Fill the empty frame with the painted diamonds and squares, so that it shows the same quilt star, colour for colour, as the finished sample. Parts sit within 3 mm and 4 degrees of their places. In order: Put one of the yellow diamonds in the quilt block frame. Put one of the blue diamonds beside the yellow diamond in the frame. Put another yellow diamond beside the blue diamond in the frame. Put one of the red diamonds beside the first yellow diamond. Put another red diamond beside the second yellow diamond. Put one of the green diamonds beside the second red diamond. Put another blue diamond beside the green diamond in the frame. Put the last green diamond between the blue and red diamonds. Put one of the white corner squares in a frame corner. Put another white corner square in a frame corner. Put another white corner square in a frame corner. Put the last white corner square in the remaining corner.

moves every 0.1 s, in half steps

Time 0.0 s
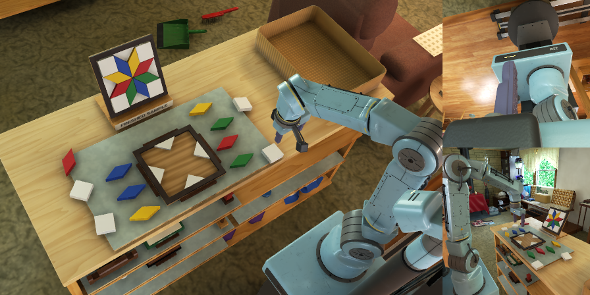C556 R571761430500600500582500557072e626683377

hold
B500504500
B500516500
B501531500
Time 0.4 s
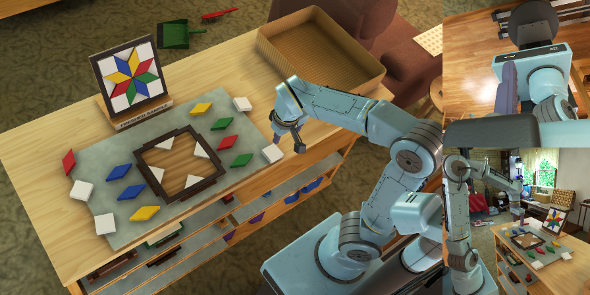C556 R568761428500600499582501557072e624683376

B501544500
B500553500
B501555499
B501553499
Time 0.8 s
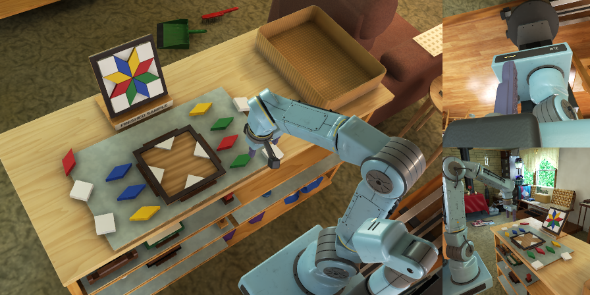C556 R548761415500600499582500557072e606683364

B500545500
B501534500
B501519500
B500505504
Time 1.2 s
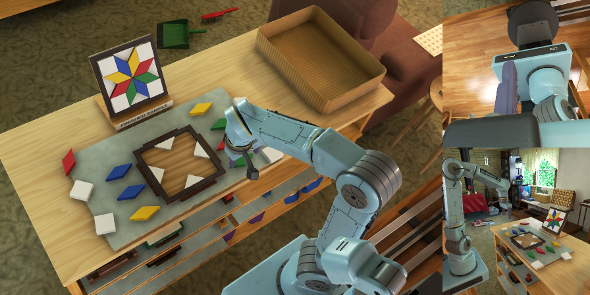C556 R537761408500600500582500557072e593683355

B500498516
B500498533
B500500549
B500501559
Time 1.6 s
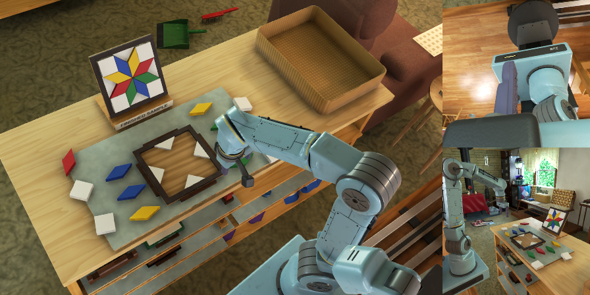C556 R531761400500600500575500566072e592683354

B500501563
B500501561
B500500551
B500500535
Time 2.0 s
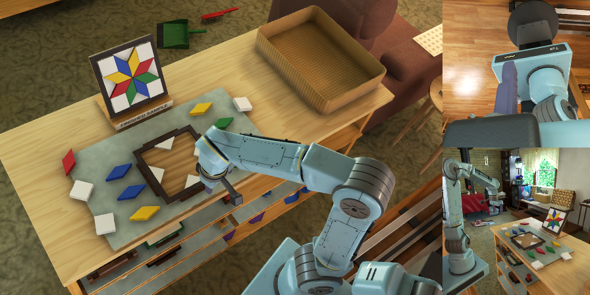C556 R521761386500600500563500578072e589683351

B500500518
hold
hold
hold
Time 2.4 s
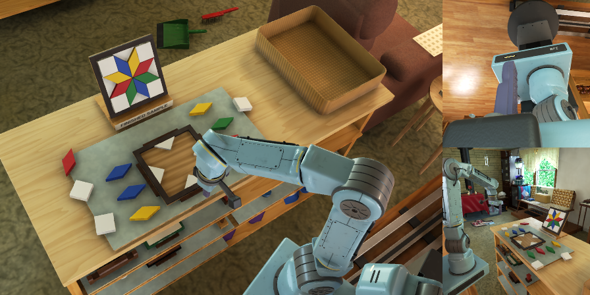C556 R520761384500600500562500579072e589683350

hold
R491512502500496500500
R482526505500490500479
R466548509500484500500
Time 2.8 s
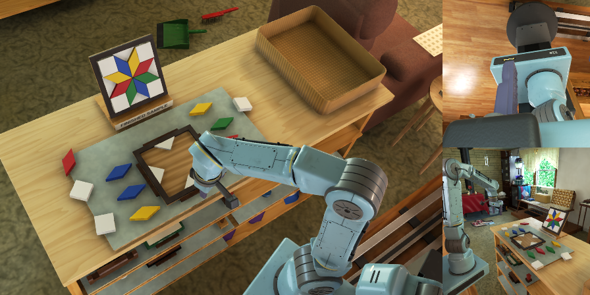C556 R518765385500600499558500582064e586683350

R453568512500476500500
R442582515500472500500
R439584516502470501500
R439586516502470501500
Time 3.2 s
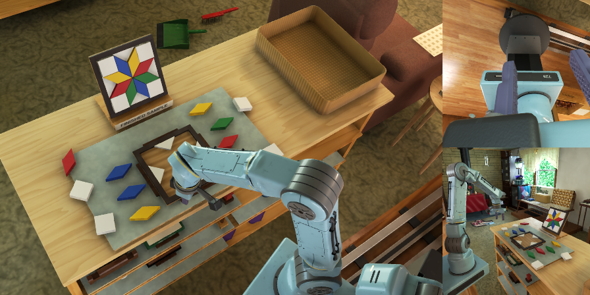C556 R505783388501600500539500592051e565687351

R439588516502470501500
R439586516499470502500
R439586516499470502500
R437588516502468501500
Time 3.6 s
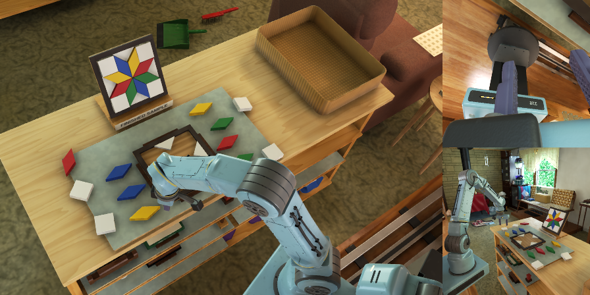C556 R492802392501600499517500599051e545696356

R437590516502468501500
R449588513499470502500
R462584510499474502500
R478562506501482502500e458538515
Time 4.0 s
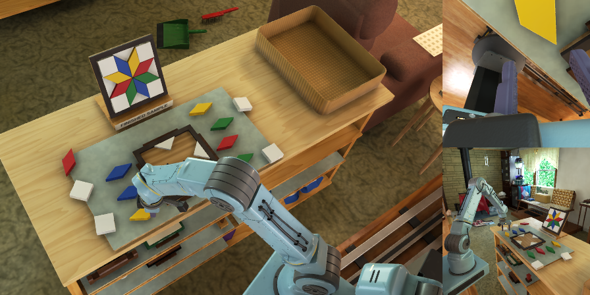C556 R482820394501600499496501600051e530709364

R491540502502488501500
R498518499
hold
hold
hold
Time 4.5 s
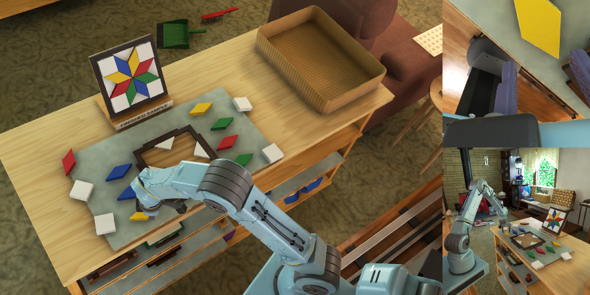C556 R482824394501600500493500600051e526712364

R491504502
R481508503
R472518505
R472526505
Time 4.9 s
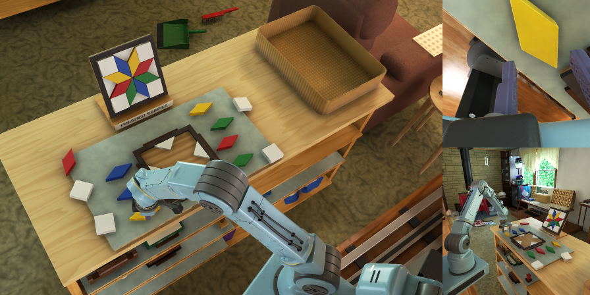C556 R478826395500600500493500600051e524715365

R478528504
R489524503
R498518501
R500512500
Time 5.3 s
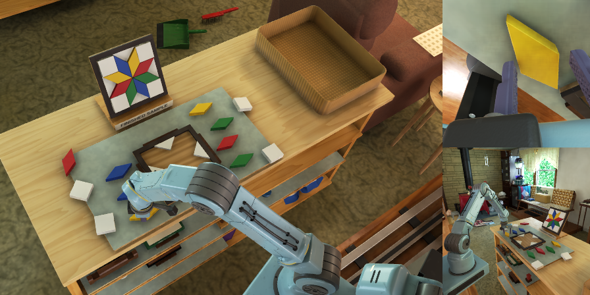C556 R475831395501600500493500600051e520719366

R500506500
hold
hold
R500500500500498500482
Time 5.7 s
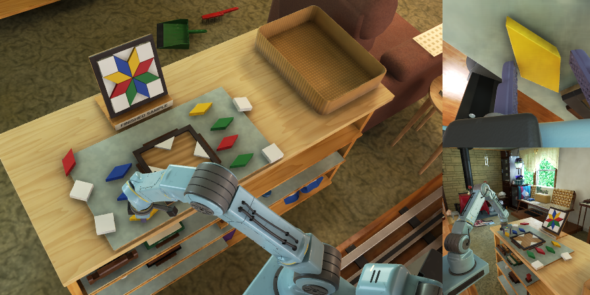C556 R475832395500600500493500600051e520719367

hold
hold
hold
hold
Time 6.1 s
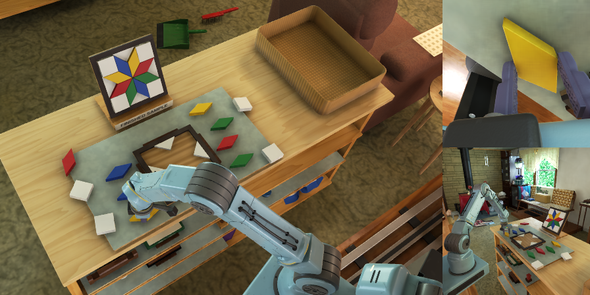C556 R475832395500600500492500600039e520719367

hold
R500498500
R500486500500500500490
R501472502500502500500
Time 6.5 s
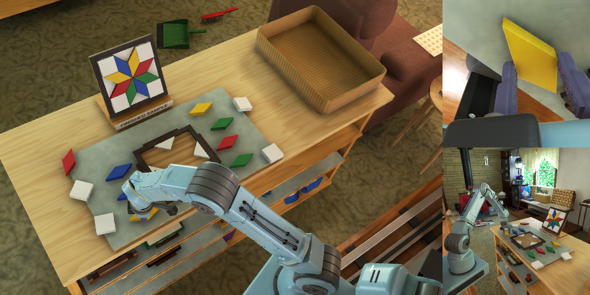C556 R475830395500600500492500600039e520719366

R503450511500504500500
R507440527500508500500
R513456558500510500500
R521482587498514499500
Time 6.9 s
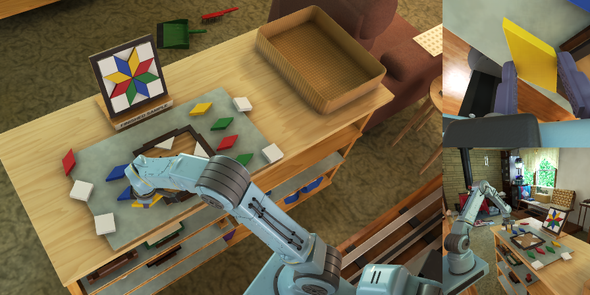C556 R477820405500600500498500600038e525714368

R524496600498514499500
R524498600500514500500
R524500600502516501500
R523504596502516501500e501524548
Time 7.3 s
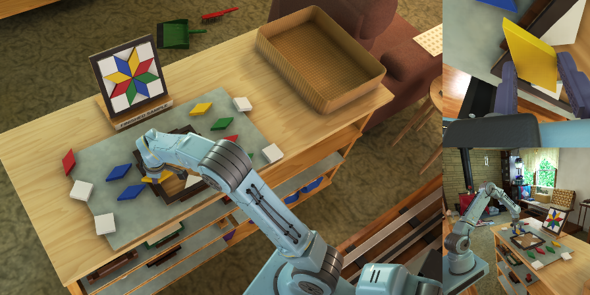C556 R482820424500600500509500600038e527717380

R522510593502514501500e499530548
R519520580500512500500e499532548
R514520556500508500500e498526537
R509514534501506502500e498518522
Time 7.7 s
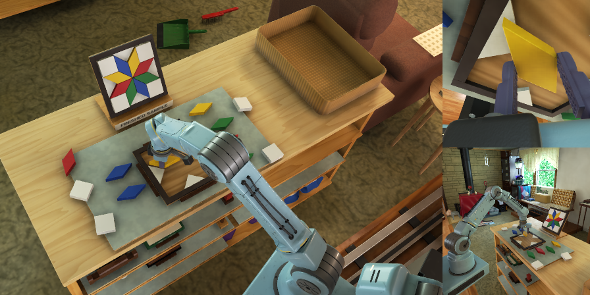C556 R486823441500600500517500598038e527723390

R504508516e499508510
hold
hold
hold
R494504498499500498500
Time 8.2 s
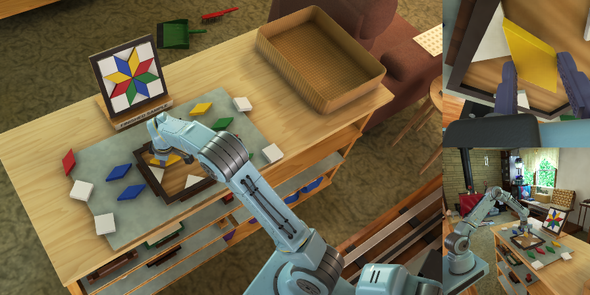C556 R486824443499600500519500598038e527724391

R488508499499502498500
R490514499
R498516501
R500516500
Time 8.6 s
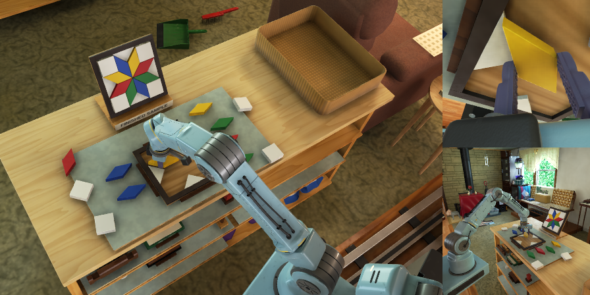C556 R485827443500600500520500598038e525727392

R500516500
R500514500
R500510500
R501506498
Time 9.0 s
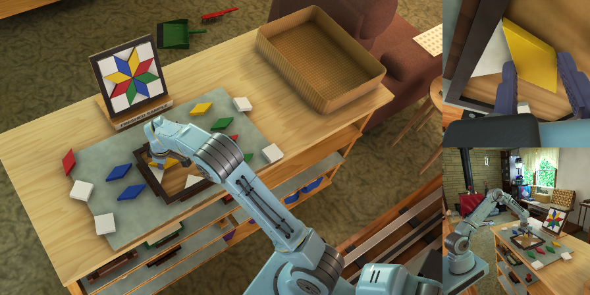C556 R485830443500600500520500598038e524728392

R499504498500500500512
R499502498
hold
hold
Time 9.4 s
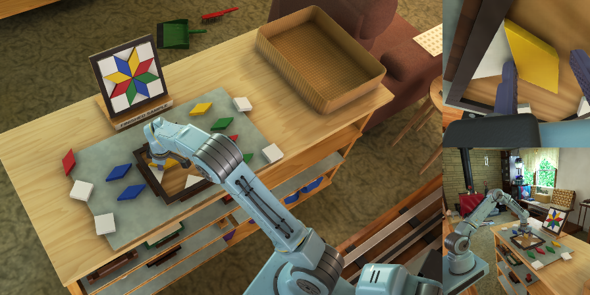C556 R485830442500600500520500598051e524729392

hold
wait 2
R501486498
R499472498500498500500
R487462494500490500500
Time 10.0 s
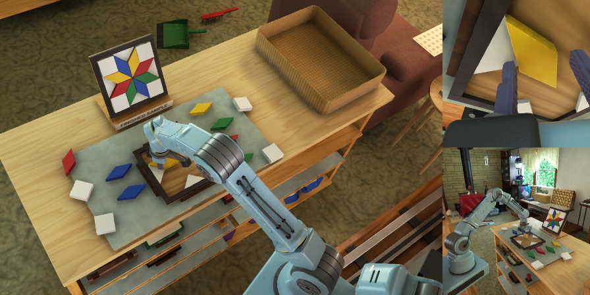C556 R485827442500600500519500598051e525727392

R470462489500482500500
R451472482500472500500
R440486477500468500500
R434498477500466500500
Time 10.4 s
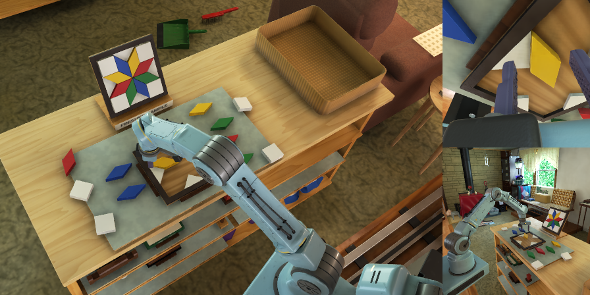C556 R477821439500600500503500600051e523727389

R434502477500466500500
R434508475500466500500
R438510477500468500500
R453508483500474500500
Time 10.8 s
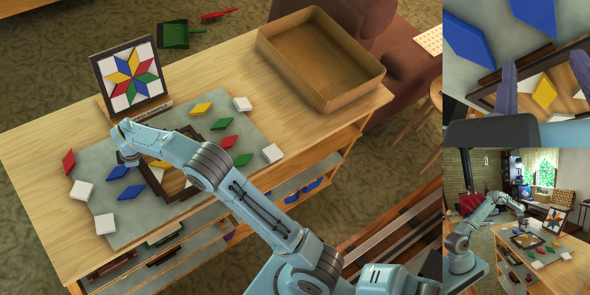C556 R463822434500600500478500598051e518734389

R470506489500484500500
R485502496499492502500
hold
R500500500
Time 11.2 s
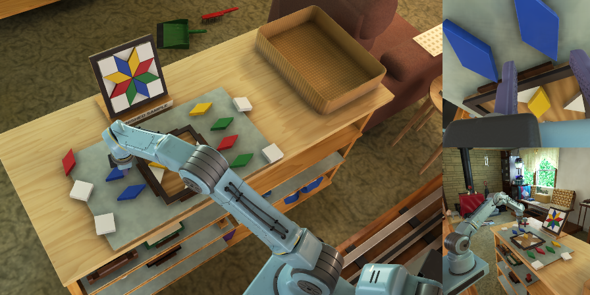C556 R457823432500600500467500595051e516737389

hold
hold
R494506500
R485512500
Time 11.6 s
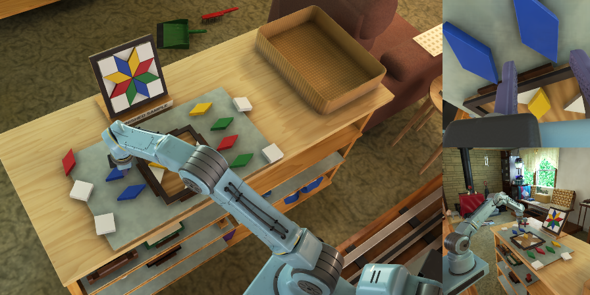C556 R456824432500600500468500595051e516738389

R477524500
R475530499
R482530499
R492524498
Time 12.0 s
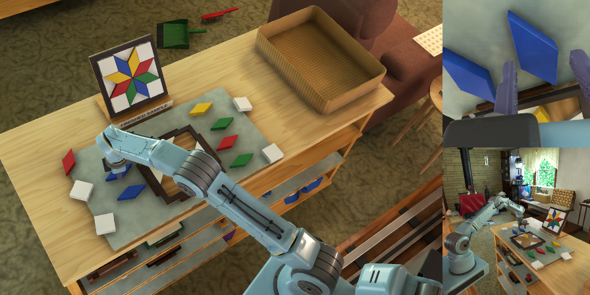C556 R452829432500600500468500595051e513744390

R498518499
R500514500
hold
R500500500
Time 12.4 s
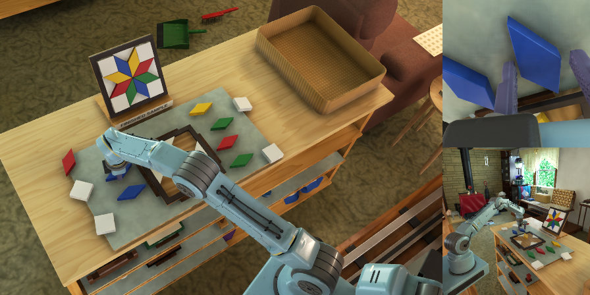C556 R452832432500600500468500595051e512746390

R500500500500500500482
hold
hold
hold
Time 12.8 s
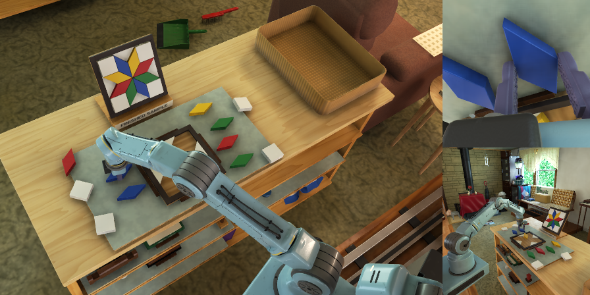C556 R452832432500600500468500595039e512746390

hold
hold
R500498500500500500490
R500486500
R500472500500502500500
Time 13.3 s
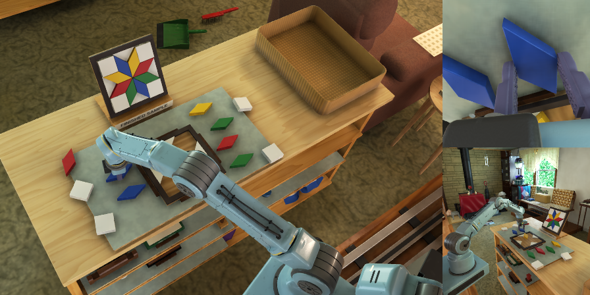C556 R451831432500600500468500595039e512746390

R502460501500510500500
R505456504500518500500
R512458510500528500500
R519466516500534500500
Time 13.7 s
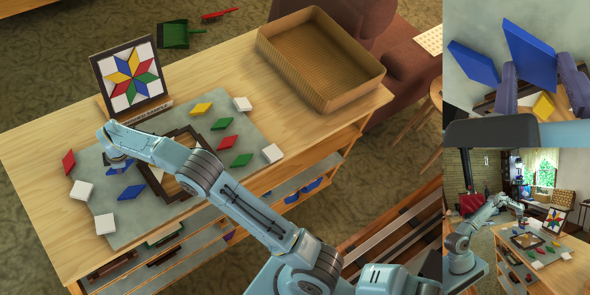C556 R453822433500600500481500598038e514740389

R527478522500536500500
R533490524500538500500e509484498
R536498527500538500500e506488500
R536498527500536500500
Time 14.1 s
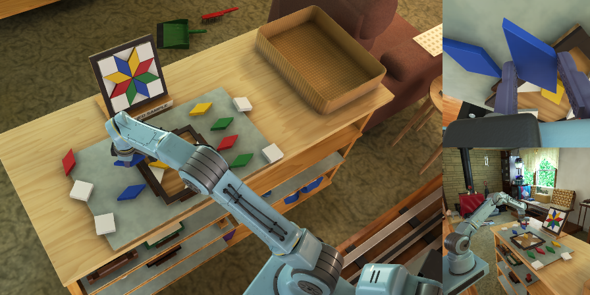C556 R459819438500600500509500600038e516737389

R536498529500536500500
R536500527500538500500
R534500526501536498500
R536500527501536498500
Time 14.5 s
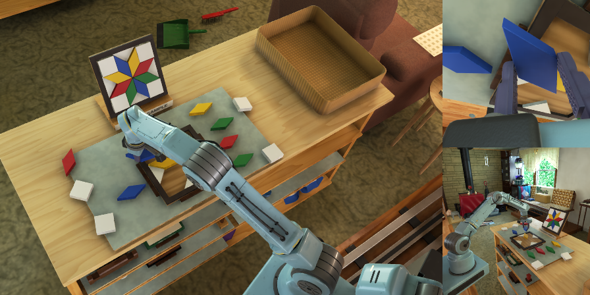C556 R467819444500600500536500593038e518735390

R536500529500538500500
R536500527500536500500
R536504527500536500500
R534508526500538500500
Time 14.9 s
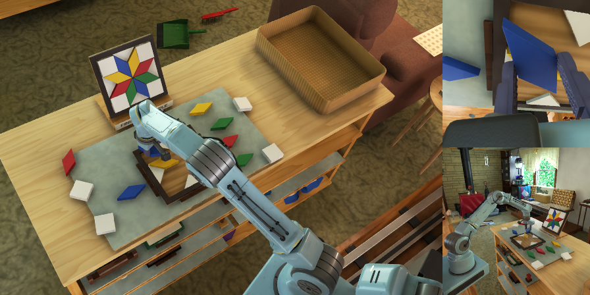C556 R475820450500600500561500580038e520733392

R532512526500536500500
R533514524500536500500
R530514521500532500500
R522514517500524500500
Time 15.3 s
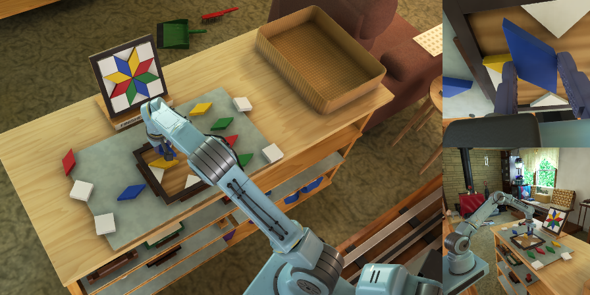C556 R482822455500600500580500561038e521734394

R512508510500514500500
hold
hold
hold
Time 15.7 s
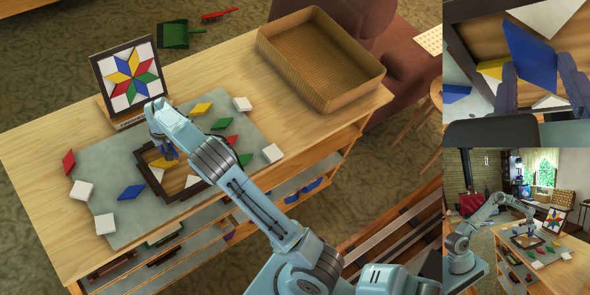C556 R483823456500600500583500555038e521735395

R498506499
R498512499
R498516499
R500514500
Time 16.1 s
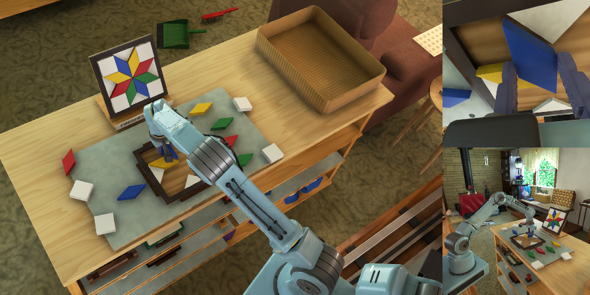C556 R483826456500600499583500556038e521736395

R502512499
R503508497
R504504495
R501504496
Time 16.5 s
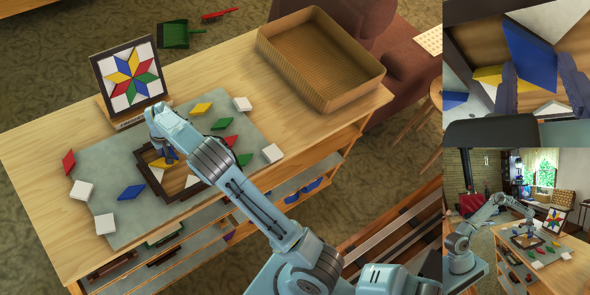C556 R484828455500600499583500556038e520736395

R501506498
R500510500
R500510500
R500510500
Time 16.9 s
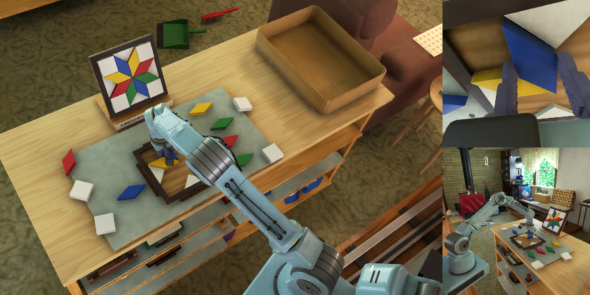C556 R484830455500600500583500556038e520737395

R500506500
R500504500500500500512
R498502499
hold
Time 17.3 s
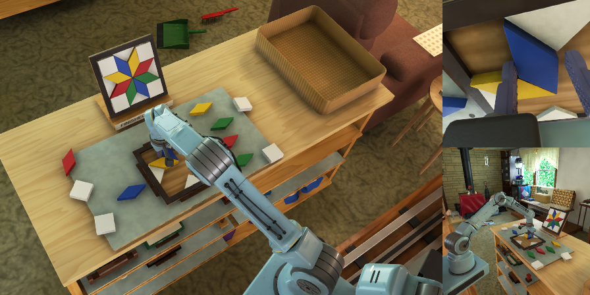C556 R484830455500600499583500556051e520738396

hold
hold
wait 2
R498486499
R500472500e501488490
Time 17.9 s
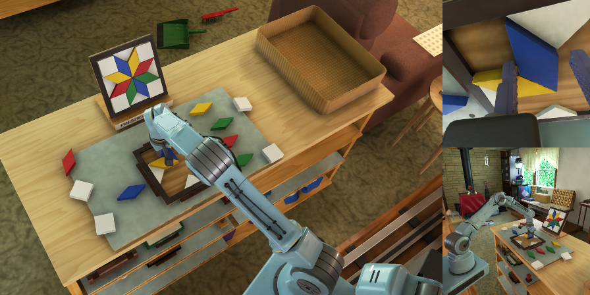C556 R483829455500600499583500556051e520737395

R509460511500490500500
R522460525500478500500
R536472541500470500500
R544486552500464500500
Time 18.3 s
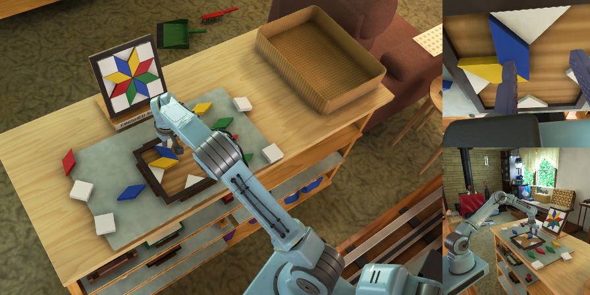C556 R489821461500600500572500569051e524733398

R548496557498462499500
R548500557500460500500
R547500555500462500500
R547500555500462500500
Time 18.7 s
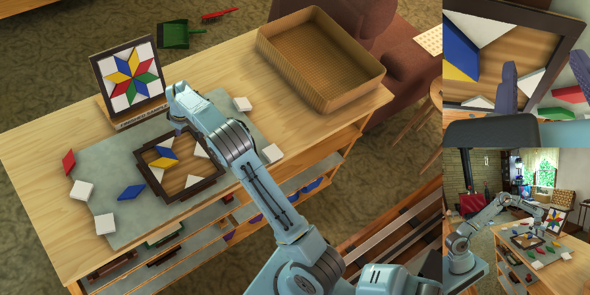C556 R498821472500600499552501586051e532734408

R548500557500462500500
R549500555500462500500
R547502555500464500500
R547502555500464500500
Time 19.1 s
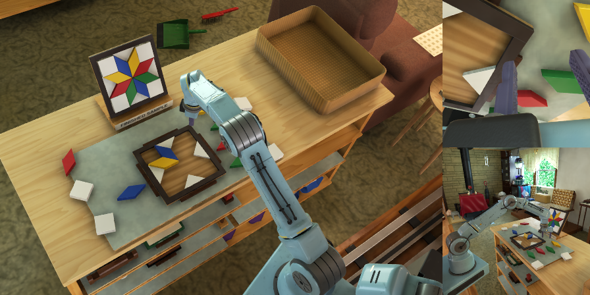C556 R508821484500600499525501597051e540737417

R548502557500462500500
R549502555500462500500
R547508555500462500500
R544508552500464500500
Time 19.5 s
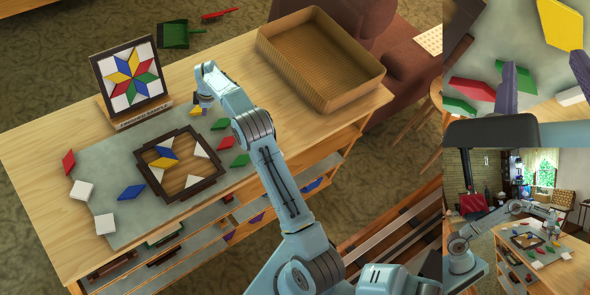C556 R520822498500600499493501600051e549743426

R536508543500470500500
R525506530502480501500
R513504514502490501500
hold
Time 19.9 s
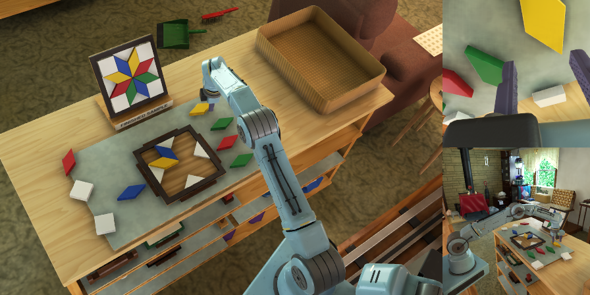C556 R525823503500600500480500598051e553748431

hold
hold
R491504502
R482512505
R473524507498500499500
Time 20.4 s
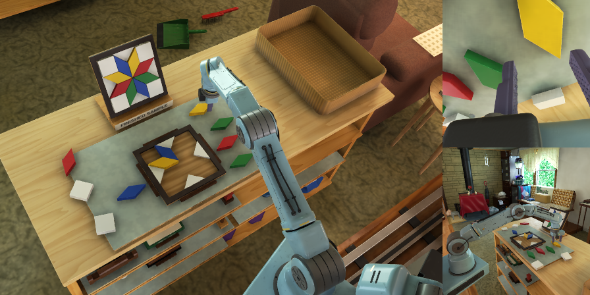C556 R523824504500600500480500598051e552750432

R471528507
R480530505
R491526504
R498518501
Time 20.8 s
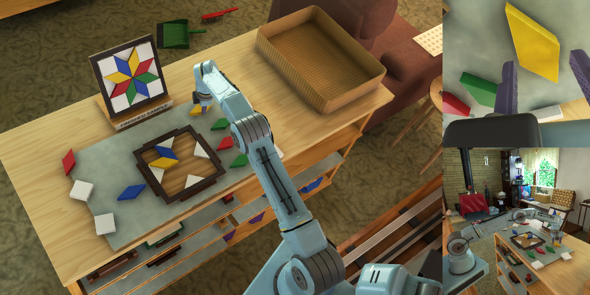C556 R519830505500600499480501598051e550758433

R498512499
hold
R500502500
R500500500500500500482
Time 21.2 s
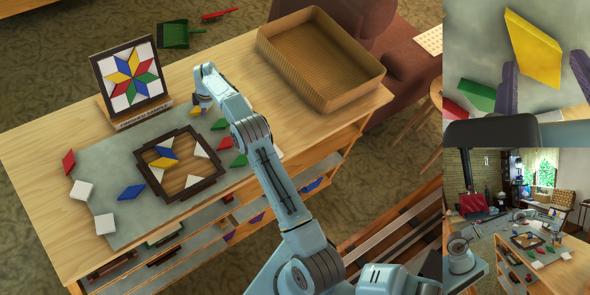C556 R519832505500600499481501598051e550759433

hold
hold
hold
hold
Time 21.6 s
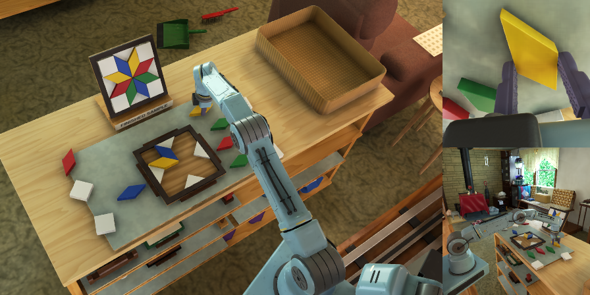C556 R519832505500600499481501598039e550759433

hold
R500498500500500500490
R500486500
R500470500500498500500
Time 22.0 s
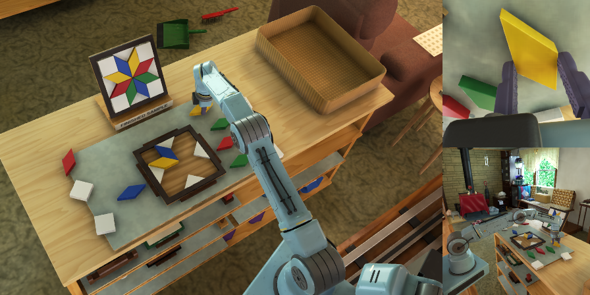C556 R519830505500600499480501598039e550758433

R499456498500490500500
R496450491500480500500
R492456477500472500500
R485468463500466500500
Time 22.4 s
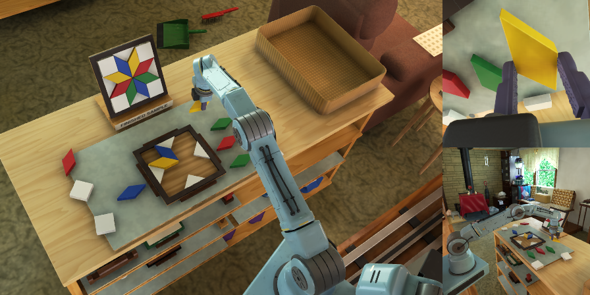C556 R518821503500600500467500594038e551750431

R481484455500462500500e488448470
R480494451498462499500
R481500449498464499500
R481500449500462500500
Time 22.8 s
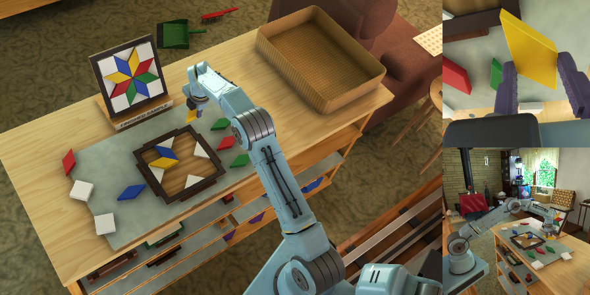C556 R513819491500600499439501579038e549740425

R479500448500462500500
R479500448500462500500
R479500448498462499500
R479498448498462499500
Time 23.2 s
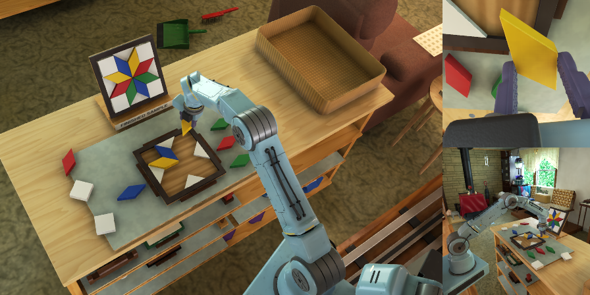C556 R509819481500600499421501561038e548732419

R480502451500464500500
R480506451499464502500
R480510451498464501500
R482516453498464499500
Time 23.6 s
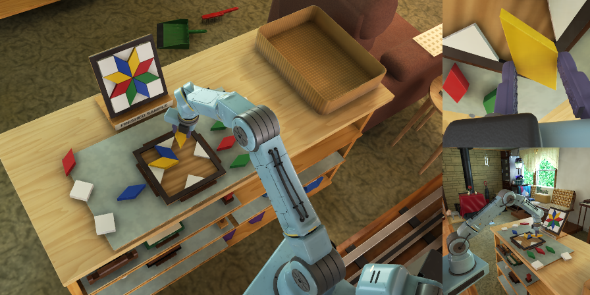C556 R504821469500600499406500534038e548727416

R484518462500468500500
R489514472500476500500
R494508484500488500500
hold
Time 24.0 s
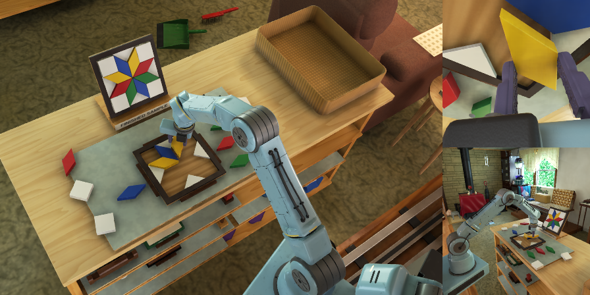C556 R502823463500600499402500519038e547726414

hold
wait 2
R499504504
R498508506502498501500
R499512504
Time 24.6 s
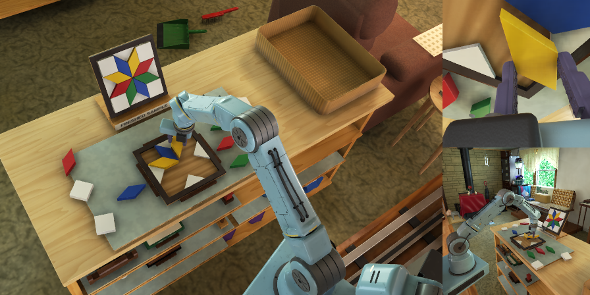C556 R502824464500600499402500519038e547727415

R500514500502500501500
R499512498
R499508496
R499504496
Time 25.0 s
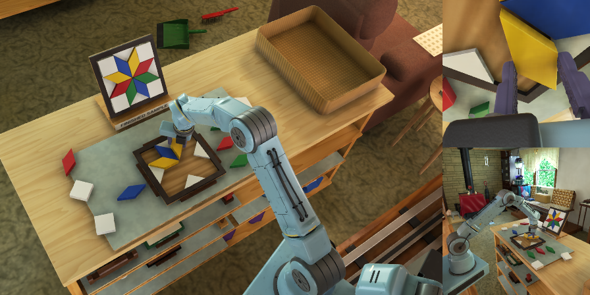C556 R502827464500600500402500519038e546728415

R501504496
R501508498
R500510500
R500510500
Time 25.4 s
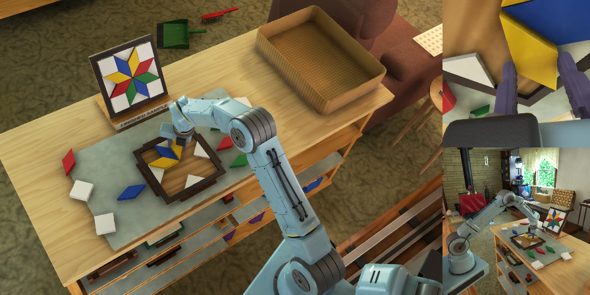C556 R502828463500600500402500519038e546728415

R500508500
R500508500
R500506500500500500512
hold
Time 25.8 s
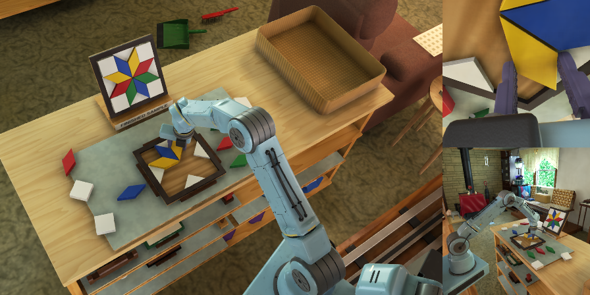C556 R502830463500600500402500519038e546729416

R502500499
hold
hold
hold
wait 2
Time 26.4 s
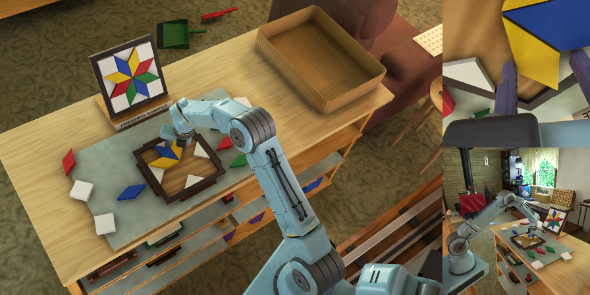C556 R502830463500600500402500519051e546729416

R500486500
R498472499
R482460497507496498500
R462460494513490497500
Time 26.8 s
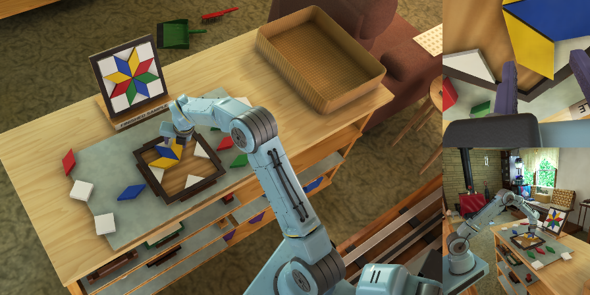C556 R502826463500600501402500519051e546726413

R431472487519486497500
R409486483526482497500
R396496479528480497500
R394498479530480498500
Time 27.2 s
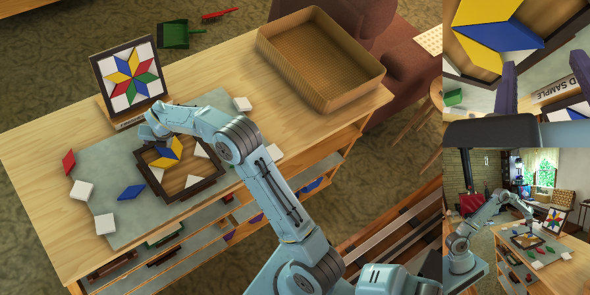C556 R486821460501599517400500508051e534727404

R396498479529480500500e429528443
R394498479529478502500
R394498479531478502500
R394498479531480502500
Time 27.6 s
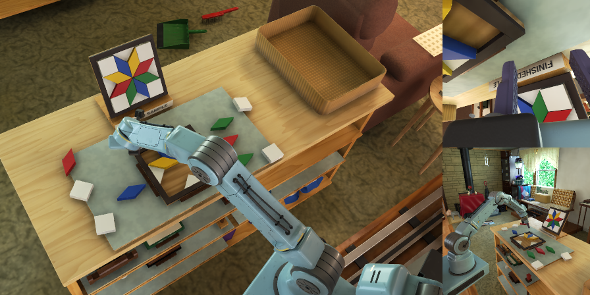C556 R463820456497593538400500492051e520735392

R394498479530480504500
R392498478529478506500
R392500476528478506500
R392500476529478508500
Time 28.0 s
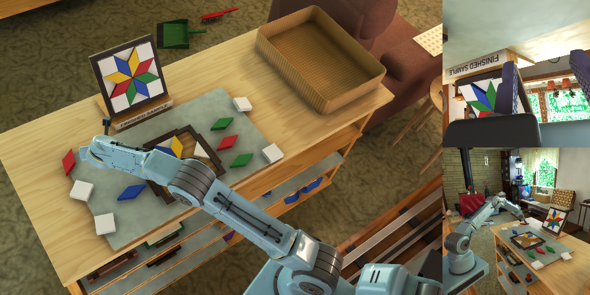C556 R440820451487582555403500477051e508747383

R398502478526480509500
R408506481525482509500
R435506488519488507500
R457506490511492505500
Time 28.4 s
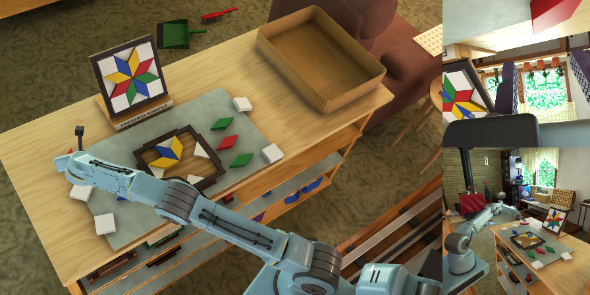C556 R418821446474569568407500463051e501762377

R480502497506496502500
R494502500502498501500
hold
R501500502
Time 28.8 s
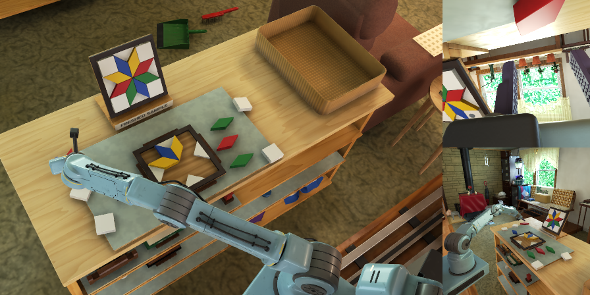C556 R415821446472567569408500462051e501765377

hold
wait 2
R501502502
hold
hold
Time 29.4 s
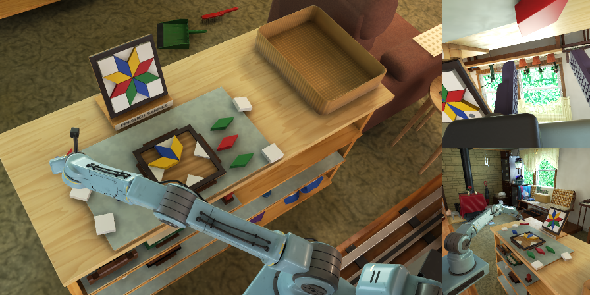C556 R415821446472567569408500462051e501765378

hold
R499508496
R498520493
R495534495
R495540496
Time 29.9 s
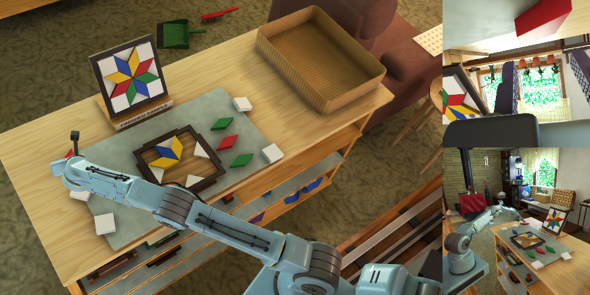C556 R415824445472567569408500462051e500768377

R493536502
R492524508
R495514511
R497510510
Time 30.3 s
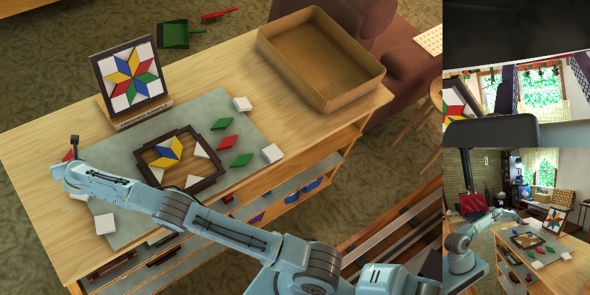C556 R414831447472567569408500462051e500776379

hold
hold
hold
R500498500500500500482
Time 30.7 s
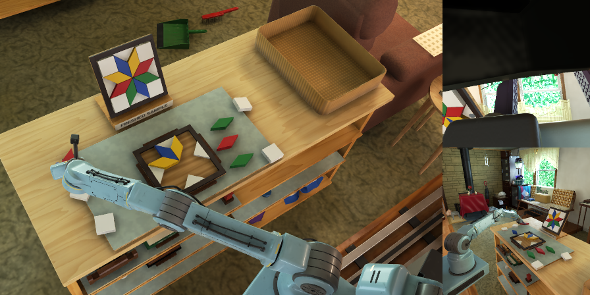C556 R413832447472567569408500462051e500777380

hold
R500500500
hold
hold
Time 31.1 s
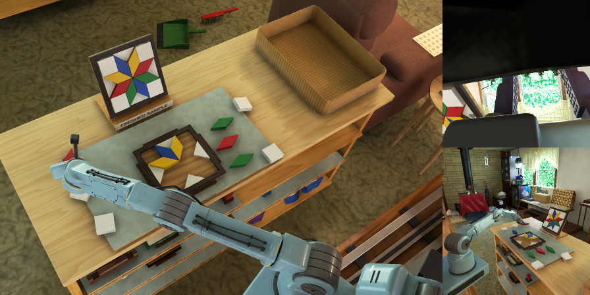C556 R413831447472567569408500462039e500777380

hold
R501494496
R504484493500500500490
R507460491500504500500
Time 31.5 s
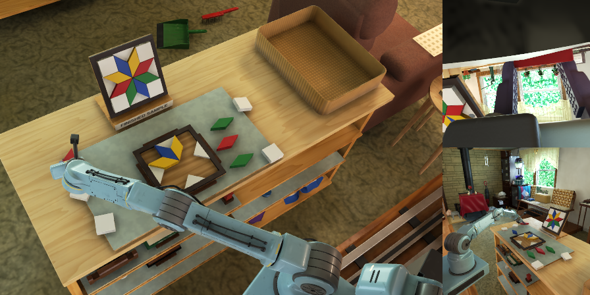C556 R414830446472567569408500462039e500774379

R512436493500508500500
R528434495500512500500
R551458496500514500500
R564480495500514500500
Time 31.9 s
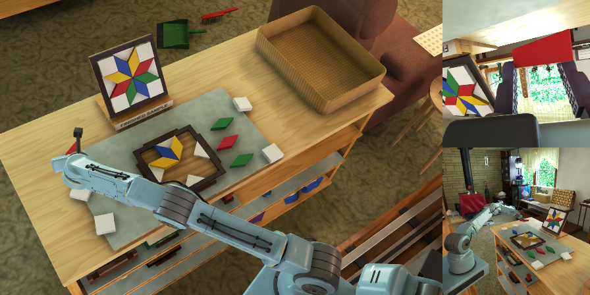C556 R420818445477567571405500469038e501759374

R579488493500516500500
R596494491500518500500
R604500492500520500500
R608500491500520500500
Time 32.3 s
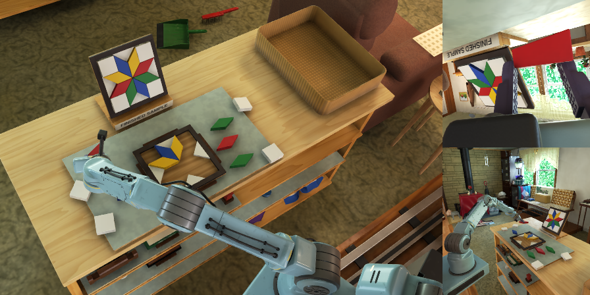C556 R437817444484567573402499479038e504743365

R608500491498520499500e513454452
R607500490498522499500e513464454
R607502490501522498500e513468460
R607500488501520498500e514470464
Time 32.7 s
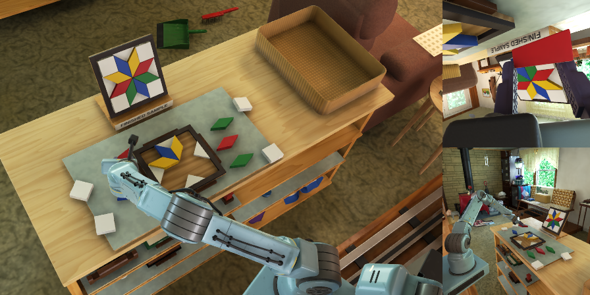C556 R463817441497567574400499497038e508734355

R605500490500520500500
R607502490500522500500
R600510491501520498500
R590522490501518498500
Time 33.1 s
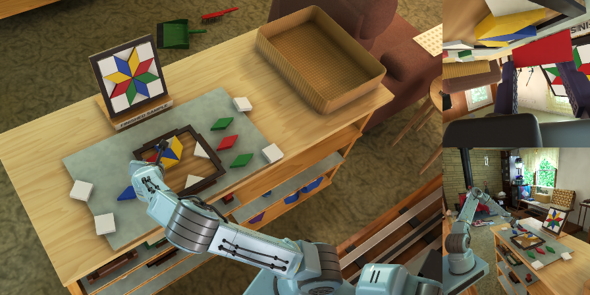C556 R486818439508567574401499511038e510729348

R568526494500514500500
R543522495500510500500
R521514498
hold
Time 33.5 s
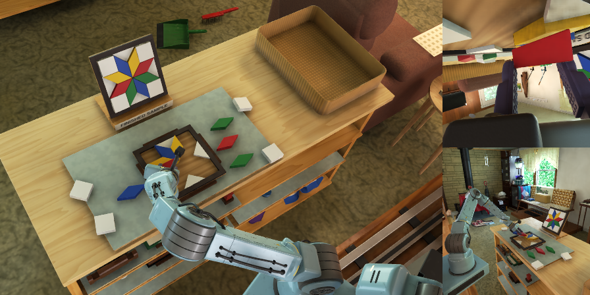C556 R496822438514567573402499519038e508732345

R502502501
R500500500
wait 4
R498498499
hold
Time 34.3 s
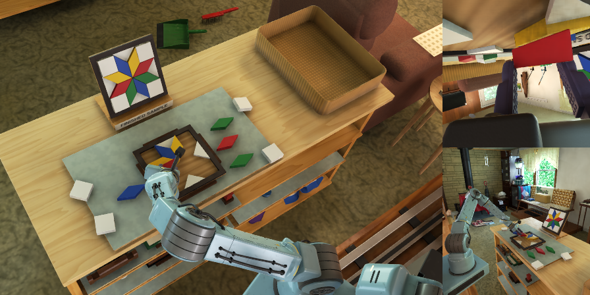C556 R496822437514567573402500519038e508732345

hold
R500502500
R504510499
R506516500
R504516499
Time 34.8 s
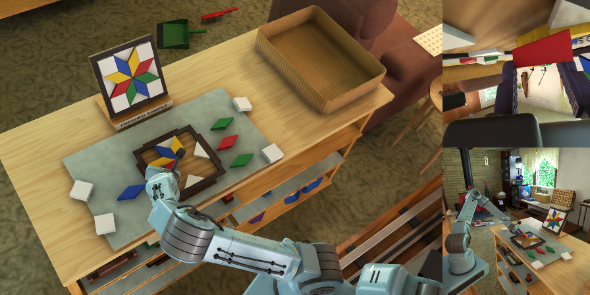C556 R497824437514567573402500519038e507733344

R500514500
R501512502
R501508504
R503504505
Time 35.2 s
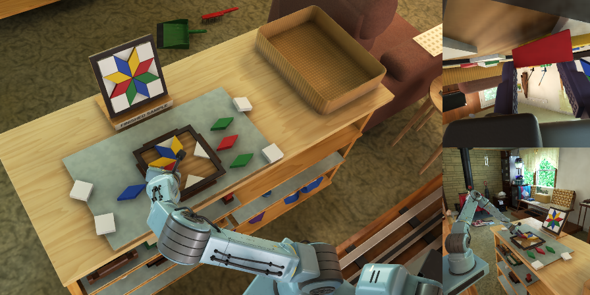C556 R498827438514567573402500519038e506736345

R501504504
R501508502
R500510500
R500510500
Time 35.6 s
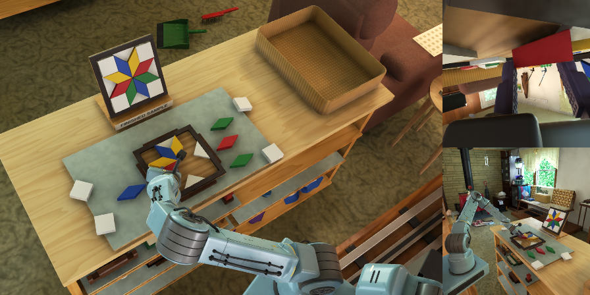C556 R498828438514567573402500519038e505737345

R500510500
R500508500
R500504500500500500512
hold
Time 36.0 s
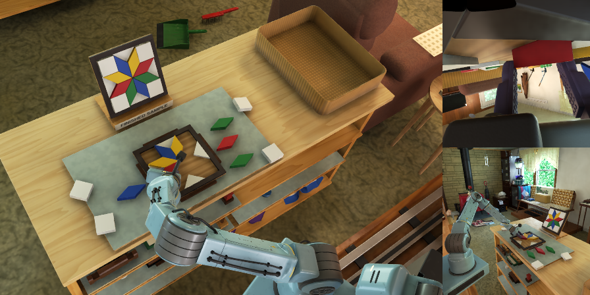C556 R498830438514567573402500519039e504739345

R502500499
hold
hold
hold
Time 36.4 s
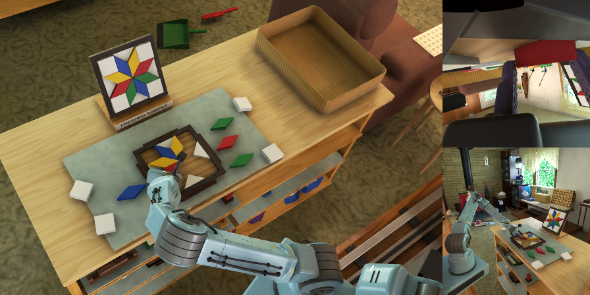C556 R498830438514567573402500519051e504739344

R499482498
R501464496500502500500
R513458504493510502500
R527462514486518504500
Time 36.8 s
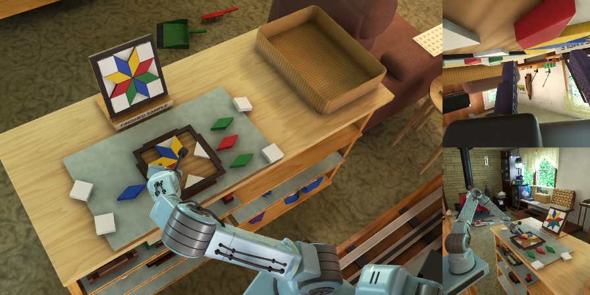C556 R500823439517569570403499524051e509731347

R543474524480526505500
R553488527478530506500
R557496533476530510500
R555502532478530511500
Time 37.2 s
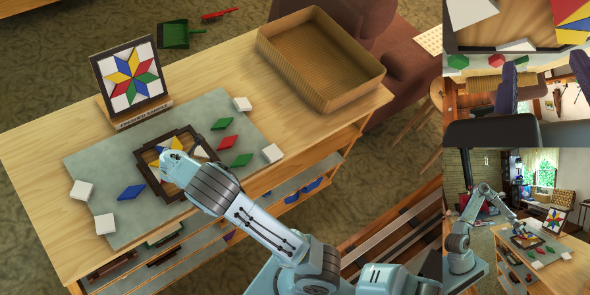C556 R511820444525581553410499544051e520719366

R557502533478530511500
R555504532478530513500
R555502532479530515500
R555502532481530516500
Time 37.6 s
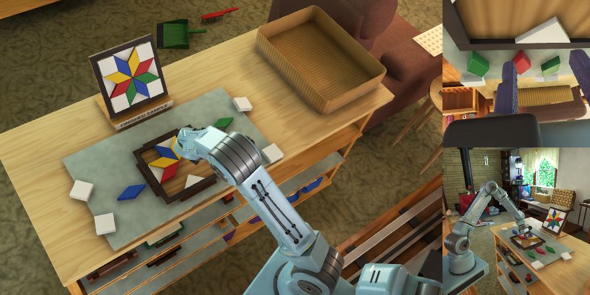C556 R523821452527590534422500563051e532714384

R554504530483530516500e551492562
R554502532483530516500e552494558
R552502531483530518500
R552502531484530519500
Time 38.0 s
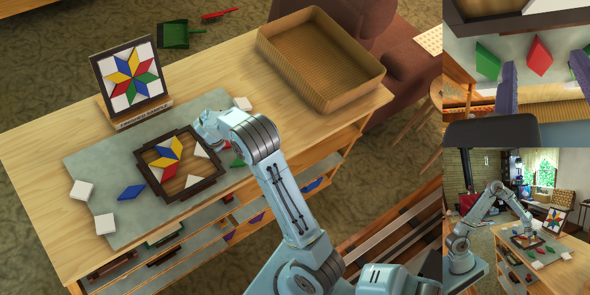C556 R534821458521596516439500579051e544713397

R553504533486532519500
R551506533486530521500
R552508531488528522500
R550508530490528520500
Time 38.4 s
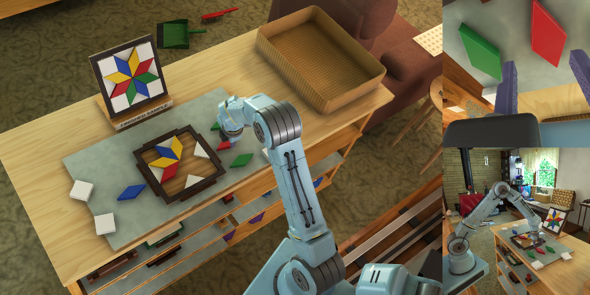C556 R545822465508600504458500591051e558713408

R541508526493526517500
R528506520494518513500
R516502511498510508500
R505500504
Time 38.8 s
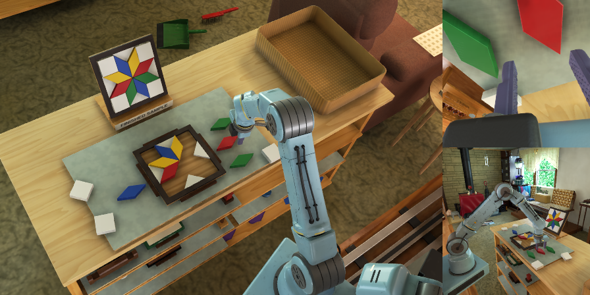C556 R551823469500600500469500595051e567714414

hold
hold
R492506500
R481512501
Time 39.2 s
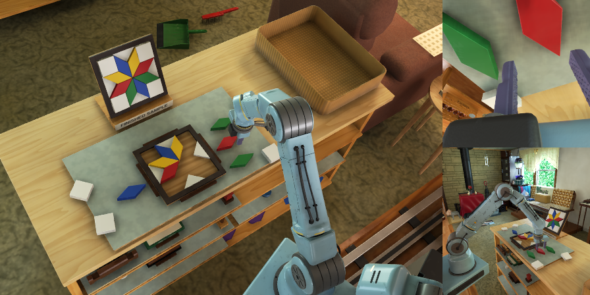C556 R549824469500600500469500595051e566715414

R472520503
R470526502501500498500
R477528500
R488526499
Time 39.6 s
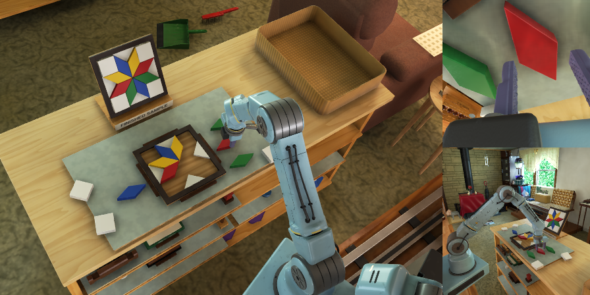C556 R544829469501600500469500595051e562719416

R498520499
R500512500
R500506500
hold
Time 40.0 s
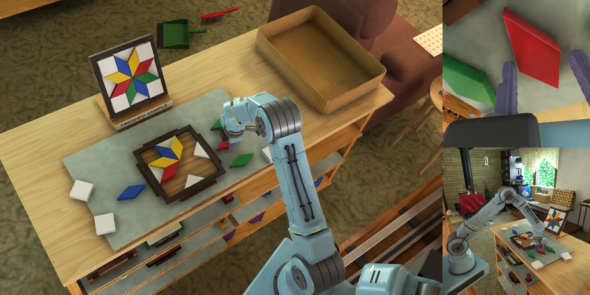C556 R544832469501600500469500595051e561720417

hold
R500500500500500500482
hold
hold
hold
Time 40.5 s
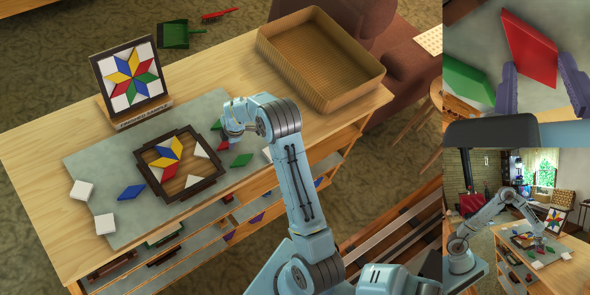C556 R544832469501600500469500595039e561720417

hold
hold
R500498500500500500490
R500488500
R498474499
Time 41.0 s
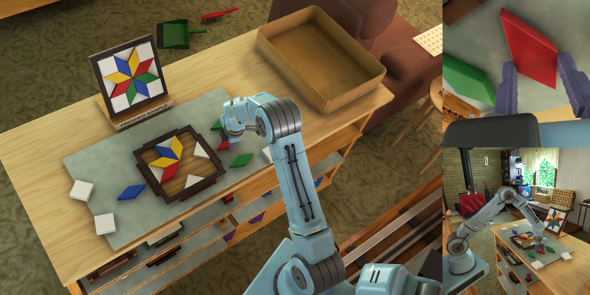C556 R544831469501600500469500595039e561720417

R492452498500496500500
R481440495500492500500
R452452485500486500500
R424476475499480502500e466494474
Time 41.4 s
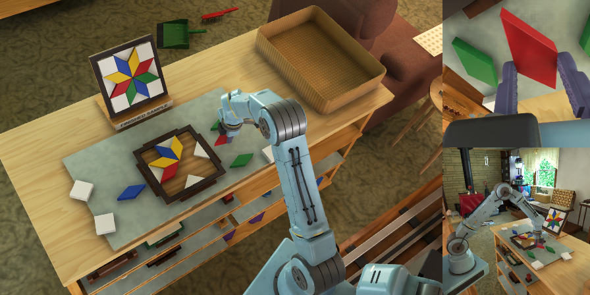C556 R541821468501600501465500594039e561714412

R409492470499480502500e456504479
R409500470500480500500
R416512473500480500500
R428522476499484502500
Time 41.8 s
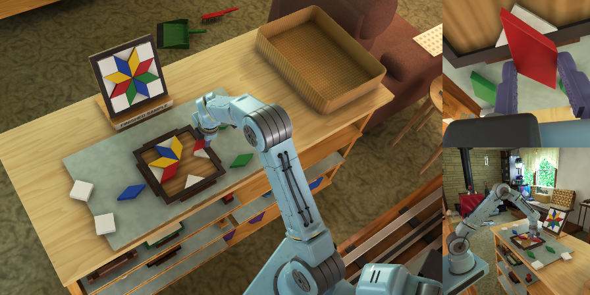C556 R520821461500600500449500586038e552716408

R449520484499488502500
R472514490
R487506496500496500500
hold
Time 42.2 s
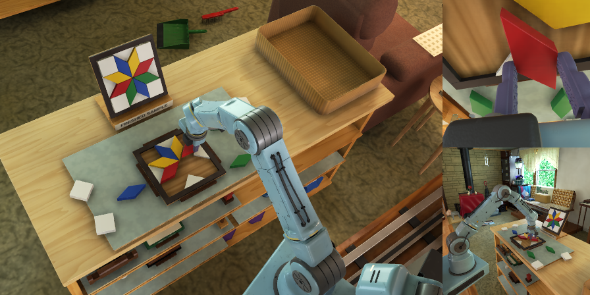C556 R512824459500600500444500583038e548719408

R500500500
hold
hold
R498504499
R496508501502500501500
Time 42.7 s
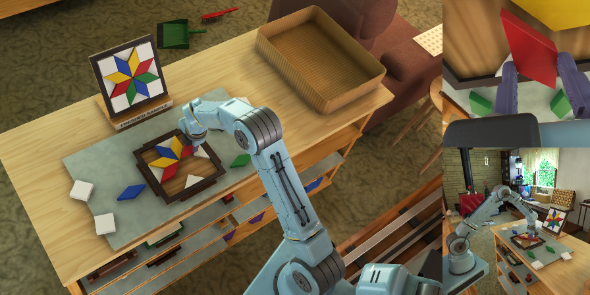C556 R512824459500600500444500583038e547720408

R496512501
R498514499
R498512499
R495508496
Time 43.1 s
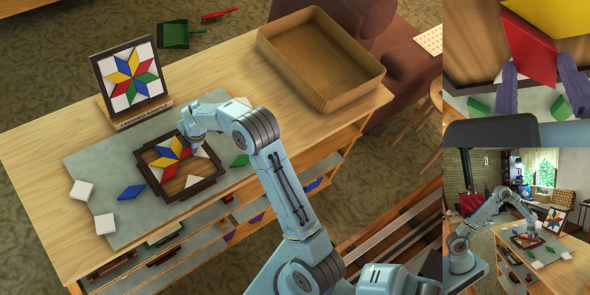C556 R511827458500600501444499583038e546721409

R495504496
R497504497
R498506499
R500508500
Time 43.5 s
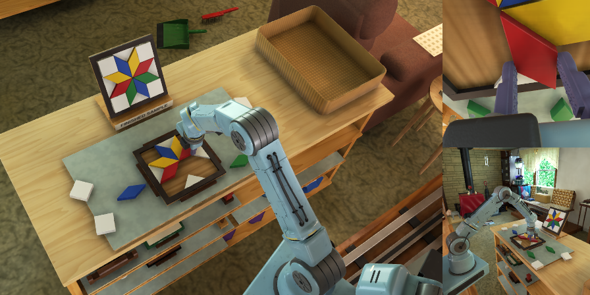C556 R510828458500600501444499583038e546722409

R500510500
R500510500
R500508500
R502504499500500500512
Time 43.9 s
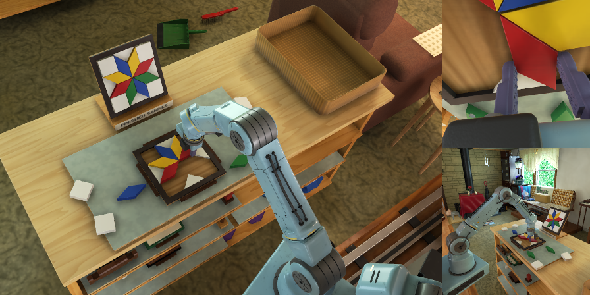C556 R510830458500600501444499583039e545723410

hold
R501500498
hold
hold
hold
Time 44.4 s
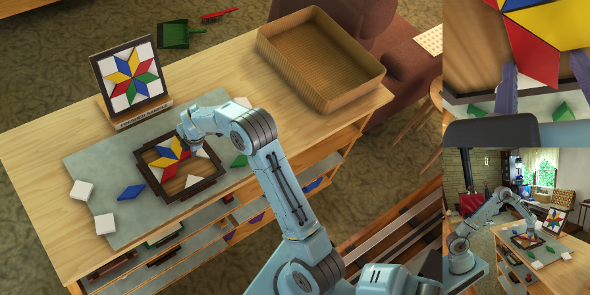C556 R510830458500600501444499583051e545723410

R500486500
R502472501
R512464510500504500500
R525462522500510500500
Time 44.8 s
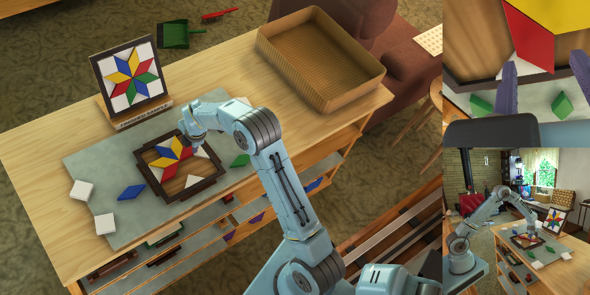C556 R512824459500600501446499584051e547720408

R545474540500516500500
R560486554498520499500
R569496565498524499500
R571498565500524500500
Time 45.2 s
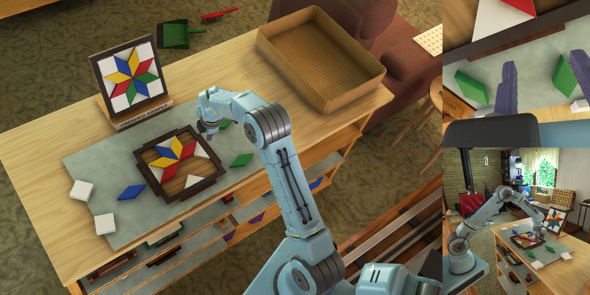C556 R525821471500600500460500592051e554720413

R572502562500524500500
R572504564500524500500e524522532
R563506557500520500500
R556508551500518500500
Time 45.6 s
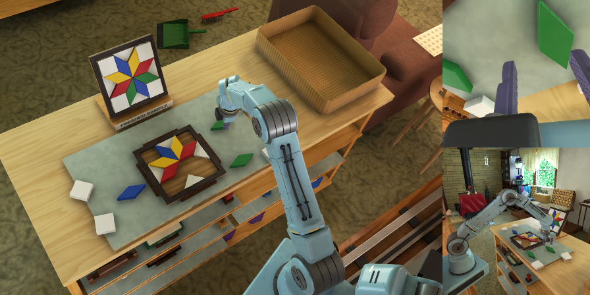C556 R540822484500600500475500597051e560724420

R542508537500514500500
R527506524500510500500
R510502509
hold
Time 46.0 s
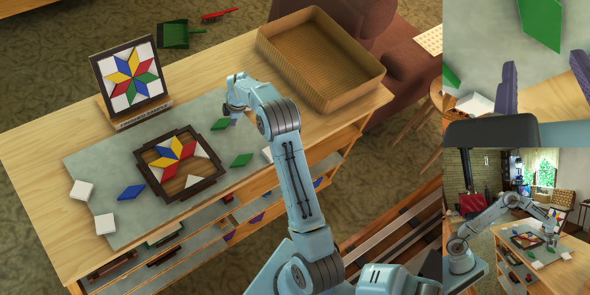C556 R545823488500600500481500598051e563727423

hold
hold
R491506502
R482512503
R474524505
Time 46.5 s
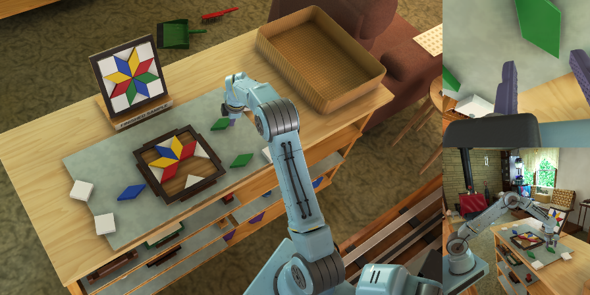C556 R543824489500600500481500598051e562728424

R472530505499498502500
R479532502
R489526501
R498518499
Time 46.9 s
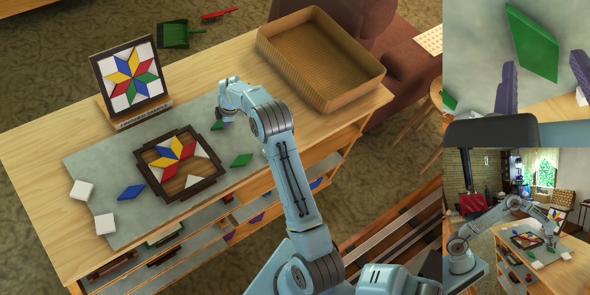C556 R539831489499600499480500598051e559733426

R500512500
hold
hold
R500500500500500500482
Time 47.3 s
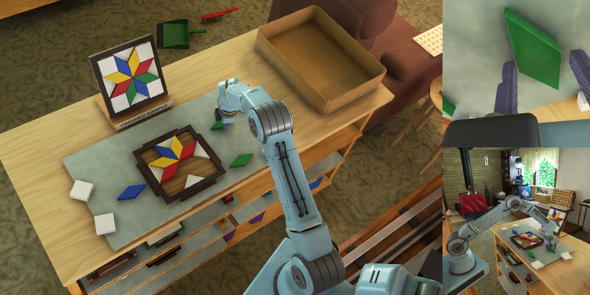C556 R539832489499600500480500598051e559734426

hold
hold
hold
hold
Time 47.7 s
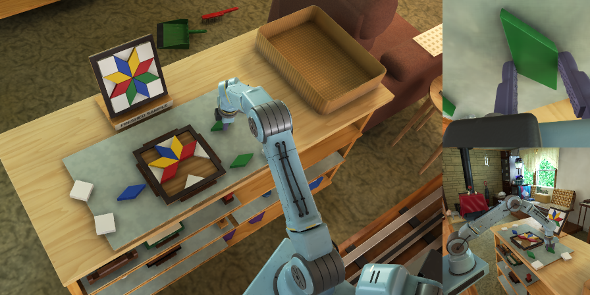C556 R538832489499600500480500598039e559734426

hold
R500498500
R500486500500500500490
R499470498
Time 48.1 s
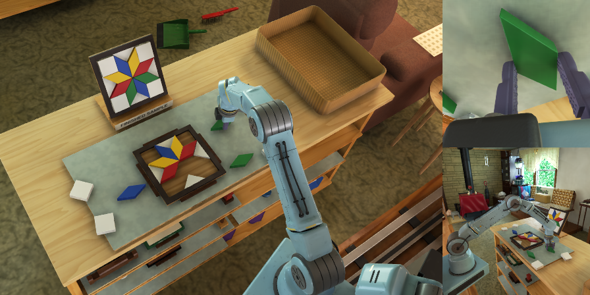C556 R538830489499600499480500598039e559733426

R494448490502506501500
R487434480500512500500
R472450453500516500500
R456480426501520498500
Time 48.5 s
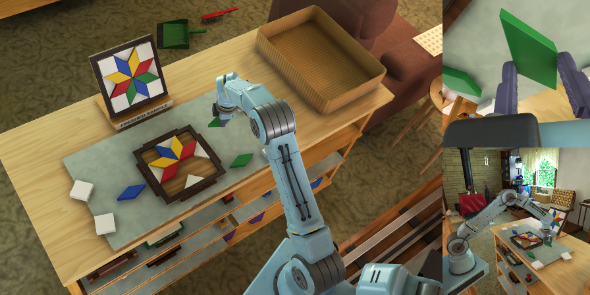C556 R534819482499600500490500599038e558724419

R447494413501522498500
R446498410500522500500
R446500410498522499500e456472440
R446502412498520499500
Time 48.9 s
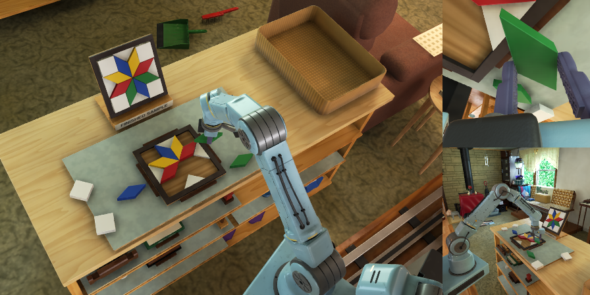C556 R524819465500600500505500600038e549717407

R450510420500518500500
R459518430500518500500
R469520448500514500500
R480516467500508500500
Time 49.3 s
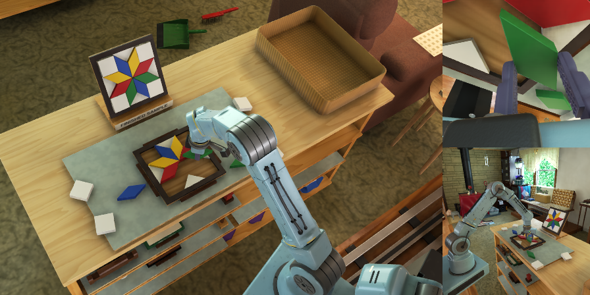C556 R515822449500600500518500598038e542715398

hold
R499502498
hold
hold
R500506500498500499500
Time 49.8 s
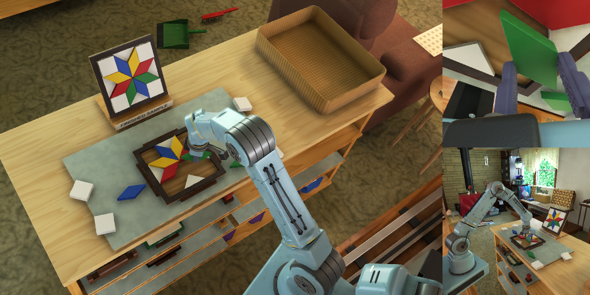C556 R514823448500600500519500598038e542715397

R500512500
R500516500
R498514499
R498510499
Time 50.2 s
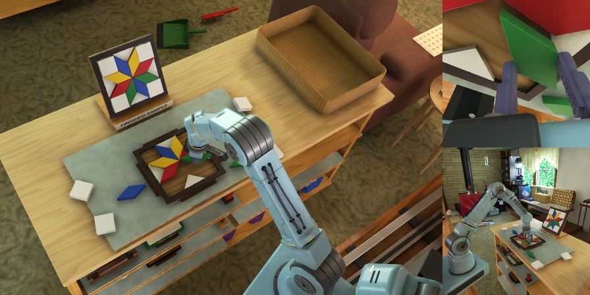C556 R514826448500600499519501598038e541717398

R496506501
R496504501
R496504501
R496508499
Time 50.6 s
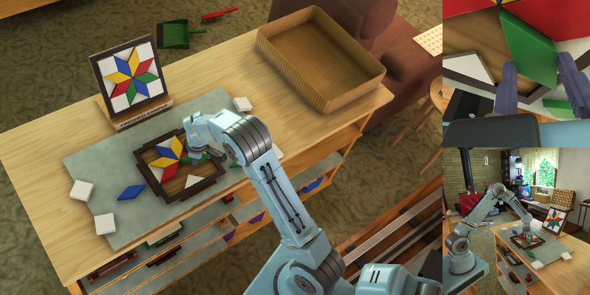C556 R513827448500600499519501598038e540717399

R498510499
R500512500
R500510500499502502500
R500506500
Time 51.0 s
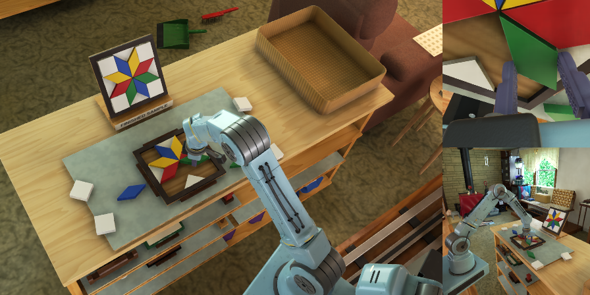C556 R512830448500600499519501598038e539719400

R500504500500500500512
R501502498
hold
hold
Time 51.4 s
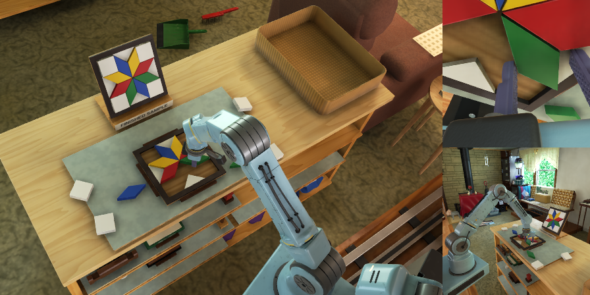C556 R513830448500600499519501598051e539719400

hold
R500486500
R497472497
R485462487500496500500
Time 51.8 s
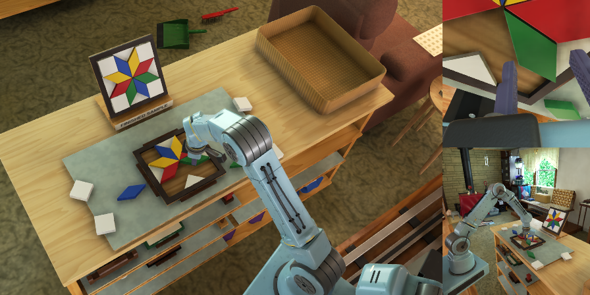C556 R512826447499600499519501598051e540717399

R468462474500490500500
R444472455500484500500
R425488440500480500500
R415496433501478498500
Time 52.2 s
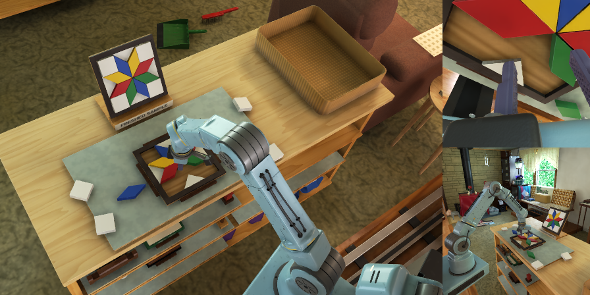C556 R501821438499600499508501600051e537714391

R415500433501478498500
R414502435500478500500e457514459
R414504435500476500500
R420506436500478500500
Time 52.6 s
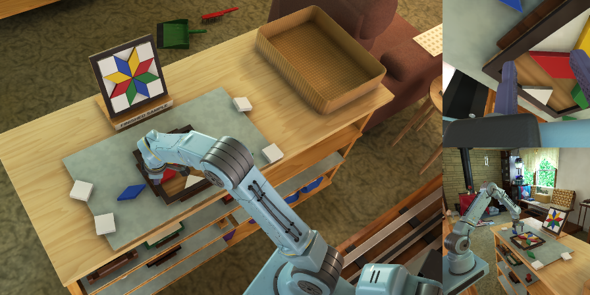C556 R480822422501600500489500599051e528717383

R427508442500482500500
R447508458500486500500
R468506474501490502500
R485504487
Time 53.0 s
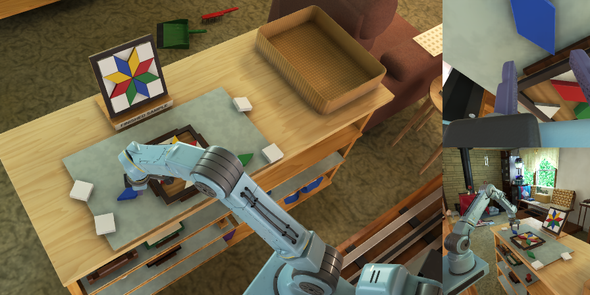C556 R470823414500600500480500598051e523721378

R495502496500500500500
hold
hold
R494506500
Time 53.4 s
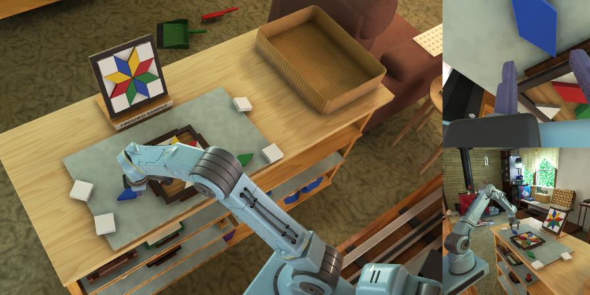C556 R470823414500600500480500598051e522721378

R485514500
R477524500499500502500
R477532500
R485530502
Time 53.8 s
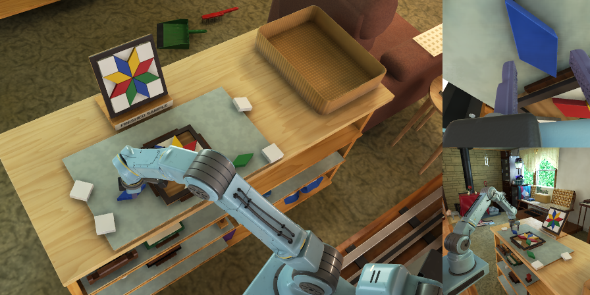C556 R466829414499600500480500598051e519726379

R494524500
R498516499
R498512499
hold
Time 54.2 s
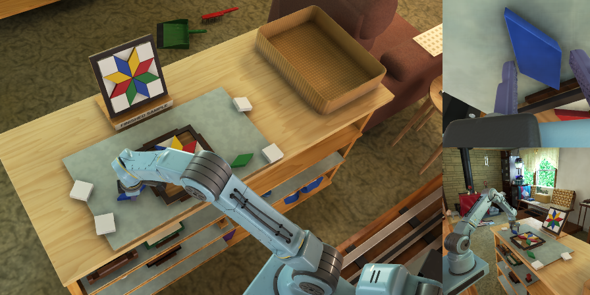C556 R465832414499600500480500598051e517729380

R500502500
R502500501500500500482
hold
hold
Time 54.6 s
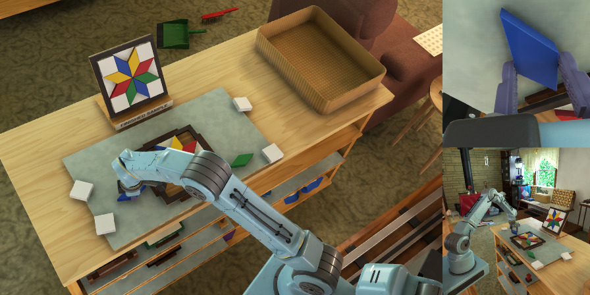C556 R465832414499600500480500598040e517729380

hold
hold
hold
R500498500500500500490
R499486502
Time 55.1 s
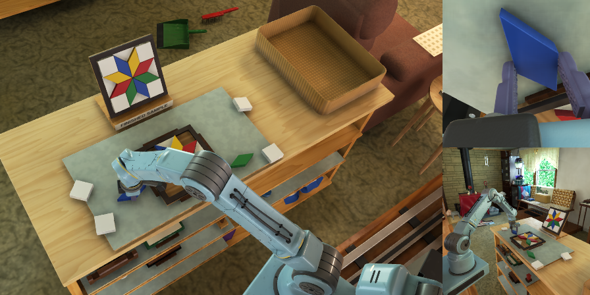C556 R465832414499600500480500598039e517729380

R499470502
R504454501500510500500
R509444505500522500500
R523452513500530500500
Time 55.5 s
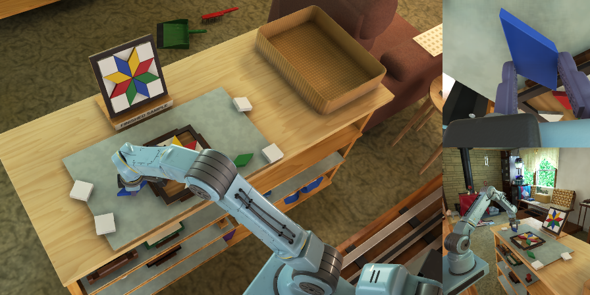C556 R466823415499600500488500599038e520724378

R538470521500534500500
R548486528500538500500
R552494531500538500500
R552500529501536498500e512488501
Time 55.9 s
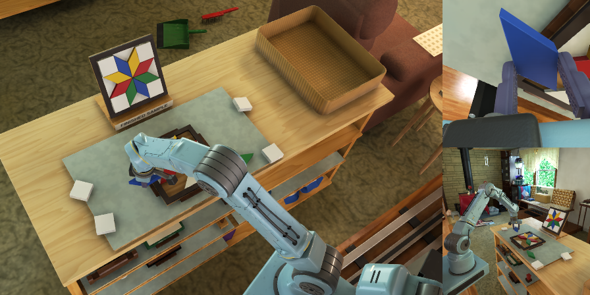C556 R476819420499600500515500599038e525718378

R554500530501538498500e510490501
R554500530498538499500e513490506
R554500532498538499500
R554500532500538500500
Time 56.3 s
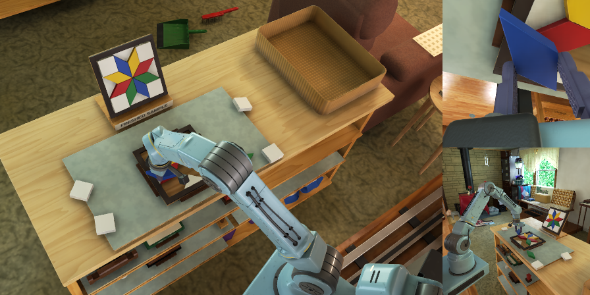C556 R487819427500600499543500590038e528716379

R552498529500536500500
R552500529500536500500
R552504529501538498500
R550510529501538498500
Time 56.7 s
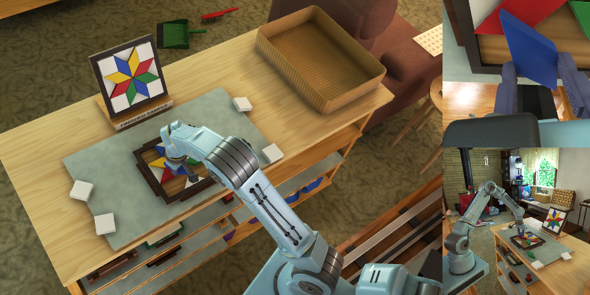C556 R499819433500600500567500575038e530714381

R548516528500536500500
R541518524500530500500
R529516514498522499500
R514508508500512500500
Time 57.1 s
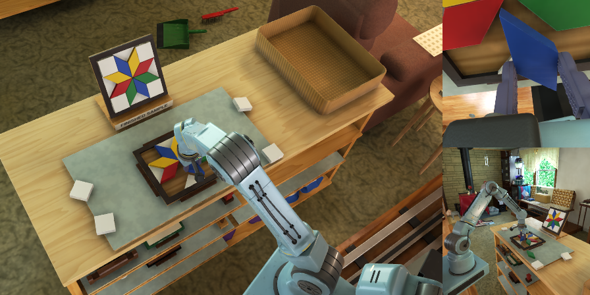C556 R507823438500600499582500557038e531716385

R505502504
hold
hold
R500506500
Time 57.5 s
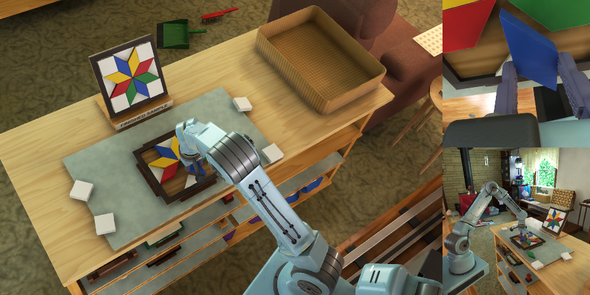C556 R508823438500600499583500556038e531716385

R500514500
R500518500
R500514500
R499510502
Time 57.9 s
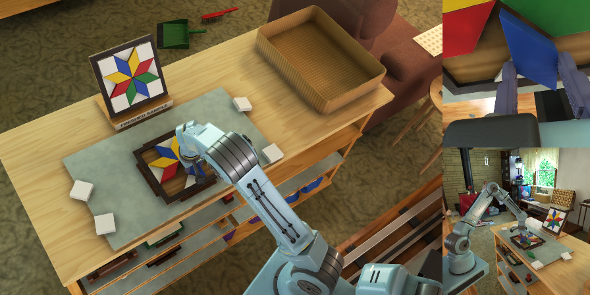C556 R508826438500600499583500556038e531717386

R497508503
R497506503
R497504503
R499506502
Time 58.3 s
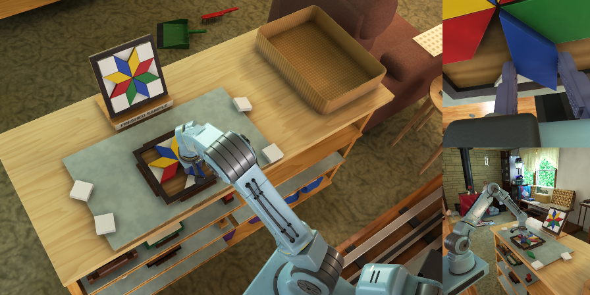C556 R508828439500600499583500556038e530718387

R500510500
R500510500
R500510500
hold
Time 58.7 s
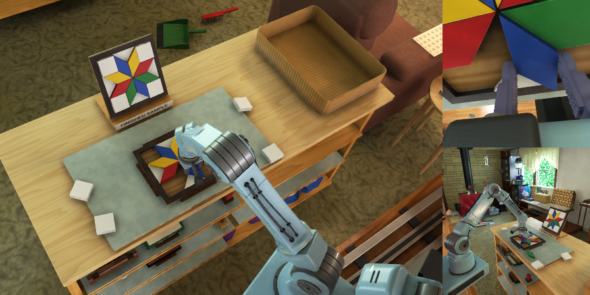C556 R507830439500600499583500556038e529720388

R500504500500500500512
R498502499
hold
R499500498
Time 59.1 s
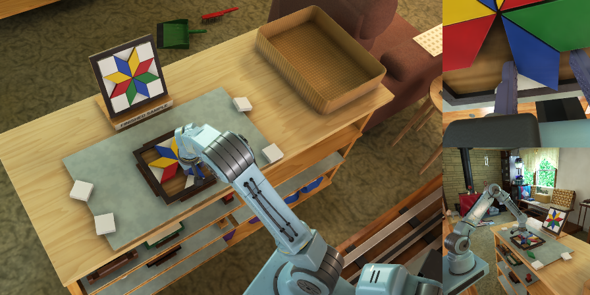C556 R507831439500600499583500556051e529720388

hold
hold
hold
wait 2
R500486500
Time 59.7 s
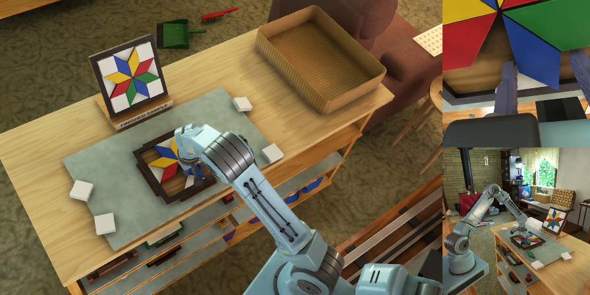C556 R507830439500600499583500556051e529720388

R502472501
R513462504500490500500
R528462506498476499500
R543474508498468499500
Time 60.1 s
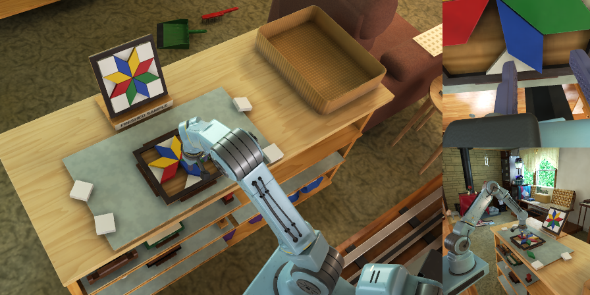C556 R511822440500600499576500565051e533715387

R556486509500466500500
R559494510500464500500
R561498511500462500500
R561500513500462500500
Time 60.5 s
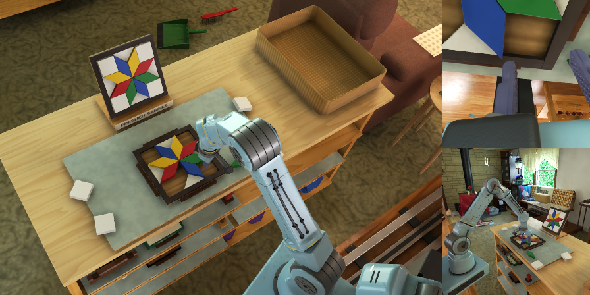C556 R524821442500600499555500584051e543710392

R563500511500462500500e540486520
R561500511500462500500
R559500510500462500500
R561500513500464500500
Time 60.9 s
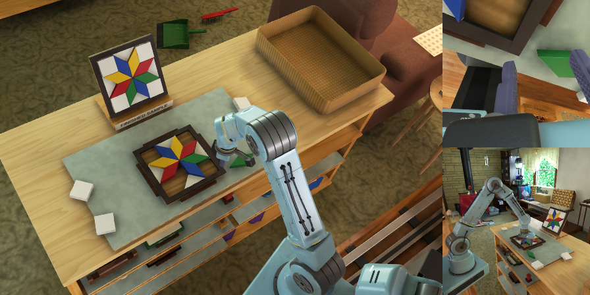C556 R536821444500600500532500595051e552707396

R561502511500464500500
R559504510500462500500
R561504511500462500500
R561504511500464500500
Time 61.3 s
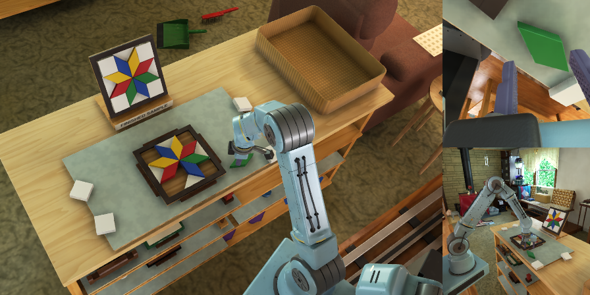C556 R549822447500600500504500600051e563705401

R559506510500464500500
R547506509500470500500
R536506506500478500500
R520504503500490500500
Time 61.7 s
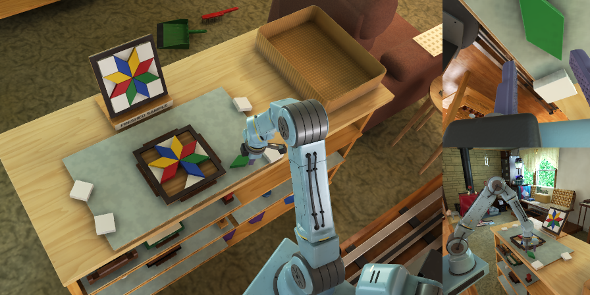C556 R560823449500600500481500598051e571705405

hold
hold
R491504502500500500500
R484510506
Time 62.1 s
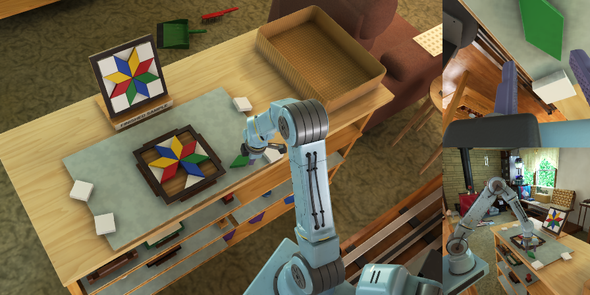C556 R559824449500600500480500598051e571705405

R475520508
R471528507
R480528505502500501500
R491524504
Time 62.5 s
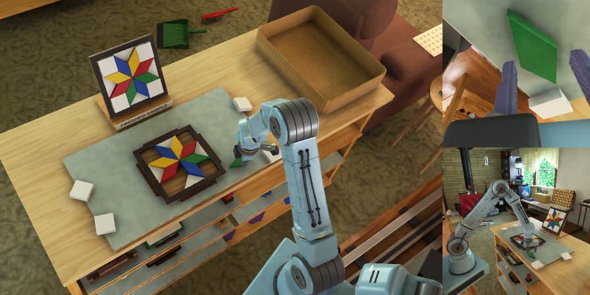C556 R555830450500600501480499598051e567709408

R498518501
R498512499
hold
hold
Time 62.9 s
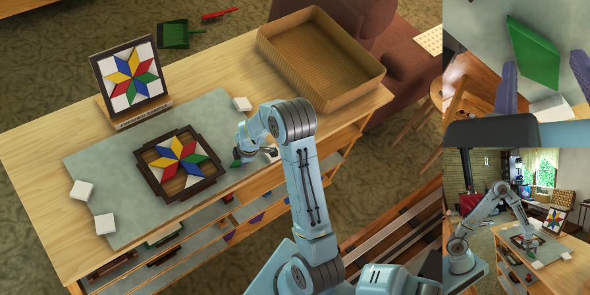C556 R554832450500600501480499598051e567711410

R500500500500500500482
hold
hold
hold
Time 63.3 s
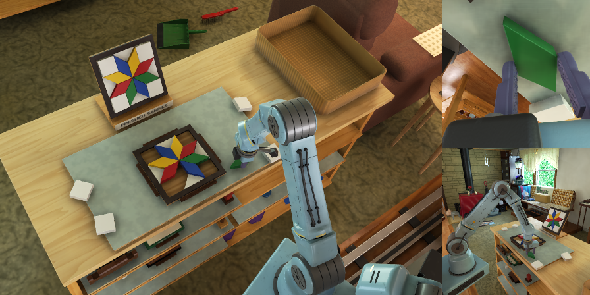C556 R554832450500600501480499598039e567711410

hold
hold
R500498500500500500490
R500486500
R498472499500498500500
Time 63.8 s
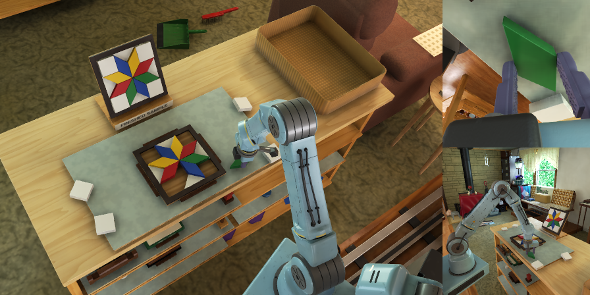C556 R554831450500600501480499598039e567710409

R494456498500490500500
R488446497498480499500
R472456490498470499500
R455474483500464500500
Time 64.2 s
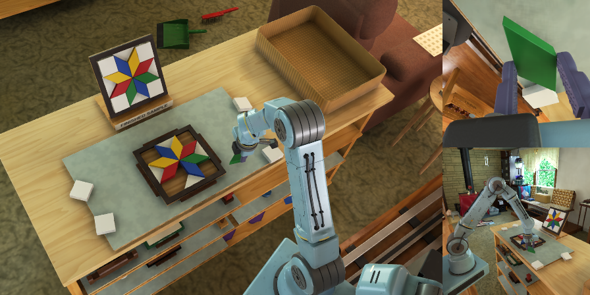C556 R551821449500600500466500594038e569705403

R445490481500464500500e479496486
R445498481499464502500e477502492
R443500480498462501500
R443500480498462499500
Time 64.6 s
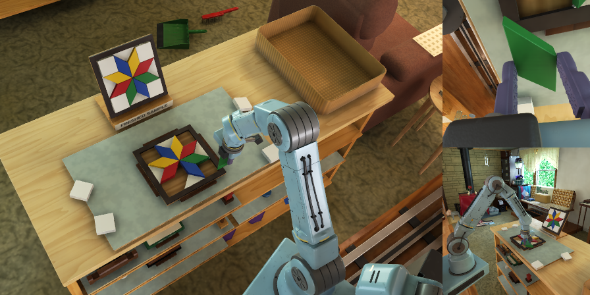C556 R539819445499600499441500581038e564704401

R443500480500462500500
R444502478500464500500
R446500479500464500500
R443500480500462500500
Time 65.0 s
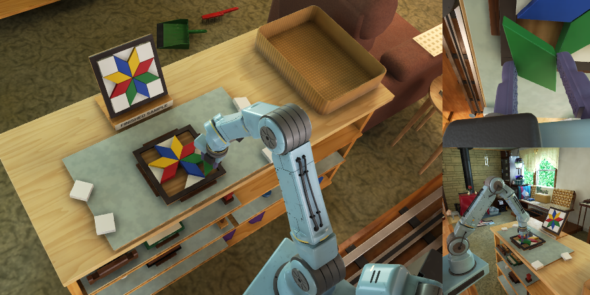C556 R527819440500600499421500561038e560706400

R443500480499464502500
R443504480499464502500
R443508480500462500500
R445514481498462499500
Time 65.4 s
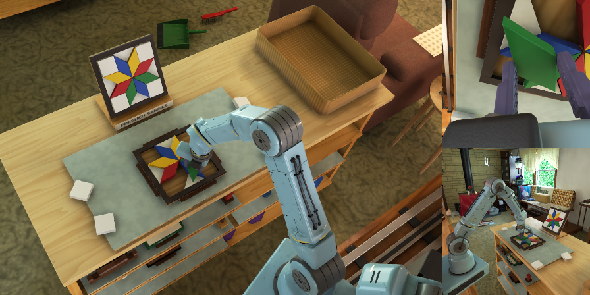C556 R515820436500600499407500536038e555708400

R457514484500470500500
R470514488500478500500
R483506493500488500500
hold
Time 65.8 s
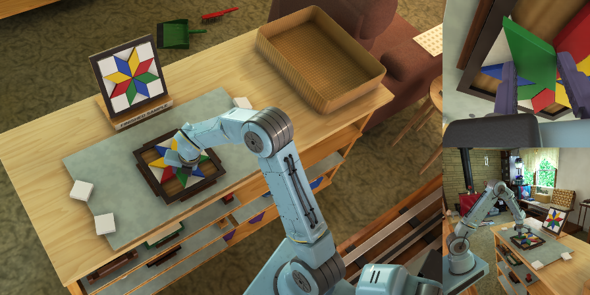C556 R507823433500600499402500519038e551711401

R500500500
hold
R500502500
R500506500502500501500
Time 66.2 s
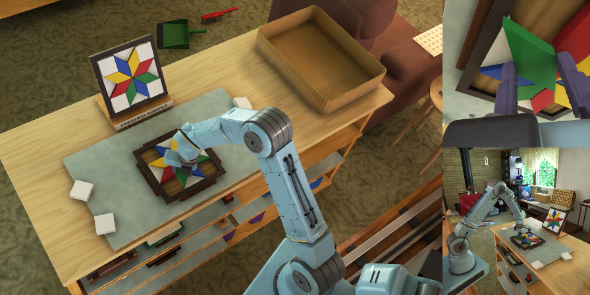C556 R507823433500600499402500519038e551711401

R500514500502498501500
R498516499
R498514501
R499510504
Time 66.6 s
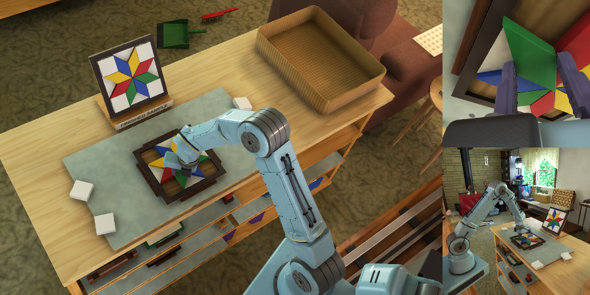C556 R507826433500600499402500519038e550713402

R498508508
R498506508
R498504506
R499504504
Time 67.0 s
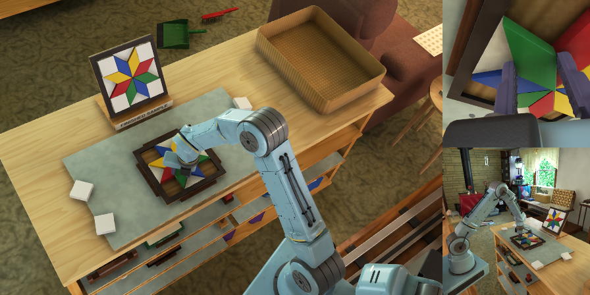C556 R507827435500600499402500519038e549714404

R499506502
R502506501
R502504499502500501512
hold
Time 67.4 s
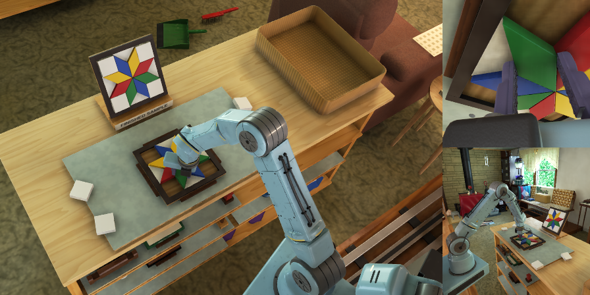C556 R507829435500600500402500519042e549715404

R502500499
hold
hold
hold
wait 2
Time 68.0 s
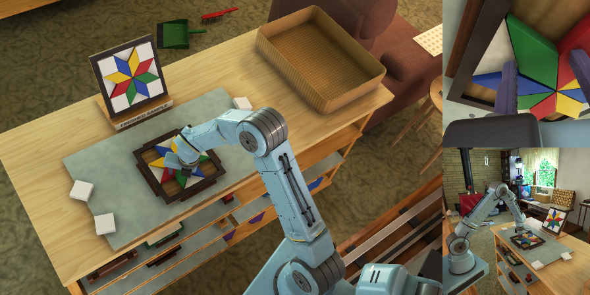C556 R507829435500600500402500519051e549715404

R500486500
R498474499
R480468497
R454470493
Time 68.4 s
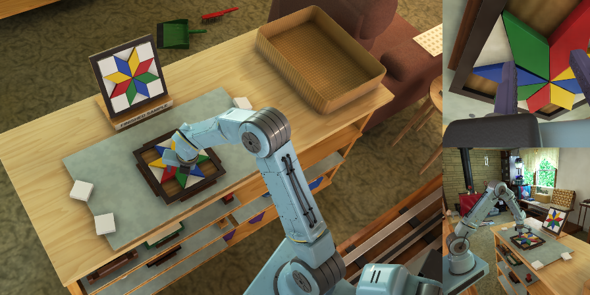C556 R505823434500600500402500519051e550713402

R425480487
R407492484500502500517
R399500484
R397500484
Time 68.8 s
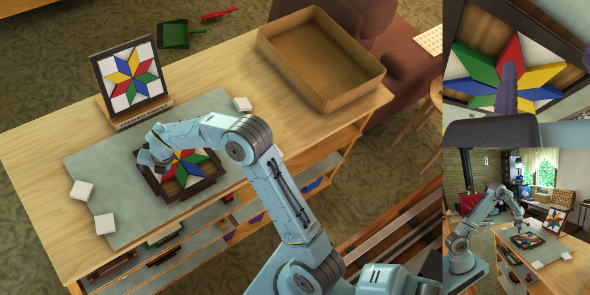C556 R484821431500600500402500520068e540717399

R395500481
R399500482
R397500484500502500500
R397502484
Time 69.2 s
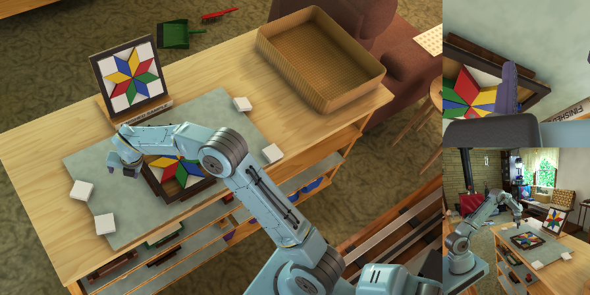C556 R462821427500600500402500521068e527729397

R397502482
R399504482
R413506486
R427508488
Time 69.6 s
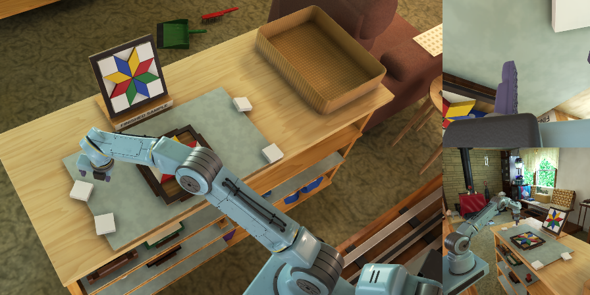C556 R441822424500600499402500521068e514746393

R441506490
R455506492
R470504496
hold
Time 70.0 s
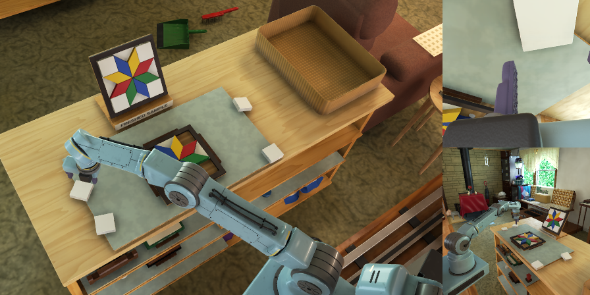C556 R433823422500600499402500521068e507761391

R498500501502502501500
R500500500
R501500498500500500500
hold
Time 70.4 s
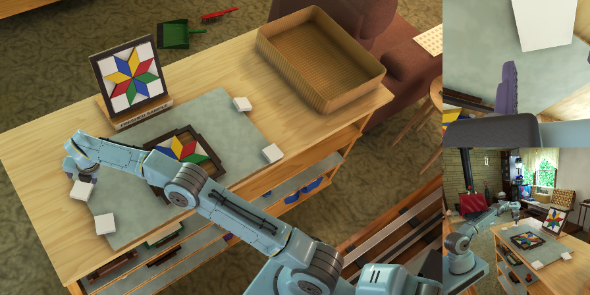C556 R433823422500600500402500521068e507761390

hold
R496506493
R494512486
R491520479
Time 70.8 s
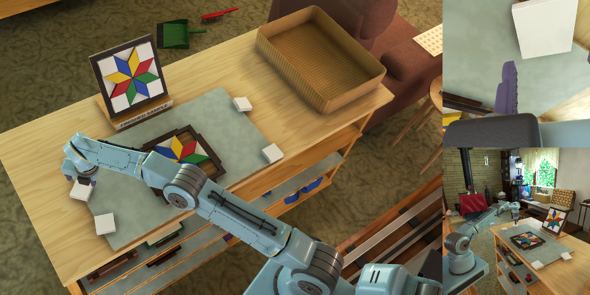C556 R432825420500600500402500521068e507761390

R490526476
R493528481
R496524493
R500516500
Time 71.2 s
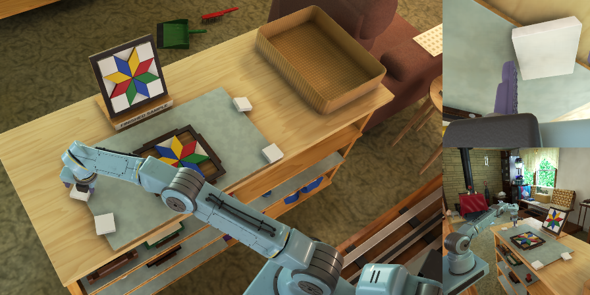C556 R431830417500600500402500521068e505763388

R500512500
hold
hold
R500500500500500500482
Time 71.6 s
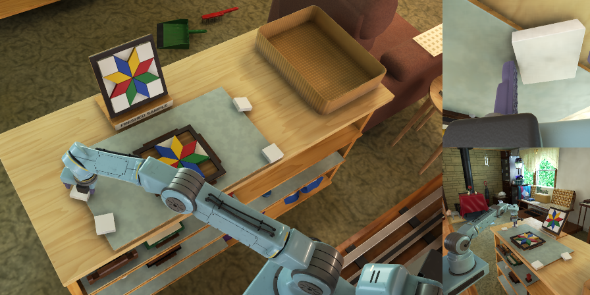C556 R431831417500600500402500521068e505764388

hold
hold
hold
hold
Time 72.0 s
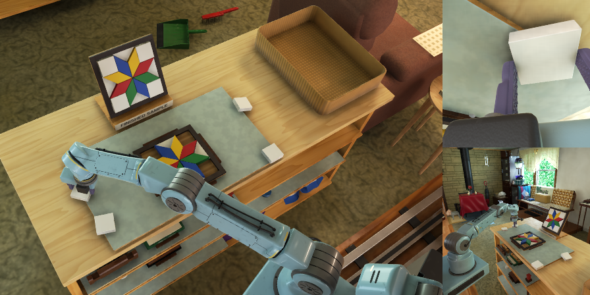C556 R431831417500600500402500521056e505764388

hold
R500498500
R500486500500500500490
R501470502500502500500
R510450507499506502500
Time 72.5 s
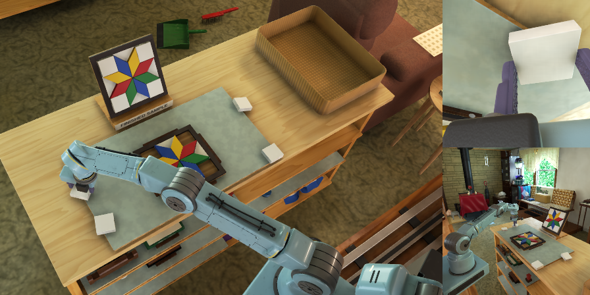C556 R431828417500600500402500522056e505763388

R524440517500512500500
R549454534500516500500
R571480549498520499500
R584494557498522499500
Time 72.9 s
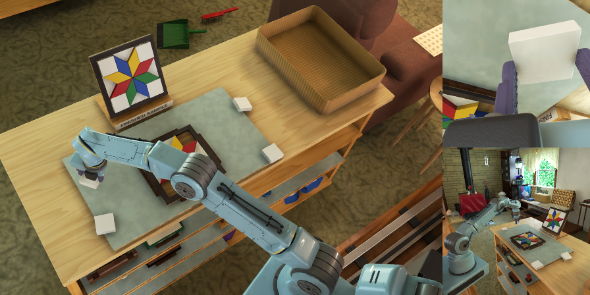C556 R441820424500600500405500533056e513747392

R586498557500524500500e547436526
R586500557500524500500
R586500557500522500500
R585500559500522500500
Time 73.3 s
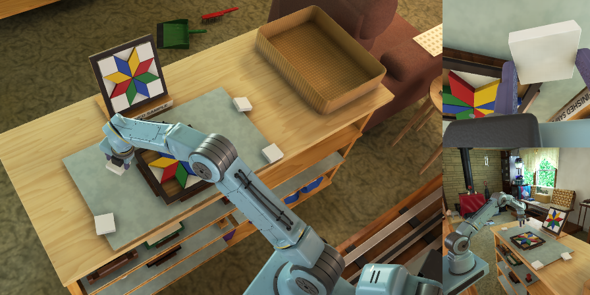C556 R459819437500600500413500549056e523735398

R584500557500522500500
R586500557500522500500
R586498557500524500500
R587498560501524498500
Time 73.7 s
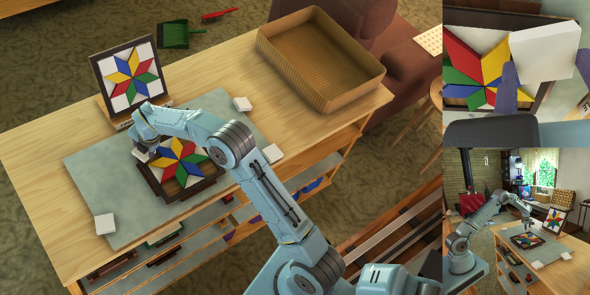C556 R478819449499600500422500563056e533729404

R586500557501522498500
R584502557500522500500
R585500559500522500500
R579508553500522500500
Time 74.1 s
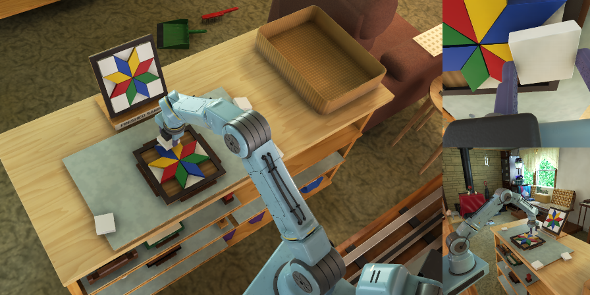C556 R496819462500600500434500575056e543726410

R572516547500520500500
R553518533500514500500
R530514521500508500500
R512508510
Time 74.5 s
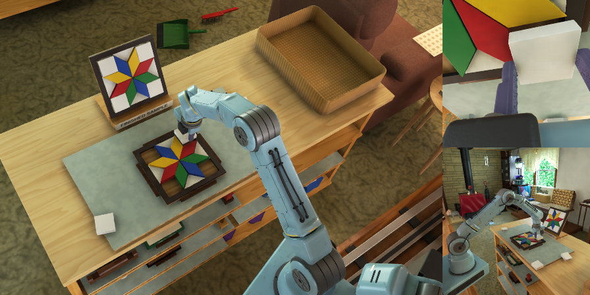C556 R508823469500600500443500582056e548726415

hold
R500500500
hold
hold
R499502502
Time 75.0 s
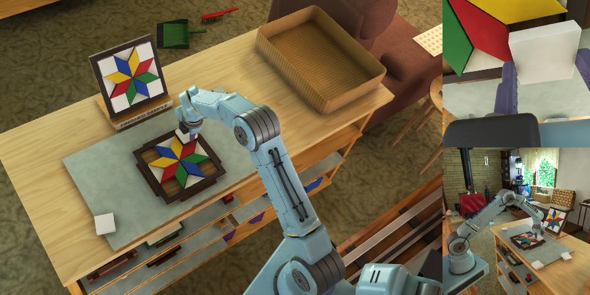C556 R509823470500600500443500582056e548727415

R499506504
R499510504
R499512502
R499512496
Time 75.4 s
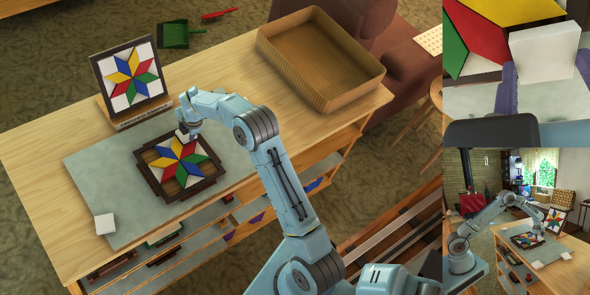C556 R508826470500600500443500582056e548728416

R498508493
R498504493
R500504494
R501506496
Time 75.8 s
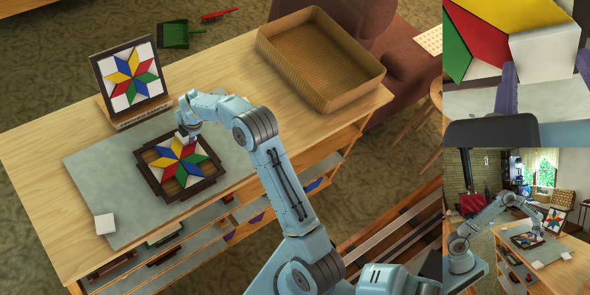C556 R508827469500600500443500582056e547728416

R501508498
R500508500
R500506500501500498512
hold
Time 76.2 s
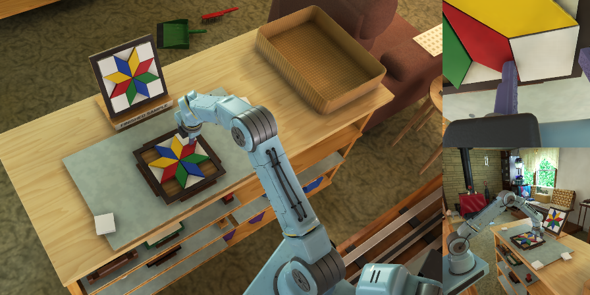C556 R508828469500600500443500582064e547729416

R502500499500500500500
hold
hold
hold
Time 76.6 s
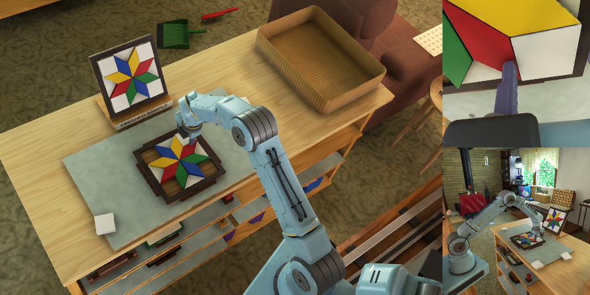C556 R508828469500600500443500582068e547729416

R500486500
R502472501
R517468513499502502500
R536470529497504503500e525490507
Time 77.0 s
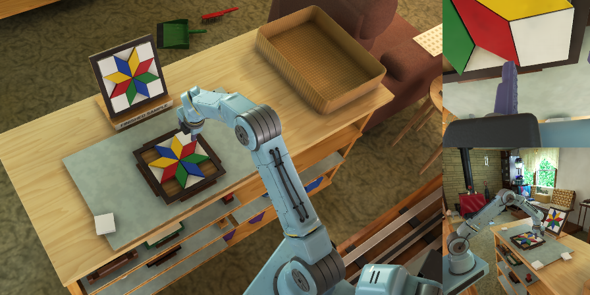C556 R510824470500600500444500583068e549726416

R560480546495506505500
R576492556492508506500
R582500564492508508500
R582500564492508508500
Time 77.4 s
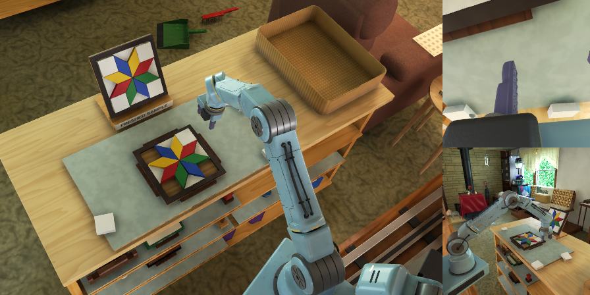C556 R527821483494600494449502586068e560728423

R580500562494508507500
R582502564494508507500
R583500567493508509500
R584502565493508509500
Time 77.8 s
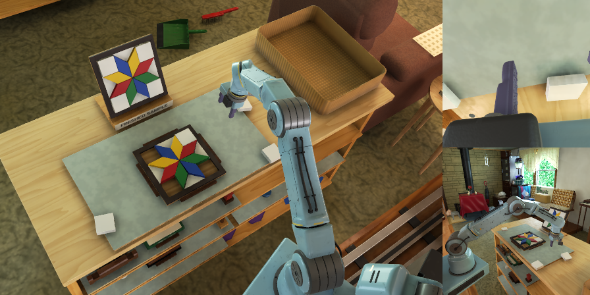C556 R542821496489599490453503588068e572734431

R584504565493508509500
R580508562493508509500
R575514558494508507500
R567520552494506507500
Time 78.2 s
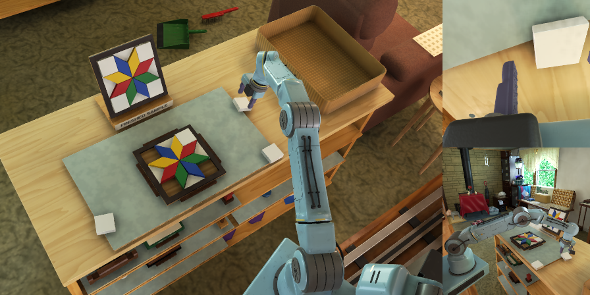C556 R560822509482597486458505591068e584747440

R546520538496504505500
R530514525
R513506512499502502500
hold
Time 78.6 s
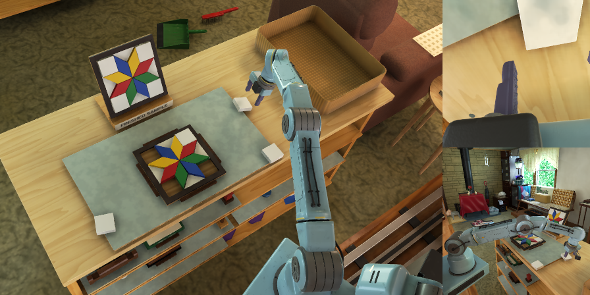C556 R568825515479596485461506592068e588758444

R501500498500500500500
hold
R498500499
hold
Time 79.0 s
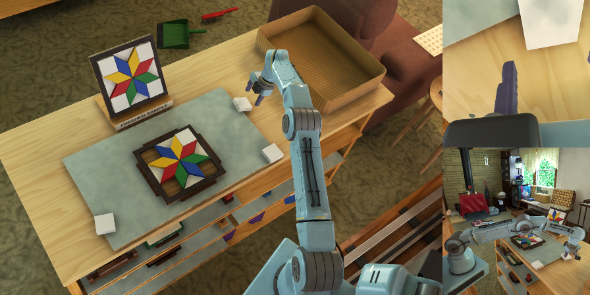C556 R568825515479597485460506592068e588758444

hold
R492502500
R482506499
R469514498
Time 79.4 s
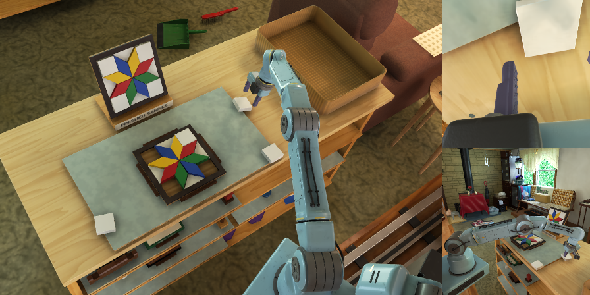C556 R565826515479597485460506592068e587758444

R466520497
R474522497501500502500
R484522498
R494516498
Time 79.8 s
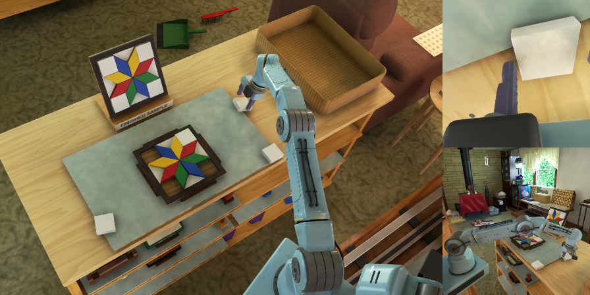C556 R560831514478596485460505592068e585760444

R496512499
hold
hold
R500500500500500500482
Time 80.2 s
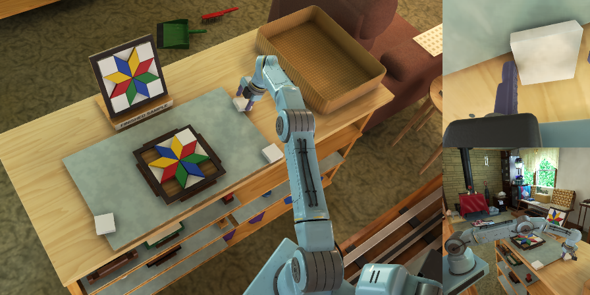C556 R560832514478596485460505592068e584761444

hold
hold
hold
hold
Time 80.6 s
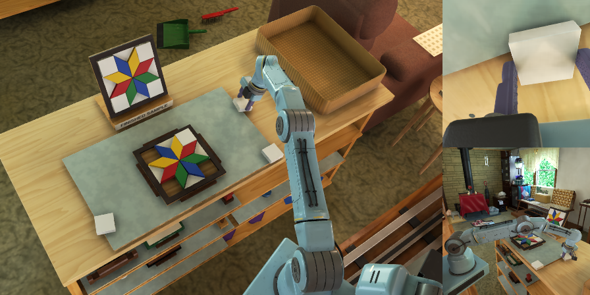C556 R560832514478596485460505592056e584761444

hold
R500498500
R502486501500500500490
R502470501500502500500
R501450496501510498500
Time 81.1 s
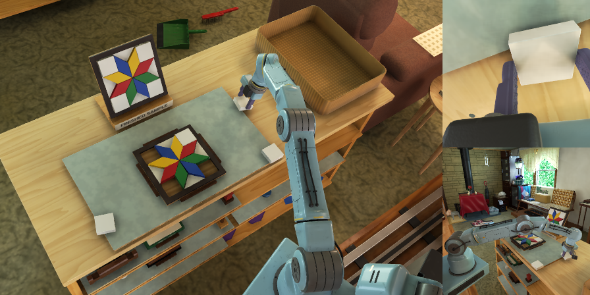C556 R560829514478596486461505592056e584759444

R493438488501520496500
R481448470504526495500
R472474451504530495500
R465490440502532494500e467412454
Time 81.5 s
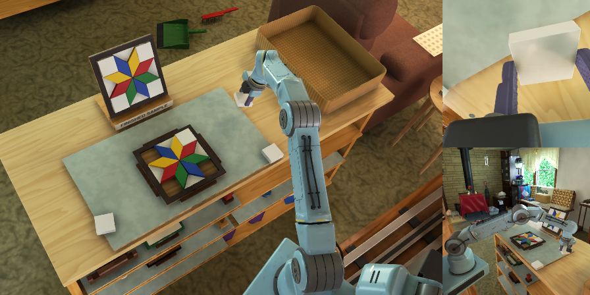C556 R557820510479597490476504597055e582742437

R462496433502534494500
R459498430502536492500
R461498431502536492500
R459498430502536494500
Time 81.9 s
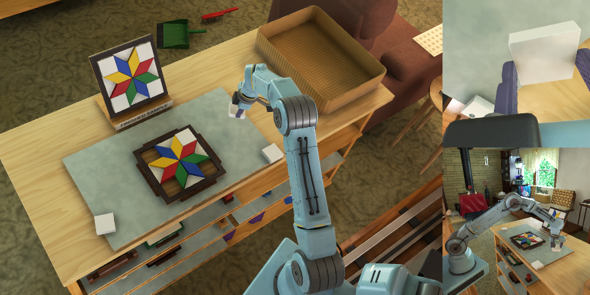C556 R548819493482598498506503600055e573726427

R460500429500536494500
R461500431500536492500
R460500429500536492500
R460498429498536493500
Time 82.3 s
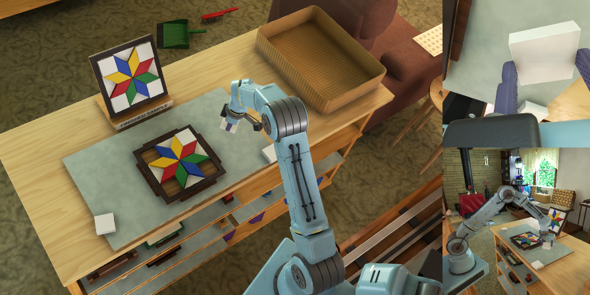C556 R539819478488599502533502594055e563717416

R460498429498536493500
R461500431498536493500
R460500429498536493500
R460500429498536493500
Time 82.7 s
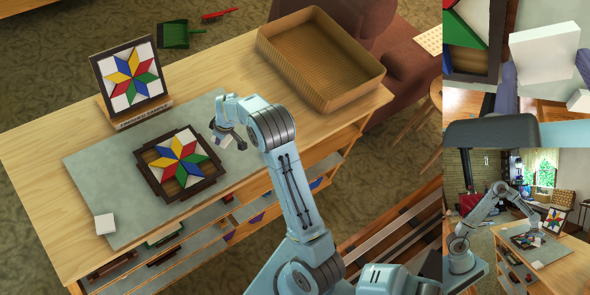C556 R532819464493600503555502584055e553712404

R460500429496536493500
R461506431495534495500
R462514433495534495500
R469516446497528495500e459508462
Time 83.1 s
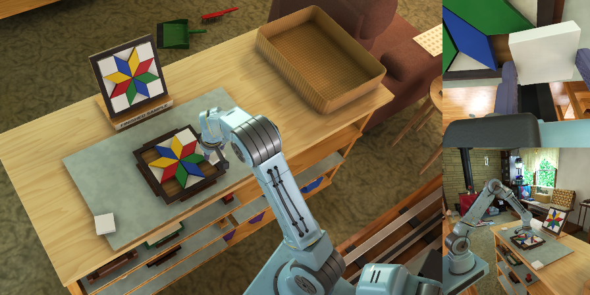C556 R522820447499600501577500563055e543711393

R479516463497520497500e468508472
R489510480498510499500
hold
hold
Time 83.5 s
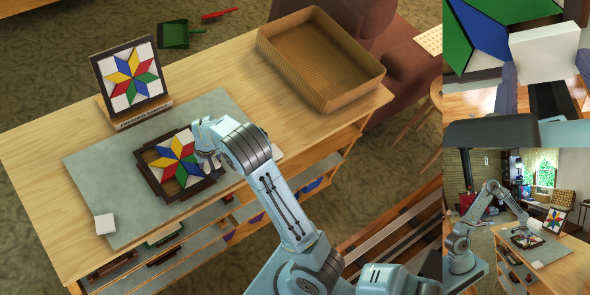C556 R519823441500600500583500556055e538712390

hold
R502506501498500499500
R502514499
R502518499
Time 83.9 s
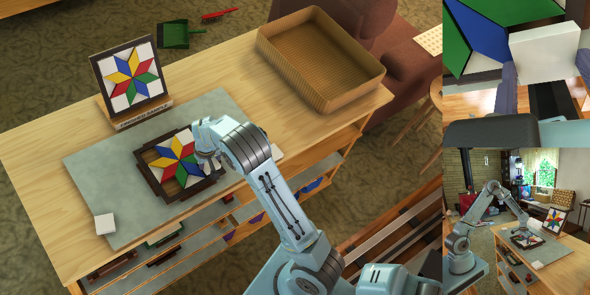C556 R519824441500600499583500556055e538713390

R500516500
R498510501
R493506502
R493504502
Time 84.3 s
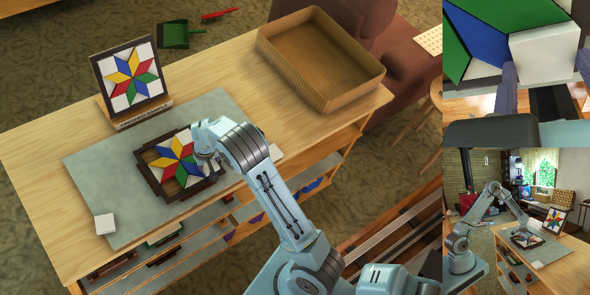C556 R519827442500600499583500556055e537714392

R494504500
R498506501
R500508500
R500508500
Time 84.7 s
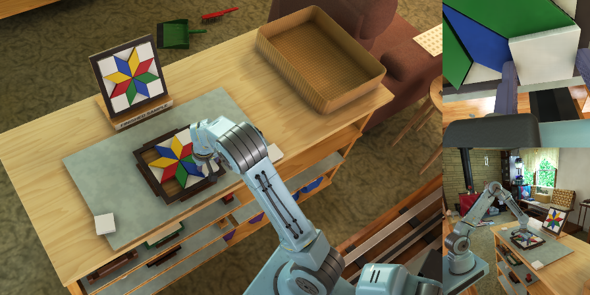C556 R518828442500600499583500556055e536715392

R501504498500500500512
R498502499
R498500499
hold
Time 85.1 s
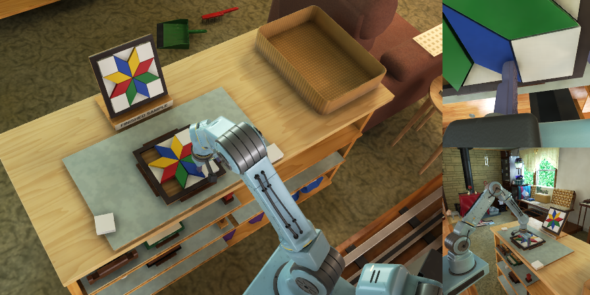C556 R518828441500600499583500556068e536716392

hold
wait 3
R500486500
R502472501
R520468503
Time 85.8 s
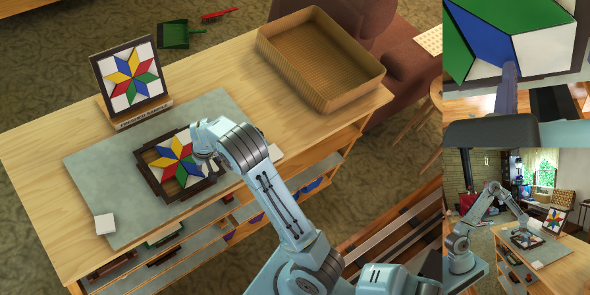C556 R518825441500600499583500556068e537714391

R541472509
R569482515
R588492518
R598498521
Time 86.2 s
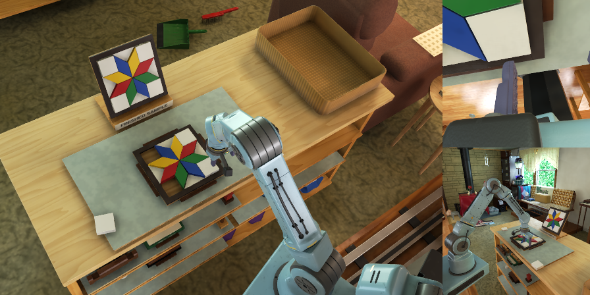C556 R532821444500600499583500556068e545709393

R600498522
R598500521
R600502522
R598502521500498500500
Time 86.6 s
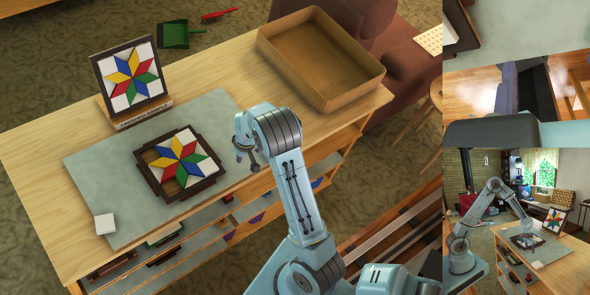C556 R553821449500600499583500556068e557706399

R600504522
R590506521
R578508518
R559508512
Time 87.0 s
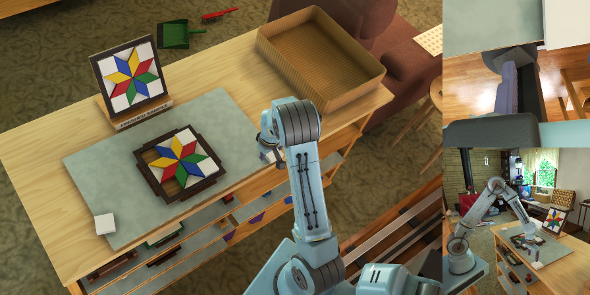C556 R571822453500600499582501557068e569706406

R539506509
R515502504
R504500501
R500500500
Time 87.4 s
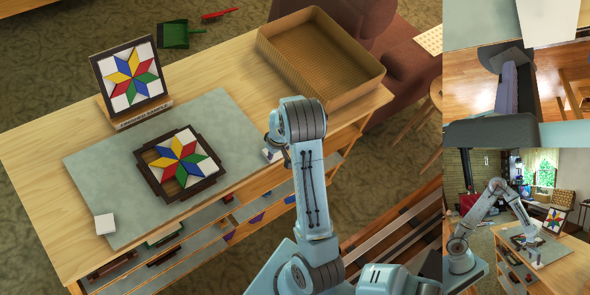C556 R578823455500600499582501557068e572707407

hold
R499502502
R498504508
R495510517
R491520526
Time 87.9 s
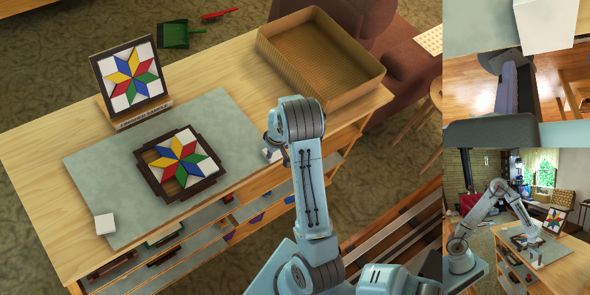C556 R577824457500600499582500557068e571708409

R488526528e484530527
R492528521
R495524511
R499518504
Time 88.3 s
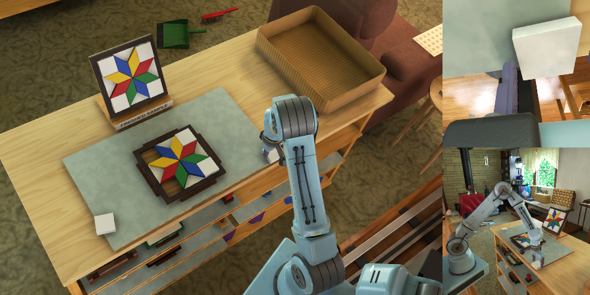C556 R575831461500600499582501557068e569713414

R500512500
R500506500
R500502500
hold
R500500500498500499482
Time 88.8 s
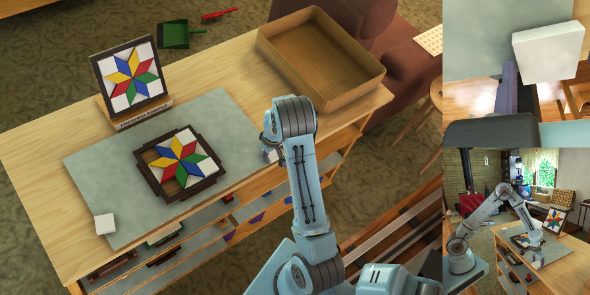C556 R575832461500600499582501557068e569714415

hold
hold
hold
hold
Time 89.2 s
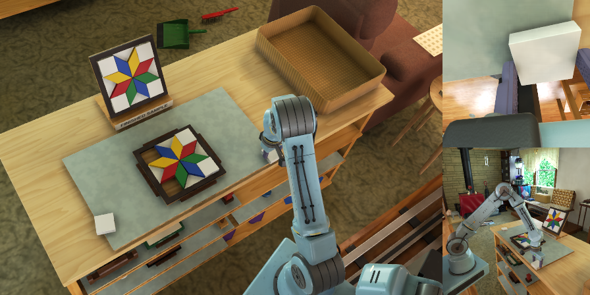C556 R575832461500600498582501557056e569715415

hold
R500498500502500501490
R500486500
R499470498
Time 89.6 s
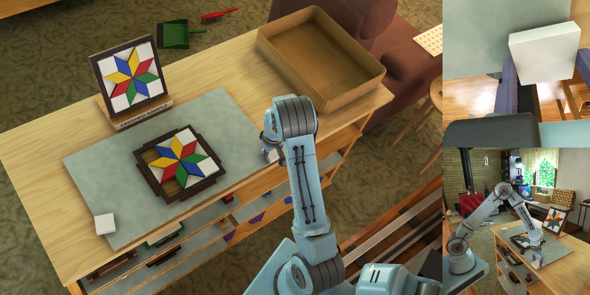C556 R575830461500600499582501557056e569714414

R487450494
R473438486
R445452474
R419480463
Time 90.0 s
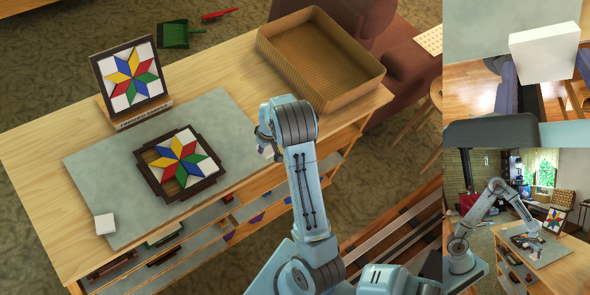C556 R569820458500600500582500557055e566707405

R406498457
R405500455
R405500455
R402500456
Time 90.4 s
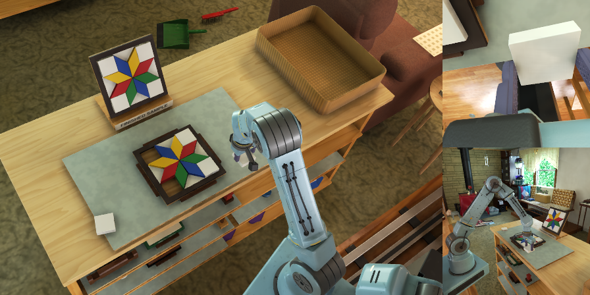C556 R546819447500600499582500557055e555706397

R404500457
R405500455
R407500455
R406500457499502502500e451512459
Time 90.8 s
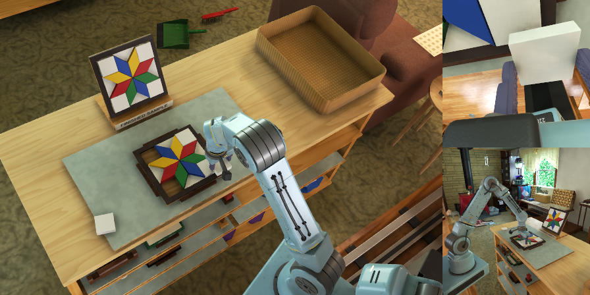C556 R525819437500600499583500556055e545707389

R404500457
R404500457500500500500
R407500455
R406502457
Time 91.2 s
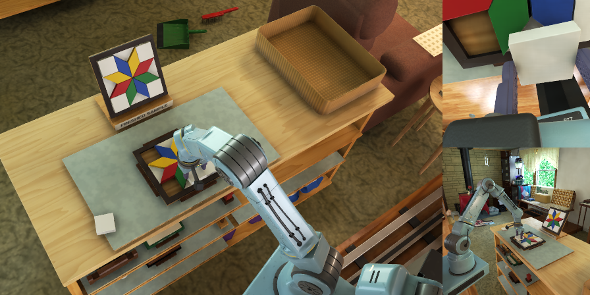C556 R505819428500600499583500556055e535710380

R412508459
R421516463
R445516474
R465512484
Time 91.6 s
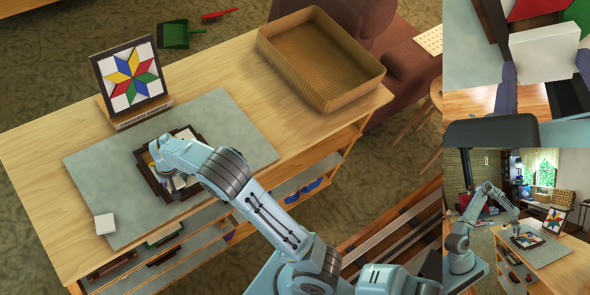C556 R490822421500600499583500556055e526715375

R485506494
R496502499
hold
hold
R501506496
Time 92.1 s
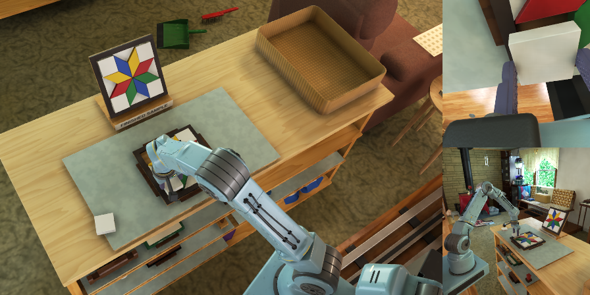C556 R489823420500600499583501556055e525716374

R502512492498500499500
R502514494
R502514501
R501510502
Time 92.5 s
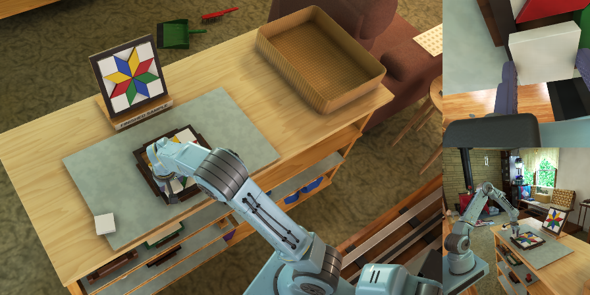C556 R489826419500600498583501556055e524717375

R501506504
R501504504
R500502506
R501500504
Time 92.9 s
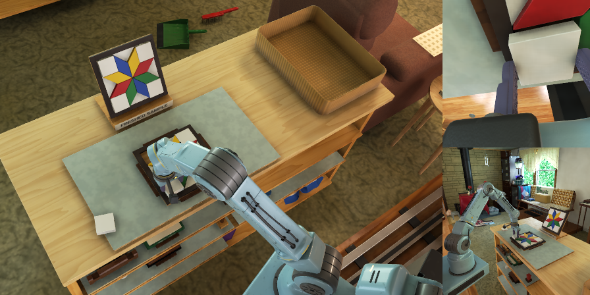C556 R489827421500600498583501556055e524718376

R503500505
R501502504
R501504504
R501506502
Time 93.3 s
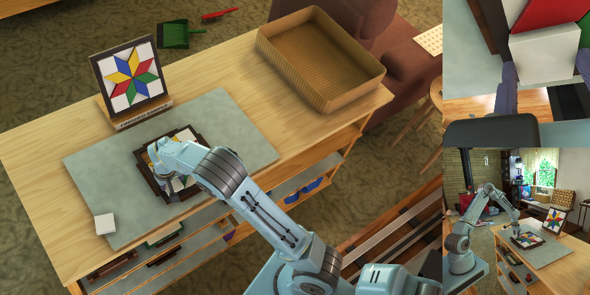C556 R489827422500600498583501556055e524719377

R500506500
R499506498
R499504498500500500512
hold
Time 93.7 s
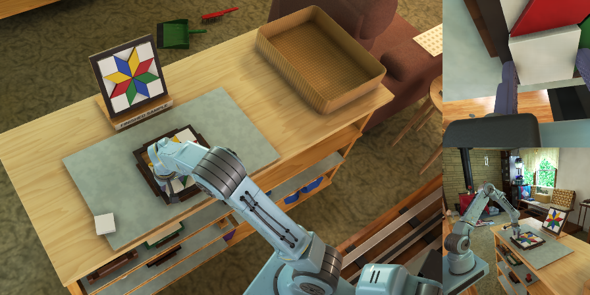C556 R489828421500600498583501556055e524719377

R499502498
R498500499
hold
hold
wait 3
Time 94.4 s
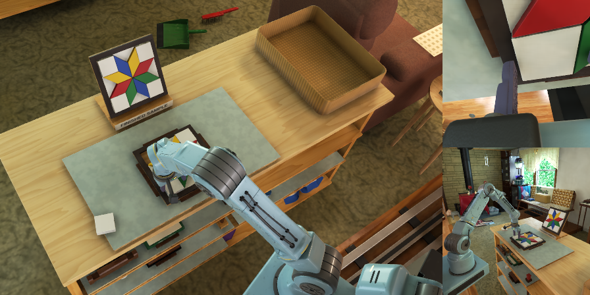C556 R489828421500600498583501556068e524719377

R500486500
R497474497
R481470486500504500500
R462474473500508500500
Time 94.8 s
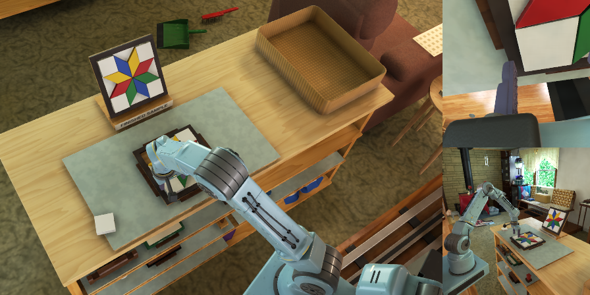C556 R488824420500600498583501555068e524717375

R440482454500510500500
R425492442502512501500
R414500437502514501500
R414500437502516501500e459532445
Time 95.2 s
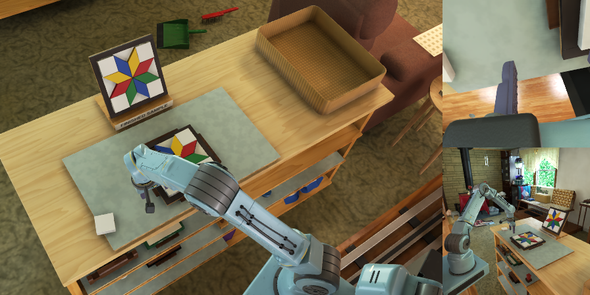C556 R472821409500600499588501547068e519720365

R416500437500516500500e461536448
R414502435500516500500
R416502437502514501500
R418504438501514502500
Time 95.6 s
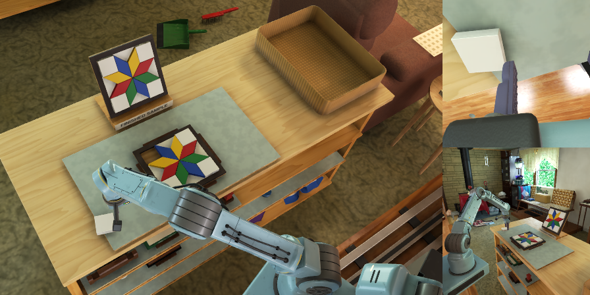C556 R454822395501600499593500536068e510729354

R423506441501514502500
R431508450500512500500
R450508463500508500500
R469506477499506502500
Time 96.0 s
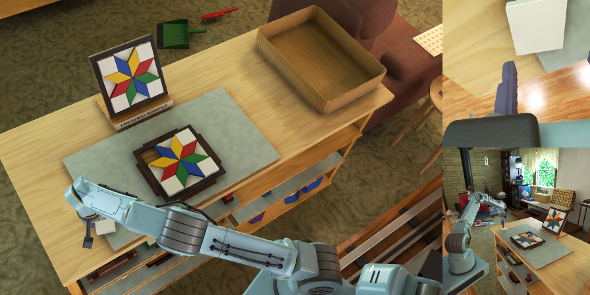C556 R440823385501600500596499528068e505738349

R485502487
hold
hold
hold
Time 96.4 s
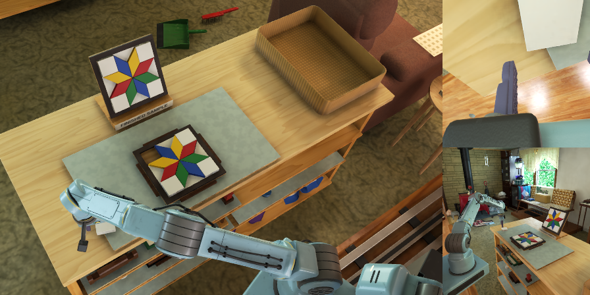C556 R438823382500600500596500527068e504740348

R502506509
R503512518
R503520526498500499500
R503526526
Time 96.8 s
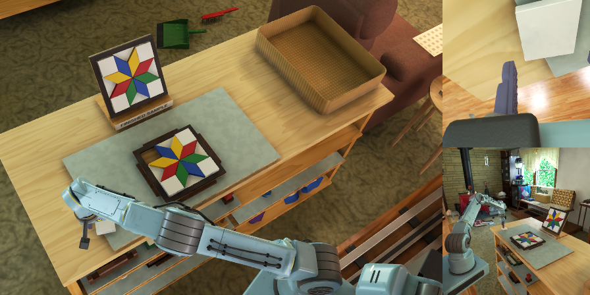C556 R438826386500600499596501527068e503741351

R503530519498502499500
R502526507
R501518502
R500512500
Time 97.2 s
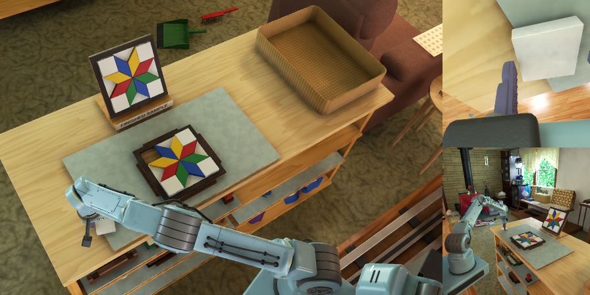C556 R438831388500600498597501526068e502744353

hold
hold
R500500500500500500482
hold
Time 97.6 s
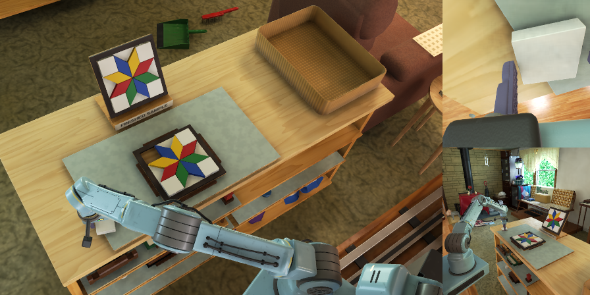C556 R438832388500600498597501526068e502745353

R500500500
hold
hold
hold
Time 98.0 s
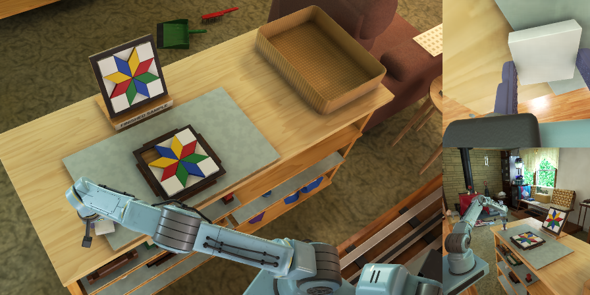C556 R438832388500600498597500526056e502745353

R500498500
R500486500500500500490
R501472502
R506452510500508500500
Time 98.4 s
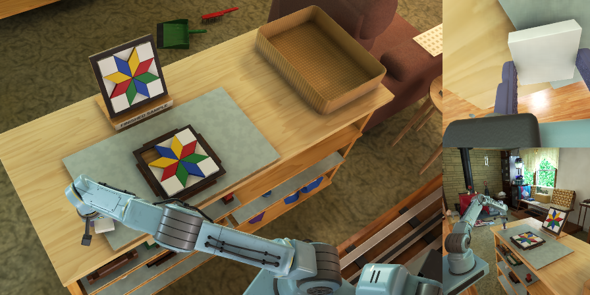C556 R439828388500600498597501525055e503743353

R511440522501520498500
R521452545501528498500
R529478566500534500500
R532496578500536500500
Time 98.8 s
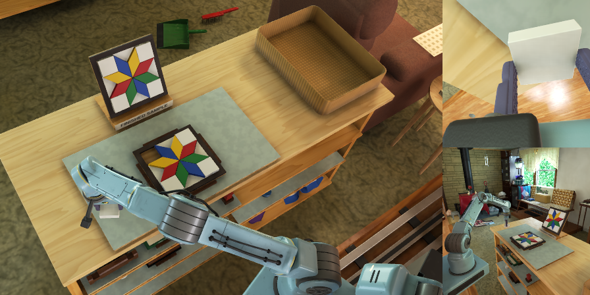C556 R444819400500600499600500503055e505738356

R534498578500536500500e502506532
R535500576500536500500
R534500578500536500500
R534500578500538500500
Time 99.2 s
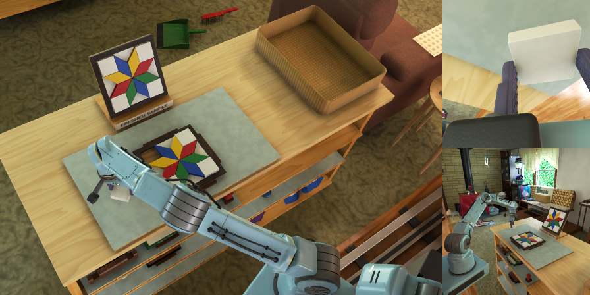C556 R451819417500600498597500475055e506739364

R534500578501536498500
R534500578501536498500
R534500578500536500500
R535500576500536500500
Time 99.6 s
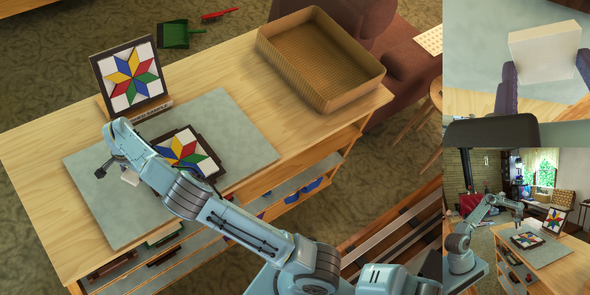C556 R458819433500600498586499450055e507742374

R534500578502536501500
R536502579500536500500
R533502576500536500500
R532508573500534500500
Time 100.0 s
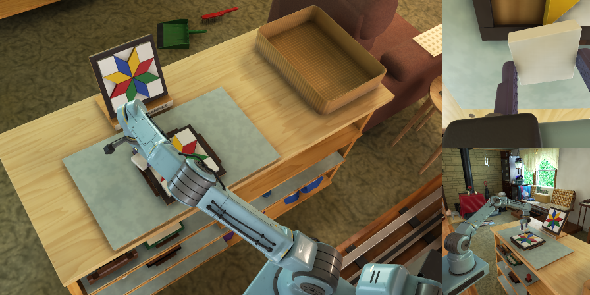C556 R466820450500600498569498428055e509747385

R531518569500532500500
R523518552500526500500
R516516533500518500500
R506508514
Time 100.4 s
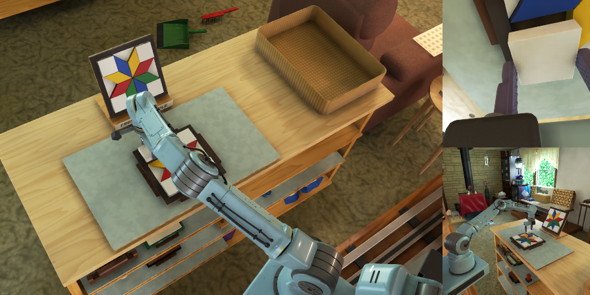C556 R470823460500600498557498418055e512753394

hold
hold
hold
R498506499502502501500
R496512499501502502500
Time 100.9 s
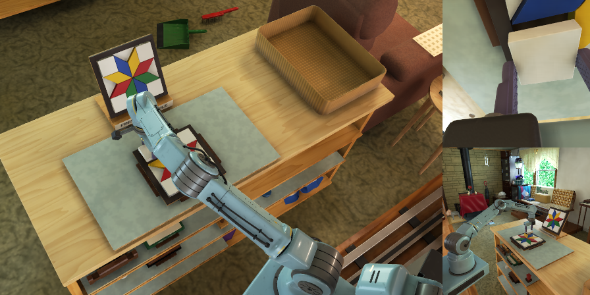C556 R470824460500600498556499417055e511753394

R496514499
R500514500
R504512499
R506508500
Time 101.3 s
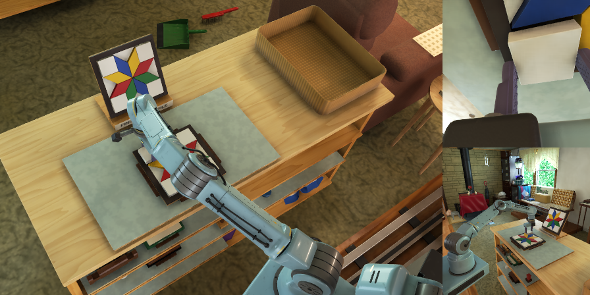C556 R470827460499600499555499417055e511754394

R507504498
R507504498
R502504499
R500506500
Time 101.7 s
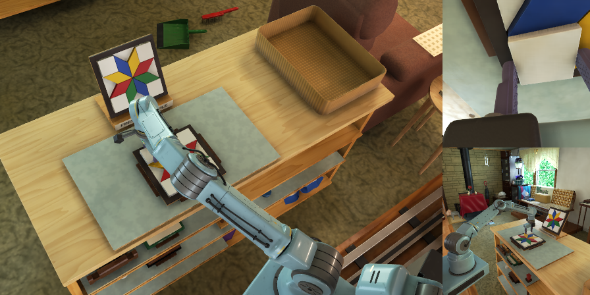C556 R471828460499600499555499417055e511753393

R499506502
R499504502500500500512
R498504501
R498500501
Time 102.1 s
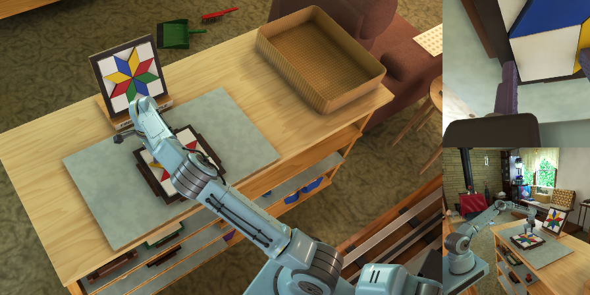C556 R471829460499600498555499417059e511754394

hold
hold
hold
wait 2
R500486500
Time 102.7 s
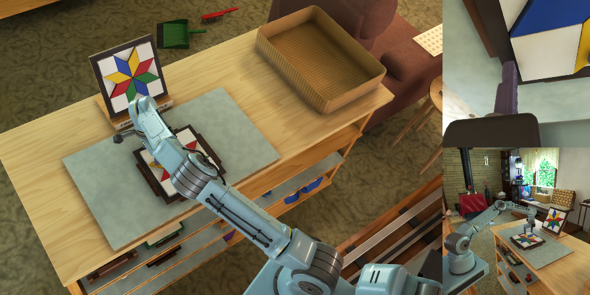C556 R471829460499600498555499417068e511755394

R500472500
R498460499e502486494
R495452495
R489442480
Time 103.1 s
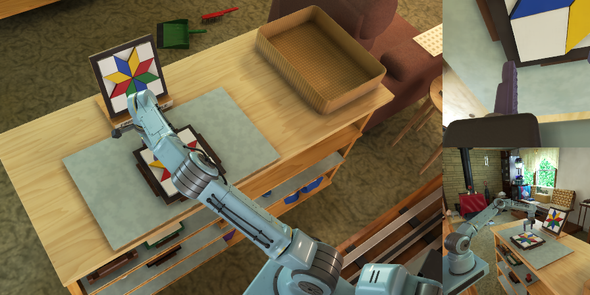C556 R470819459499600499556499417068e511751393

R482432466
R472436451
R467448441
R467456441
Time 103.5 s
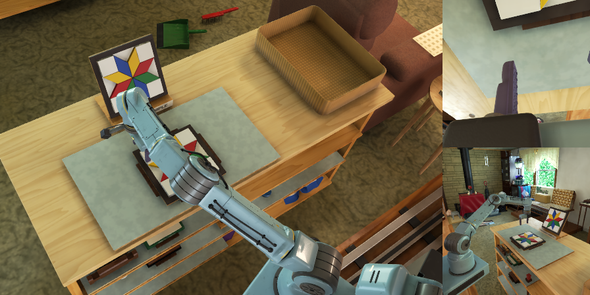C556 R464806448499600499556499417068e511743385

R472464451
R481474466
R487484478
R494492490
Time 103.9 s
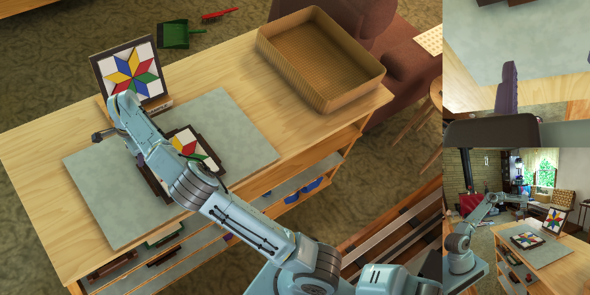C556 R460801442499600499556499417068e510740379

hold
hold
hold
hold
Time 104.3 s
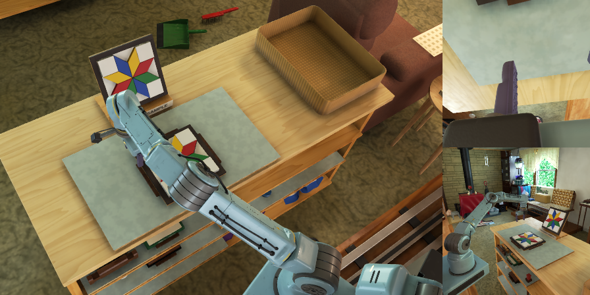C556 R460801441499600499556499417068e510739379

hold
hold
hold
hold
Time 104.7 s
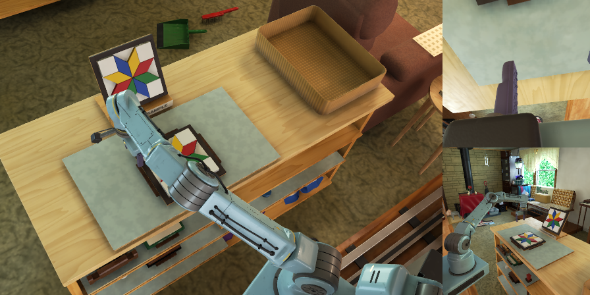C556 R460801441499600499556499417068e510739379

done
